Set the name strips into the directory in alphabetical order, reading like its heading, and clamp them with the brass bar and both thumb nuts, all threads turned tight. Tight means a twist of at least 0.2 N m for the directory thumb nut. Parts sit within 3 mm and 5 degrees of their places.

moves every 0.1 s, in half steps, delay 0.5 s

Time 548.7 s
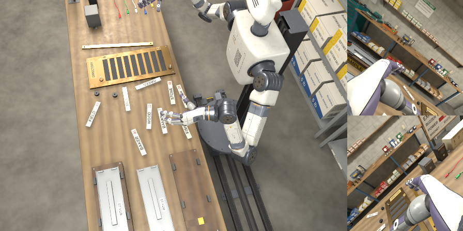C562 R474778559457534416414514549096t515488623i521606624m504606625r487607622l472604602e560828604 L506760402427525563566504575096t515512623i521394624m504394625r487393622l472396602e591824375

hold
R500496500 L500496500
R500486500e500486500 L500488500e500486500
R500474500e502472500 L500474500e500474502
R500460500e502460500 L500460500e502460501
R500450500e499452502 L502450500e497450497
R500442500e493446506 L500442500e494444493
R500448500e497450503 L500446500e495448495
R500454500e500454500 L500452500e498454499
R500458500e500458500 L500458500e500458502
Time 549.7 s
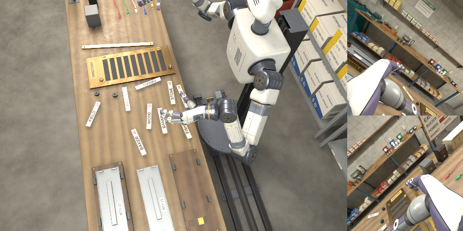C562 R474773559457534416414514549096t515488623i521606624m504606625r487607622l472604602e560823604 L505755402427525563566504575096t515512623i521394624m504394625r487393622l472396602e591819375

R500454500e500456500 L500456500e500456500
R500456500e500456500 L500456500e500456500
R500456500e500456500 L500456500e502456500
R500458500e501458498 L500458500e502456501
R500458500e501458498 L500458500e502458501
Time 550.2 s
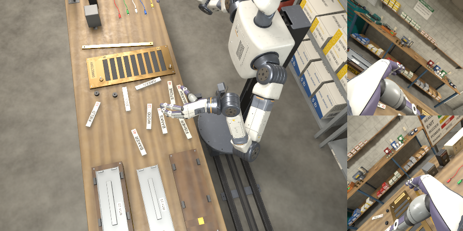C562 R474760559457534416414514549096t515488623i521606624m504606625r487607622l472604602e559810605 L506742402427525563566504575096t515512623i521394624m504394625r487393622l472396602e590807374

R500456500e500456500 L500456500e500456502
R500454500e500454500 L500454500e500454500
R500458500e502456500 L500458500e502456501
R500466500e507464494 L500466500e506464507
R500480500e507476494 L500478500e506478507
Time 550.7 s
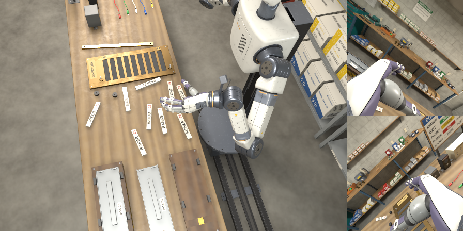C562 R474749559457534416414514549096t515488623i521606624m504606625r487607622l472604602e559799605 L506731402427525563566504575096t515512623i521394624m504394625r487393622l472396602e590796374

R500492500
hold
hold
hold
hold
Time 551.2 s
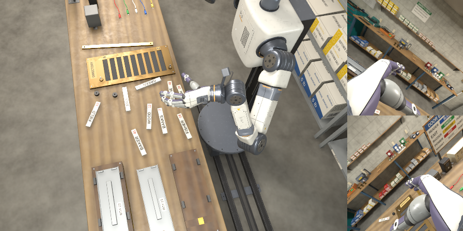C562 R474739559457534416414513549096t515488623i521606624m504606625r487607622l472604602e560790604 L506721402427525563566504575096t515512623i521394624m504394625r487393622l472396602e591786375

hold
B500502506
B500507519
B500514536
L502502491 B500519551
B501524563
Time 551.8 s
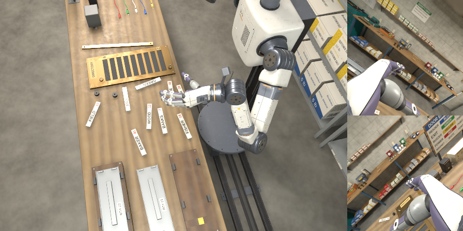C562 R474740559457534416414514549096t515488623i521606624m504606625r487607622l472604602e560790604 L506721402427525563566504575096t515512623i521394624m504394625r487393622l472396602e591786375

B503527571
B504528573
B505526572
B506523566
B506520557
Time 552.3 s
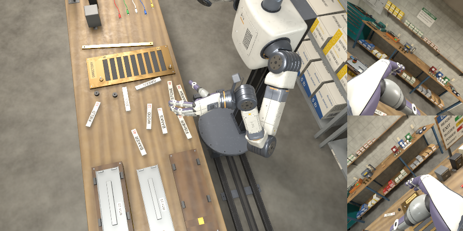C562 R469740537467533412409514539096t515488623i521606624m504606625r487607622l472604602e548789588 L518721385420525555557504582096t515512623i521394624m504394625r487393622l472396602e610786366

B505515542
B504509526
B502503511
hold
hold
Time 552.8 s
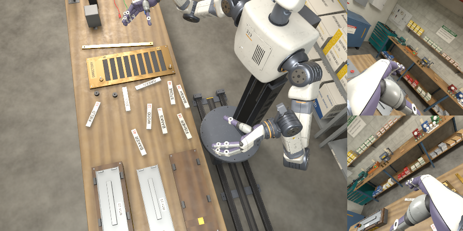C562 R465739481492534406402514513096t515488623i521606624m504606625r487607622l472604602e528789556 L554722347408525531533504594096t515512623i521394624m504394625r487393622l472396602e643786355

hold
hold
hold
hold
hold
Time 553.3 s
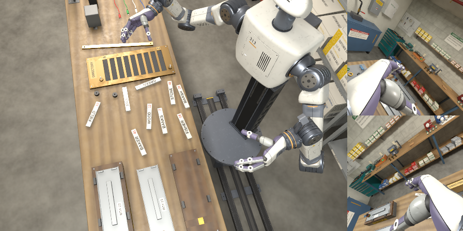C562 R466740472497534406401514509096t515488623i521606624m504606625r487607622l472604602e525789549 L560721342407525527529504596096t515512623i521394624m504394625r487393622l472396602e649786354

hold
hold
hold
Rm500498500
Ri498500500m500481499r500489501l500498501
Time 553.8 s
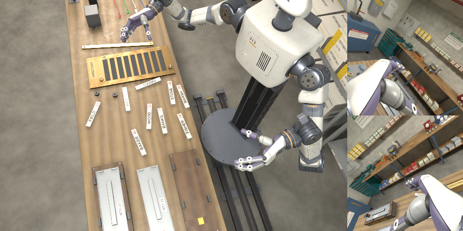C562 R466739472496534406401514509096t515488623i521606624m504606625r487607622l472604602e525789549 L560721342407525527529504596096t515512623i521394624m504394625r487393622l472396602e649786354

Ri496500500m500456485r500458494l502476507
Ri495500500m502445462r502437467l506446496
Rm502458456r503449447l507439468
Ri498500500m502482468r502476456l504462454
Rr501496479l502488463
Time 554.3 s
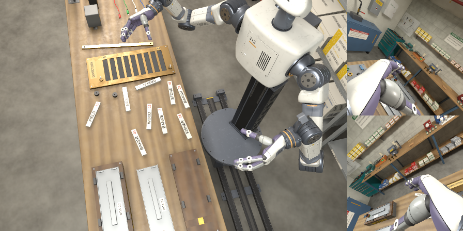C562 R466739472497534406401514509096t515488623i521606624m504601625r487604622l472604603e525789549 L560721342407525527529504596096t515512623i521394624m504394625r487393622l472396602e649786354

Rm500499494l500500483
Rt500501500i500499500m500500496r500501495l501500494
R502500500498498499500t500512501i500489501
R503500497495496497500t500514501i500488501
R502502493490492494500t500515501i500485501
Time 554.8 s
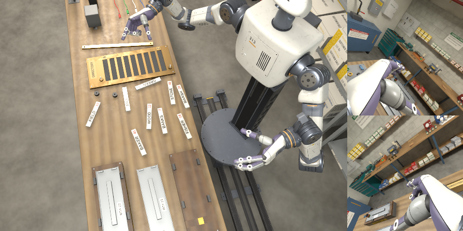C562 R466739472496534406401514509071t515488623i516604624m506544580r490540572l478538570e525789549 L560721342407525527529504596096t515512623i521394624m504394625r487393622l472396602e649786354

R499506488481486490500t500513500i500486500
R498514482473478484500t500513500i500487500
R496518476466470480500t500513500i500488500
R496520474463466474500t500512500i500488500
R495522472462464471500t500509500i500495500
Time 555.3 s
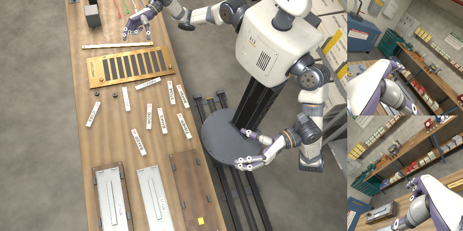C562 R466739471499532405401515506054t515500624i516594625m506544575r490540566l479539559e526790548 L560721342407525527529504596096t515512623i521394624m504394625r487393622l472396602e649786354

R497522472465464468500t500502500i500495500e501526446
R498522469466464465500t500502500i499498500
R498522469468462465500t500503499i500495499m500500499
R498522469470462462500t501516496i501484496m500500497r500500498l500501498
R498522469474462461500t500505499i500494499m500500499r500500499l500501500
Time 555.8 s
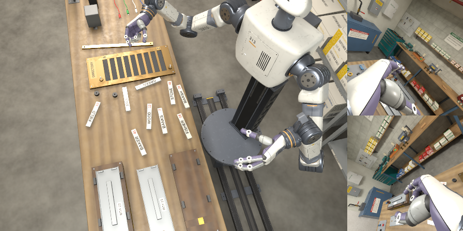C562 R467742466524504403407530478025t515519624i516574625m506544575r490540566l479539559e528798539 L560721342407525527529504596096t515512623i521394624m504394625r487393622l472396602e649786354

R500524469477462458500t501512498i501489498m500500498r500500498l500501498
R501522471479462458500t499492502i499509502m500500502r500500501l500500501
R500522469480462455500i499509502
R500522469482462455500
R502524468486462454500
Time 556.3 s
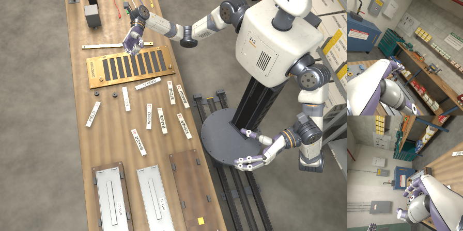C562 R467746459549466419432543441009t516529623i516563623m506544572r490540565l479539558e527801526 L560721342407525527529504596096t515512623i521394624m504394625r487393622l472396602e649786354

R503524470488462453500
R503524470490462453500
R503524472492462452500e502504458
R505524472494462452500
R505524472496464452500
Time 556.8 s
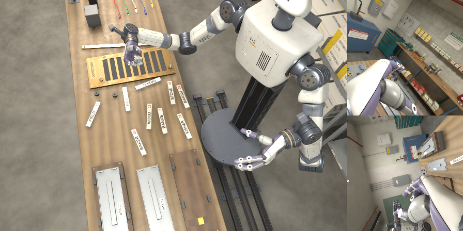C562 R467750453552434446474549417019t515523624i515570625m506544574r490540566l479539559e524802516 L560721342407525527529504596096t515512623i521394624m504394625r487393622l472396602e649786354

R505522472496464452500
R506524474499464449500
R506524474500466451500
R504526474502466450500
R504524474502466450500
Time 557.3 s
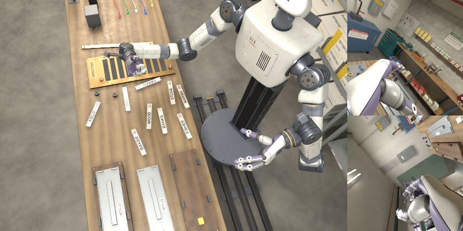C562 R468756446534412466523543413020t515522624i515571626m506544574r490540566l478539559e525803507 L560721342407525527529504596096t515512623i521394624m504394625r487393622l472396602e649786354

R504524474504468450500
R506524476506468449500
R506526476505468447500
R505526478505470447500e523512517
R504526476507472447500e524512521
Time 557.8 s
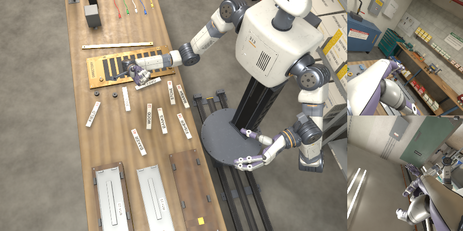C562 R468761440502404472563523426020t515522624i515571626m506544574r490540566l478539559e529805502 L560721342407525527529504596096t515512623i521394624m504394625r487393622l472396602e649786354

R502528477509472446500e527514518
R502528477507472445500e532516511
R504526476507474445500e532514513
R504526476509476444500e533512514
R502528477509476444500
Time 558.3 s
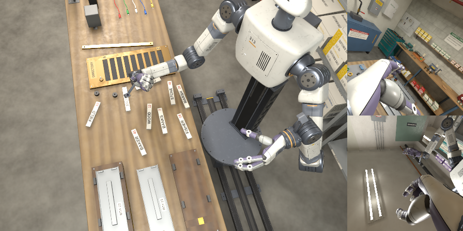C562 R467768433468412464584491447020t515522624i515571626m506544574r490540566l478539559e535808504 L561721342407525527529504596096t515512623i521394624m504394625r487393622l472396602e649786354

R500528477509478444500
R500528477509478444500
R500530477510480444500
R500530475510482442500
R500530475510484442500
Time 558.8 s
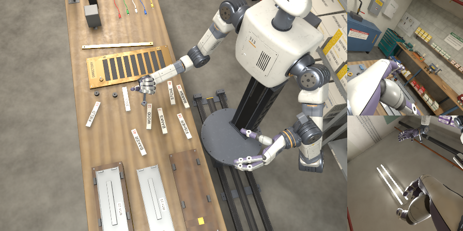C562 R467776426439441446579450466020t515522624i515571626m506544574r490540566l478539559e543812507 L560721342407525527529504596096t515512623i521394624m504394625r487393622l472396602e649786354

R500532475510486442500
R498532476512488441500
R496534476511490439500
R497534474511492439500
R497534474512494441500
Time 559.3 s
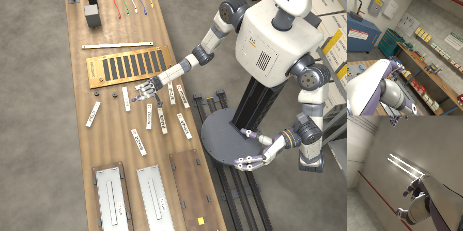C562 R466784420430476433555421472020t515522624i515571626m506544574r490540566l478539559e548813512 L560721342407525527529504596096t515512623i521394624m504394625r487393622l472396602e649786354

R498526482510496456500
R498514492507498478500
R500504498502500493500
hold
hold
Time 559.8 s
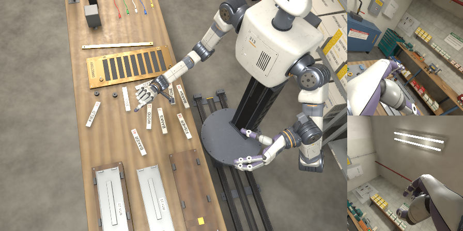C562 R466794413435518426511406467020t515522624i515571626m506544574r490540566l478539559e546812519 L560721342407525527529504596096t515512623i521394624m504394625r487393622l472396602e649786354

R498514490505500478500
R497528478509500454500
R495536472514500441500
R495540472515502438500
R496540474516504440500
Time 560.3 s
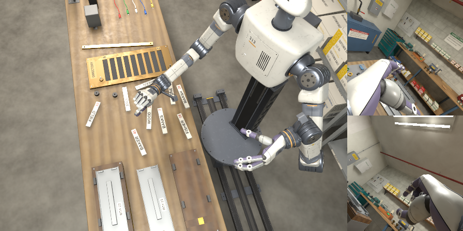C562 R466797411440531426497407464020t515522624i515571626m506544574r490540566l478539559e545811520 L560721342407525527529504596096t515512623i521394624m504394625r487393622l472396602e649786354

R495540472516506442500
R495540472518508442500
R495542472518510442500
R495544472521512443500
R495544472521512445500
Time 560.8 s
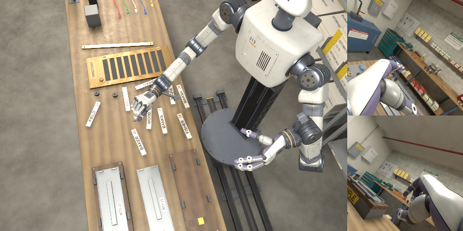C562 R466806406458558431461419456020t515522624i515571626m506544574r490540566l478539559e535807521 L560721342407525527529504596096t515512623i521394624m504394625r487393622l472396602e649786354

R495542472522514447500
R496542474522516449500
R497538478520514458500
R498530482518512466500
R499520488513508478500
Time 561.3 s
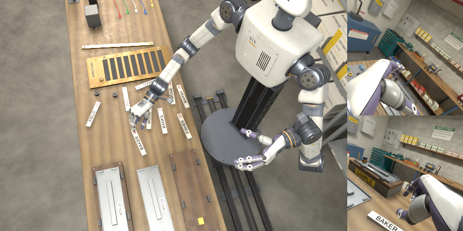C562 R466818400489582444425456451020t515522624i515571626m506544574r490540566l478539559e525803511 L560721342407525527529504596096t515512623i521394624m504394625r487393622l472396602e649786354

R500510494507504488500
hold
hold
R498500500500500500500
hold
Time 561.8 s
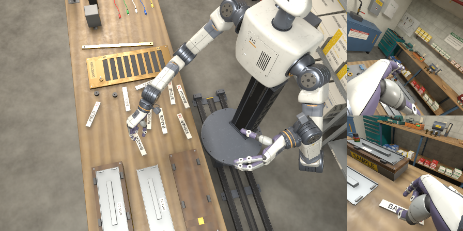C562 R466827394516589458410496456020t515522624i515571626m506544574r490540566l478539559e521799496 L560721342407525527529504596096t515512623i521394624m504394625r487393622l472396602e649786354

hold
R496510501
R492524502
R490536502
R490542502500502500500e500502502
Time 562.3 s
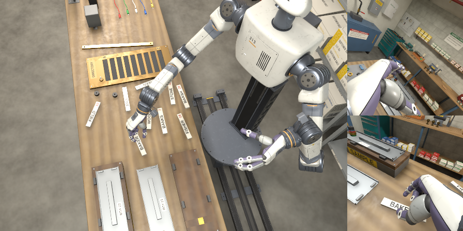C562 R466828394519590460410500457020t515522624i515571626m506544574r490540566l478539559e520799495 L560721342407525527529504596096t515512623i521394624m504394625r487393622l472396602e649786354

R493544504
R495542503
R498532500
R500522500
R502510500
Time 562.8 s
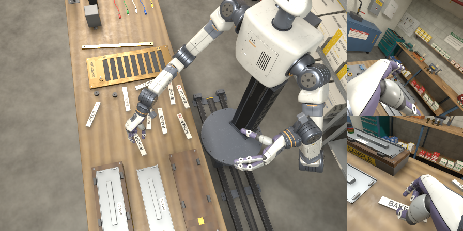C562 R464834394519590460409500458020t515522624i515571626m506544574r490540566l478539559e521799495 L560721342407525527529504596096t515512623i521394624m504394625r487393622l472396602e649786354

hold
hold
R500500500
hold
R500502500
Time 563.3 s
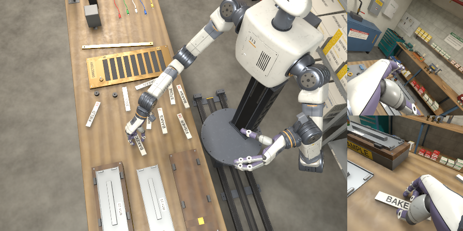C562 R464842395519590460409500458020t515522624i515571626m506544574r490540566l478539559e521800495 L560721342407525527529504596096t515512623i521394624m504394625r487393622l472396602e649786354

R500506500
R500510500
R500510500
R500510500500498498500
R500500500500500500500
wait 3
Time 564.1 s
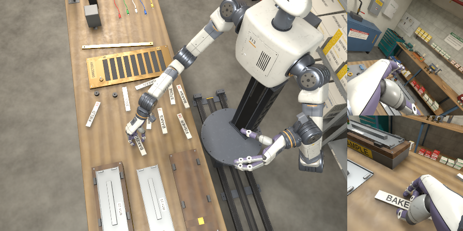C562 R464843395519590459409500458020t515522624i515571626m506544574r490540566l478539559e522800495 L560721342407525527529504596096t515512623i521394624m504394625r487393622l472396602e649786354

hold
hold
R500500500500498498500t500505500i500495500
R502498501
Ri500494500
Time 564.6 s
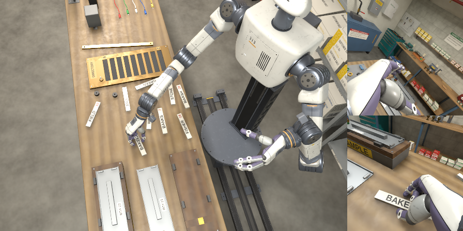C562 R464843395519590460409500458020t515523624i515571626m506544574r490540566l478539559e522800495 L561721342407525527529504596096t515512623i521394624m504394625r487393622l472396602e649786354

Rt500504500i500494500
Rt500504500i500494500
Rt500501500i500498500
Rt501504499i501494498m500500499
Rt501510497i502489496m500500497r500500497l500500498
Rt501515496i502485495l501500497
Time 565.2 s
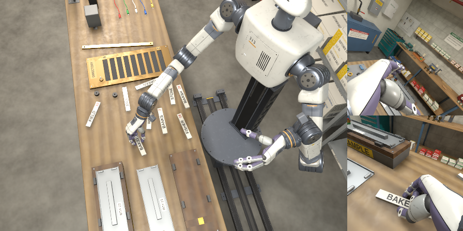C562 R464842395520589459410501457012t515527624i515565626m506544574r490540566l478539559e522800495 L560721342407525527529504596096t515512623i521394624m504394625r487393622l472396602e649786354

Ri502487496m500500497r500500497
Rt501515496i502487496m500500497r500500497l501501498
R500492500m500500497r500500497l501501498
R500480500m500500497l500500498
R497462505m500500497r500500497l500500498
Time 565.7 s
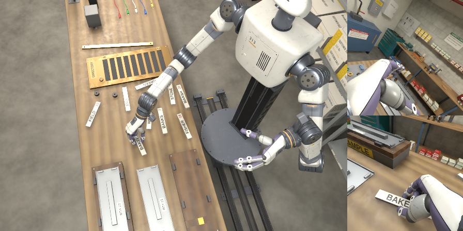C562 R464843395520589460410501457010t515528624i516562625m506544572r490540564l478539557e522800495 L560721342407525527529504596096t515512623i521394624m504394625r487393622l472396602e649786354

R493444514
R486436533m500500497r500501497l500501498
R473436556502502500500
R461452582502504500500m500500497l500501498
R451470601502506500500m500501498r500501499
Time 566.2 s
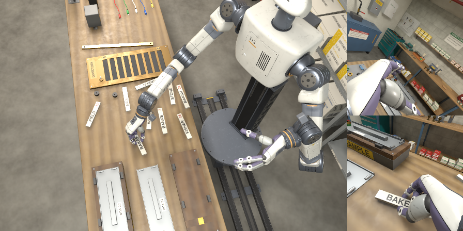C562 R464839395520589459410500457010t515529624i516562625m506544568r490540560l479540554e521800496 L560721342407525527529504596096t515512623i521394624m504394625r487393622l472396602e649786354

R449488610502506500500
R447496615502506500500
R445498615502506501500t502514496r499501499
R445500615502506501500
R446500613502506501500
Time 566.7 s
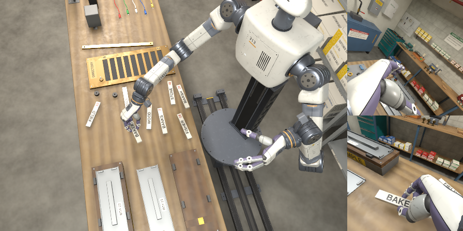C562 R455825414518590460408501460010t515529624i516562625m506545563r490541557l478541551e516797508 L560721342407525527529504596096t515512623i521394624m504394625r487393622l472396602e649786354

R447500615502506500500
R447500615504506499500
R447500615502506501500
R445500615502506501500
R447502615502506501500
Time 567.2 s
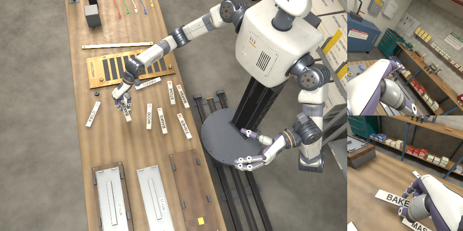C562 R443825439516591461406501465010t515529624i516563625m506545563r490542556l478541551e515792527 L560721342407525527529504596096t515512623i521394624m504394625r487393622l472396602e649786354

R446498613502506501500
R448500614504506499500
R446500613504506501500
R446502613502506501500
R453508599502506501500
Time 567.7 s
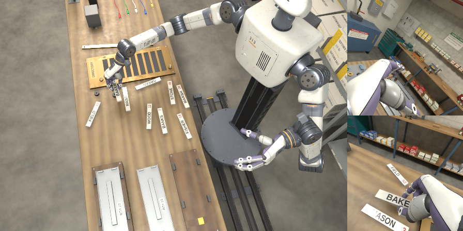C562 R429825468513591462405501469010t515529624i516563625m506545563r490542556l478541551e515785541 L560721342407525527529504596096t515512623i521394624m504394625r487393622l472396602e649786354

R460516585
R472526559502504500500
R484532533
R493534512
R499534504
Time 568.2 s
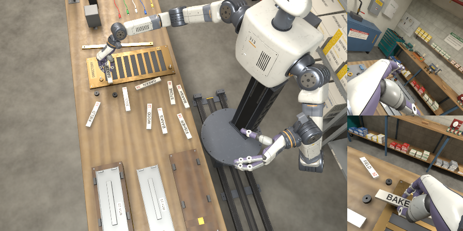C562 R416826496511592463403501474010t515529624i516563625m506545563r490542556l478541551e512779546 L560721342407525527529504596096t515512623i521394624m504394625r487393622l472396602e649786354

R500530502
R502522500
R500512498
hold
hold
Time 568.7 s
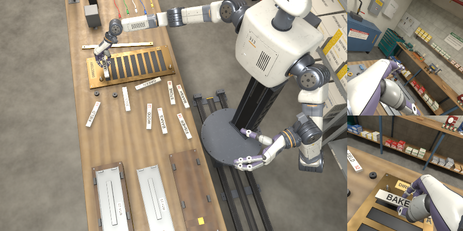C562 R412833505511592463403502476010t515529624i516563625m506545563r490542556l478541551e510779542 L560721342407525527529504596096t515512623i521394624m504394625r487393622l472396602e649786354

hold
R500506502
R501514504500502500500
R502516501
R501512498
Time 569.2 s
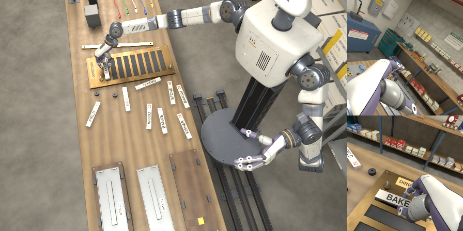C562 R412837504510592463403502476010t515529624i516563625m506545563r490542556l478541551e510780541 L560721342407525527529504596096t515512623i521394624m504394625r487393622l472396602e649786354

R501508496498500500500
R500506494
R501504496496500499500
R500502500493500498500
hold
hold
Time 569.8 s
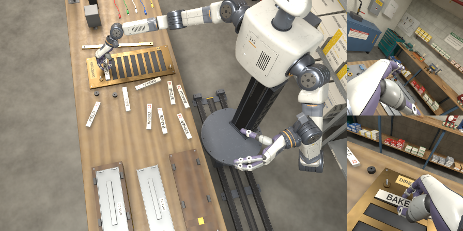C562 R412839505510592463403502477010t515529624i516563625m506545563r490542556l478541551e511781540 L560721342407525527529504596096t515512623i521394624m504394625r487393622l472396602e649786354

hold
Rt501507498i501493498
Rt500499500i500499500
Rt500498500i500502500
Rt500497500i500504500
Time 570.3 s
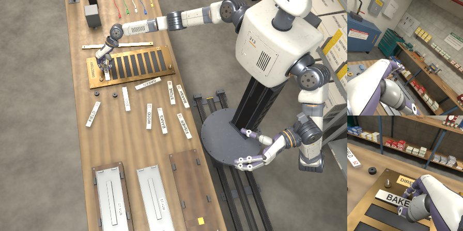C562 R412840504511591460403501477010t515529624i516562625m506545563r490542556l478541551e510782539 L560721342407525527529504596096t515512623i521394624m504394625r487393622l472396602e649786354

Ri500504500
Rt500498500
hold
Ri500502500
R500494500
R500484500i499502500
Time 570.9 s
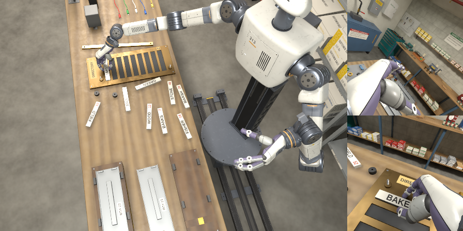C562 R413840504511591460403501477015t515525624i516565625m506545563r490542556l478541551e510782539 L561721342407525527529504596096t515512623i521394624m504394625r487393622l472396602e649786354

R500466500t500501500i499502500m500499503r500499502l500499501
R500448500m500499506r501497503l501497503
R500436500r500499506l501498505e500476533
R500432500r500499504
R500444500m500500502r500500503l500500502
R500456500m500500502r500500502l500500502
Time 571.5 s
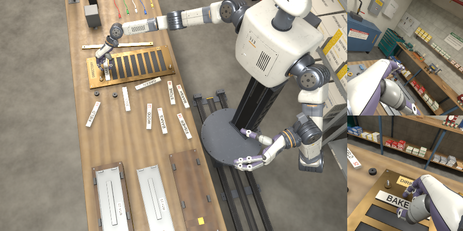C562 R413837504511591460403502477017t515524624i515568625m506545564r490542557l478541551e511781541 L560721342407525527529504596096t515512623i521394624m504394625r487393622l472396602e649786354

R500474500m500500502r500500502
Rm500500502r500500502
Rm500500502r500500502l501500502
Rm500500502r500500502
R500500500m500500502
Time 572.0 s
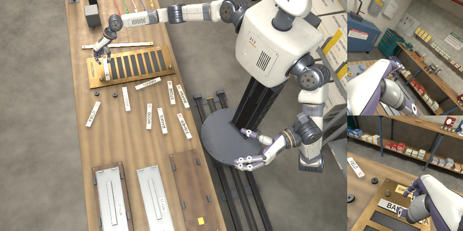C562 R413822504511591460403501477016t515525624i515569625m506544570r490540562l478539556e511776547 L561721342407525527529504596096t515512623i521394624m504394625r487393622l472396602e649786354

Rm500500502r500500501l500500501 B500501500
B504509500
B511523500
B517537501
B521545501
B521545501
B517538501
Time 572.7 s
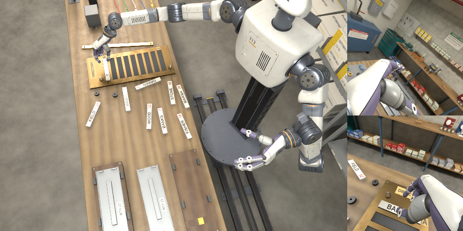C562 R413821504511591460403501477016t515525624i515569625m507543573r490540566l479539559e511775547 L561721342407525527529504596096t515512623i521394624m504394625r487393622l472396602e649786352

B511525501
hold
hold
hold
hold
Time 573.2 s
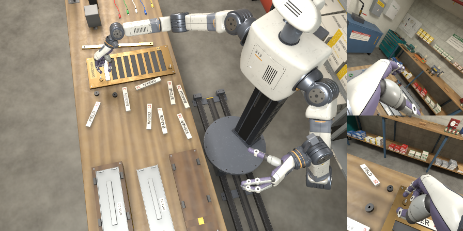C562 R418821481511591460403502476016t515525624i515569625m507543574r490540566l479539560e516775524 L566722319407525527528504596096t515512623i521394624m504394625r487393622l472396602e655786330

hold
hold
hold
hold
hold
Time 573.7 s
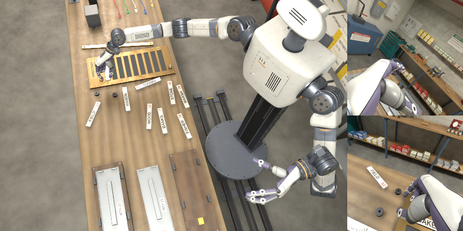C562 R419821478511591460403502476016t515525624i515569625m507543574r490540566l479539560e517775522 L567721317407525526528504596096t515512623i521394624m504394625r487393622l472396602e656786328

hold
Rt500497500i500502500
R501500498
R507500496
R518502489500502502500
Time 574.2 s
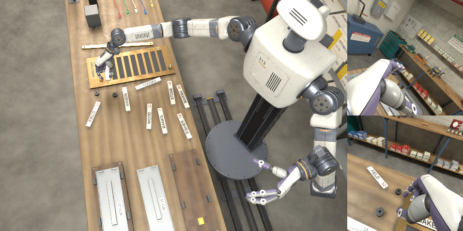C562 R419821478511591460403502476016t515525624i515569625m507543574r490540566l479539560e517775522 L567721317407525526528504596096t515512623i521394624m504394625r487393622l472396602e656786328

R539504474500504506500
R563508457498504509500
R587510443497506513500
R599510434496508517500
R606512428495508520500
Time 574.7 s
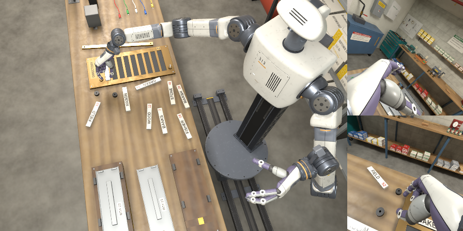C562 R420821477511591460403502477020t515522624i515571625m507543574r490540566l479539560e518776523 L567721316407525526528504596096t515512623i521394624m504394625r487393622l472396602e656786328

R607514425494508518500e587566503
R605514426497506511500e584574483
R603514426498504507500
R600514429500500500500
R601518427502496493500
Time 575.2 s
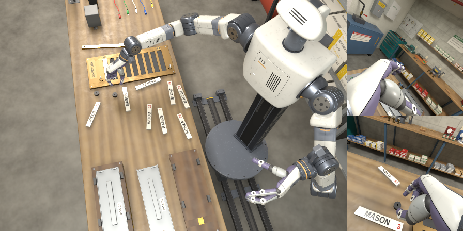C562 R438823465499591459402490482020t515522624i515571625m507543574r490540566l479539560e534782534 L567721316407525527528504596096t515512623i521394624m504394625r487393622l472396602e656786328

R597516428503494487500
R595516428504492483500
R594514431505490480500
R589514434504490483500
R572512449503494487500
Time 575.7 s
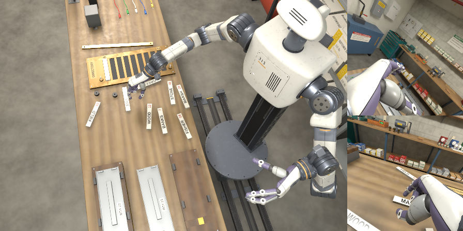C562 R464827446491590457402483486020t515522624i515571625m507543574r490540566l479539560e553798528 L567721316407525526528504596096t515512623i521394624m504394625r487393622l472396602e656786328

R554512461502496491500
R530510478
R512508491
R502506500
R500506502
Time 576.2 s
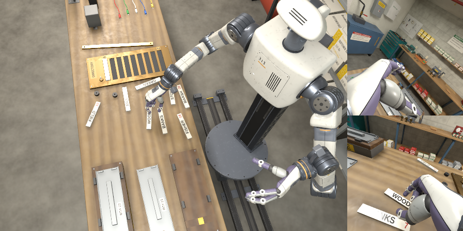C562 R489831428507591460402498479020t515522624i515571625m507543574r490540566l479539560e558805519 L567721316407525526528504596096t515512623i521394624m504394625r487393622l472396602e656786328

hold
hold
hold
R500512500
R500526500
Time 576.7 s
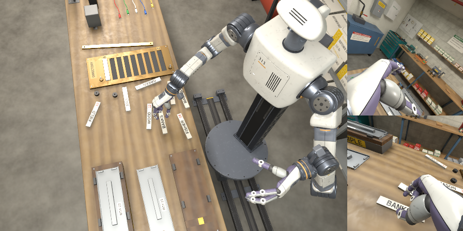C562 R493832426509592461402500478020t515522624i515571625m507543574r490540566l479539560e559806518 L567721316407525526528504596096t515512623i521394624m504394625r487393622l472396602e656786328

R500538500
R498540500t500505500i500495500
R500534500
R500526500t500505500
R500514502t500504500i500495500
Rt500504500i500495500
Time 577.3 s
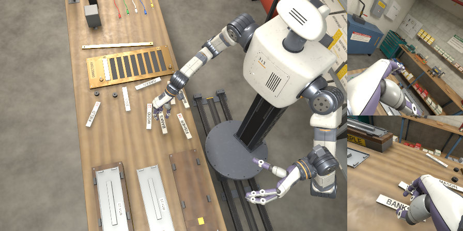C562 R493836426509592461402500478020t515522624i515571625m507543574r490540566l479539560e561807517 L567721316407525526528504596096t515512623i521394624m504394625r487393622l472396602e656786328

R500500500i500495500
hold
Rt500508498i501492498m500500498r500500498l500501498
Rt501514496i502487496m500500497r500500497l501500497
Ri502487495m500500497l501500497
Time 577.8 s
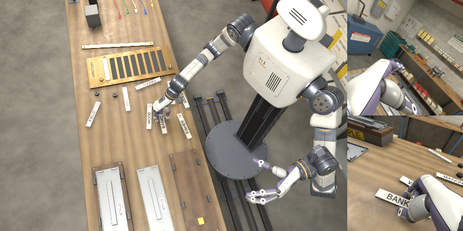C562 R493843426509591461403500478011t516528624i515565626m507543574r490540566l479539560e563807517 L567721316407525526528504596096t515512623i521394624m504394625r487393622l472396602e656786328

Rt501516495i502485495m500500497r500500497l501501497
Rm500500497r500500497l501501497
R500492500t501515496m500500497
R500480498m500500497r500500497l500500498
R497462503
R490444509m500500497r500501497l500500498e472486513
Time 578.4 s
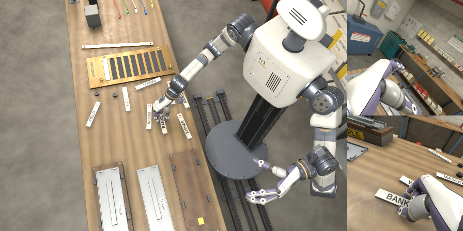C562 R493843426509592461402500478009t515530624i515563625m507544570r490540562l479540556e563807517 L567721316407525526528504596096t515512623i521394624m504394625r487393622l472396602e656786328

R476434527
R457434548502500501500m500500497l500501498
R440450571m500501498r499501499
R425470587
R417488595502498500500
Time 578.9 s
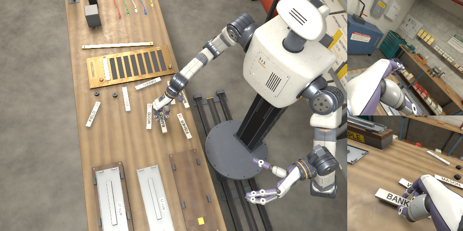C562 R493836426509591461402500478009t515530624i515563625m507544566r490540559l479540553e560806518 L567721316407525526528504596096t515512623i521394624m504394625r487393622l472396602e656786328

R414496598m500501499r500501499l500501500
R415498598504500501500
R415500598
R415500598
R415500598502500501500
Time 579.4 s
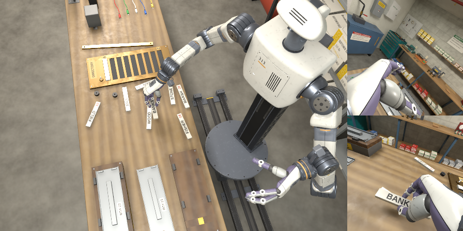C562 R477825444509592462403500477009t515530624i515563625m507545563r490542557l478541551e551795530 L567721316407525527528504596096t515512623i521394624m504394625r487393622l472396602e656786328

R416500600505500503500
R414498598
R414500598
R415502598502500501500
R417508597504500501500
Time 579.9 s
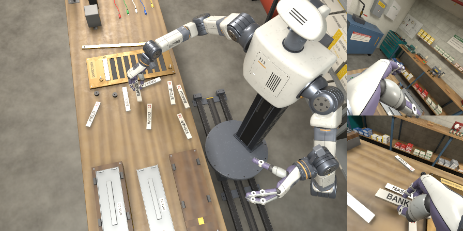C562 R456825468508593464403500477010t515530624i515563625m507546562r490542556l478542551e544784539 L567721316407525526528504596096t515512623i521394624m504394625r487393622l472396602e656786328

R422516592504500501500
R429524580
R446534563502500501500
R467536539
R485536520
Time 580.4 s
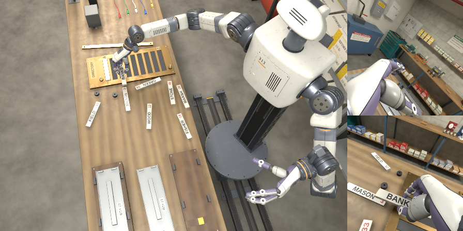C562 R435826493508594466403499477010t515530624i515563625m507546562r490542556l478542551e533777538 L567721316407525526528504596096t515512623i521394624m504394625r487393622l472396602e656786328

R494530508
R499522502
R500514500
hold
hold
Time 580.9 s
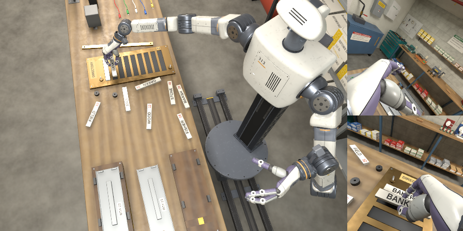C562 R423833507507594467403499476010t515530624i515563625m507546562r490542556l478542551e523776528 L567721316407525526528504596096t515512623i521394624m504394625r487393622l472396602e656786328

hold
R500506500
R500512500
R500514500500498500500
R500510498
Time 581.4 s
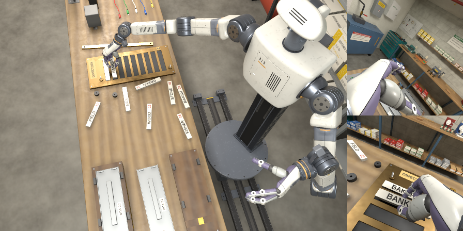C562 R422836507507594468403499477010t515530624i515563625m507546562r490542556l478542551e522778527 L567721316407525526528504596096t515512623i521394624m504394625r487393622l472396602e656786328

R501508496
R503508495498500499500
R501506498495500497500
R500502500493500498500
hold
hold
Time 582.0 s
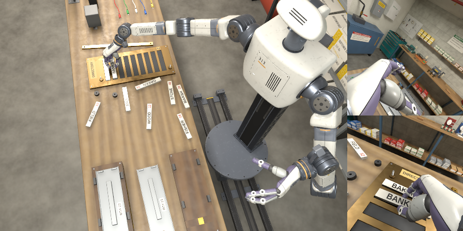C562 R422839507507594468403499476010t515530624i515563625m507546562r490542556l478542551e522778525 L567721316407525526528504596096t515512623i521394624m504394625r487393622l472396602e656786328

hold
Rt501511497i502489497
Rt500504499i500496499
Rt500499500i500501500
Rt500497500i500503500
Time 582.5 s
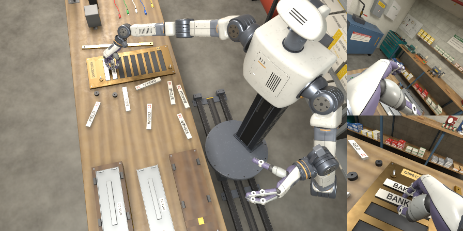C562 R423840507508593464403499476010t515530624i515563625m507546562r490542556l478542551e521779524 L567721316407525526528504596096t515512623i521394624m504394625r487393622l472396602e656786328

Rt500496500i500504500
hold
Rm500499503r500499502l500499501
R500502500m500499504r500498502
R500500500r500499502l500499501
R500490500r500500502l500500501
R500476498l501500502
R498458490499502502500m500500502r500500502l501498503
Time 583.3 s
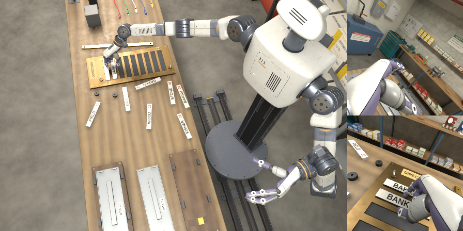C562 R423840506508593464403499476017t515525624i515568626m507545563r490542557l478542551e521779524 L567721316407525526528504596096t515512623i521394624m504394625r487393622l472396602e656786328

R494446477497506503500t500498500i500502500r500500502l501498503
R487444450496516509500r500500502l500500502
R482450420496524516500t500498500m499500502r500500502l500500502
R478470390493530520500r500500502
R472484373491534521500m500500502r500500502l500500502
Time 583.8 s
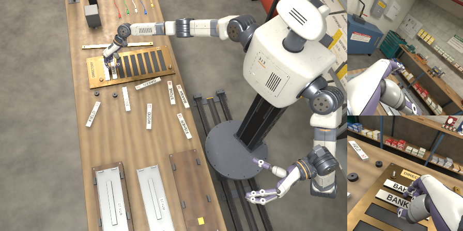C562 R422837506508593465403499476017t515525624i515569626m507544566r490541560l478541553e522778526 L567721316407525526528504596096t515512623i521394624m504394625r487393622l472396602e656786328

R467494362491532515500m500500502r500500502
R463498361493528504500m500500502r500500502l501500502
R461500361494524493500m500500502
R462502365494522485500m500500502r500499501
R463508369493518481500m500500502r500499501l500500501
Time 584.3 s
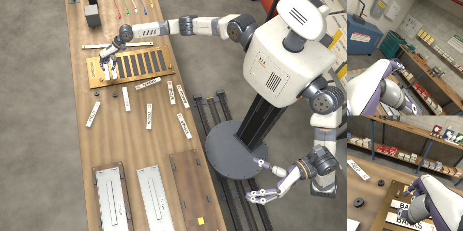C562 R418826488491592461401487494020t515523624i515571626m506544569r490541563l478539557e526782527 L567721316407525526528504596096t515512623i521394624m504394625r487393622l472396602e656786328

R465514379493516481500m500500502
R473520402495512487500
R480522429496510493500m500500501
R490526461499506496500
R496522484
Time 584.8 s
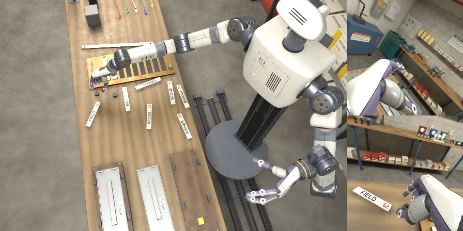C562 R407826450485590458402492518020t515523624i515571626m506544572r490540565l479539559e516788498 L567721316407525526528504596096t515512623i521394624m504394625r487393622l472396602e656786328

R500518498
R500512500
hold
R500502500
hold
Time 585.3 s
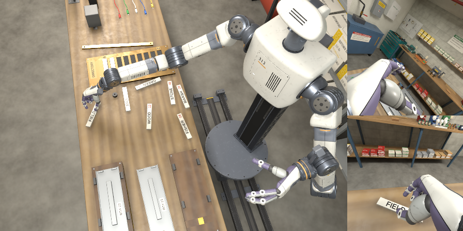C562 R403830434489589456403500525020t515523624i515571626m506544574r490540566l478539560e510783480 L567721316407525526528504596096t515512623i521394624m504394625r487393622l472396602e656786328

hold
hold
R500512502498502500500
R500526502
R500540502
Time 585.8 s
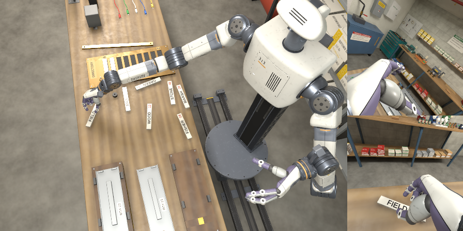C562 R403832434489589457403500525020t515523624i515571626m506544574r490540566l478539560e510783479 L567721316407525526528504596096t515512623i521394624m504394625r487393622l472396602e656786328

R500542500t500505500i500494500
R500536500
R500526500i500494500
Rt500504500i500494500
Rt500504500i501494500
R500500500t500501500i500496499
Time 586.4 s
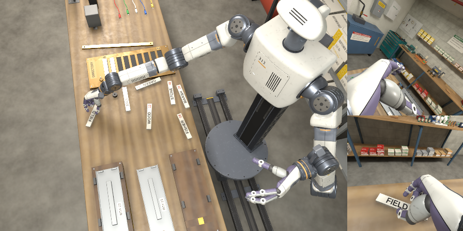C562 R403839434488589456403500526018t515524624i515570626m506544574r490540566l478539560e510783477 L567721316407525526528504596096t515512623i521394624m504394625r487393622l472396602e656786328

R500502500t500507498i501492497m500500499r500500499l500500499
Rt501513496i502487495m500500497r500500497l501500497
Rt501515495i502486495
Rt501515496m500500497r500500497l501501497
Rm500500497r500500497l501500498
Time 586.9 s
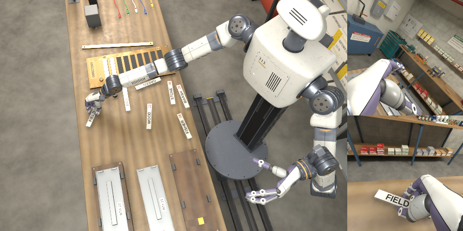C562 R403842434488589456403500526011t515528625i515563626m506544574r490540566l478539560e509783476 L567721316407525526528504596096t515512623i521394624m504394625r487393622l472396602e656786328

Rm500500497l500500498
R500492500m500500497r500500497l500500498
R500480500
R501460506m500500497r500501497l500501498
R503444514500498500500
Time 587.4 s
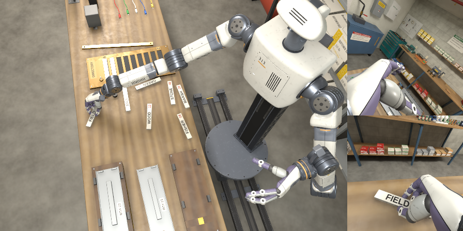C562 R403842434488589456403500526010t515528624i515562625m507544570r490540562l479540556e509783476 L567721316407525526528504596096t515512623i521394624m504394625r487393622l472396602e656786328

R511434534500494500500
R522436561502488500500m500500497r500501498l500501498
R533448589502484500500
R539470606502480500500
R542488615504478499500t502515496m500501499r499502499
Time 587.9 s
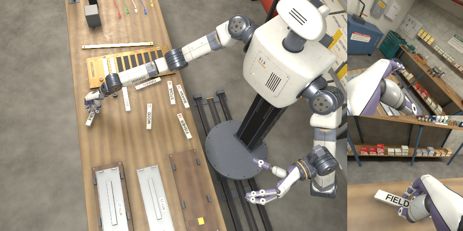C562 R403836435488589456403500525010t515528624i515562625m507544566r490541558l479541553e510784480 L567721316407525526528504596096t515512623i521394624m504394625r487393622l472396602e656786328

R543496621504478499500
R545498619502478500500
R545500621502478500500
R545500619504478499500
R545502621504476499500
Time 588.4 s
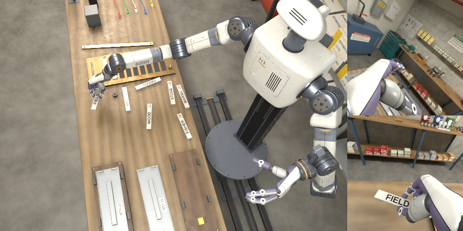C562 R413825460495590458401499510010t515529624i515562625m507545563r490542556l478542551e517787503 L567721316407525527528504596096t515512623i521394624m504394625r487393622l472396602e656786328

R544506617504478499500
R541516613502480500500
R535524598502482500500
R527532574502484500500
R519534549502490501500
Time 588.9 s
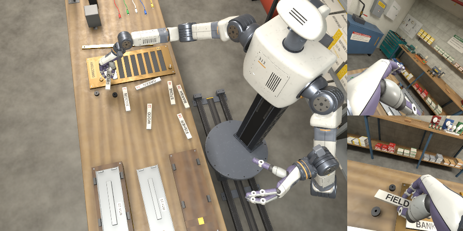C562 R423825487502591460400499493010t515529624i515562625m507545562r490543556l478542551e527783526 L567721316407525527528504596096t515512623i521394624m504394625r487393622l472396602e656786328

R510536524
R502530508502498500500
R500522500
R500514500
hold
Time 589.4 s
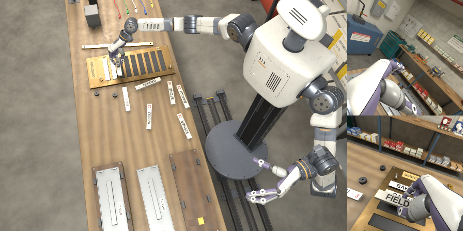C562 R431831509508592462402499479010t515529624i515562625m507545562r490543556l478542551e532781533 L567721316407525526528504596096t515512623i521394624m504394625r487393622l472396602e656786328

hold
hold
R500506498
R499512496
R499514496
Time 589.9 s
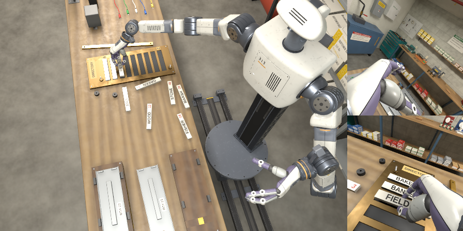C562 R432836510508592463403500478010t515529624i515562625m507545562r490543556l478542551e532783531 L567721316407525526528504596096t515512623i521394624m504394625r487393622l472396602e656786328

R500510498
R501508498498498500500
R501508496496500499500
R501506496494500500500
R500504498494500500500
R500502500496500499500
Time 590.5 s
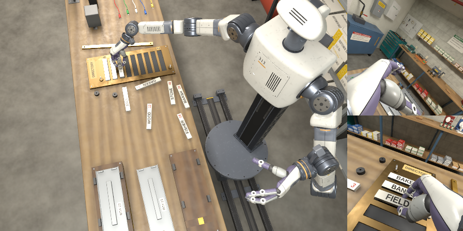C562 R432838510508592463403500478010t515529624i515562625m507545562r490543556l478542551e531783530 L567721316407525526528504596096t515512623i521394624m504394625r487393622l472396602e656786328

hold
hold
Rt501511497i502490497
Rt500504499i500497499
Rt500499500i500501500
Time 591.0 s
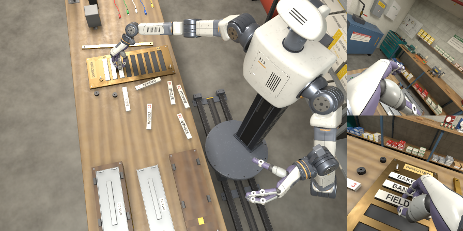C562 R432840509509591459403499477010t515529624i515562625m507545562r490543556l478542551e531784529 L567721317407525526528504596096t515512623i521394624m504394625r487393622l472396602e656786328

Rt500497500i500503500
Rt500496500i500503500
hold
hold
Rt500498500
R500498500
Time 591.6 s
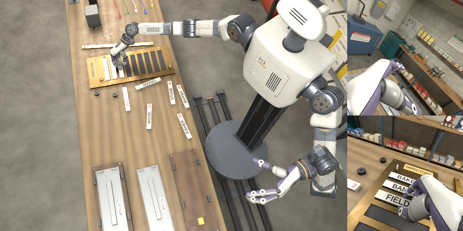C562 R432840509509591459403499477012t515527624i515564625m507545562r490543556l478542551e531784529 L567721316407525526528504596096t515512623i521394624m504394625r487393622l472396602e656786328

R500490500
R501476498t500501500i500502500m500499502r500499501l500499501
R506458492m500499506r500499502
R516446483t500499500i500504500r500498506l501498505
R538442463500498502500m499500506r500499504l501499504
R559448442500500506500m499501504l501498504
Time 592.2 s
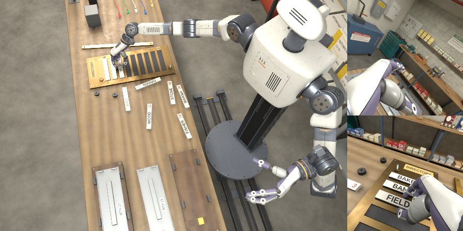C562 R432839509509591459403499477017t515524624i515566625m507545562r490543556l478542551e531784529 L567721316407525526528504596096t515512623i521394624m504394625r487393622l472396602e656786328

R581466422498500509500m500499505r500498503l500500504
R593482410497502513500r500498503e593530524
R598494405496502516500m500499503r500499503
R601498400494502516500r500500502l501500501
R599498401495500514500
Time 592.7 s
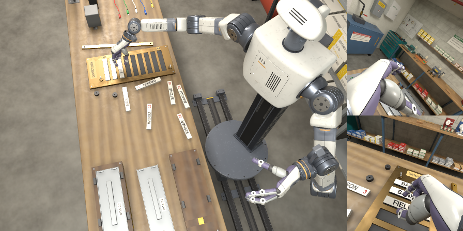C562 R440826500506591459403496478020t515523624i515571625m506544570r490541561l479539556e540783537 L567721316407525526528504596096t515512623i521394624m504394625r487393622l472396602e656786328

R599500401497500511500r500501501
R599500401498498509500r500501501
R597500401r500501501
R595500402500496500500
R593500402501494496500
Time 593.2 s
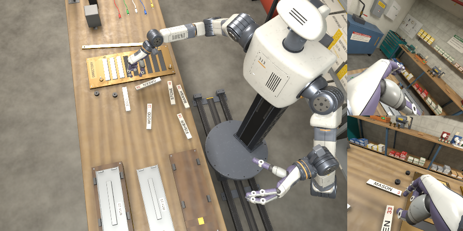C562 R462825479495590457403485479019t515523624i515571625m506543574r490539565l479539559e563793538 L567721316407525526528504596096t515512623i521394624m504394625r487393622l472396602e656786328

R593500402502490493500
R595502402503488489500
R593502404506488484500e520530441
R593502402506488484500
R589506403506488484500e505524445
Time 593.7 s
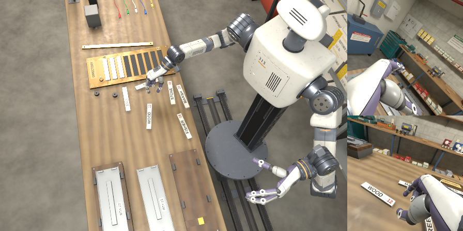C562 R486825454493590457404482477019t515523624i515571625m506543574r490540566l479539559e580803527 L567721316407525526528504596096t515512623i521394624m504394625r487393622l472396602e656786328

R583514411507488486500e489514466
R569520429505490488500e494510475
R549524450502494493500e497506486
R530524472e492500502
R514522488e487496516
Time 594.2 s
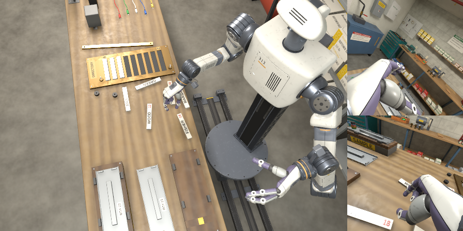C562 R510825430507592461406494468019t515523624i515571625m506543574r490540566l479539559e585810513 L567721316407525526528504596096t515512623i521394624m504394625r487393622l472396602e656786328

R503518497e493496512
R500512500e497498505
R498506500e500498500
hold
hold
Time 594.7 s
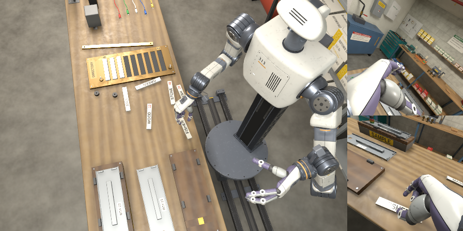C562 R522831418514592464407499463019t515523624i515571625m506543574r490540566l479539559e583811511 L567721316407525526528504596096t515512623i521394624m504394625r487393622l472396602e656786328

hold
R500512502
R500526502500498498500
R503538503
R500540502t500504500i500495500
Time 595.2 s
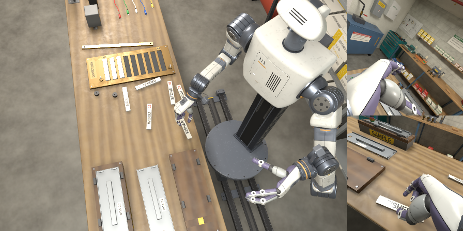C562 R522832418514592463407500463019t515523624i515571625m506543574r490540566l479539559e583811511 L567721316407525526528504596096t515512623i521394624m504394625r487393622l472396602e656786328

R502536501
R500526500i500495500
R500516500t500503500i500495500
R500504500t500503500i500495500
Rt500503500i500495500
Rt500501500i500497499
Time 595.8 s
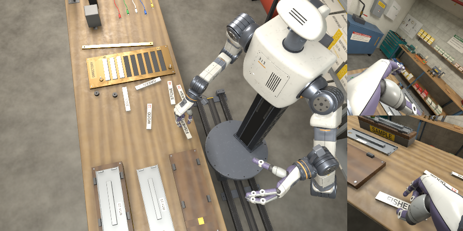C562 R522840419515592463407500463017t515525624i515569626m506543574r490540566l479539559e585810513 L567721316407525526528504596096t515512623i521394624m504394625r487393622l472396602e656786328

Rt501506499i501492498m500500499r500500499l500500499
Rt501512497i502488496m500500497r500500497l500500497
Rt501514496i502487496
Rt501516496i502486496m500500497r500500497
Rt501515496m500500497r500500497l501501498
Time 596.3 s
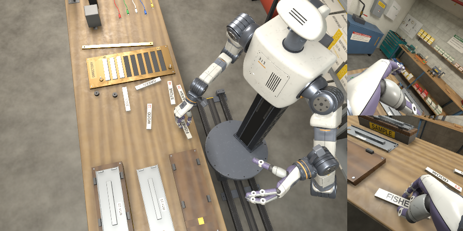C562 R522842419515592463407500463011t515527624i515564626m506543574r490540566l479539559e585810513 L567721316407525526528504596096t515512623i521394624m504394625r487393622l472396602e656786328

R500492500m500500497l501501498
R500480500m500500497r500500497l501501498
R497462505m500500497l500500498
R490444511m500500497r500501497l500500498
R476436527500502500500
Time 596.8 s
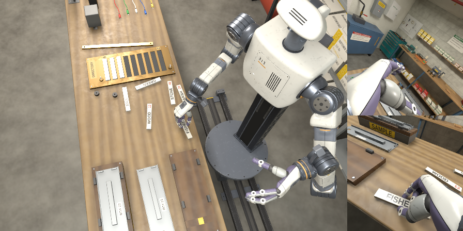C562 R522842419515592463407500463009t515529624i515562626m506543571r490540562l479539556e586810513 L567721316407525526528504596096t515512623i521394624m504394625r487393622l472396602e656786328

R457436550502502501500m500500497r500501498l500501498
R440452571502502501500
R424470590502504501500
R417488597502504500500m500501499r499501499l500501499
R414496602502506500500
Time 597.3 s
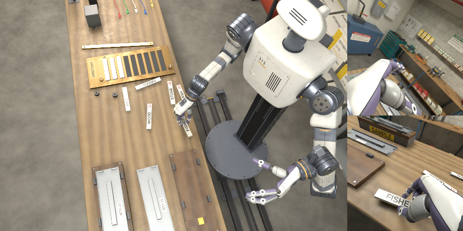C562 R520832421515592463407500463009t515529624i515562626m506543566r490541558l479540553e582810514 L567721316407525526528504596096t515512623i521394624m504394625r487393622l472396602e656786328

R414498600502504501500
R416500600502504501500
R414500598502506501500
R412500601502506501500
R414500600502506501500
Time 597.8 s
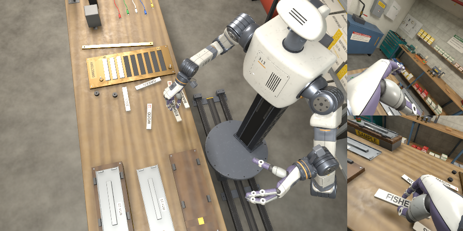C562 R504825440513593465406500465010t515529624i515562626m507544563r490542556l478542551e572802529 L567721316407525527528504596096t515512623i521394624m504394625r487393622l472396602e656786328

R416500600502504501500
R416500600504504501500
R414500600504506501500
R412500601502506501500
R412502601502506501500
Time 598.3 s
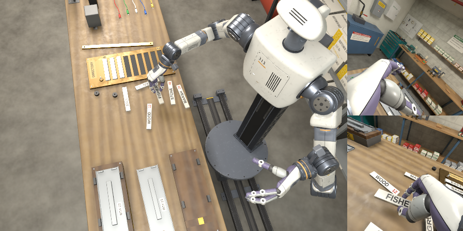C562 R482825465511593466405500469010t515529624i515562626m507544563r490542556l478542551e564791540 L567721316407525527528504596096t515512623i521394624m504394625r487393622l472396602e656786328

R415506598502504501500
R421516594502504501500
R430524582502504501500
R446532563504504501500
R465534542
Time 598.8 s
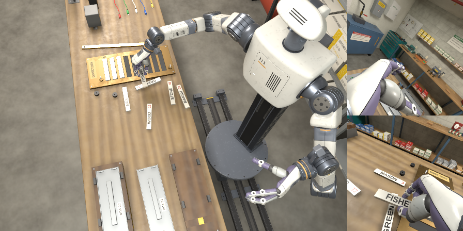C562 R458825493509594467404500474010t515529624i515562626m507544563r490542556l478542551e554784544 L567721316407525526528504596096t515512623i521394624m504394625r487393622l472396602e656786328

R483536521502502501500
R496530507
R500522500
R500512500
hold
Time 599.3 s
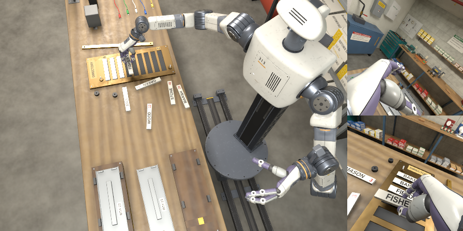C562 R443830511508595468403500476010t515529624i515562626m507544563r490542556l478542551e543781541 L567721316407525526528504596096t515512623i521394624m504394625r487393622l472396602e656786328

hold
hold
R501506498
R501512496
R499514496
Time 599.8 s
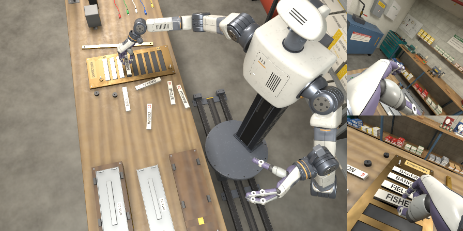C562 R442836513507595469403500477010t515529624i515562626m507544563r490542556l478542551e542783539 L567721316407525526528504596096t515512623i521394624m504394625r487393622l472396602e656786328

R500512498
R501508498498500499500
R503506495496500499500
R501504496494500500500
R500504498494500500500
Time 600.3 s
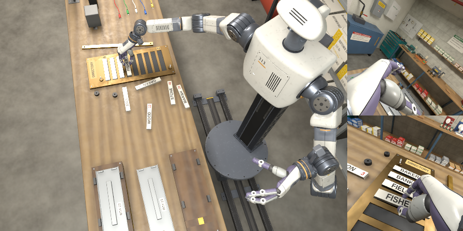C562 R442838512507595469403500477010t515529624i515562626m507544563r490542556l478542551e542784538 L567721316407525526528504596096t515512623i521394624m504394625r487393622l472396602e656786328

hold
R500502498
hold
hold
hold
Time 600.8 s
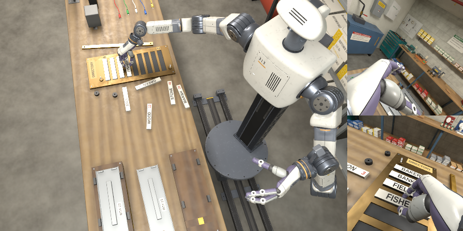C562 R442840511508594466403500477010t514529624i515563626m507544563r490542556l478542551e542785537 L567721317407525526528504596096t515512623i521394624m504394625r487393622l472396602e656786328

Rt501507498i501493498r500501500
Rt500501500i500500501r500500499
Rt500498500i500502500r500499500
Rt500496500i500504500r500499500
Rt501496500i500504499
Rr500501500
Rt500497500
Rt500497500
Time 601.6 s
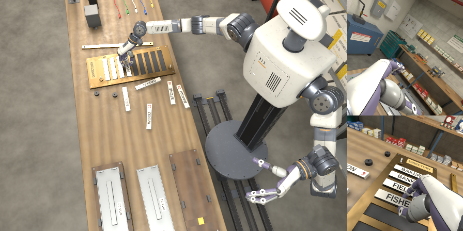C562 R442840511508593465403500477011t514528624i515564626m507544563r490542556l478542551e542785537 L567721316407525526528504596096t515512623i521394624m504394625r487393622l472396602e656786328

R500494502
R500484500t499497500
R500466500500498500500t499500500i500502500m500499502r500499502l500499501
R503452497500494500500t500502500m500499506r500499504l500498504
R510442491499484502500t501500500i500503500l501497504
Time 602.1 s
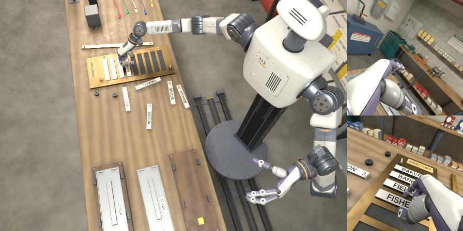C562 R442840511508593465403500477017t515524624i515567625m507544563r490542556l478542551e542785537 L567721316407525526528504596096t515512623i521394624m504394625r487393622l472396602e656786328

R518444483496472507500m500500506r500499507l501499505
R525458475493462512500m500500503
R532476471490454517500m500500502l500500503
R535490468486450518500m500500502r500500502
R535498466484446517500m500500502l500500502
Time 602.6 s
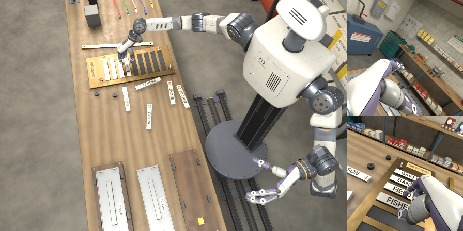C562 R443831510509593465404499472018t514524624i515570625m507543568r490541559l478540554e542782540 L567721316407525526528504596096t515512623i521394624m504394625r487393622l472396602e656786328

R533500467485444512500m500500502r500500501
R532502465487442507500m500500502l501500501
R532502465492440502500
R534500463500438498500
R531498461507436496500
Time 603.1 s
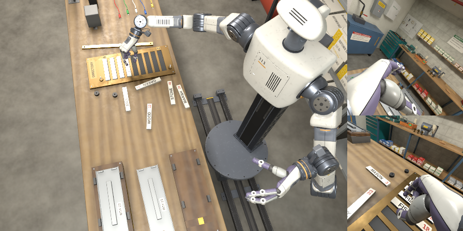C562 R451825503511591461423483439020t515522624i515571625m507543572r490540565l478539558e543784538 L567721316407525526528504596096t515512623i521394624m504394625r487393622l472396602e656786328

R531500461513432495500
R533500461517430494500
R535500458520428497500
R535504458522430498500
R533508461521434501500e459478469
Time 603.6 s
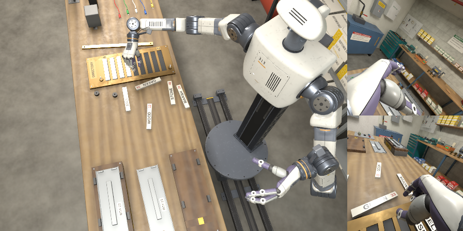C562 R461825493531590470470480407020t515522624i515571625m507543574r490540566l479539559e531781532 L567721316407525526528504596096t515512623i521394624m504394625r487393622l472396602e656786328

R530516465515442502500e466474480
R525520475509456502500e478482485
R518526483504472499500
R508524492502488500500
R501520498500496500500
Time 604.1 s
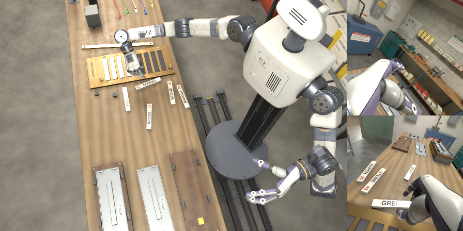C562 R469826485540592506523496403020t515522624i515571625m507543574r490540566l479539559e518776523 L567721316407525526528504596096t515512623i521394624m504394625r487393622l472396602e656786328

R500516500
hold
R500504500
hold
hold
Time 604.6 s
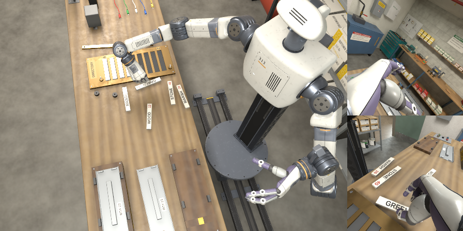C562 R472831482536591518545500411020t515522624i515571625m507543574r490540566l479539559e515775519 L567721316407525526528504596096t515512623i521394624m504394625r487393622l472396602e656786328

R500514502
R502528501
R502540501
R500540500t500504501i500495500
R500534500
R500526500t500504500i500495500
R500514500t500506500i500495500
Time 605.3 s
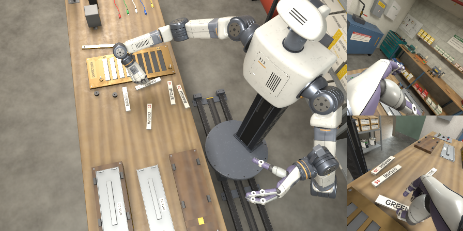C562 R472834482536591518545500411020t515522624i515571625m507543574r490540566l479539559e515776518 L567721316407525526528504596096t515512623i521394624m504394625r487393622l472396602e656786328

Ri500495500
Rt500505500i500495500
Rt500503499i501496499
Rt500508497i501491497m500501498r500500498l500500499
Rt501514495i502486495m500500497r500500497l500500497
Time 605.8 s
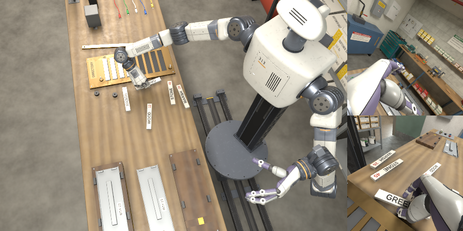C562 R472842482536591518545500411013t515526625i515566626m507543574r490540566l479539559e515779514 L567721316407525526528504596096t515512623i521394624m504394625r487393622l472396602e656786328

Rt500510497i501491497m500500497
Rt501506499i501495499m500500497r500500497l501500497
Rm500500497r500500497
R500492500m500500497l500501498
R500480500m500500497r500501497l500501498
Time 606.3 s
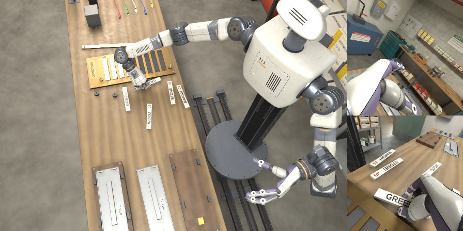C562 R472843482536591518545500411009t515529624i515563625m507544572r490540564l479539557e515779514 L567721316407525526528504596096t515512623i521394624m504394625r487393622l472396602e656786328

R500462500500502500500
R499444502500508500500
R493436512500518502500m500501498r500501499l500501499
R487436522500532502500
R481450532499544502500
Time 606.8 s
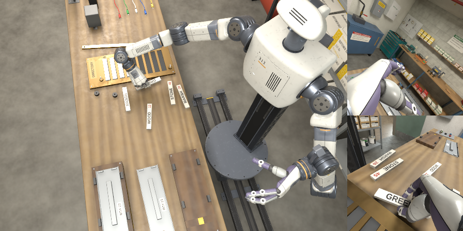C562 R472841482536591518545500411010t515529624i515564626m507544568r490540560l479540554e515778515 L567721316407525526528504596096t515512623i521394624m504394625r487393622l472396602e656786328

R478470536498554500500i501493498r499501499
R475486541499560502500t500508498i501491498l500500499
R475496541499562502500t500506498i500494498e539482556
R474500544500562502500
R475500541500562502500i501494498
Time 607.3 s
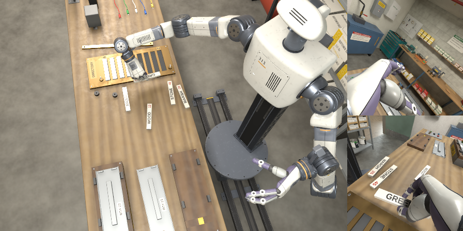C562 R470827486538592511526501403011t515529624i515564626m507545565r490541559l478541553e518773526 L567721316407525527528504596096t515512623i521394624m504394625r487393622l472396602e656786328

R475500541501562504500l501500501
R477500541501562504500
R478500543501562504500
R477502541502562501500
R477502541502562501500
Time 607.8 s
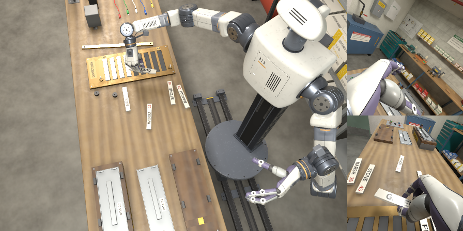C562 R464825495537592490473500404011t515529624i515564625m507545565r490542558l478541552e528769539 L567721316407525527528504596096t515512623i521394624m504394625r487393622l472396602e656786328

R477502539502562501500
R479508538503560503500t501507499
R480516536503560503500e540500519
R483526531502552501500e530498513
R486532524502540500500t501508498i501492498m500500499l500500499e518502506
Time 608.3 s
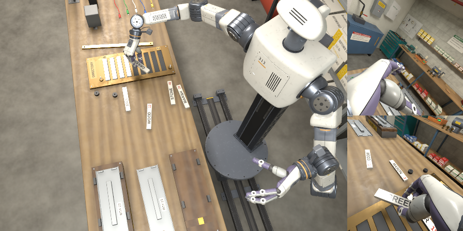C562 R457825506523593473424500435011t515529624i515564625m507545565r490542558l479541553e541770548 L567721316407525526528504596096t515512623i521394624m504394625r487393622l472396602e656786328

R492536517500526500500t501506499i501494499e508508500
R496534507500514502500e503510497
R499530502m500500501e500510494
R500520500l501500501e496512493
R500514500
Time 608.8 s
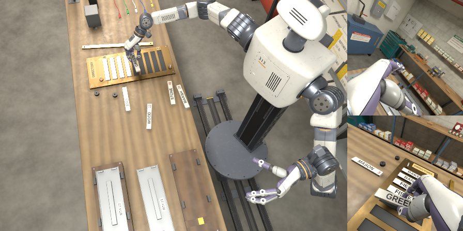C562 R452830513510594468404500471010t515529624i515564625m507545565r490542558l478541553e549770551 L568721316407525526528504596096t515512623i521394624m504394625r487393622l472396602e656786328

hold
hold
hold
R500502502
R500506502500498500500
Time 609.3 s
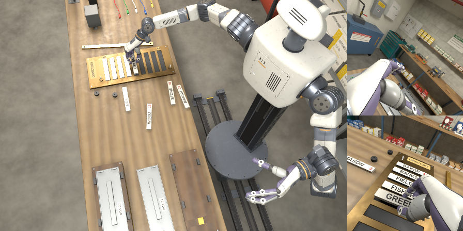C562 R451836514507594467403500477011t516529625i515564626m507545565r490542558l478541553e550773550 L567721316407525526528504596096t515512623i521394624m504394625r487393622l472396602e656786328

R500508502
R500508500
R502510500
R501508498
R501506498500500498500
R501504496498500499500
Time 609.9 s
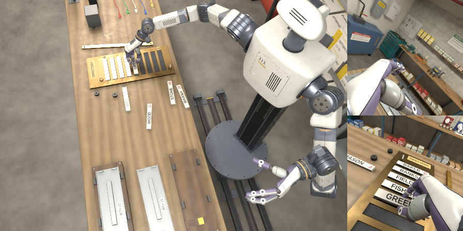C562 R451838515507594467403499477011t516529625i515564626m507545565r490542558l479541553e549773549 L567721316407525526528504596096t515512623i521394624m504394625r487393622l472396602e656786328

R501504496496500499500
R500502498494500500500
R500500500
R500500500498500499500i501493498
hold
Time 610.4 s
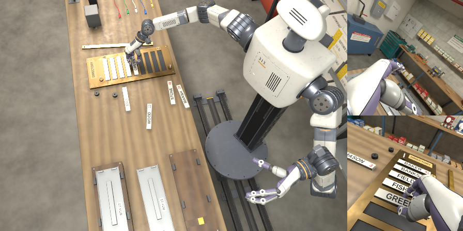C562 R452839514508594467403500476011t516529625i515564626m507545565r490542558l479541553e549774549 L567721316407525526528504596096t515512623i521394624m504394625r487393622l472396602e656786328

hold
Rt500504499i500496499
Rt500502500i500499500
Rt500499500i500501500
Rt500497500i500503500
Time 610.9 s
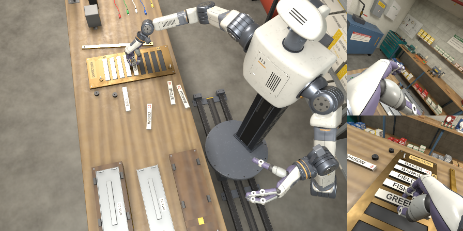C562 R452840514509593464403500476011t515529625i516564625m507545565r490542558l479541553e549775548 L567721316407525526528504596096t515512623i521394624m504394625r487393622l472396602e656786328

Rt500496500i500504500
Ri500503500
Rm500499503r500498503l500498502
Rm500499505r500499505l500498503
Rm500499505
R500490500m500500502r500500502
R502476500m500500501r500500501l501500502
R509458494m499500502r500500502
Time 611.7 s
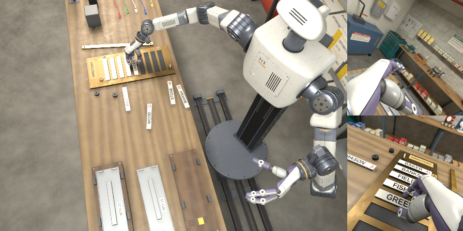C562 R452840514509593464403500476017t515525625i515568626m507545565r490542558l479541553e549775548 L567721316407525526528504596096t515512623i521394624m504394625r487393622l472396602e656786328

R521448484499500502500t500498500i500502500
R544444468498502509500m499500502r500500502l500500502
R568450452496504516500m500500502
R593468437493504522500m500500502
R606482428492506527500r500499501l501500501
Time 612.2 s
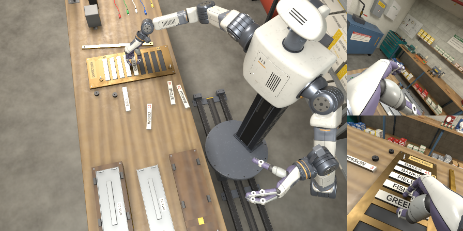C562 R452837514509593464403500477017t515524625i515569626m507543570r490541563l478539557e550773550 L567721316407525526528504596096t515512623i521394624m504394625r487393622l472396602e656786328

R612494422492506525500
R612498420493504520500
R609500419496498509500
R607500419500494498500
R605502418502488485500
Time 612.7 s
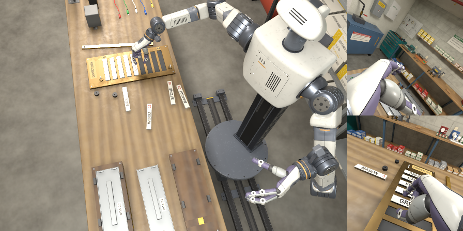C562 R467826503496592462403487479019t515523625i515571626m506543573r490541565l478539559e572775554 L567721316407525526528504596096t515512623i521394624m504394625r487393622l472396602e656786328

R604504420506486476500
R598508424508484473500
R591516427508484473500
R575522440505486480500
R557524457505490486500
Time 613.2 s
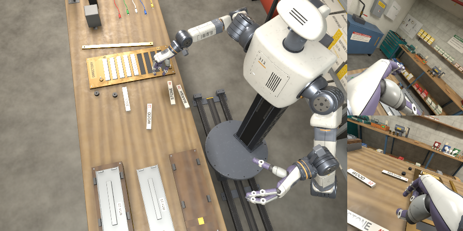C562 R494825483487590459405478480020t515523625i515571626m506543574r490540566l479539559e598784545 L567721316407525526528504596096t515512623i521394624m504394625r487393622l472396602e656786328

R531524478
R514522490501498496500
R503518497
R500512500
R498506500
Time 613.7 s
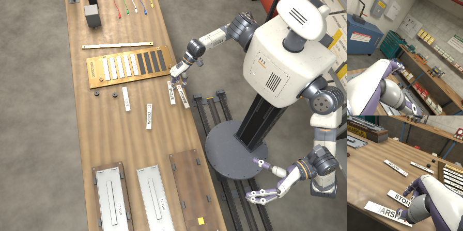C562 R519829465510593465405498468020t515523625i515571626m506543574r490540566l479539559e602786541 L567721316407525526528504596096t515512623i521394624m504394625r487393622l472396602e656786328

hold
hold
R500500500
hold
R500508500
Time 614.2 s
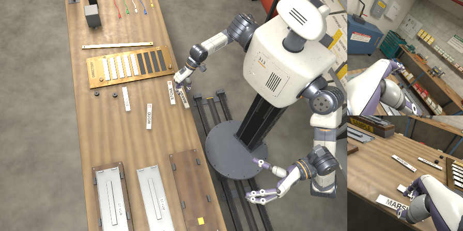C562 R520833463513593465406500467020t515523625i515571626m506543574r490540566l479539559e603787540 L567721316407525526528504596096t515512623i521394624m504394625r487393622l472396602e656786328

R500520502
R500532502
R500540502498500500500
R500538500t500506500i500494500
R500530500
R500518500t500506500i500494500
R500510500t500506500i500494500
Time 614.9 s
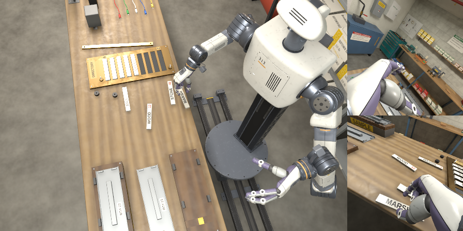C562 R520835464513593465406500467020t515523625i515571626m506543574r490540566l479539559e603788539 L567721316407525526528504596096t515512623i521394624m504394625r487393622l472396602e656786328

R500502500i500496500
Rt500505498i500494498
Rt501510496i502489496m500500497r500500497l500500498
hold
Rt501507498i501494498m500500497r500500497l501500497
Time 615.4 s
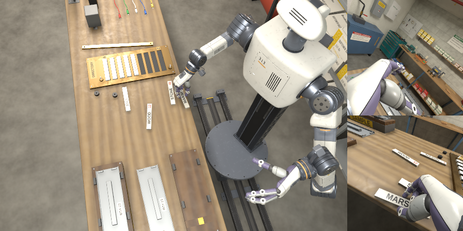C562 R520842464512593464406500467011t515528625i516565626m506543574r490540566l479539559e603789538 L567721316407525526528504596096t515512623i521394624m504394625r487393622l472396602e656786328

Rm500500497r500500497
Rm500500497l501500498
R500498500m500500497r500500497l500500498
R500488500
R498472500m500500497r500501498l500501498
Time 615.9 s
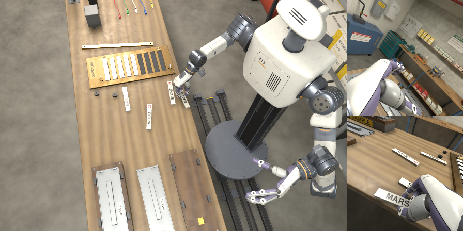C562 R520843464512593464406500467009t515529624i516563625m506543571r490540564l479539558e603789538 L567721316407525526528504596096t515512623i521394624m504394625r487393622l472396602e656786328

R493452506
R483438515
R465436534502502501500m500501499r500501499l500501499
R443442552502504501500
R425460569502506501500i501493499r500501499
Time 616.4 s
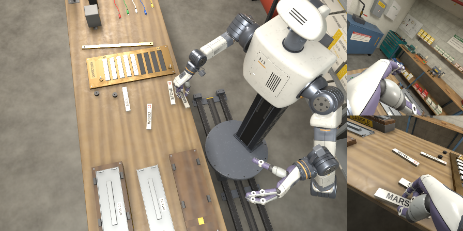C562 R520841464512593464406500467010t515529624i516564625m506544567r490540560l479539554e603788539 L567721316407525526528504596096t515512623i521394624m504394625r487393622l472396602e656786328

R414480577502506500500t501508498i501491498r500501499l500500499
R408492583504506501500t501510498i501490497m500500499r500501498
R406498584t501508498i501491497
R406500584504506501500t501510498i501490497m500500498r499501498l500501499
R406500584502506501500t501512497i502489497
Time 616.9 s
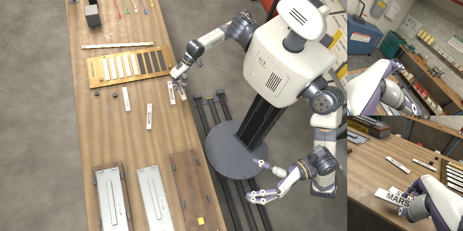C562 R510826473511593465405499469010t515529624i516564625m506544565r490541558l478541553e595782547 L567721316407525526528504596096t515512623i521394624m504394625r487393622l472396602e656786328

R408500583505506503500t501513497i502488497
R406504586505506503500t501514496i502486496
R411512580505506503500m500501500
R416522577502506501500
R433528560502504501500
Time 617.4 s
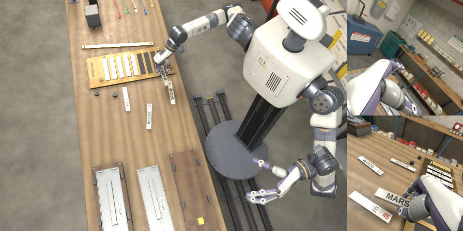C562 R486825494509594467404500473010t515529624i515563625m506544563r490543556l478542551e579776553 L567721316407525526528504596096t515512623i521394624m504394625r487393622l472396602e656786328

R450534546502504501500
R473534525
R490532511
R499524502t501511497i502488496
R500518500t500507499i501492498
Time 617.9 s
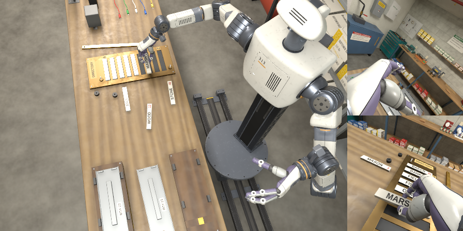C562 R466828512507595469403499477010t515530624i515563625m506545563r489543556l478542551e565775553 L567721316407525526528504596096t515512623i521394624m504394625r487393622l472396602e656786328

Rt500505499i501494498m500500501r500500501
Rm500499502l501499501
Rt501507498
Rr500500501
hold
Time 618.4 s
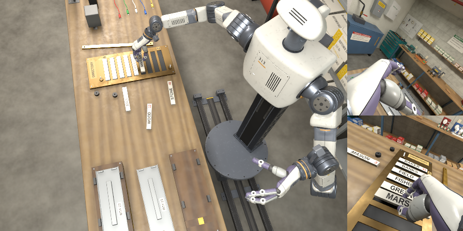C562 R461836517506595470402499478010t515529624i515563625m506545563r489543556l478542551e561777551 L567721316407525526528504596096t515512623i521394624m504394625r487393622l472396602e656786328

R502502500
R501508498500498500500
R501510498
R500510498500498500500
R500508500
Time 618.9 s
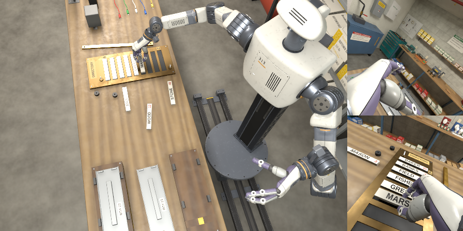C562 R461836517505595470402499478010t515529624i515564625m506544564r490543557l478541552e561777551 L567721316407525526528504596096t515512623i521394624m504394625r487393622l472396602e656786328

R500508500
R501508498
R501506496498500499500
R501504496496500499500
R501504498494500500500
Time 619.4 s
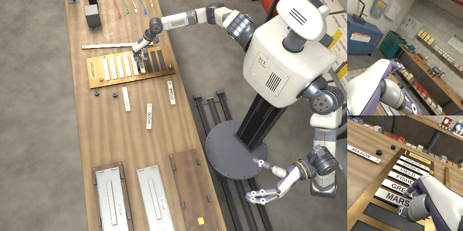C562 R461838517506595470403499477010t515529624i515564625m506544564r490543558l478541552e561778550 L567721316407525526528504596096t515512623i521394624m504394625r487393622l472396602e656786328

R500502500496500499500
R500502500498500499500i501492498m500500501
Rt501508498i502491498m500501500
Rt500506499i501493499
Rt500507498i501492498
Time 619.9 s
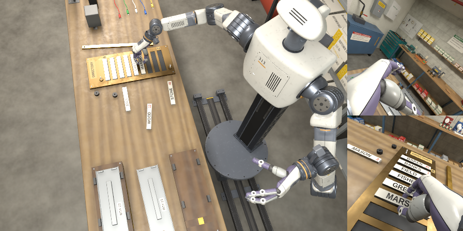C562 R461840516506595468403499477010t515529624i515564625m506544564r490543558l478541552e561779549 L567721316407525526528504596096t515512623i521394624m504394625r487393622l472396602e656786328

Rt501506499i501493498
Rt500502499i500498499
Rt500499500i500501500
Rt500497500i500503500
Rt500496500
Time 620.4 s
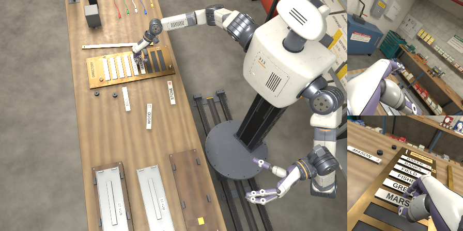C562 R461840516507594467403499477010t515529624i515564625m507545564r490543558l478541552e561780549 L567721316407525526528504596096t515512623i521394624m504394625r487393622l472396602e656786328

Rt500497500
R500500500
R500490500t500498500
R500476498
R497458488503500503500i500501500m500499503r500499502l500499502
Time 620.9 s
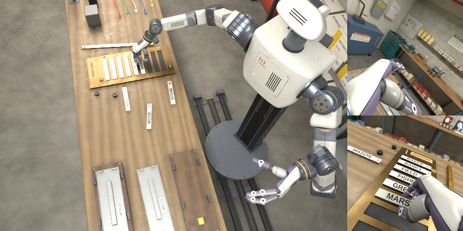C562 R461840516507594467403499477013t515528624i515567625m507545564r490543558l478541552e561780549 L567721316407525526528504596096t515512623i521394624m504394625r487393622l472396602e656786328

R494446475508502506500t500497501i500504500m500499505r500498504
R489444447516506521500m500500506r500499503l500499505
R484450420522508538500m500501504r500498504
R483468401527506549500m500499505r500498503l501499504e527572454
R479482394528506553500r500499503e534630399
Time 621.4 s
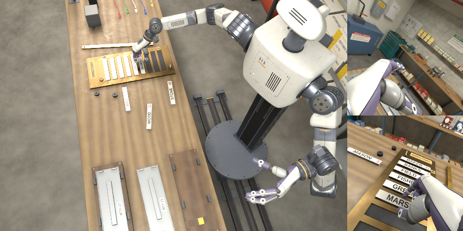C562 R461834515506595468403498477016t515525624i515568625m507544566r490542559l478540553e561778550 L567721316407525526528504596096t515512623i521394624m504394625r487393622l472396602e656786328

R472494383532504544500r500500502e517648355
R464500367544502520500l500500501e458612350
R457502362554504493500r500501502e396562366
R454508367559510471500e355526368
R458514385555514463500
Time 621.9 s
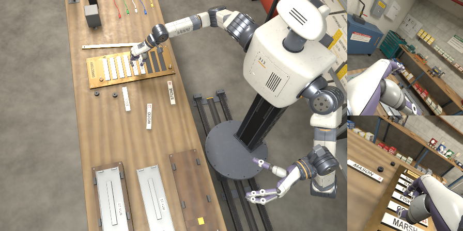C562 R456826494471595488407469480020t515522625i515571625m507543573r490539564l479539558e566789543 L567721317407525526528504596096t515512623i521394624m504394625r487393622l472396602e656786328

R468514405544512470500
R477518427531508484500
R490520459517504494500
R496520484
R500518498502500500500
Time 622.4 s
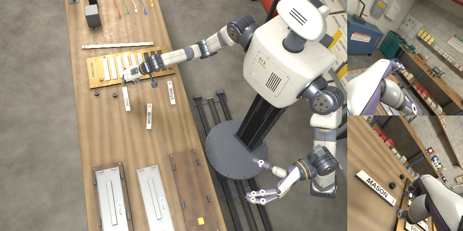C562 R447827466482595527404489475020t515522625i515571625m507543574r490540566l478539559e543805508 L567721316407525526528504596096t515512623i521394624m504394625r487393622l472396602e656786328

R498512500
R500506500
hold
hold
hold
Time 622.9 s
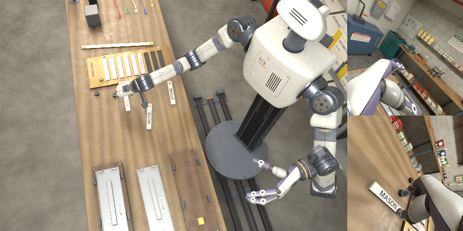C562 R444832457491590542402500478020t515522625i515571625m507543574r490540566l478539559e534804494 L567721316407525526528504596096t515512623i521394624m504394625r487393622l472396602e656786328

R500502502
R499514502
R499526502
R500538500
R502540500498500500500t501506500i500495500
R502536500
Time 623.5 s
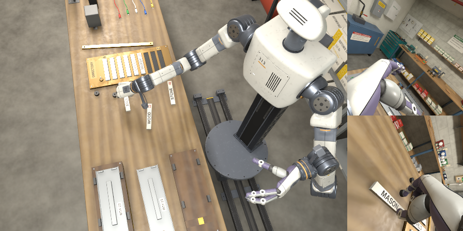C562 R444832457491590542402500478020t515522625i515571625m507543574r490540566l478539559e535804495 L567721316407525526528504596096t515512623i521394624m504394625r487393622l472396602e656786328

R500526500t500506500
R500514498t500505500i500495500
R500506500t500505500i500495500
Rt500500499i500497500
Rt501505498i501495498r500500499
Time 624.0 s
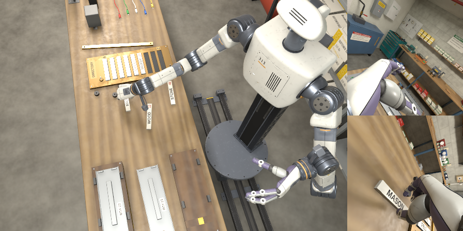C562 R444840457491590542402500478016t515525625i515569625m507543574r490540566l478539559e537805494 L567721316407525526528504596096t515512623i521394624m504394625r487393622l472396602e656786328

Rt501511497i501490497m500500497r500500497l501501498
Rt502516496i502487496
Rt501515496m500500497r500500497l501501497
Ri502486496m500500497r500500497
Rm500500497l500500498
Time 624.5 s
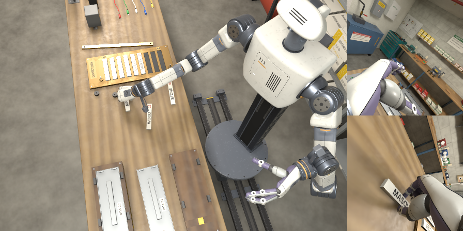C562 R444843457491590542402500478011t515529625i515565626m507543574r490540566l478539559e537805494 L567721316407525526528504596096t515512623i521394624m504394625r487393622l472396602e656786328

R500492500m500500497r500500497l500500498
R498480500
R501460506m500500497r500501497l500501498
R505444513
R514436531502500500500m500500497r500501497l500501498
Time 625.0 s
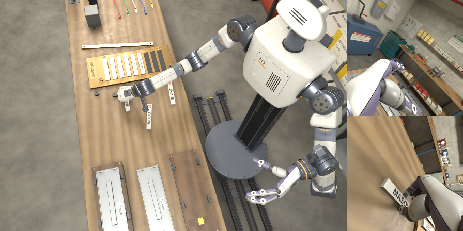C562 R444843457491590542402500478008t515531624i515564625m507543569r490540562l479540556e537805494 L567721316407525526528504596096t515512623i521394624m504394625r487393622l472396602e656786328

R525436558
R538450583504498501500
R545470604m500501499r500501499l500501499
R549488613504498501500e557486601
R550496615504500501500
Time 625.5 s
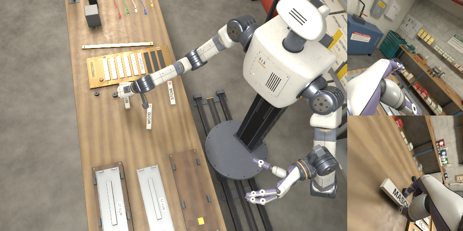C562 R445832460490590542402500478008t515531624i515564625m507543565r490541558l478541553e536804497 L567721316407525526528504596096t515512623i521394624m504394625r487393622l472396602e656786328

R549500613504500501500
R551502613504498499500
R551508613504498499500
R548516609504498501500
R543526596504500501500
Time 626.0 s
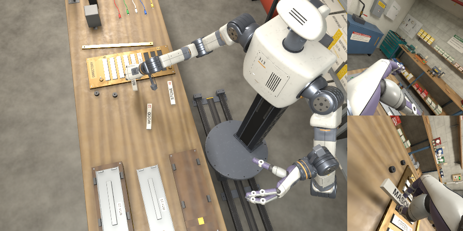C562 R456825485489589544403499477009t515531624i515564625m507544563r490542556l478542551e548802519 L567721317407525527528504596096t515512623i521394624m504394625r487393622l472396602e656786328

R533532574504500501500
R520536546
R510536522502500500500
R502530508
R500522502
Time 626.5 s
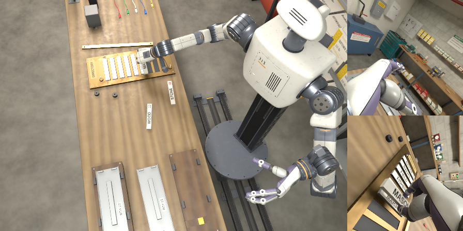C562 R468828512488587547403499475009t515531624i515564625m507544563r490542556l478542551e569795536 L567721316407525527528504596096t515512623i521394624m504394625r487393622l472396602e656786328

R500512500
hold
R500502498
hold
hold
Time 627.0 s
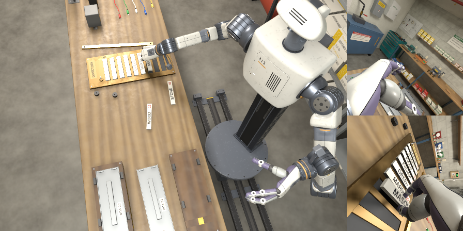C562 R471836519488587548403500475009t515531624i515564625m507544563r490542556l478542551e575795537 L567721316407525526528504596096t515512623i521394624m504394625r487393622l472396602e656786328

R500506500
R501512498
R501514498
R501510498
R501506496498500500500
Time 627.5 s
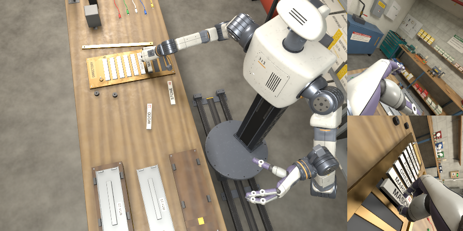C562 R471837519488587548403500475009t515531624i515564625m507544563r490542556l478542551e575796537 L567721316407525526528504596096t515512623i521394624m504394625r487393622l472396602e656786328

R500506494496500499500
R501504496496500499500
R500502500496500499500
R500500500496500499500
hold
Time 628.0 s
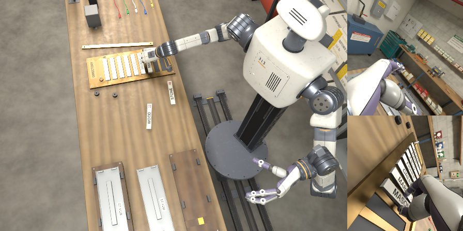C562 R471839518488587548403500476009t515531624i515564625m507544563r490542556l478542551e576796536 L567721316407525526528504596096t515512623i521394624m504394625r487393622l472396602e656786328

hold
Rt501510497i502489497
Rt500503499i500496499
Rt500499500i500501500
Rt500497500i500503500
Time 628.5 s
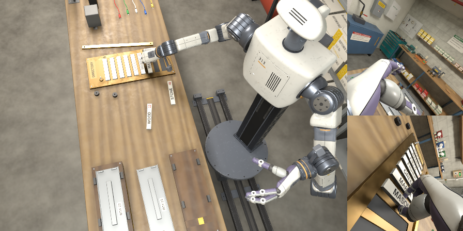C562 R471840518488589545403500476009t515531624i515564625m507544563r490542556l478542551e576796536 L567721316407525526528504596096t515512623i521394624m504394625r487393622l472396602e656786328

Rt500497500i500504500
hold
Rt500498500i500501500m500499503r500499502l500499502
Rm500499505r500500503l500498503
Rr500500503
R500490500m500500503r500500502l501499502
R502476500r500499502
R506458492t501499500m500500502r500498503l501499502
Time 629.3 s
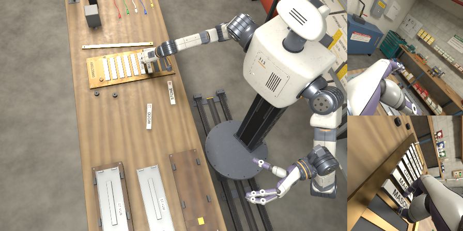C562 R471840517488589545403500476015t514527624i515569625m507544563r490542556l478542551e576796536 L567721316407525526528504596096t515512623i521394624m504394625r487393622l472396602e656786328

R514446480498500500500t501497500i500502500m500500502r500498503l501499503e499488513
R530444455495498505500r500499503
R549450432495498512500i500502500m499500502l500500502
R568468409493498514500m499500502r500500502l500500502
R576482394491498515500m500500502
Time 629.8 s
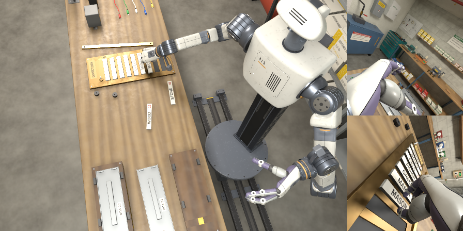C562 R472837517488589545403500476015t514526624i515568625m507543569r490541560l478540555e575795537 L567721316407525526528504596096t515512623i521394624m504394625r487393622l472396602e656786328

R578494385492502508500m500500502r500500502
R574500386494506501500m500500502l500500501
R570510387495510489500e507548416
R566516395497514480500m500501501e489546414
R552520413499514480500e471532441
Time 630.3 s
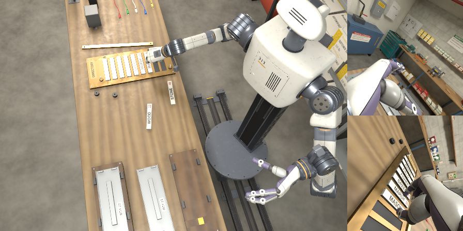C562 R482825502481589541404491474019t515523624i515571625m506543572r490540564l479539559e585799532 L567721316407525526528504596096t515512623i521394624m504394625r487393622l472396602e656786328

R538522439500510485500e473516468
R523524467500504492500e486508487
R511524487e502504493
R503518497e506500499
R500512500e504498501
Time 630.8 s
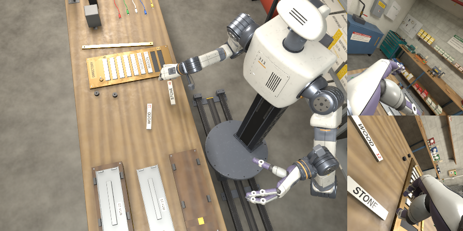C562 R501827474488592538402495482019t515523624i515571625m506543574r490540566l479539560e587810513 L567721316407525526528504596096t515512623i521394624m504394625r487393622l472396602e656786328

Re500498500
hold
hold
R500514500
R500528500498500499500
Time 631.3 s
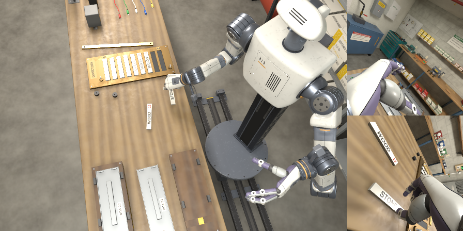C562 R505832468494592538401500485020t515523624i515571625m506544574r490540566l479539560e586810512 L567721316407525526528504596096t515512623i521394624m504394625r487393622l472396602e656786328

R502538500
R500540500t500504500i500495500
R500536500
R500528502t500504500i500495500
Rt500504500i500495500
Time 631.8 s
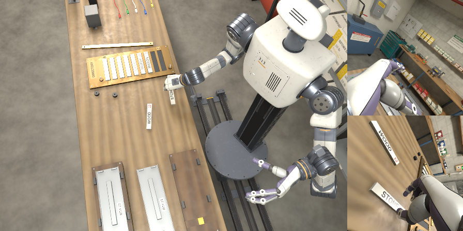C562 R505835468494592538401500485020t515523624i515571625m506544574r490540566l479539560e587810512 L567721316407525526528504596096t515512623i521394624m504394625r487393622l472396602e656786328

R500504500t500504500i500495500
Ri500495500
Ri500496499
Rt500508498i501491497m500500498r500501498l500500498
Rt501513496i502487495m500500497r500500497l501500497
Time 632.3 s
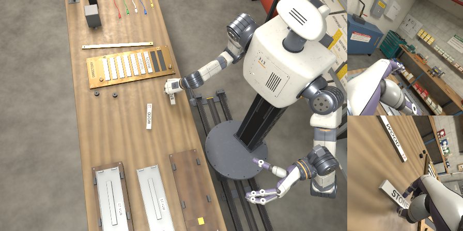C562 R505843468495593537401500485012t515528624i515566626m506544574r490540566l479539560e589810512 L567721316407525526528504596096t515512623i521394624m504394625r487393622l472396602e656786328

Rt501514496i502487496m500500497
Rt501515496i502486496m500500497r500500497l501501497
Rm500500497r500500497
R500492500m500500497l500500498
R500480500m500500497r500500497l500500498
R497462503
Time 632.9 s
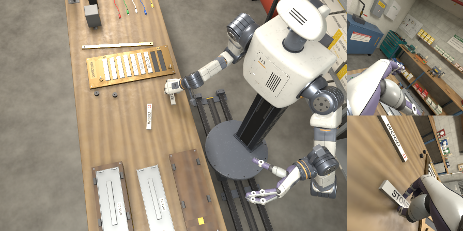C562 R505843468495593537401500485010t515529624i515563625m506544572r490540564l479539558e589810512 L567721316407525526528504596096t515512623i521394624m504394625r487393622l472396602e656786328

R493444512m500500497r500501497l500501498
R484436533502498500500e473494523
R472436561504498501500m500500497l500501498e470484543
R461450588504496501500m500500497r499501499
R451470607504496501500
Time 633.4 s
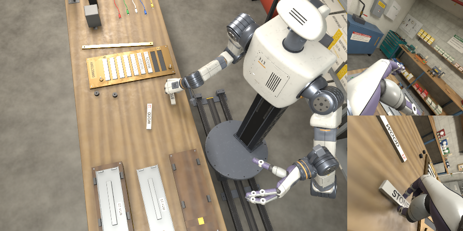C562 R505840468494593537401500485010t515529624i515563625m507544568r491540560l479540554e589810512 L567721316407525526528504596096t515512623i521394624m504394625r487393622l472396602e656786328

R446488619504496501500
R444498621506496500500m500501500r500501499l500501499
R446508619506494500500
R447516615504494501500
R455524600504496501500
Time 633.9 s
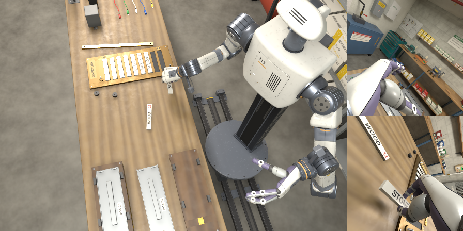C562 R499826482493592539401500483010t515529624i515563625m507544563r490541557l479541552e583805523 L567721316407525526528504596096t515512623i521394624m504394625r487393622l472396602e656786328

R464530579505498503500e503474530
R478534551e504486516
R490536525500498502500
R496530507
R500522500
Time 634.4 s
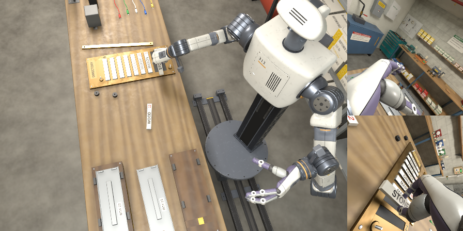C562 R485827511492590542402501479010t515529624i515563625m507545563r490542556l478542551e583795537 L567721316407525527528504596096t515512623i521394624m504394625r487393622l472396602e656786328

R501512498
R502506500
R500502500
hold
hold
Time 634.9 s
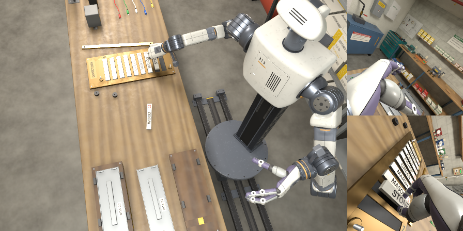C562 R480835521490589544403500477010t515529624i515563625m507545563r490542556l478542551e584794539 L567721316407525526528504596096t515512623i521394624m504394625r487393622l472396602e656786328

R500506500
R500512500
R500514498
R500510498
R501508496
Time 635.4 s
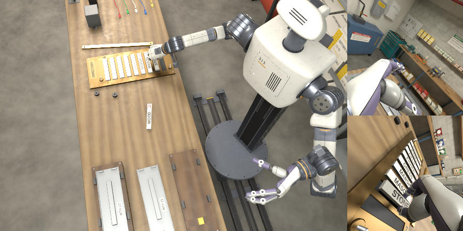C562 R481837520490589544403500478010t515529624i515563625m507545563r490542556l478542551e585794538 L567721316407525526528504596096t515512623i521394624m504394625r487393622l472396602e656786328

R501506496498500499500
R501504496495500497500
R500502500493500498500
R500500500
hold
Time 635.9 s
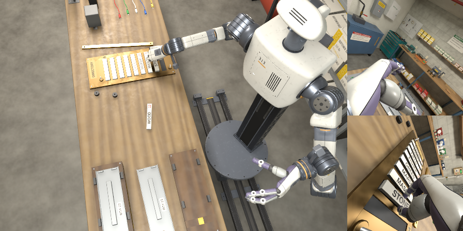C562 R481839520490589544403500478010t515529624i515563625m507545563r490542556l478542551e585795537 L567721316407525526528504596096t515512623i521394624m504394625r487393622l472396602e656786328

hold
Rt501507498i501493498
Rt500499500i500499500
Rt500498500i500502500
Rt500496500i500504500
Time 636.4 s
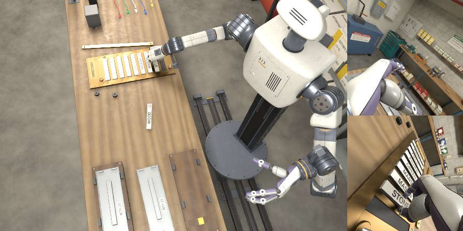C562 R481840520491591540403500478011t515529624i515563625m507545563r490542556l478542551e585794538 L567721316407525526528504596096t515512623i521394624m504394625r487393622l472396602e656786328

Ri500504500
hold
Ri500502500
Ri500502500
R500494500
R500484500
R499468496498500500500
R498452486496500501500i500501500m500499502r500499501l500499501
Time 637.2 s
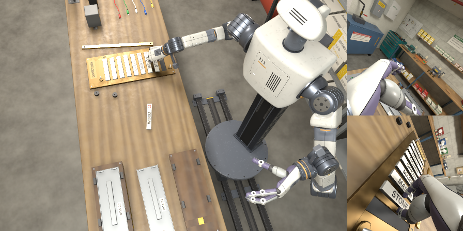C562 R481840519491591540403500478017t515525624i515567625m507545563r490542556l478542551e585794538 L567721316407525526528504596096t515512623i521394624m504394625r487393622l472396602e656786328

R499444463489500505500t500498500i500503500m500499505r500497503
R498444435478500512500i500502500m500498507r500499506l500499504
R499456405467498523500m500499507r500499505l501497505
R500474385458496537500m499500506r500500504l501498506
R501490374454498545500
R499498366453502543500r500500502l500500503e559546409
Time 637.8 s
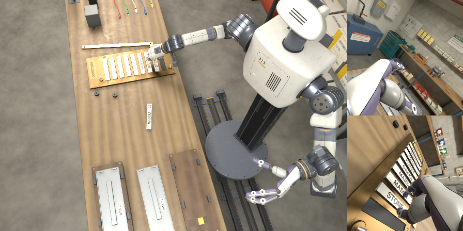C562 R481833518490592539403499477017t515524624i515569625m507545564r490541557l478542551e584793539 L567721316407525526528504596096t515512623i521394624m504394625r487393622l472396602e656786328

R495500365457506527500m500500501r500500502e517532438
R492502364460508506500r500500502e471528458
R487502367462508481500e428534459
R485502366464504457500r500501501e393538443
R483504368465500445500e376528441
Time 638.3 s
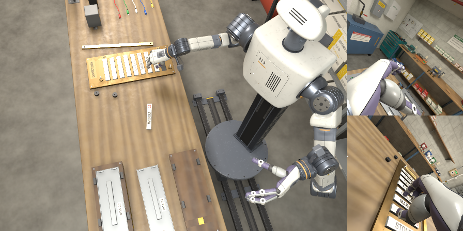C562 R479825491465593508407467482020t514523624i515571625m506543573r490540563l479539558e594804522 L567721316407525526528504596096t515512623i521394624m504394625r487393622l472396602e656786328

R485510374468496446500e384518434
R489516391471496458500
R493520417477496473500
R497522447484498487500
R499524473491500496500
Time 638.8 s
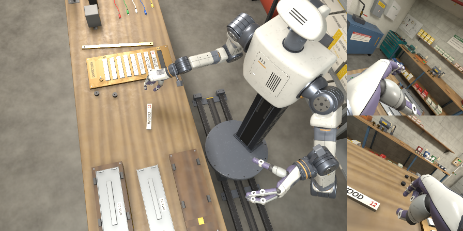C562 R477825455474594479404474499020t514523624i515571625m506543574r490540565l478539559e576812508 L567721317407525526528504596096t515512623i521394624m504394625r487393622l472396602e656786328

R500520492
R500514500
R500508502
R500504500
hold
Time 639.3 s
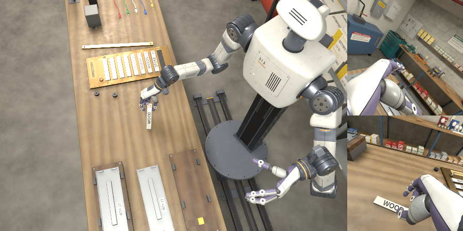C562 R476830433501592460400500499020t514523624i515571625m506543574r490541566l478539559e565814497 L567721316407525526528504596096t515512623i521394624m504394625r487393622l472396602e656786328

hold
hold
R500514502
R500526502
R500538502500500498500
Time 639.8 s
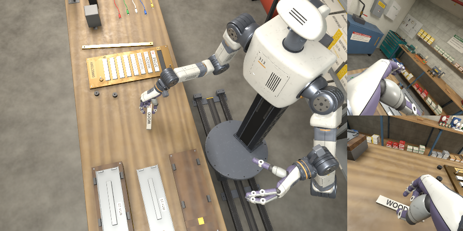C562 R476832432500591459400500499020t514523624i515571625m506543574r490541566l478539559e566814497 L567721316407525526528504596096t515512623i521394624m504394625r487393622l472396602e656786328

R500540502t501505500i500495500e504498516
R502538501e501496518
R500528502i500495500
R500514498t500504500i500494500
Rt500504500
Rt500504500
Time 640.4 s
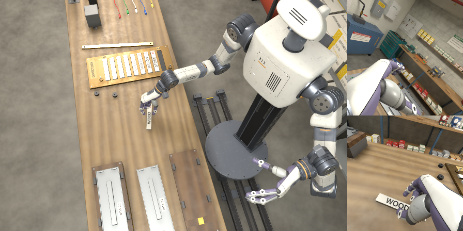C562 R476838432501591459400500499020t514523624i515571625m506543574r490541566l478539559e568814498 L567721316407525526528504596096t515512623i521394624m504394625r487393622l472396602e656786328

Rt500504499i500495498
Rt501509497i502489496m500500498r500500497l501501498
Rt501514496i502485495m500500497
Rt501514496i502487496m500500497r500500497l501500497
Rt501514496i502487496m500500497r500500497l500500498
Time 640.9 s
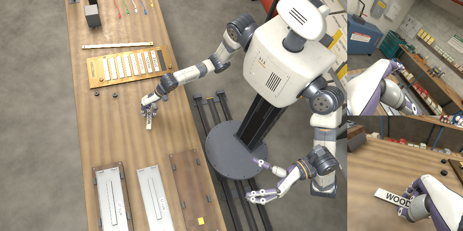C562 R476843432501591459400500499011t515528625i515565626m506543574r490541566l478539559e568814499 L567721316407525526528504596096t515512623i521394624m504394625r487393622l472396602e656786328

Rm500500497l500500498
R500492500m500500497r500500497l500500498
R500480500
R500462506m500500497r500500497l500501498
R502446516
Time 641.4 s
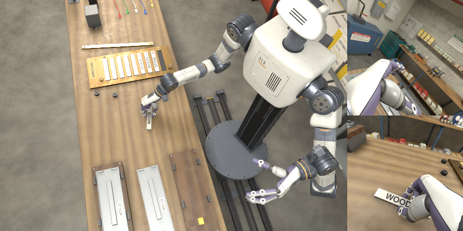C562 R476843432501591459400500499009t515529624i515563625m506543571r490541563l479540557e568814499 L567721316407525526528504596096t515512623i521394624m504394625r487393622l472396602e656786328

R504434540502498500500m500500497r500501498l500501498
R509436570502494500500
R515450601502492500500m500501498r499501498l500501498
R520472621502490500500
R522486635504490501500
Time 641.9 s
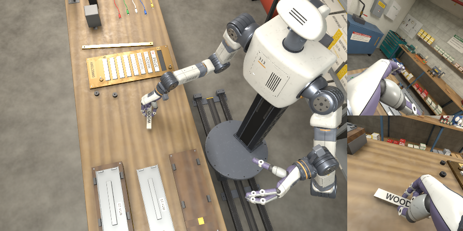C562 R476838433501591459400500499009t515529624i516563625m506544567r490540559l479540554e567814500 L567721316407525526528504596096t515512623i521394624m504394625r487393622l472396602e656786328

R521494641504490501500m500501499r500502499
R520498637504490499500
R521500639504490499500
R520500637504490499500
R519500642504490501500
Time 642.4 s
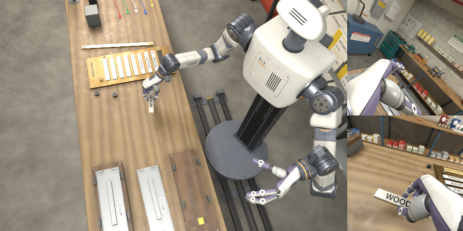C562 R480826455503592461400500494010t515529624i516563625m506545564r490541556l478542551e571806521 L567721316407525527528504596096t515512623i521394624m504394625r487393622l472396602e656786328

R520502637502490501500
R520504637502490501500e539458533
R518508621502492500500
R515516599504492499500
R512526573
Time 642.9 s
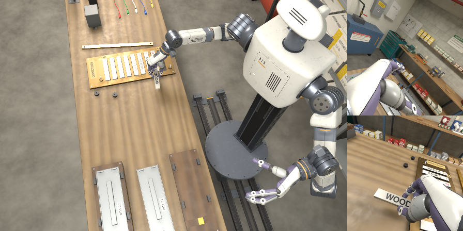C562 R485825490506593464401501485010t515529624i516563625m506545563r490543556l478542551e584792540 L567721316407525527528504596096t515512623i521394624m504394625r487393622l472396602e656786328

R506532540
R504534517
R501534504
R500530500
R500522498
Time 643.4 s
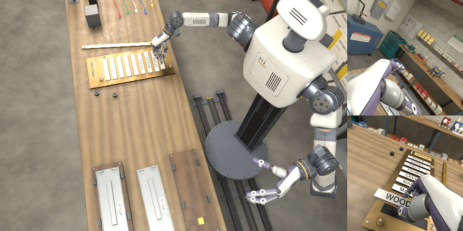C562 R490827521508594467403501477010t515529624i516563625m506545563r490543556l478542551e590784546 L567721316407525527528504596096t515512623i521394624m504394625r487393622l472396602e656786328

R500512500
hold
R500502500
hold
R500500500
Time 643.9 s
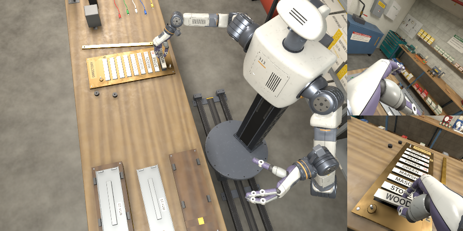C562 R490835524508594467403501477010t515529624i516563625m506545563r490543556l478542551e591786544 L567721316407525526528504596096t515512623i521394624m504394625r487393622l472396602e656786328

hold
R500504500t502514496
R500508498
R500510498
R498508500
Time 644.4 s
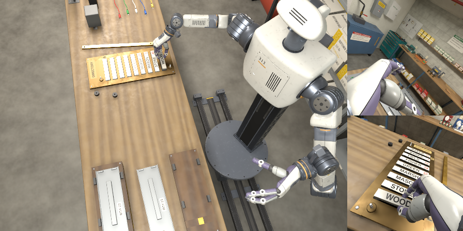C562 R490837524509594467403501477010t515529624i516563625m506545563r490543556l478542551e591787544 L567721316407525526528504596096t515512623i521394624m504394625r487393622l472396602e656786328

R500508500
R500508498
R501506496498500500500
R500506494
R501504496496500499500
R502502500493500498500
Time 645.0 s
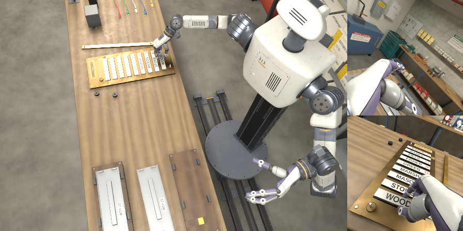C562 R490839524509594467403501477010t515529624i516563625m506545563r490543556l478542551e590787544 L567721316407525526528504596096t515512623i521394624m504394625r487393622l472396602e656786328

hold
hold
R500500498
hold
hold
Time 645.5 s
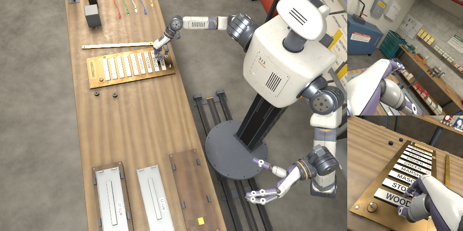C562 R490840523509593465403501477010t515529624i516563625m506545563r490543556l478542551e590788543 L567721316407525526528504596096t515512623i521394624m504394625r487393622l472396602e656786328

Rt501507498i501493498
Rt500501500i500499500
Rt500498500i500502500
Rt500497500i500503500
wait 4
R500494500
R500484500
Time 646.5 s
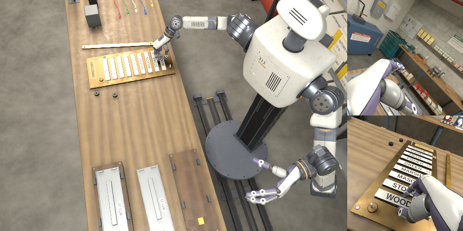C562 R490840523509593464403501477014t515527624i515566625m506545563r490543556l478542551e590788543 L567721316407525526528504596096t515512623i521394624m504394625r487393622l472396602e656786328

R500466502i500501500m500499503r500498502l500499502
R500450502i500502500m500498507r500499504l500499503
R500436500t500499500m500498507r500498507l501497504
R500436500m500498505r500499506l501499505
R500442500m500499503r500499503
R500456502m500500502r500500502l500500503
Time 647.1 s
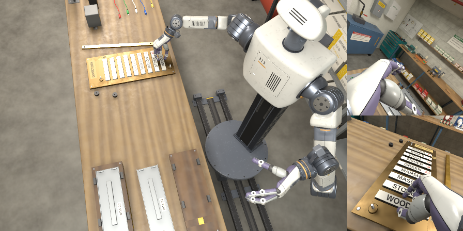C562 R490837523509593464403501477015t515526624i515567625m506545563r490543556l478541551e590787544 L567721316407525526528504596096t515512623i521394624m504394625r487393622l472396602e656786328

R502472500m500500502r500500502
Rl500500502
Rm500501502r500500502
hold
hold
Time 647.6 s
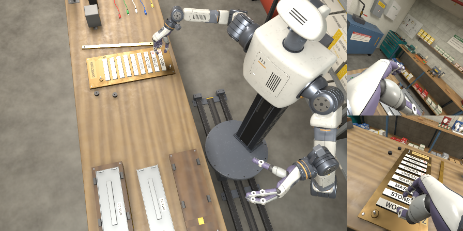C562 R490822524509593464403501477015t515525624i515569625m506542571r490541563l479540557e591782548 L567721316407525526528504596096t515512623i521394624m504394625r487393622l472396602e656786328

Rt500499501i500502501m500500502
Rt500491502i500511502m499501510
Rt500478502i503522502m498514535
Rt500470499i506530499m497543547
Rt500472497i504524497m499557538
Ri506515497m502549517
Rm503526502
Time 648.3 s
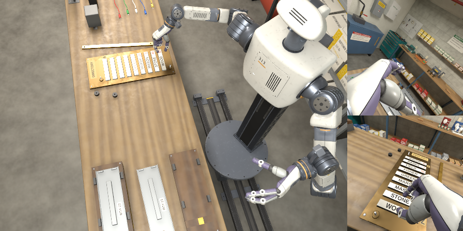C562 R491821523509593464403501477020t515523625i515572626m506543577r490541566l478540559e591782548 L567721316407525526528504596096t515512623i521394624m504394625r487393622l472396602e656786328

Ri503504499m502510500
hold
hold
B499497501
B495490504
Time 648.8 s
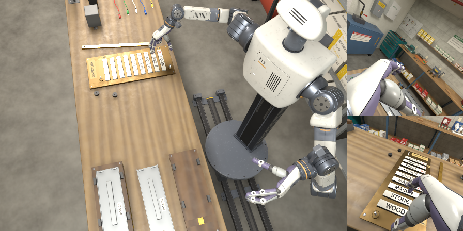C562 R491821523509593464403501477096t515489623i522603625m505601626r490541566l478540559e591782548 L567721316407525526528504596096t515512623i521394624m504394625r487393622l472396602e656786328

B490478509
B485466514
R496504509 B479457518
B474450521
B472444523
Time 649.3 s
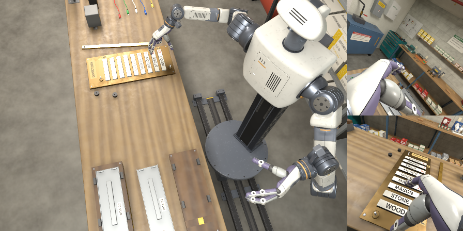C562 R490821523509593464403501477096t515488623i524606624m506606626r490541566l478540559e590782549 L567722316407525526528504596096t515512623i521394624m504394625r487393622l472396602e656786330

B469442524
B467442525
B468444524
B469448523
B472456520
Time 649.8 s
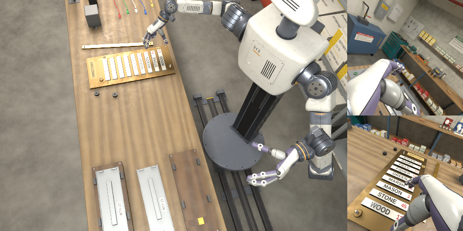C562 R481821538512593464404501471096t515488623i524606624m506606626r490541566l478540559e577782571 L570721336405525521523504597096t515512623i521394624m504394625r487393622l472396602e658786356

B476463517
B482473512
B489483507
hold
hold
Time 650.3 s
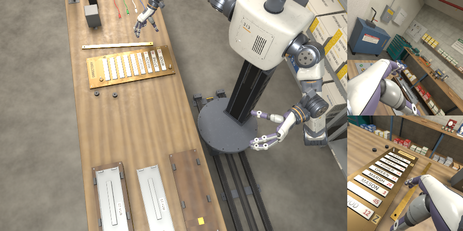C562 R467821558515593465407501463096t515488623i524606624m506606626r490541566l478540559e561782599 L574721365404525512514504599096t515512623i521394624m504394625r487393622l472396602e660786392

hold
hold
hold
hold
hold
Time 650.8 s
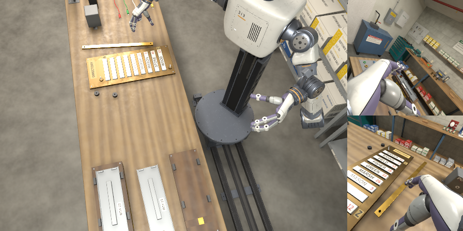C562 R463821565516593466408501460096t515488623i524606624m506606626r490541566l478540559e557782607 L575721375404525509511504599096t515512623i521394624m504394625r487393622l472396602e660786402

hold
hold
hold
Rt500501500i500499500m500499499
Rt500511501i500489501m500488499
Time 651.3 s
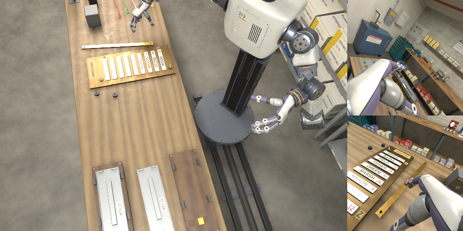C562 R463821565516593466408501460096t515488623i524606624m506606626r490541566l478540559e557782607 L575721375404525510511504599096t515512623i521394624m504394625r487393622l472396602e660786402

Rt500516501i500486501m500488500
R495502497500496502500t500515501i500487500m500488500
R490502494501490504500t500512500i500489500m500488500
R481506490501482512500t500513500i500488500m500488500
R472508487500474523500t500513500i500487500m500488500 L498500500
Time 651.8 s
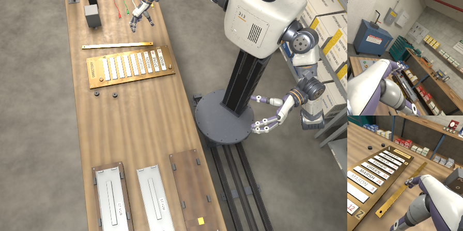C562 R463821565516593466408501460096t515489623i524604625m506605625r490541566l478540559e557782607 L575721375404525510511504599096t515512623i521394624m504394625r487393622l472396602e660786402

R463510483493466537500t500512500i500488500m500488500
R458512482485460545500t500509500i500494500m500488500
R456516482480456544500t501502500i500498500m500498500
R452516481483454539500t500501500i500497500m500496500
R449516478493448529500t500501500
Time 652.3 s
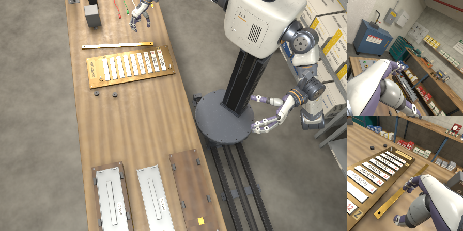C562 R460822564513594468412496453057t515512624i524583625m506584625r490541566l478540559e554784606 L575721375404525510511504599096t515512623i521394624m504394625r487393622l472396602e660786402

R447518476507442519500t500508499i500495500m500494499r500500498l501500498
R446516473525438510500t500503500i500499500m500499500r500499500l501500500
R448514472541438506500t500499500r500500501
R451512471550442508500t500497500
R456512474550446510500
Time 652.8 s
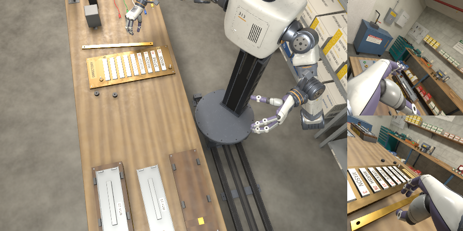C562 R449825559495590457441462428038t515521625i524573625m506573625r490541566l478540559e541792597 L575721375404525510511504599096t515512623i521394624m504394625r487393622l472396602e660786402

R466512480540458511500
R474510486525470510500
R488510493512484505500
R495508497503492503500
R500508500
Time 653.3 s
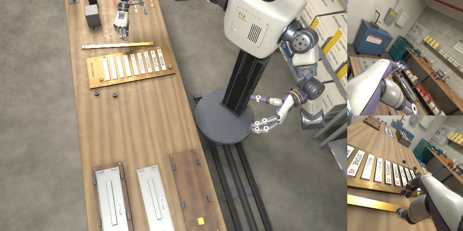C562 R436829553504599484489484402034t515523624i524571625m506571625r490540566l479540559e511779593 L575721375404525509511504599096t515512623i521394624m504394625r487393622l472396602e660786402

hold
hold
hold
hold
hold
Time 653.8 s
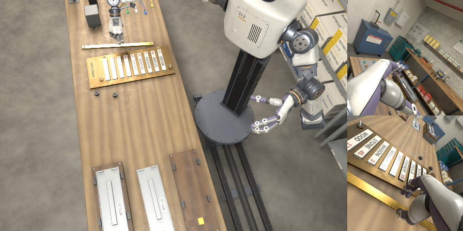C562 R431832551500600500510500400034t515523624i524571625m506571625r490541566l479540559e504775590 L575721375404525510511504599096t515512623i521394624m504394625r487393622l472396602e660786402

hold
R502500500
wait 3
R489510499
R477520498501500498500
R470530495
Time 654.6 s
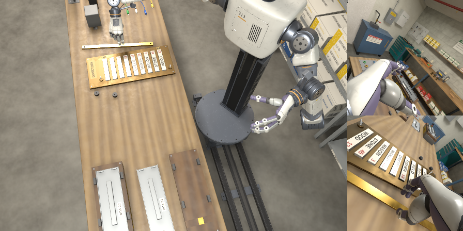C562 R431832551500600500509500400034t515522624i524571625m506571625r490541566l479540559e504775590 L575721375404525510511504599096t515512623i521394624m504394625r487393622l472396602e660786402

R472534495
R479538497
R487534499t500504500i500495500m500495500
R494528500
R498518500t500504500i500495500m500495500
R498508500t500504500i500495500m500495500
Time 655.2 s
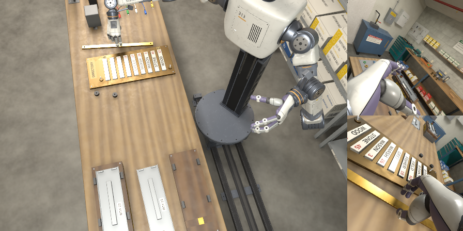C562 R426838550501600500509500400034t515522624i524571625m506571625r490541566l479540559e499776584 L575721375404525510511504599096t515512623i521394624m504394625r487393622l472396602e660786402

Ri500495500m500495500
Rt500503500i500494500m500495500
R500506502t500499500i500494500m500498500
Ri500493500m500500499
Ri499492499
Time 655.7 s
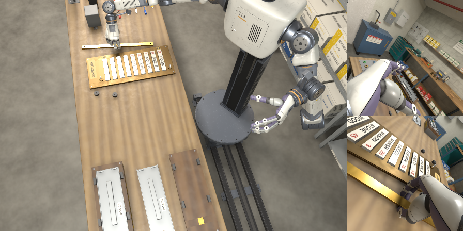C562 R425843550501600500509500400024t515527624i524566626m506565625r490541566l479540559e496777579 L575721375404525510511504599096t515512623i521394624m504394625r487393622l472396602e660786402

Rt500506499i499496498m500497499r500500499
Rt501516496i498492497m499492498r500500497l500500498
Rt502524493i498489495m499489496
R500500502t502523492i498487495r500500497l500500497
R500488500500500500500m500489495r500500497
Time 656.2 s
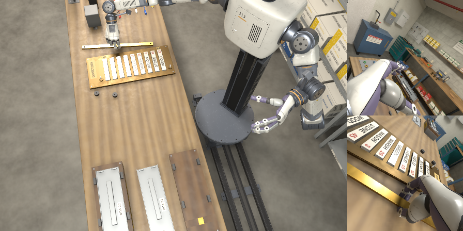C562 R425843549500600500509500400021t515526624i524561627m506563625r490541566l479540559e496777579 L575721375404525510511504599096t515512623i521394624m504394625r487393622l472396602e660786402

R501472498r500500497l501500498
R501454496r500500497l501501498
R507440488t502520493m499489495r500500497l501501498
R520442472500498500500t501507498i499495499m499496500l500500498
R534448446500494500500t501507498m500497500r500501497l500500498e518492530
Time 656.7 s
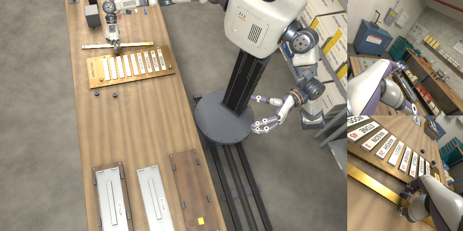C562 R425843550501600500509500400017t515529624i524561626m506561625r490540562l479540556e497777579 L575721375404525510511504599096t515512623i521394624m504394625r487393622l472396602e660786402

R534462440t499492505i501502503m501502504r500500507l500499506
R523482461t499494504i501500502m501501503
Rt500496503i501498501m500499502
R500500500t500502501
Rt500504501m500498500
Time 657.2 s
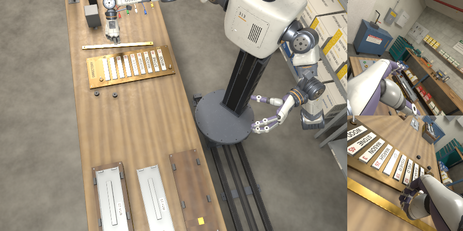C562 R429829542500600500512500401000t516544620i523552624m506551622r491541558l479540553e500775586 L575721375404525510511504599096t515512623i521394624m504394625r487393622l472396602e660786402

R500500500t500492500i500511500m500511500
Rt500483500i501518500m500518500
R500500502i500517500m500518500
R500500506496500499500i499511500 L500500500
R500500515485500498500t500496500
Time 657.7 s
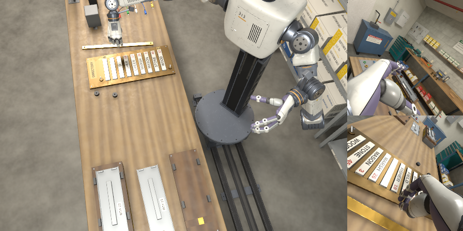C562 R431827539500600500512500401000t515540624i524551625m506551625r490540566l479539560e501775587 L575721375404525510511504599096t515512623i521394624m504394625r487393622l472396602e660786402

R499504529464502495500 L498500500
R500508539455502495500
R501512543477502498500
R502512539509502502500
R503512530530502503500
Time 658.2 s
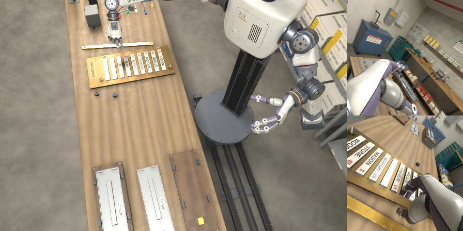C562 R431827540501600496512496401032t515524624i524570625m506571625r490540566l479539560e501775587 L575721375404525510511504599096t515512623i521394624m504394625r487393622l472396602e660786402

R502512518530500503500
R501512510519500503500
R499512504509500502500
R500508502502500500500
R500504500
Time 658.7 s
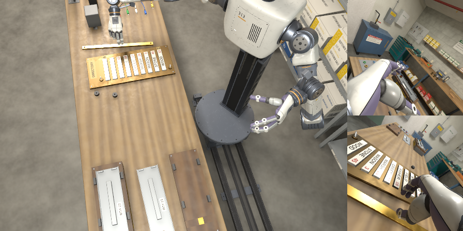C562 R431830549502599486510486402033t515523625i523571625m506571625r490540566l479539560e504777588 L575721375404525510511504599096t515512623i521394624m504394625r487393622l472396602e660786402

hold
hold
hold
hold
R487510499
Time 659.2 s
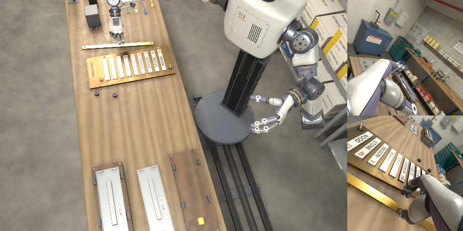C562 R431832551501600495510495401033t515523625i523571625m506571625r490540566l479539560e504776589 L575721375404525510511504599096t515512623i521394624m504394625r487393622l472396602e660786402

R477520498
R470530497
R474534496
R481536497
R487534499t500507500i500495500m500495500
R494526500
R496518501i500495500m500495500
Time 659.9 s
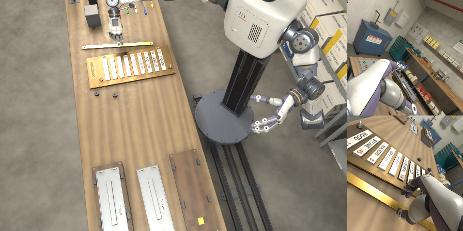C562 R429835550501600494510494401033t515523625i523571625m506571625r490540566l479539560e500776585 L575721375404525510511504599096t515512623i521394624m504394625r487393622l472396602e660786402

R498510500t500505500i500495500m500495500
R500508500i500495500m500495500
Rt499502500i500495500m500495500
Rt500508498i500497499m500497499r500500499l500500499
Rt501517494i499494497m499494496r500500497l500500497
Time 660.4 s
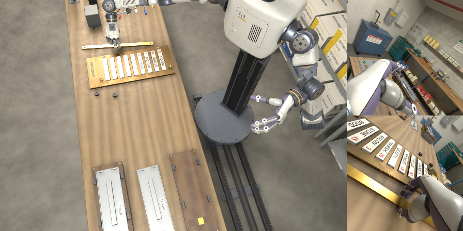C562 R425842550501600494510494401023t515528625i523566625m506567625r490540566l479539560e496777578 L575721375404525510511504599096t515512623i521394624m504394625r487393622l472396602e660786402

Rt502524491i498490496m499491495
Rr500500497
Ri499489497m500489496r499500497l501501498
Rl501501498
R500500500r500500497l501501498
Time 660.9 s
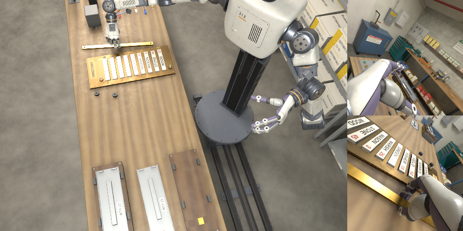C562 R425843550501600495510495401018t516530625i524563625m506563625r491540565l479539559e496777578 L575721375404525510511504599096t515512623i521394624m504394625r487393622l472396602e660786402

R500490500500500500500l500500498
R500474500m499490496r500501497l500500498
R501454498
R507440488i498490497r500501498l500501498
R519444470500498500500t500507498m500496499r500501498l500501498
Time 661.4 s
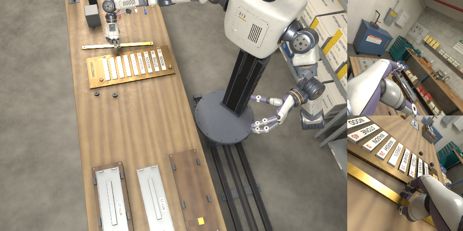C562 R425843550501600495510495401017t516532624i524563625m507563625r490540561l479540555e496777578 L575721375404525510511504599096t515512623i521394624m504394625r487393622l472396602e660786402

R530450449500496500500t498486506i501505502m500505504r500500501l501500500
R525470459t499490505i501501502m500502504r500499509l500498508
R514488480500498498500t499494504i501500502m500500503
R501500498t500502501i500497500m500496500
Ri500495500m500495500
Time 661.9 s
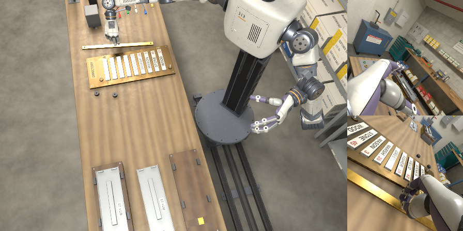C562 R426834549500600495510495401000t517547619i523556623m506554622r490541558l478541552e498775584 L575721375404525510511504599096t515512623i521394624m504394625r487393622l472396602e660786402

Rt500504500i500494500m500495500
R500500500t500503500
Rt499499501i500502501m500497499
Rt499485503i501519503m499491489
Rt499468503i498535503m499486471
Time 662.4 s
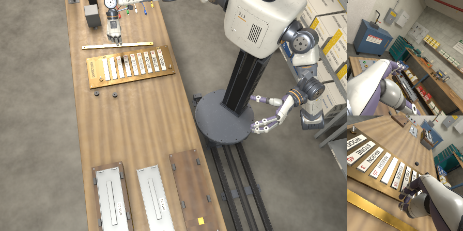C562 R429828542501600495512495401001t515540624i524556625m506554625r490540566l478539560e500776586 L575721375404525510511504599096t515512623i521394624m504394625r487393622l472396602e660786402

R498500500t500463501i495543499m500492458 L498500500
Rt501463496i493533496m500502462
Rt501474495i495520495m501506478
Ri495509496
hold
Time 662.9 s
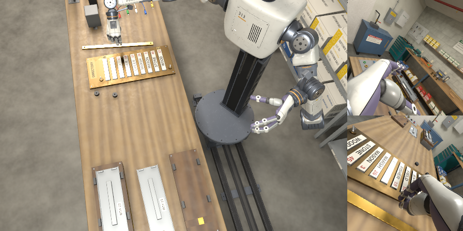C562 R429828542501600495512495401006t514533627i525563628m506545619r490540566l478539560e500776586 L575721375404525510511504599096t515512623i521394624m504394625r487393622l472396602e660786402

hold
hold
hold
Rt500504501i500499500
R500498500t500515501i500489500
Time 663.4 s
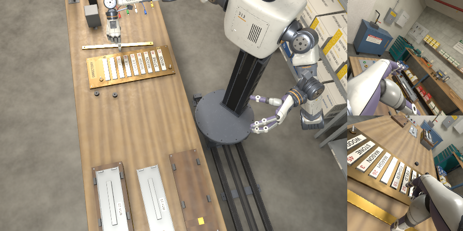C562 R429828542501600495512495401069t515489623i516602625m506543575r490540566l478539560e500775585 L575721375404525510511504599096t515512623i521394624m504394625r487393622l472396602e660786402

R498498500498500500500t500516499
R499498502496500499500t500513496
R500500508485500498500t500510489i500492488
R501504512472500497500t501511484i501488482
R502508518458502496500t501511487i501490484
R501510520451502494500t501511492i501491492 L500500500
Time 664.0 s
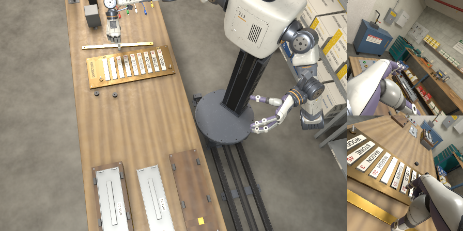C562 R429828542501600495512495401051t515501624i515591626m506543575r490540566l478539560e500775585 L575721375404525510511504599096t515512623i521394624m504394625r487393622l472396602e660786402

R503514520455500495500t500503497i500497498
R502514516466500496500t500505499i500495500
R503514514485500498500i501498499m500500499r500500499l501500499
R503512512506502500500t500503500i500497500r499500500l501500500
R504510509530502503500i501497499r500500499l500500499
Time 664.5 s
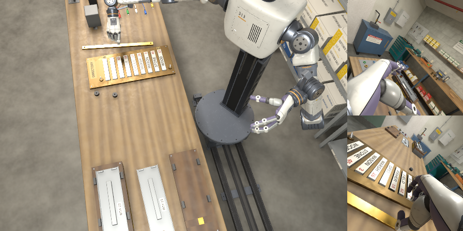C562 R430829545504595469511468406027t517518607i516576608m506543575r490540566l478539560e500779582 L575721375404525510511504599096t515512623i521394624m504394625r487393622l472396602e660786402

R506510507545500505500t500505499i501492498m500500497r500500497l500500498
R503508505553500507500t500501500i500498500m501500500r500499500l500500499
R503508503551500506500t500499500i499502501m500500501r500500501l500500501
R503508503540502504500r500500502
R503510503526502504500
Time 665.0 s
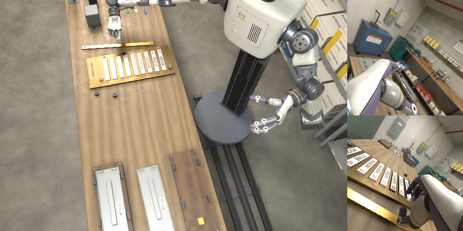C562 R430833548504594466510466407019t517523606i517570607m506543574r490540565l479539559e499779580 L575721375404525510511504599096t515512623i521394624m504394625r487393622l472396602e660786402

R501508504i500501500
R500506502504500501500
R500506500
hold
hold
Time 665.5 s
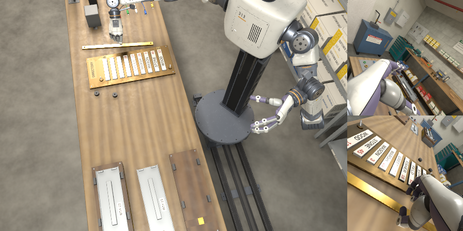C562 R431835550500600498510498401019t517523606i517570608m506543574r490540566l478539560e503776588 L575722375404525510511504599096t515512623i521394624m504394625r487393622l472396602e660786402

hold
hold
R489510499
R477520498500500498500
R470528497
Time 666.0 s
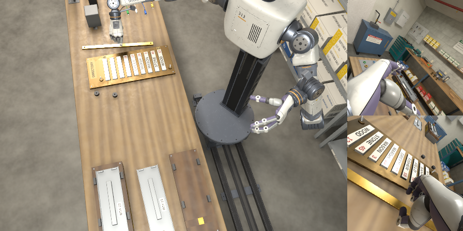C562 R431836550500600500510501401019t517523606i517571607m506543574r490540566l478539560e503777588 L575721375404525510511504599096t515512623i521394624m504394625r487393622l472396602e660786402

R472532497
R481534497
R487532499
R494524500
R498516500
R500508500
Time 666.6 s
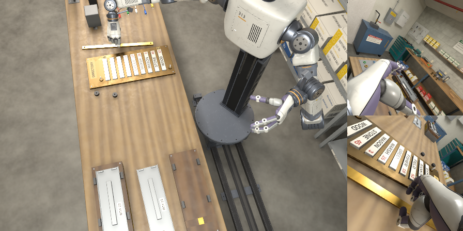C562 R426841550501600500510500401019t517523606i517571607m506543574r490540566l478539560e498777581 L575722375404525510511504599096t515512623i521394624m504394625r487393622l472396602e660786402

hold
hold
R500500500
hold
R500502500498500500500
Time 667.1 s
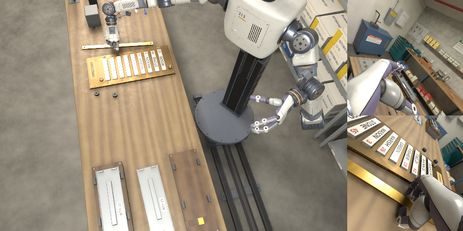C562 R424846550501600500510500401019t517523606i517571607m506543574r490540566l478539560e495778576 L575721375404525510511504599096t515512623i521394624m504394625r487393622l472396602e660786402

R500506500
R500508500
R500510500
R500510500
R500500500
hold
L496500501
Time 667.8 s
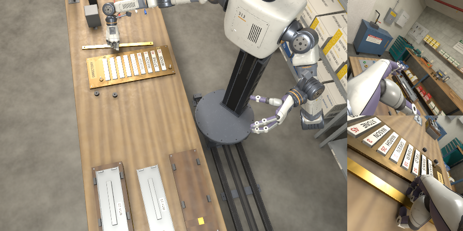C562 R424847550500600499510499401019t517523606i517571607m506543574r490540566l478539560e495778576 L575721375404525510511504599096t515512623i521394624m504394625r487393622l472396602e660786402

hold
hold
hold
Rt501501500i500500501
Rt501505501i501496501
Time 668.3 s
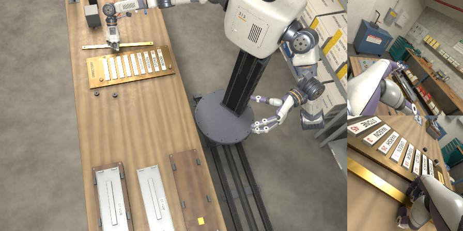C562 R424848550500600499510499401019t517523606i517571607m506543574r490540566l478539560e495778576 L575721375404525510511504599096t515512623i521394624m504394625r487393622l472396602e660786402

hold
Rt500504500i500495500
Ri500495500
Ri500495500
Rt500497500i501495500
R500502500i501495500
Rt500501499i500499499
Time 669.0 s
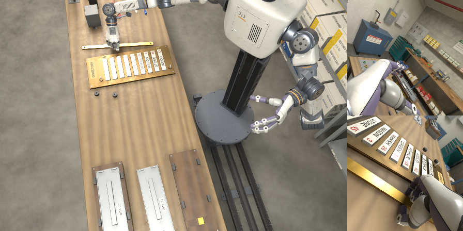C562 R424847549500600499510499401013t518527607i518567608m506543574r490540566l478539560e495778576 L575721375404525510511504599096t515512623i521394624m504394625r487393622l472396602e660786402

Rt500505498i500497498m500500498r500500498l501500498
Rt500506498m500500497r500500497
Ri501496498m500500497l501501497
R500502500m500500497r500500497l501500497
Rm500500497r500500497
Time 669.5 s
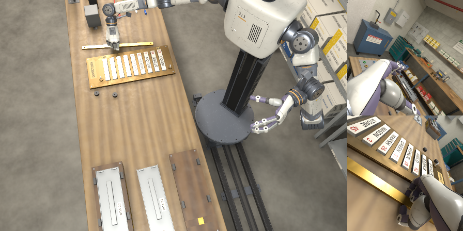C562 R424848549500600499510499401011t517527606i518562607m506543574r490540566l478539560e495778576 L575722375404525510511504599096t515512623i521394624m504394625r487393622l472396602e660786402

Rm500500497r500500497l500500498
Rt500502499m500500497r500500497l500500498
hold
Rm500500497r500501497l500501498
hold
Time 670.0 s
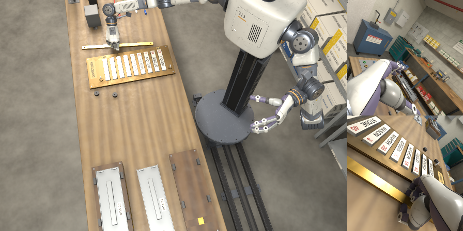C562 R424848550500600499510499401008t517530606i518563607m506543569r490540562l479539556e495778576 L575721375404525510511504599096t515512623i521394624m504394625r487393622l472396602e660786402

Rm500500497l500501498
hold
Rm500501498r499501499l500501499
hold
hold
Rt500504498i501493497m500501501r500501500
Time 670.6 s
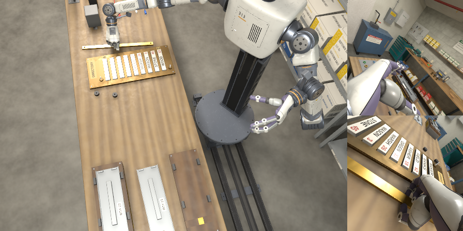C562 R424848550500600499510499401008t518530606i518563607m506544564r490541557l479541552e495778576 L575721375404525510511504599096t515512623i521394624m504394625r487393622l472396602e660786402

Rt501508496i502489495m500500501
Rt501512494i502486493
hold
R500500500t501513494i503485493m500500499r500501499
R500496500i503485493
R500490500
R500484500
R500478500
R500472498
R500472498
R500470498
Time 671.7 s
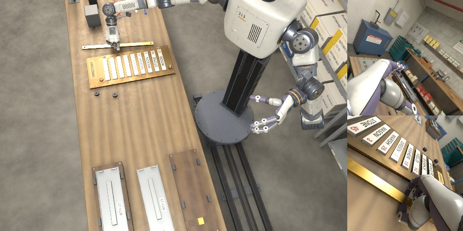C562 R424847550501600499510499401009t518530607i519562608m506545563r490543556l478542551e495778576 L574722375404525510511504599096t515512623i521394624m504394625r487393622l472396602e660786402

R500478500
hold
hold
R502490500
R501484498
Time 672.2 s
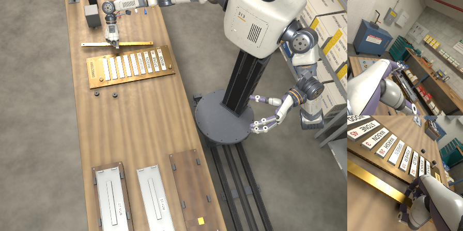C562 R424842550500600499510499401009t518530607i519562609m506545563r490543556l478542551e496777578 L574721375404525510511504599096t515512623i521394624m504394625r487393622l472396602e660786402

R501472498
R503462495
R510456483500498500500
R520454466500496500500
R536460446501496498500
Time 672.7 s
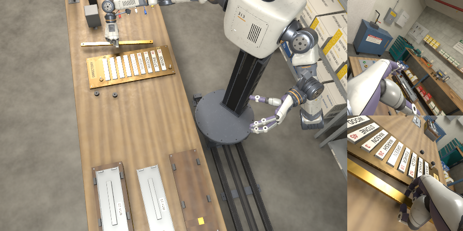C562 R424841549500600499510499401009t518530607i519562609m506545563r490543556l478542551e496777579 L574721375404525510511504599096t515512623i521394624m504394625r487393622l472396602e660786402

R546464429501494498500
R551476417501494496500
R552484413499494496500
R554492410499494496500
R555496410499494496500
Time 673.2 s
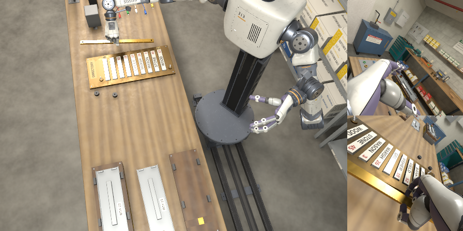C562 R428832543501600500512500401009t518530607i519562609m506545563r490543556l478542551e499776584 L574721375404525510511504599096t515512623i521394624m504394625r487393622l472396602e660786402

R554494410501494498500
R554494410500494498500
R553494414500492498500
R550496419499494496500
R540498436501496496500
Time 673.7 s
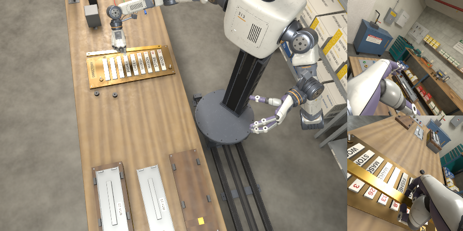C562 R441830522504600501518500402009t518530607i519562609m506545563r490543556l478542551e502781583 L574722375404525510511504599096t515512623i521394624m504394625r487393622l472396602e660786402

R529502451500496498500
R516506473
R508506490
R502504500
R500502500
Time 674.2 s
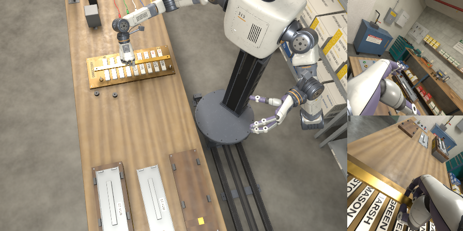C562 R454830500506600502523501403009t518530607i519562609m506545563r490543556l478542551e502786576 L574722375404525509511504599096t515512623i521394624m504394625r487393622l472396602e660786402

R500500500
hold
hold
hold
hold
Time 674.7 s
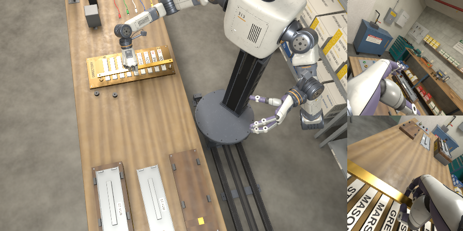C562 R455832498506600502524500403009t518530607i519562609m506545563r490543556l478542551e503787575 L574721375404525510511504599096t515512623i521394624m504394625r487393622l472396602e660786402

hold
R502496500
R502498501500502500500
R502502501
R502502501
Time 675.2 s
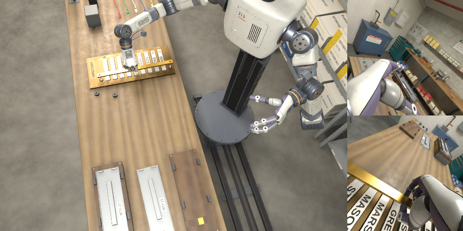C562 R455833498506600501524500403009t518530607i519562609m506545563r490543556l478542551e503787574 L574722375404525510511504599096t515512623i521394624m504394625r487393622l472396602e660786402

R502504500
R502504500
R502506500
R500506500
R500506502
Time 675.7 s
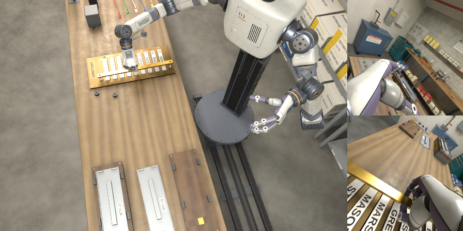C562 R455834498506600501523500403009t518530607i519562609m506545563r490543556l478542551e503788575 L574722375404525510511504599096t515512623i521394624m504394625r487393622l472396602e660786402

R500506500500502500500
R502506500
R502508500
R502506500
R502506500
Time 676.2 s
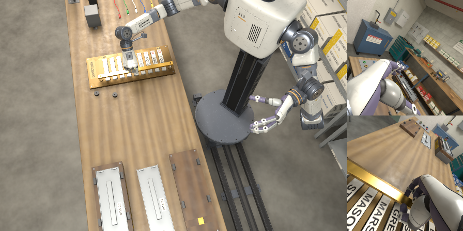C562 R455837498506600501523500403009t518530607i519562609m506545563r490543556l478542551e504789574 L574722375404525510511504599096t515512623i521394624m504394625r487393622l472396602e660786402

R502506500
R500508502
R500508502
R500506500
R502504500
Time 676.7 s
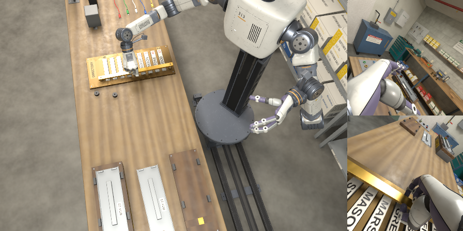C562 R455840498506600501522500403009t518530607i519562609m506545563r490543556l478542551e504790573 L574722375404525510511504599096t515512623i521394624m504394625r487393622l472396602e660786402

hold
hold
R502496500
hold
R500496500 L500500500
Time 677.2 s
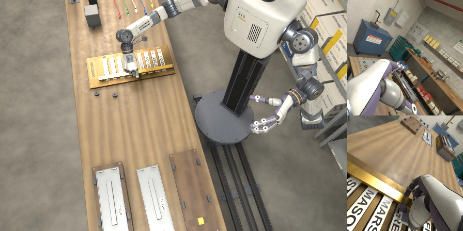C562 R455842498506600501522500403009t518530607i519562609m506545563r490543556l478542551e505790573 L574721375404525510511504599096t515512623i521394624m504394625r487393622l472396602e660786402

hold
hold
hold
R500500500t501507497i501492496
Rt499500500i500499500
Rt500498500i500502500
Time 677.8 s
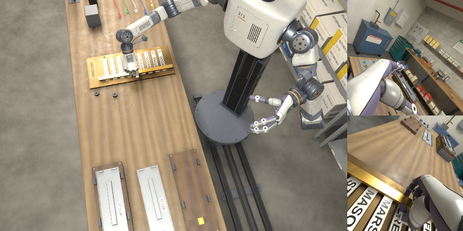C562 R455842498506600501522500403009t518530607i519562609m506545563r490543556l478542551e505790573 L574722375404525510511504599096t515512623i521394624m504394625r487393622l472396602e660786402

Rt500495500i500505500
Rt499492499i499509499m500499503r500499502l500499501
Rm500499506r500500504l500498504
Rt500498499i499504499m500500507r500499504l500499503
Rm500500506r500498506l501499506
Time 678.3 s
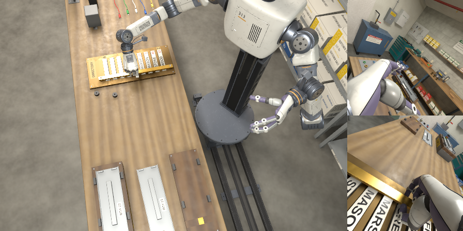C562 R455842498506600501522500403010t517529608i518563609m506545563r490543556l478542551e505790573 L575721375404525510511504599096t515512623i521394624m504394625r487393622l472396602e660786402

R500496500m500500506r500498505
R500488500t500501500r500499504l501499504
R500474500r500500502
R502460500r500500502
R502452500
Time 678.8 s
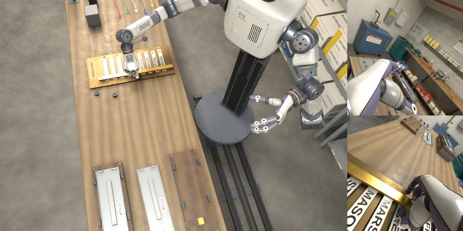C562 R455842498506600501522500403020t517522606i517571608m506544570r490541561l478540555e505790573 L575722375404525510511504599096t515512623i521394624m504394625r487393622l472396602e660786402

R500448500
R500454500
R500464500
R500480502
R498490500
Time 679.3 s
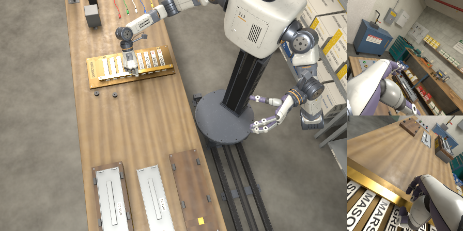C562 R455835498506600501522500403019t517523606i517571608m506544574r490540566l479539559e503788575 L575722375404525510511504599096t515512623i521394624m504394625r487393622l472396602e660786402

R500498500
hold
hold
Rt500499501i499501502m500500501
Rt501495509i499508511m499501512
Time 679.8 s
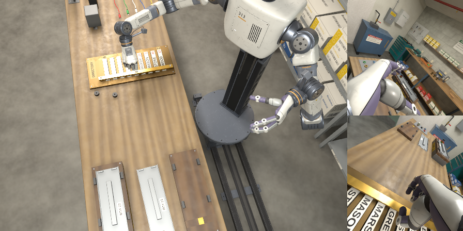C562 R455827498506600501522500403019t517523606i517571608m506544574r490540566l479539559e502786576 L575722375404525510511504599096t515512623i521394624m504394625r487393622l472396602e660786402

Rt502482516i501521517m499513534
Rt500472515i505529513m499544547
Rt499471507i505522505m501557537
Rt498482502m501543517
Rt498493500i503505500m501524502
Rt498497500m501511500
hold
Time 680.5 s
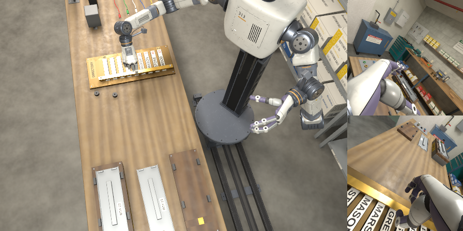C562 R455827498506600501522500403067t518501624i519598625m505568618r490540566l479539559e502786576 L575722375404525510511504599096t515512623i521394624m504394625r487393622l472396602e660786402

Ri501500500m500503500
Rt500511501i501489500m500489499
R500496500t500516501i500488500
R497494497500502500500t500515501i500488500m500489500
R490492494498506500500t500512500i500488500m500488500
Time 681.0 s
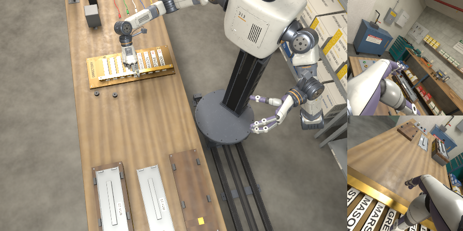C562 R455827498506600501522500403096t515488623i523605625m506606626r490540566l479539559e502786576 L575722375404525510511504599096t515512623i521394624m504394625r487393622l472396602e660786402

R474492486489516499500t500514500i500487500m500488500
R452490473475528498500t500514500i500488500m500488500
R431494462459542500500t500511500i500489500m500488500
R416498453445552504500t500502500i500495500m500490500
R409502449450556506500t500502500i500496500m500495500
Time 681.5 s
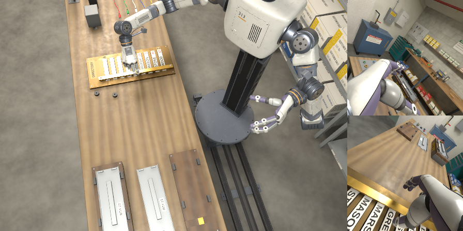C562 R454826497506600500520499402066t515507624i524587625m506589625r490540566l479539559e502786576 L575722375404525510511504599096t515512623i521394624m504394625r487393622l472396602e660786402

R408502445465558509500m500499500
R406502439493556506500t500510498i500494499m500497499r500500498l500500499
R407504433518556498500t500504500i500498500r500500499l500501500 L500500498
R403502428538554488500t500511498i499494499m500493499r500500498l500501498e430468402
R402508430548554478500t500496501i500503501m500501501r500500501l500500501
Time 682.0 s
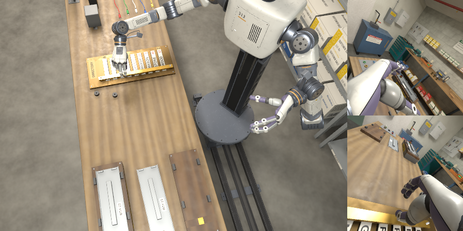C562 R437825487500594466486466407042t515518625i524575625m506575625r490540566l479539559e507795567 L574721375404525510511504599096t515512623i521394624m504394625r487393622l472396602e660786402

R412512440544548477500
R431518456532538481500
R458520473520524491500
R479520489510514498500
R493518498
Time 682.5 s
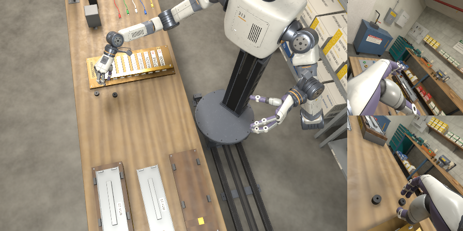C562 R411827470494599488440487421031t515525624i523571625m506571625r490540565l479539559e496792546 L574721375404525509511504599096t515512623i521394624m504394625r487393622l472396602e660786402

R498516500
R500510500
R500506500
hold
hold
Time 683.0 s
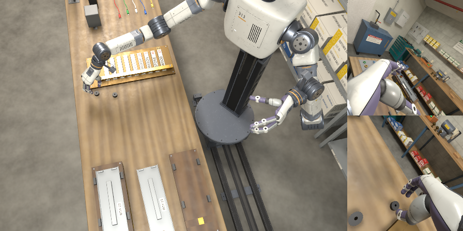C562 R404831465500600500428500431038t515521625i524574626m506573625r490540566l478539560e488783528 L574721375404525510511504599096t515512623i521394624m504394625r487393622l472396602e660786402

hold
R499512502500500498500
R499526502
R499538502
R498540500t500506500i500494500m500495500
R500534500
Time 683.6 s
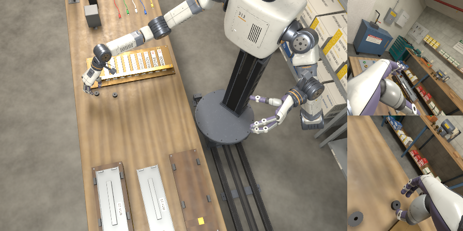C562 R404833465500600500428500431038t515520625i524574626m506573625r490540566l478539560e489783528 L574721375404525510511504599096t515512623i521394624m504394625r487393622l472396602e660786402

R500524500t500506500i500493500m500495500
R500512500t500505500i500493500m500495500
Rt500504500i500493500m500495500
R500500500t499505500i500493500m500495500
Rt500500499i500499499m500495500
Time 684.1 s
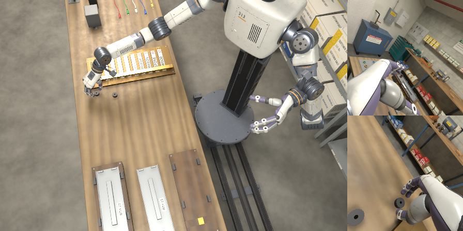C562 R404841466501600500428501431030t515524625i524569626m506570625r490540566l478539560e489783525 L574721375404525510511504599096t515512623i521394624m504394625r487393622l472396602e660786402

Rm500494500
Rt501506499i499494499m500498499
Rt501512498i499492499m500498499r500500498l501500498
Rt500514497m500498498r500500497
Ri499493498l501500497
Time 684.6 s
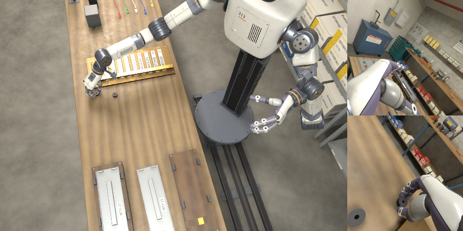C562 R404842466500600500428500431021t514527625i524563626m506563626r490540566l478539560e489783525 L574721375404525510511504599096t515512623i521394624m504394625r487393622l472396602e660786402

R500492500t501512497r500500497l501500497
R500476500i499492497m500496498r500500497
R499456504500498500500
R500440508500494500500t502511497r500500497l500500498
R503436522500484500500
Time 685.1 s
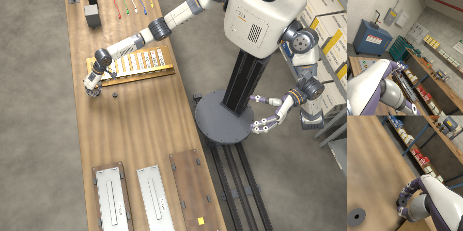C562 R404842466500600500428500431019t514528624i524562626m506563625r490540563l479539557e489783525 L575721375404525510511504599096t515512623i521394624m504394625r487393622l472396602e660786402

R507446537500472500500
R510464555500462500500t503512497i498492498r500501498l500501498
R512484565500454500500t503514497
R513498569500452500500t503515496i498491497m499495498
R512506563500456498500t502514497m499496499r499501498l500501499
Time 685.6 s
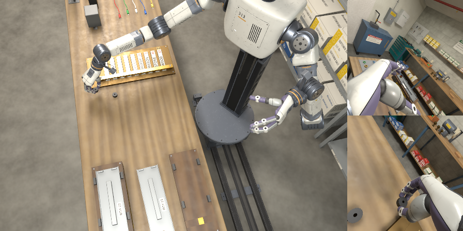C562 R404831467500600500431500428019t514528624i525562626m507562625r491540559l479539554e488782530 L575721375404525510511504599096t515512623i521394624m504394625r487393622l472396602e660786402

R508510548500466498500t502512497i498491497m500497499
R505514530500478500500t502511498r499501499l500501499
R502516514500488500500r500502499l500501499
R501514506
R500508500
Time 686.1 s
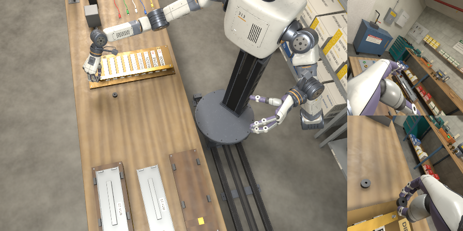C562 R407827483500600500462500408019t515528624i524562626m506562625r490541557l479540552e486781541 L574721375404525510511504599096t515512623i521394624m504394625r487393622l472396602e660786402

hold
hold
hold
R500502500
R502504500
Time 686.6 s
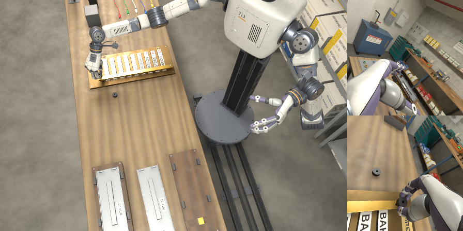C562 R407830487500600500472500404019t515528625i524562626m507562625r490543556l478542551e486780542 L574721375404525510511504599096t515512623i521394624m504394625r487393622l472396602e660786402

R502506500
R500506500
R500508500
R500510500
R500510500
R500510500
R500508500
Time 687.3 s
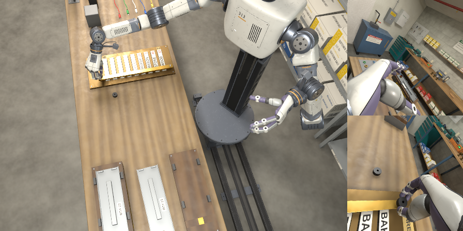C562 R408831487500600500472500404019t515528625i524562626m507562625r490543556l478542551e486780542 L574721375404525510511504599096t515512623i521394624m504394625r487393622l472396602e660786402

hold
hold
Rt502512496
hold
Rt501510497i499493498m500498499
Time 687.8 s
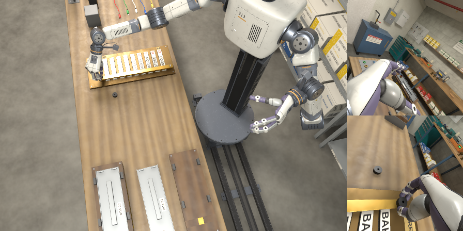C562 R408834487500600500472500404019t515528625i524562626m507562625r490543556l478542551e486780541 L574721375404525510511504599096t515512623i521394624m504394625r487393622l472396602e660786402

R500502498t500503500i500498500m500499500
R499500496t500499501i500501500m500501500
R499502494t500497500i500503500m500503500
R498504492t500496500i500506500m500506500
R498504490t501488499i500515499m500513500r500498504l500498504
R497504488t501489499i500512499l500499503
R497504488i500507499r500498507l501498506
R499502488t500500499r500500504
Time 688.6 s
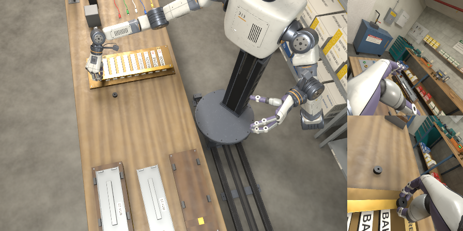C562 R407834486500600500472500404023t515525625i524563626m507563625r490543556l478542551e486780541 L575721375404525510511504599096t515512623i521394624m504394625r487393622l472396602e660786402

R510502483t500503500r500500502l500500503
R520502474t500504500r500500502l500500502
R513500464t501506500l500500502
R496498460t500507500r500500502
R477498465t500509500r500500502
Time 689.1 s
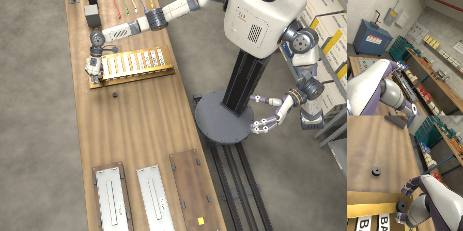C562 R407835484500600500472500404048t515513624i524576625m507576625r490541562l479539556e485780538 L574721375404525510511504599096t515512623i521394624m504394625r487393622l472396602e660786402

R462500481t497510500
R458500505t495508500r500499501
R465502525t493503500
R483502539t495499500
R503500543t496495500
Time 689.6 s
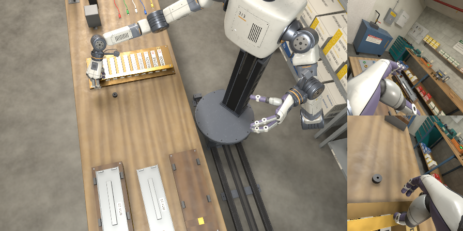C562 R408835476501600500472500404047t520515625i524576625m507576625r490541565l478540559e485779533 L575721375404525509511504599096t515512623i521394624m504394625r487393622l472396602e660786402

R523502535t498492500
R536502522t501490501
R541502498t504491501
R537500476t508494501
R521500462t509498500
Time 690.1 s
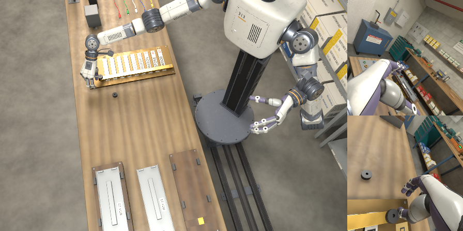C562 R402835481500600500472500404035t511527624i524576625m507576625r490540566l478540559e481772530 L574722375404525510511504599096t515512623i521394624m504394625r487393622l472396602e660786402

R501500456t509503500
R478500462t506507500
R464500478t502510500
R461500502t496511500
R465500523t491508500
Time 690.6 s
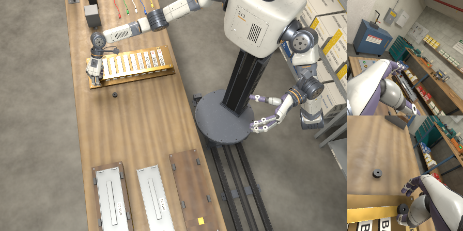C562 R409835481500600501472501404052t513509624i524576625m507576625r490540566l478540559e486781537 L574721375404525510511504599096t515512623i521394624m504394625r487393622l472396602e660786402

R481502540t492502500
R499502546t490497500
R522504540t493492500
R537504526t496486501
R544504501t501485502
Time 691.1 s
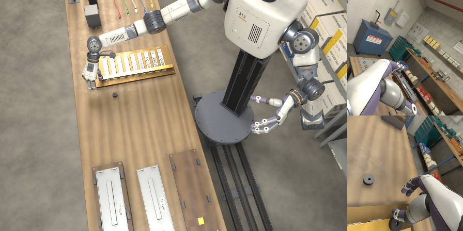C562 R403835476500600500472500404037t523524624i524576625m507576625r490540566l478540559e481771527 L575722374404525509511504599096t515512623i521394624m504394625r487393622l472396602e660786402

R540502478t506488502
R521500462t509495501
R501500454t509501501
R478500462t507506501
R464500478t503511500
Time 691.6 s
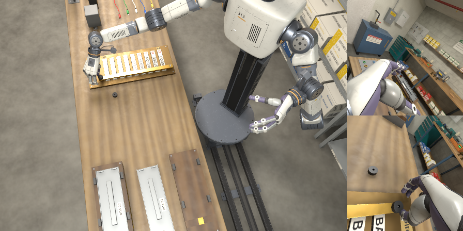C562 R407835484500600501472500404044t507517623i524576625m507576625r490540566l478540559e485780538 L574721375404525510511504599096t515512623i521394624m504394625r487393622l472396602e660786402

R461500502t497513500
R464500521t491512500
R479502538t488506500
R497504546t490498500
R521504540t491493500
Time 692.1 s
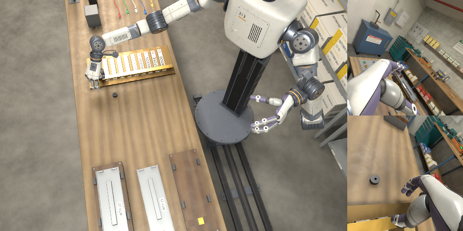C562 R406835476501600500472501404053t526509625i524576625m507576625r490540566l478540559e484776530 L575721375404525509511504599096t515512623i521394624m504394625r487393622l472396602e660786402

R536504528t495488501
R532504513t500485502
Rt506488502
Rt508493501
Rt505500500
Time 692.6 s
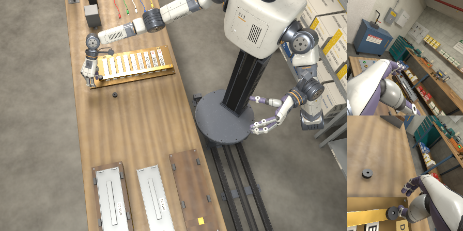C562 R403835482500600500472500404032t511529623i524576625m507576625r490540566l478540559e483775532 L574722374404525510511504599096t515512623i521394624m504394625r487393622l472396602e660786402

Rt503503500
Rt501505500
R502498500t501505500
R514500488t501505500
R520500474
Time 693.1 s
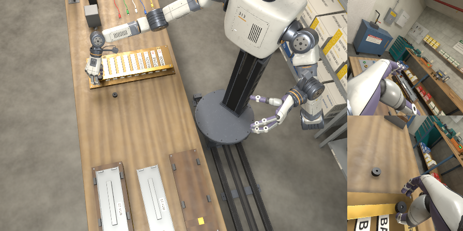C562 R407835483500600500472500404049t514513625i524576625m507576625r490540566l478540559e485780537 L575722374404525510511504599096t515512623i521394624m504394625r487393622l472396602e660786402

R515500461t502506499
R497500457t503508499
R477500465t501509499
R462500481t498509499
R460500504
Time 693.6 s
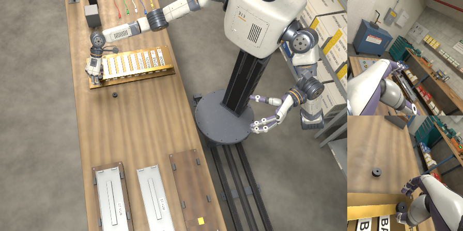C562 R409835482500600501472501404048t513513625i524576625m507576625r490540566l478540559e487781538 L574721375404525510511504599096t515512623i521394624m504394625r487393622l472396602e660786402

R465500525t495502500
R485500537t497497500
R503500543t496493501
R523502533t498491501
R536504520t501489502
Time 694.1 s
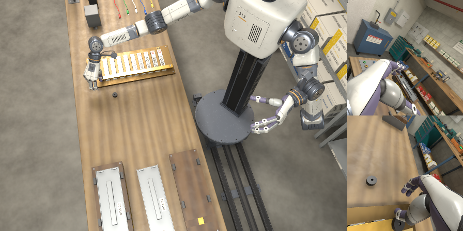C562 R404835476500600500472500404038t517523624i524576625m507576625r490540566l478540559e482774528 L575722374404525509511504599096t515512623i521394624m504394625r487393622l472396602e660786402

R543502497t504489501
R542500477t507493501
R523500461t508498500
R499500455t506502500
R475502465t503504500
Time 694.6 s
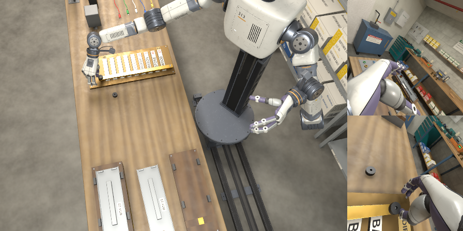C562 R405835483500600500472500404042t509520624i524576625m507576625r490540566l478540559e484778535 L574721375404525510511504599096t515512623i521394624m504394625r487393622l472396602e660786402

R460500481t500505500
R458500505t496506500
R463500526t493505500
R482502544t492501500
R500504549t492496500
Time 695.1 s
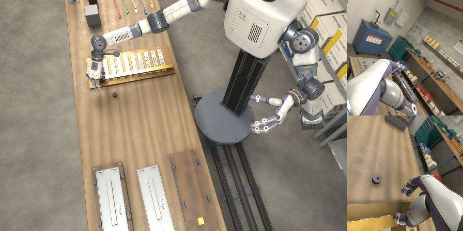C562 R408835476500600500472500404050t521511624i524576625m507576625r490540566l478540559e485779532 L575721375404525509511504599096t515512623i521394624m504394625r487393622l472396602e660786402

R523504544t494493501
R542504527t498489501
R546502501t501490501
R541502475t505494501
R519500460t504498501
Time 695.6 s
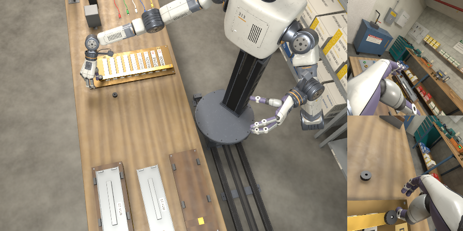C562 R402834480500600500472500404035t514526623i524576625m507576625r490540566l478540559e481772529 L574722374404525510511504599096t515512623i521394624m504394625r487393622l472396602e660786402

R497502457t504502500
R473500468t502505500
R458500482t500507499
R456498505t496509499
R459498525t492509499
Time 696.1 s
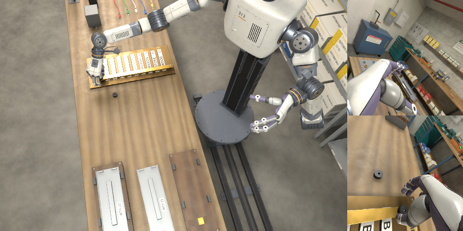C562 R410835479500600500472500404051t514510625i524576625m507576625r490540566l478540559e487782537 L575721375404525510511504599096t515512623i521394624m504394625r487393622l472396602e660786402

R478504545t490504500
R498504550t492498500
R523504542t495495501
R539500525t498494501
R539500517t502494501
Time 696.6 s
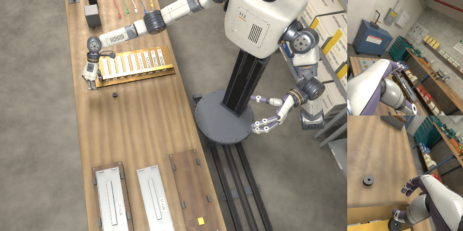C562 R402835477500600500472500404039t518522624i524576625m507576625r490540566l478540559e481771526 L575722374404525509511504599096t515512623i521394624m504394625r487393622l472396602e660786402

R526500512t505500500
R507500513t505507499i499498500m500498499
R500502515t504512499i499496500m500496499r500500498l501500498
Rt502500500i500498500m500498500r500500501l501500501
R497500505t501501500i500498500m500498500r500501500l500499500
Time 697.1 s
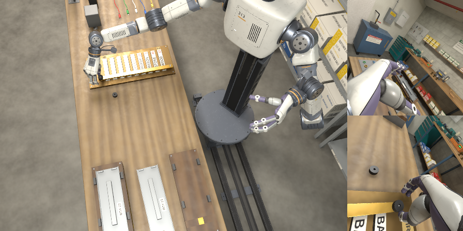C562 R407835485500600500472500404043t510518624i524576625m507576625r490540566l478540559e486780538 L574721375404525510511504599096t515512623i521394624m504394625r487393622l472396602e660786402

Rt500494501i500500501m500500501r500500501l500500501
hold
Ri500501500
Rt500505500i500493499m500495500
hold
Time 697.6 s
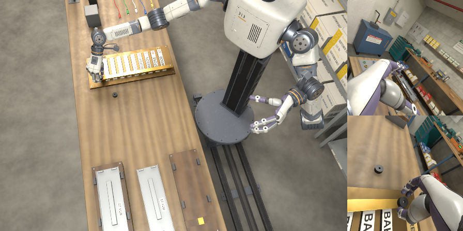C562 R408835487500600500472500404035t515523624i524573625m507573625r490540566l479539559e487781541 L574721375404525510511504599096t515512623i521394624m504394625r487393622l472396602e660786402

Ri500495500m500495500
Rt500505500i500496500m500495500
Ri500496500m500495500
Rt500504500i500496500m500495500
Rt500499500i500496500m500495500
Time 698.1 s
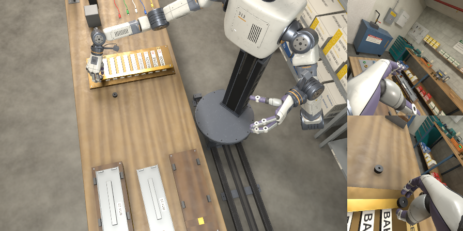C562 R408835487500600500472500404028t515525624i523567625m507569625r490540566l479539559e487781541 L574721375404525510511504599096t515512623i521394624m504394625r487393622l472396602e660786402

Rt500502500i500501500m500499500
Rt501513496i499495498m499495497r500500499l500500499
Rt502526491i499490496m499490495r500500497l500500497
hold
Rt502522493r500500497
Ri498490497r500500497l501501498
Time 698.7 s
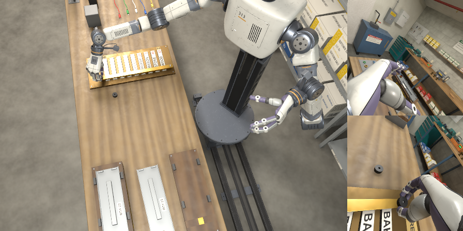C562 R408835487500600500472500404021t515527625i523564625m506563625r490540566l479539559e487781540 L574721375404525510511504599096t515512623i521394624m504394625r487393622l472396602e660786402

Rt502522492l501501498
Rt502523492m500490496r500500497l501501498
Rt502524492r500500497l500500498
Ri498489497l500500498
Rt502524491m499489495r500501498l500500498
R500498500500514500500l500501498e506506517
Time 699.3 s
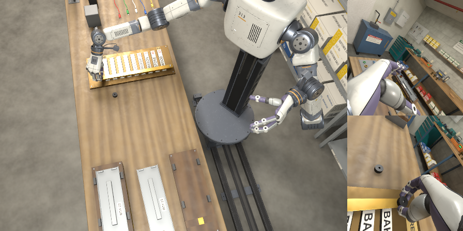C562 R408835487500600500472500404019t515529624i524563625m506563625r490540561l479540555e487781541 L574721375404525510511504599096t515512623i521394624m504394625r487393622l472396602e660786402

R500500500500540500500
R500500500500562500500t503526490i498488496r499501499
R500500500500572502500t505528490m499487495
R498500500500574502500t507529488i498488495m499485493r499501499
R496500501500574502500m499484493r500501499
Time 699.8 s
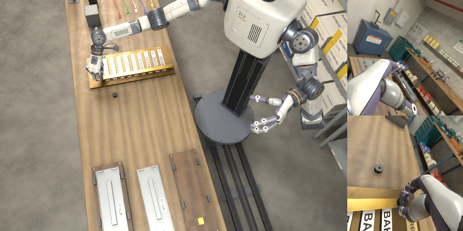C562 R408835487500600500466500406018t514530624i523563625m506563625r491541558l479541552e487782541 L574721375404525510511504599096t515512623i521394624m504394625r487393622l472396602e660786402

R495500503500574500500t512529488
R495498505500574500500i498491497r500501499
R495498505500564500500
R497498505502546501500
R497498505502532501500t512529488i498490496m499483492
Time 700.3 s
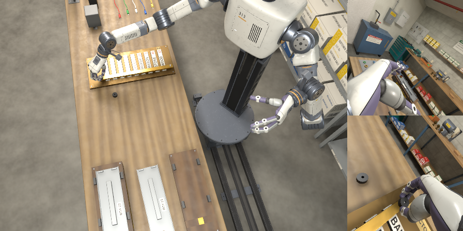C562 R408835486500600500423500437016t509531623i523559624m506565625r490542557l478541551e494790548 L575721375404525510511504599096t515512623i521394624m504394625r487393622l472396602e660786402

R498498507502526500500
R498498507502526500500t514529488m499482492
R498498507502526500500
R498498507502526500500
R498498507500526500500
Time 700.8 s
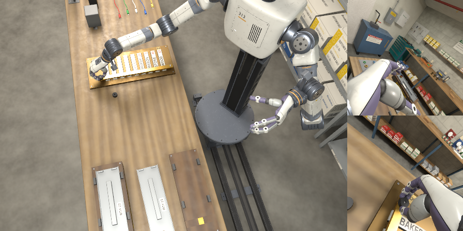C562 R408835486500600500402500478017t510531623i523560624m506565625r490543556l478541551e498794542 L574722374404525510511504599096t515512623i521394624m504394625r487393622l472396602e660786402

R498498507500526500500
R500500502500500500500t515528488i497489496
hold
R499500502t516528488
hold
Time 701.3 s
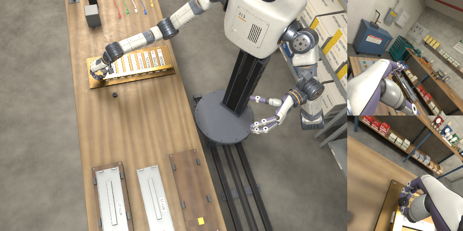C562 R408835486500600499400500500016t510532623i524560624m505565625r490543556l478541551e499795537 L574722374404525510511504599096t515512623i521394624m504394625r487393622l472396602e660786402

hold
Rt513527490
R499498502500498500500t507513496i499495498m500492497 L498500500
R499498502500492500500t499500500i500501500m500501500
R499496502500490500500t500498500i500503500m500502500
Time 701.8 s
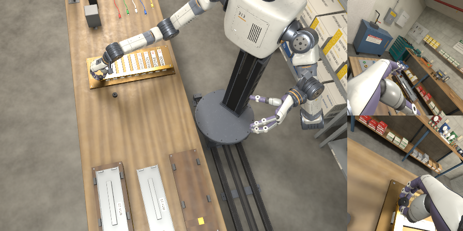C562 R408835486500600499400500497016t512531623i524560624m505565625r490543556l478541551e499795537 L574721375404525510511504599096t515512623i521394624m504394625r487393622l472396602e660786402

R499496502500492500500t500496500i500505500m500504500
R500496500t502490500i500511500m500510500r500499502l500499502
R502496500t503490500i500512500m501507500r500499504l500499503
R502490500t503494501i500508501r500497505l501497504
R500482500m501500500r500499506l501499505
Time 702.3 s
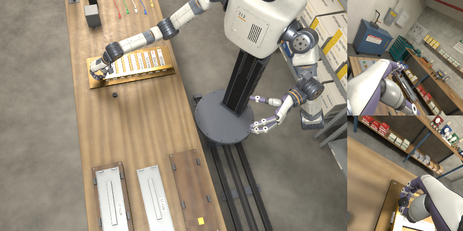C562 R408835486500600499400500493020t511529624i524562625m505566625r490543556l478541551e499795538 L574722375404525510511504599096t515512623i521394624m504394625r487393622l472396602e660786402

R500470500
R500460498r500501503l500500503
R500456500r500500502
R500456500r500500502l500500502
R500464500
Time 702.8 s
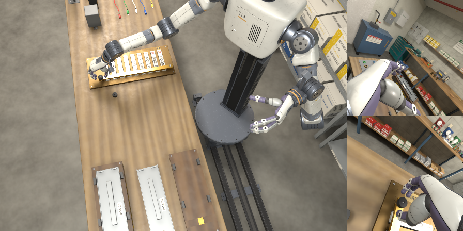C562 R408833486500600499400500491040t514519624i524574625m506574625r490540562l479539556e499795539 L574721375404525510511504599096t515512623i521394624m504394625r487393622l472396602e660786402

R500474500
hold
R500496500
hold
hold
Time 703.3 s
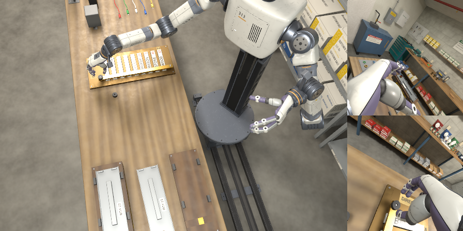C562 R408822486500600499400499491040t514519625i524574625m506574625r490541566l479539559e497793539 L574721375404525510511504599096t515512623i521394624m504394625r487393622l472396602e660786402

B498499495
B495494481
B492488463
B489484449
B489482446
B491484455
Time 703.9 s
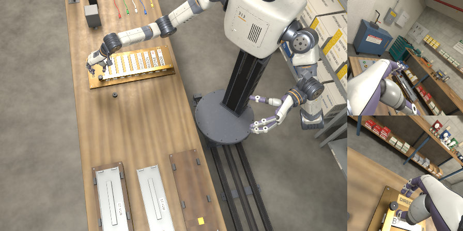C562 R408821487500600499400500492040t514519625i524574625m506574625r490541566l479539560e496792540 L574722375404525510511504599096t515512623i521394624m504394625r487393622l472396602e660786402

L503500497 B494490471
hold
hold
hold
hold
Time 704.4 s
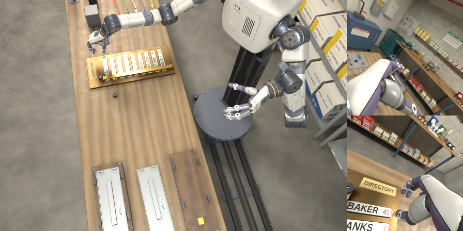C562 R403821529500600499400500507040t514519625i524574625m506574625r490541566l479539560e500792566 L549721392407525525527504596096t515512623i521394624m504394625r487393622l472396602e639786404

hold
hold
hold
hold
R501500498
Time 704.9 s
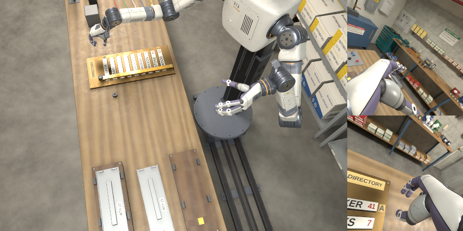C562 R404821532500600500400500509040t514519625i524574625m506574625r490541566l479539560e500792569 L548722392407525527529504596096t515512623i521394624m504394625r487393622l472396602e637786404

hold
hold
hold
R500500498
R501500489500498502500
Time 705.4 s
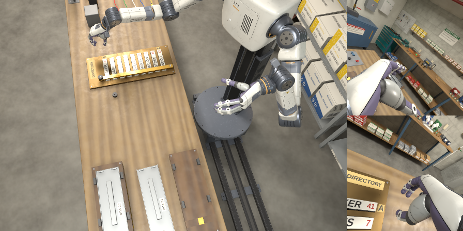C562 R404821533500600499400500509040t514519625i524574625m506574625r490541566l479539560e500792569 L548722393407525527529504596096t515512623i521394624m504394625r487393622l472396602e637786404

R507502478499492504500
R519506454500476516500
R531510428500462531500
R543516400495450547500
R549518384489442554500
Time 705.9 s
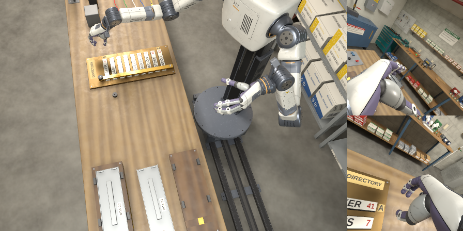C562 R404821532499600499400499509040t514519625i524574625m506574625r490541566l479539560e500792569 L548721393407525527529504596096t515512623i521394624m504394625r487393622l472396602e636786404

R553520375487436545500
R549518374490434525500
R541518370501434498500
R535518369517436477500
R531518370532436465500
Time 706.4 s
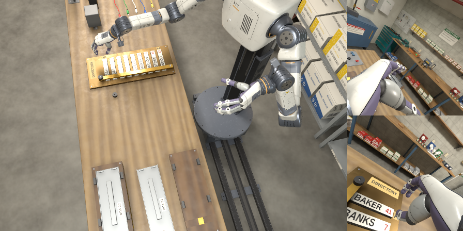C562 R411823512471595492408470476039t514519625i524574625m506574625r490541566l479539560e512801573 L548721393407525527529504596096t515512623i521394624m504394625r487393622l472396602e636786404

R531516377540440461500
R528510398536450470500
R525508421524462481500
R516512457512478491500
R506510482505490497500
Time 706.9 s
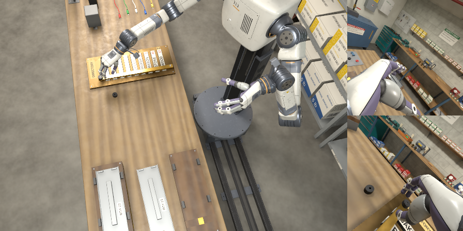C562 R422829480483597483434476429039t514519625i524574625m506574625r490541566l479539560e500792568 L547721393407525527529504596096t515512623i521394624m504394625r487393622l472396602e636786404

R500508498
R498504500
hold
hold
hold
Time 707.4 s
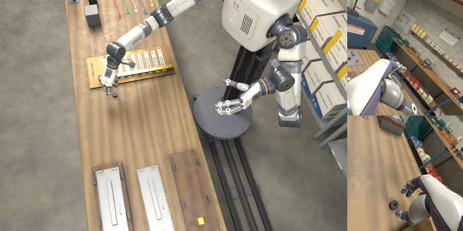C562 R428832464500600500455500411039t514519625i524574625m506574625r490541566l479539560e491782547 L548721393407525527529504596096t515512623i521394624m504394625r487393622l472396602e636786404

R500500500
hold
hold
hold
hold
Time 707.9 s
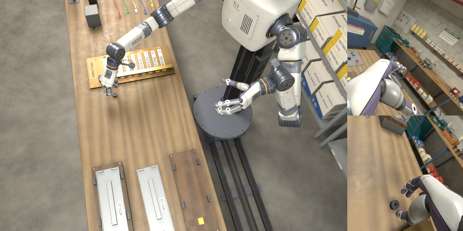C562 R428832464500600500455500411039t514519625i524574625m506574625r490541566l479539560e491782547 L548721393407525527529504596096t515512623i521394624m504394625r487393622l472396602e636786404

hold
R500514500
R502526500
R504540499
R502540500t501506500i500494500m500495500
R500536500
R500526500t500506500i499494500m500495500
R500514500t500505500i499494500m500495500
Rt500505500i500494500m500495500
Rt500505500i500494500m500495500
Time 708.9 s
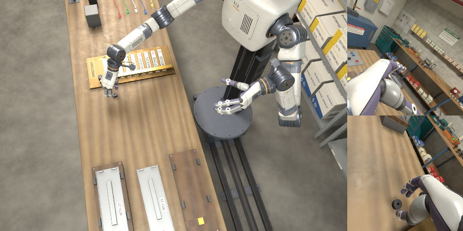C562 R428838464500600500455500411039t515520625i524574626m506574625r490541566l479539560e493784545 L548721393407525527529504596096t515512623i521394624m504394625r487393622l472396602e636786404

Rt500500499i500499500m500495500
Rm500495500
Rt500505499i500496499m500499499
Rt501511498i499494499m500499499r500500499l500500499
Rt501512498r500500497l501500497
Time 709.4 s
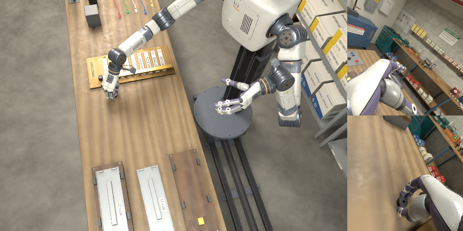C562 R428843464500600500455500411022t515528625i524565626m506565625r490541566l479539560e493784544 L548721393407525527529504596096t515512623i521394624m504394625r487393622l472396602e636786404

Ri499494498m500496498
R500492500t501511498i499493498r500500497
R500478500t501511497m500495498r500500497l501500498
R502458501500498500500i499493498l501500498
R512440507t501512497r500500497l500500498
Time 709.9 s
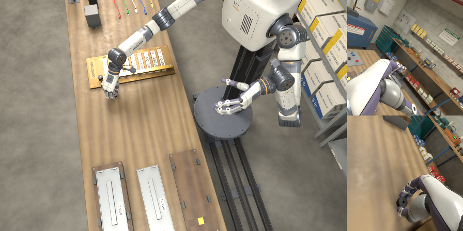C562 R428842464500600500455500411020t515529624i524563626m506563625r490541565l478539559e493784544 L548721393407525527529504596096t515512623i521394624m504394625r487393622l472396602e636786404

R530436519500494500500r500500497l500500498
R554446536500488498500t502512497i499492498l500500498
R576466549500482498500t502513496m500495498r500501497l500501498
R596484560500480498500t502514496i498491497m500494498l500501498
R605498566500478500500
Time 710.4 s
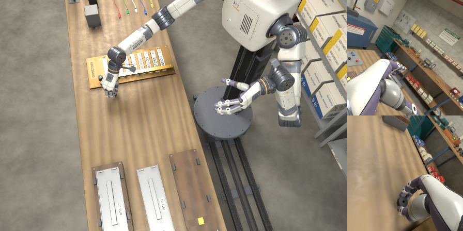C562 R428837464500600500455500410019t515529625i524563626m506563625r490540561l479539555e492784547 L548721393407525527529504596096t515512623i521394624m504394625r487393622l472396602e637786404

R610502567500478498500r499501499l500501499
R612502569500478498500
R612500569500478498500e528486604
R610500569500476498500r500502499l500501499e528478600
R610502569501476498500
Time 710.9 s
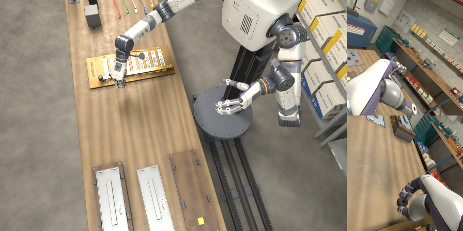C562 R445827475500600500467500406018t515529624i524563626m506563625r490541557l479540552e496788569 L548721393407525527529504596096t515512623i521394624m504394625r487393622l472396602e636786404

R610502569501476498500
R610502569500478498500
R603502565500478498500
R590506555500480498500
R569510542500486500500
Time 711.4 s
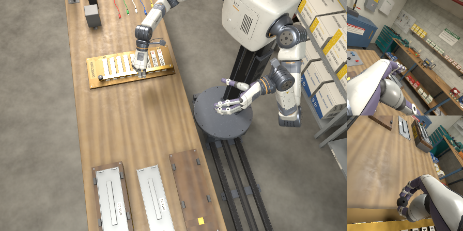C562 R473827492500600499485499401018t515529624i524563626m506563625r490543556l478542551e504785595 L548721393407525527529504596096t515512623i521394624m504394625r487393622l472396602e636786404

R544516528500492500500
R522516513
R507514504501498498500
R502510501
hold
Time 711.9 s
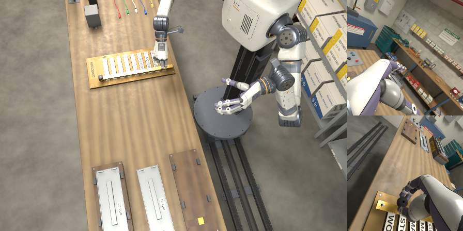C562 R498828507500600499504499400018t515529624i524563626m506562625r490543556l478542550e510774613 L548721393407525527529504596096t515512623i521394624m504394625r487393622l472396602e636786404

hold
Rt503514496
hold
hold
R500504500
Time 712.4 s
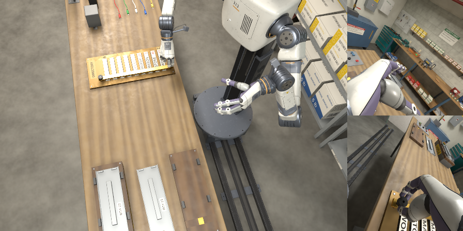C562 R503831510500600500507500400018t515529624i524563626m506562625r490543556l478542550e511773614 L548721393407525527529504596096t515512623i521394624m504394625r487393622l472396602e636786404

R500506500
R502508500
R502506500
R500508500
R500510500
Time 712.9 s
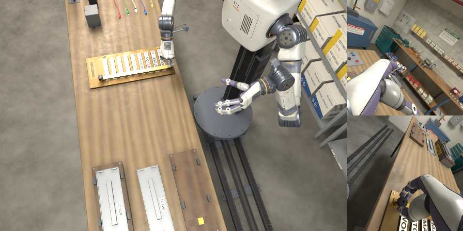C562 R503831510501600500506500400018t516529624i524563626m506562625r490543556l478542550e511773614 L548721393407525527529504596096t515512623i521394624m504394625r487393622l472396602e636786404

R500510500
R500510500
hold
hold
R500500500
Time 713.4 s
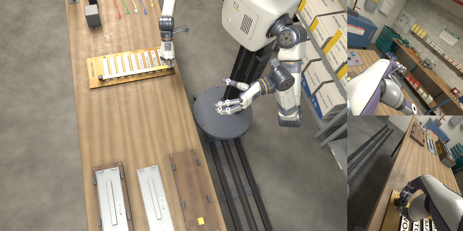C562 R503833510501600500506500400018t516529624i524563626m506562625r490543556l478542550e512774614 L548721393407525527529504596096t515512623i521394624m504394625r487393622l472396602e636786404

hold
hold
hold
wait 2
R500500498t501508498i499495498m500497499
R501502496t500501500i500499500m500499500
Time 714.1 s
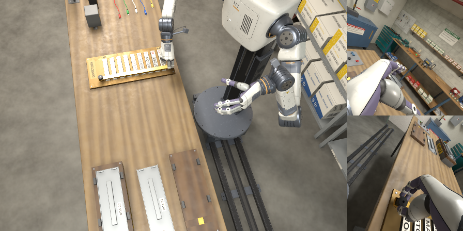C562 R503834510501600500506500400019t516529624i524563626m506562625r490543556l478542550e512775614 L548721393407525527529504596096t515512623i521394624m504394625r487393622l472396602e636786404

R500502494t500498500i500502500m500502500
R500502492t500497500i500505500m500505500
R501504489t500493499i500511500m500511500r500499502l500499501
R501504489t500489499i500512500m500512500r500498504l500499503
R501504487499500502500t500491499i500508500r500496505l501498506
R503502487r500498506l501499504
R515500486t500501500r500500504
R529500482r500501503l500500502
R526500471t501506500r500500502
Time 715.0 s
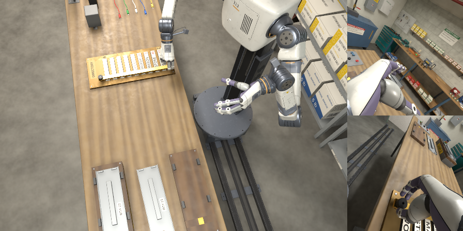C562 R503835508501600500506500400034t515521625i524571626m506569625r490543557l478541551e512777612 L548721393407525527529504596096t515512623i521394624m504394625r487393622l472396602e636786404

R513500462t502508500r500500502
R490498459t501510500r500500502l500500502
R471500468t498511500
R458500490t496509500
R455502511t493504500l501499501
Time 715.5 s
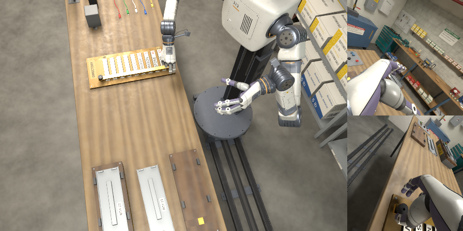C562 R506835505500600500507500400050t514511624i524576626m506576625r490541564l478540557e513782609 L547721394407525527529504596096t515512623i521394624m504394625r487393622l472396602e636786404

R469502531t493499500
R486502541t494495500
R510502541t498492500
R528500530t500491500
R540500511t503491501
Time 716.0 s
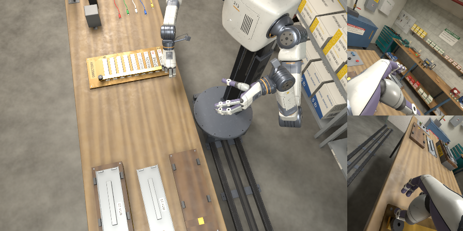C562 R502835498500600499506499400035t518526624i524576626m506576625r490541566l478540559e511785604 L548722393407525527529504596096t515512623i521394624m504394625r487393622l472396602e636786404

R541500492t507494501
R532500471t510499501
R514500459t510505500
R490498459t507509500
R471500468t502511500
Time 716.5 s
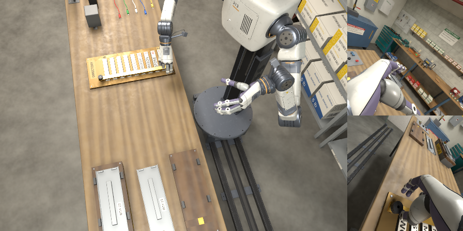C562 R502835506499600500507500400043t507518623i524576626m506576625r490541566l479539559e512779611 L547721393407525527529504596096t515512623i521394624m504394625r487393622l472396602e636786404

R460500488500500500500t498510500
R457500509t494507500
R467502531t492502500
R484502541t491495500
R506504542t492490501
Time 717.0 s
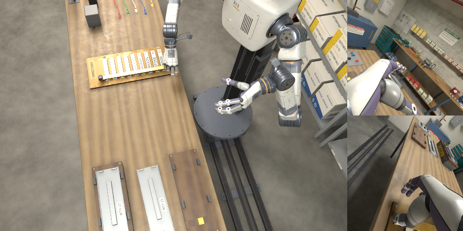C562 R506835499500600500506500400049t523512624i524576626m506576625r490541566l479539559e512786604 L548721393407525527529504596096t515512623i521394624m504394625r487393622l472396602e636786404

R527504534t496485502
R541504514t501485502
R544502495t507488501
R534500473t510495501
R514500459t510502501
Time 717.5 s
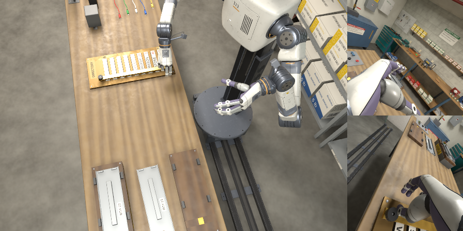C562 R500835503500600499506500400031t513530622i524576626m506576625r490541566l479539559e511780608 L547722393407525527529504596096t515512623i521394624m504394625r487393622l472396602e636786404

R490498459t507507500
R471500468t503511500
R460498489t498512500e490504486
R454500507t495510500
R464502530t489504500
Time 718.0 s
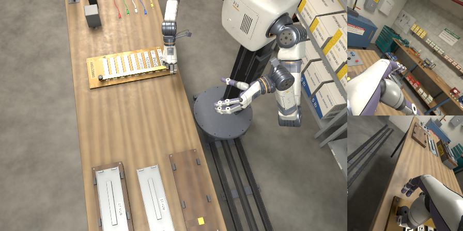C562 R507835503500600500507500400055t513506624i524576626m506576625r490541566l479539559e513784607 L548721394407525527529504596096t515512623i521394624m504394625r487393622l472396602e636786404

R480504542t490496500
R507506544t489490501
R525504535t494485502
R526504522t499485502
R517502510t505489501
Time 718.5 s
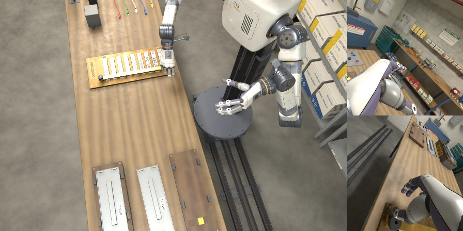C562 R501835499500600499506499400035t524526623i524576626m506576625r490541566l479539559e511784605 L548721393407525527529504596096t515512623i521394624m504394625r487393622l472396602e636786404

Rt507494501
Rt505500500
Rt503504500
Rt502505500
R502500500t501505500
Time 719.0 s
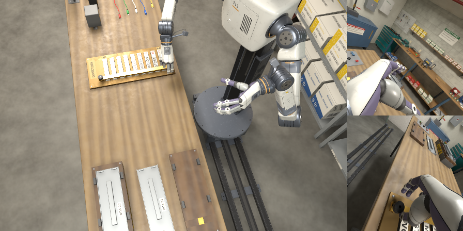C562 R503835507500600500507500400046t508515624i524576626m506576625r490541566l479539559e512779611 L547721394407525527529504596096t515512623i521394624m504394625r487393622l472396602e636786404

R515498492
R529500482t501505500
R527500468
R512500460t503509499
R490498459t501510499
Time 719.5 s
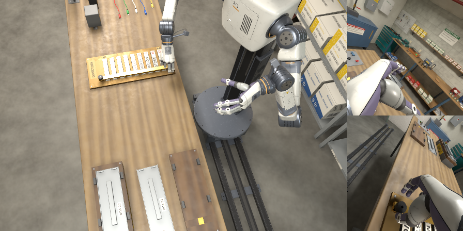C562 R503835507500600500507500400047t514514625i524576626m506576625r490541566l479539559e512779611 L547721393407525527529504596096t515512623i521394624m504394625r487393622l472396602e636786404

R469498469t499510499
R458500490t497507499
R457502511t495502500
R472500530t498497500
R489500540t498493501
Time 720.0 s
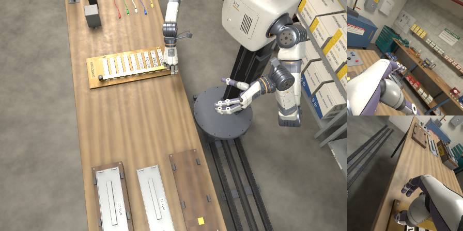C562 R507835500500600500506500400044t519517624i524576626m506576625r490541566l479539559e513786605 L548721393407525527529504596096t515512623i521394624m504394625r487393622l472396602e636786404

R514502538t499492501
R530502529t501490501
R542502512t504491501
R546500493t508495501
R534500471t508499501
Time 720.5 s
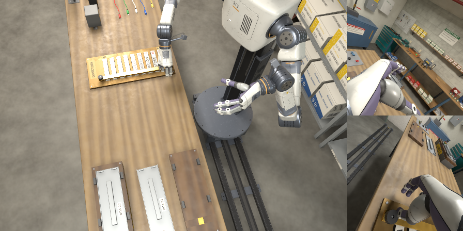C562 R499835501500600499506500400035t514526623i524576626m506576625r490541566l479539559e511782607 L547721393407525527529504596096t515512623i521394624m504394625r487393622l472396602e636786404

R516500459t507504500
R490500459t503506500
R469500469t500507500
R456500490t498505500
R455500511t494504500
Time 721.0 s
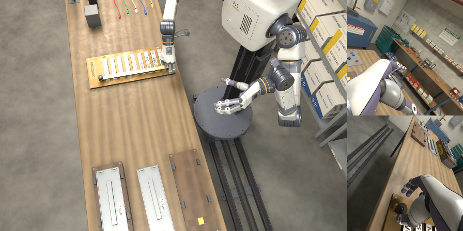C562 R506835505500600500507500400051t513510625i524576626m506576625r490541566l479539559e513782609 L547721394407525527529504596096t515512623i521394624m504394625r487393622l472396602e636786404

R467502533t492500500
R485502545t492495500e504468538
R511504545t494492500
R531502533t498490501
R544502511t501491501
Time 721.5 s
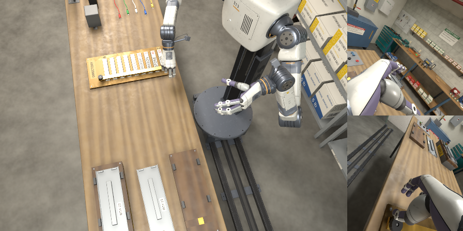C562 R502835498500600500506500400038t522523624i524576626m506576625r490541566l479539559e511785603 L548721393407525527529504596096t515512623i521394624m504394625r487393622l472396602e636786404

R546500493t505494501
R534500471t506499500
R514500459t508505500
R489500457t505507500
R469498467t501510500
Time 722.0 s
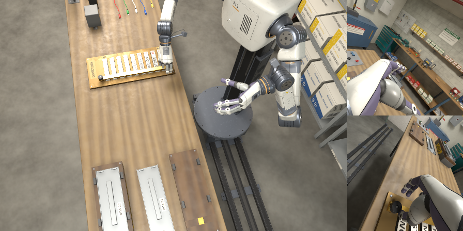C562 R503835506499600500507500400047t509515624i524576626m506576625r490541566l479539559e513780611 L547721394407525527529504596096t515512623i521394624m504394625r487393622l472396602e636786404

R456498489t497510500
R453500510t493508500
R467504533t492502500
R487504545t493497500
R513502544t496495500
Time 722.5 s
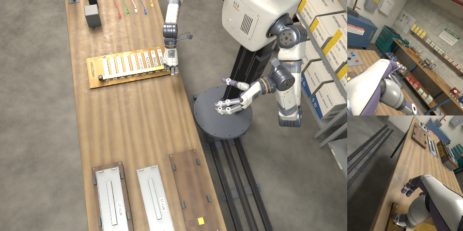C562 R507835499500600500506500400050t522511625i524576626m506576625r490541566l479539559e513787603 L548721393407525527529504596096t515512623i521394624m504394625r487393622l472396602e636786404

R529500534t499494500
R531500525t502494500
R521500517t505499501i500499500
R504500516t504507500i499497500m500498500
R493500514t503511499i499495499m500496499r500500497l500500498
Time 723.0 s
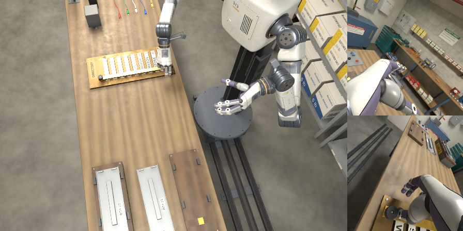C562 R499835503500600500506500400037t512524624i524576626m506576625r490541566l479539559e511781609 L547721393407525527529504596096t515512623i521394624m504394625r487393622l472396602e636786404

Rt501500500i500499500m500500501r500499500l500500501
R497500503t501497500m500500501r500500501l500500501
Rt500495501l500500501
Rm500499500
hold
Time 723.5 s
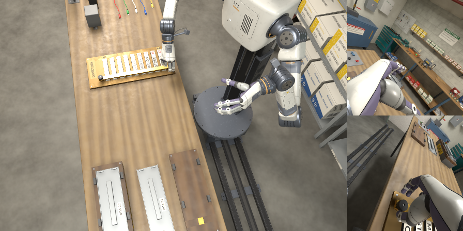C562 R504835509500600500507500400039t514521624i524574625m506575625r490541566l479539559e513776614 L548721393407525527529504596096t515512623i521394624m504394625r487393622l472396602e636786404

Rt500505500i500495500m500494500
hold
Rt500505500i500495500m500494500
Rt500504500i500494500m500494500
Rt500504500i500495500m500494500
Rt500504500i500494500m500494500
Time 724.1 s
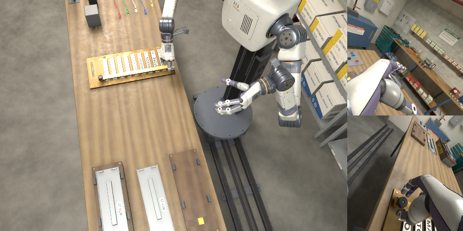C562 R503835510500600500506500400039t515520624i524574625m506574626r490540566l479539560e512776614 L548721393407525527529504596096t515512623i521394624m504394625r487393622l472396602e636786404

Rt500502500i500494500m500494500
Rt500499500i500494500m500499499
Rt501512497i499495498m500494497r500500499l500500499
Rt502524492i498491496m499489494r500500497l501500497
Rt503529490i498489495m499487494
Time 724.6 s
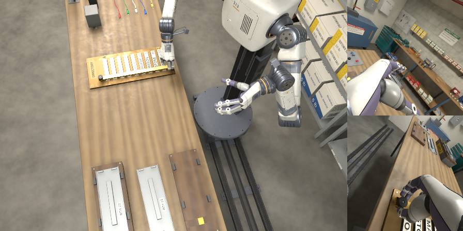C562 R503835510500600500506500400023t515527625i524565626m506564626r490540566l479539560e512776614 L548721393407525527529504596096t515512623i521394624m504394625r487393622l472396602e636786404

Rt503522493i498490497m499490496r500500497l501501497
Rt503522493i498489497m500489496r500500497l501500497
Rr500500497
Ri498489496r500500497l500500498
hold
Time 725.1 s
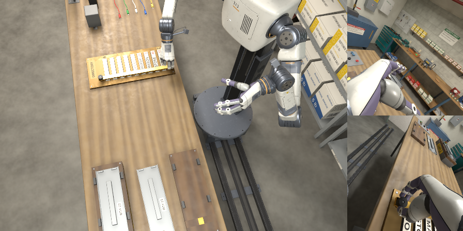C562 R503835510500600500507500400018t515529624i524562625m506561625r490540564l479539557e512776614 L548721393407525527529504596096t515512623i521394624m504394625r487393622l472396602e636786404

Rt503523492i498488496m499489495r500501497l500500498
hold
R500500500500514500500t503524492m499488495r500501498l500501498
R500500500500542500500r499501498e541530506
R500500500500562500500t504526490i498487495m500488494
R500500500500572500500t504528490i498486495m500487494r499501499l500501499
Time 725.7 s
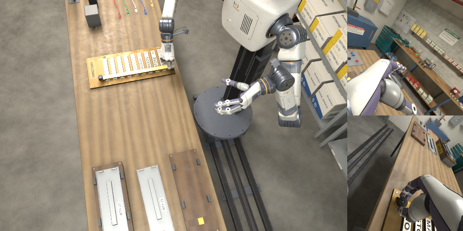C562 R503835510500600500507500400018t515529624i523562625m506561626r490540560l479540554e512776614 L548721393407525527529504596096t515512623i521394624m504394625r487393622l472396602e636786404

R500500500500572500500t506530488i498485494m500485493r500502499
R500500500500574500500l500501499
R500500500500572500500t509530488l500501500
R500500500500574500500i497487495
R498500500502564500500t513530488m498483492
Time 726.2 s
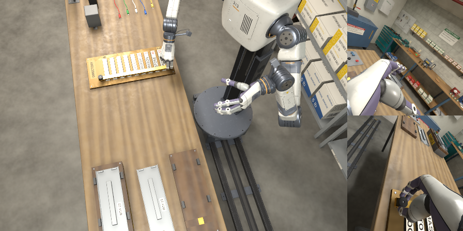C562 R503835510500600500478500403017t513529624i523562625m506561625r490542557l479540552e523784615 L548721393407525527529504596096t515512623i521394624m504394625r487393622l472396602e636786404

R497500503502546501500t516530488m498481492
R497500503502530501500
R495500505502526500500t515530488i498490496m498479491
R495500505500526500500
R495500505500526500500
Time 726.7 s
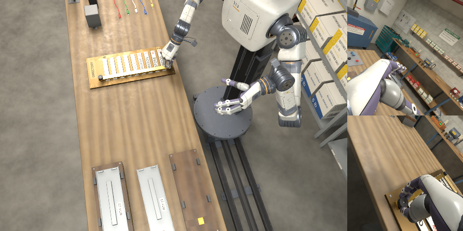C562 R503835509500600499425499434016t506530623i524559624m507564626r490543556l478542551e546802604 L548721393407525527529504596096t515512623i521394624m504394625r487393622l472396602e636786404

R500500500500494500500t515530488
hold
hold
hold
hold
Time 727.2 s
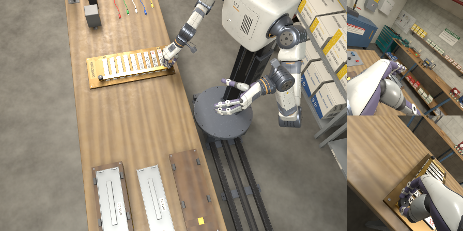C562 R503835509500600499410500456015t510531624i524559624m505563626r490543556l478542551e555807596 L548721393407525527529504596096t515512623i521394624m504394625r487393622l472396602e636786404

R500498500500496500500t510520493i498492497m501488494
R500498500500492500500t502505499i499498499m501497499
R500496500500490500500t500498500i500502500m500501500
Rt500496500i500503500m499503500
R500494498500496500500t500494500i500506500m499506500r500499501l500500501
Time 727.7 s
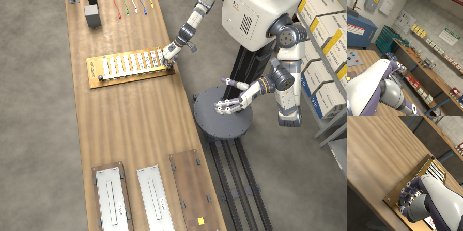C562 R503835509500600499413500451015t512531624i524559624m504563626r490543556l478542551e552806598 L548721393407525527529504596096t515512623i521394624m504394625r487393622l472396602e636786404

R501494498t501499500i500503500m501502499r500498502l501498502
R500490500t502492500i500511500m501509499r500498504l501498503
R500484500t502495500i499507500m502505499l501498505
R496472501498500500500t502490501i499512501m502510500r500499503
R492460502497496503500t501495501i499505501m502504500r500498504
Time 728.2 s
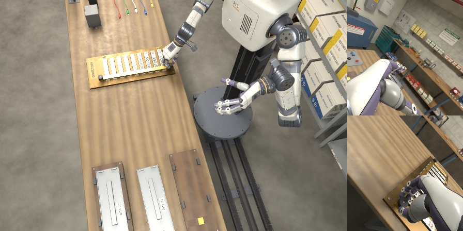C562 R503835509500600499416500446022t512527624i525562625m503566626r490543556l478542551e550805600 L547721393407525527529504596096t515512623i521394624m504394625r487393622l472396602e636786404

R481452505494490510500t501493500i500508500m501507500l500500502
R465446509492486518500t501496500i500504500m500503500r500499503
R450448513487480524500t501494500i500506500m500506500r500500502l500500502
R440448515485474529500i500504500
R440454515483472529500t500494500i500506500m500506500r500501501
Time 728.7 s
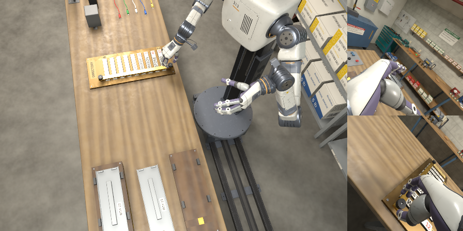C562 R503830509500600498416499445043t514518624i524575625m506576625r490541561l479539556e548805600 L548721393407525527529504596096t515512623i521394624m504394625r487393622l472396602e636786404

R447464511484476525500t500495500m500505500r500501501l501500501
R463478507487484516500t500495500i500505500m500505500
R479488505492490510500r500500501
R490496502
hold
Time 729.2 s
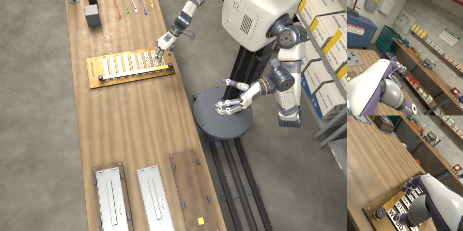C562 R492817511483598488429479433058t515510625i524583625m506583625r490539565l478539559e540794613 L548721393407525527529504596096t515512623i521394624m504394625r487393622l472396602e636786404

hold
hold
hold
hold
hold
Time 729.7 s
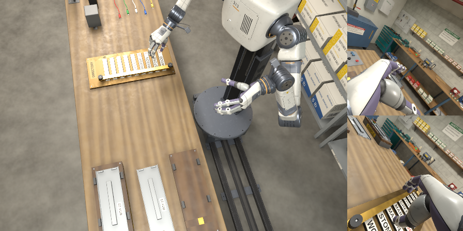C562 R484812513474594478439467428069t515505625i524589625m506589625r490540566l479539560e538787619 L548721393407525527529504596096t515512623i521394624m504394625r487393622l472396602e636786404

hold
hold
hold
hold
hold
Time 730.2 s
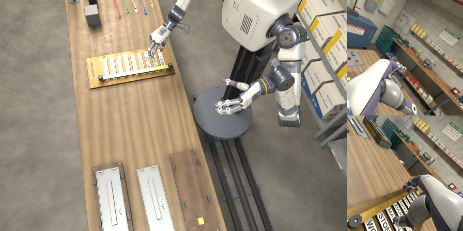C562 R484812513474594478439467428069t515505625i524589625m506589625r490540566l479539560e538787619 L548721393407525527529504596096t515512623i521394624m504394625r487393622l472396602e636786404

hold
hold
hold
hold
hold
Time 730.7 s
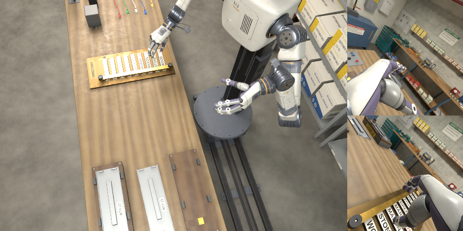C562 R484812513474594478439467428069t515505625i524589625m506589625r490540566l479539560e538787619 L548721393407525527529504596096t515512623i521394624m504394625r487393622l472396602e636786404

done
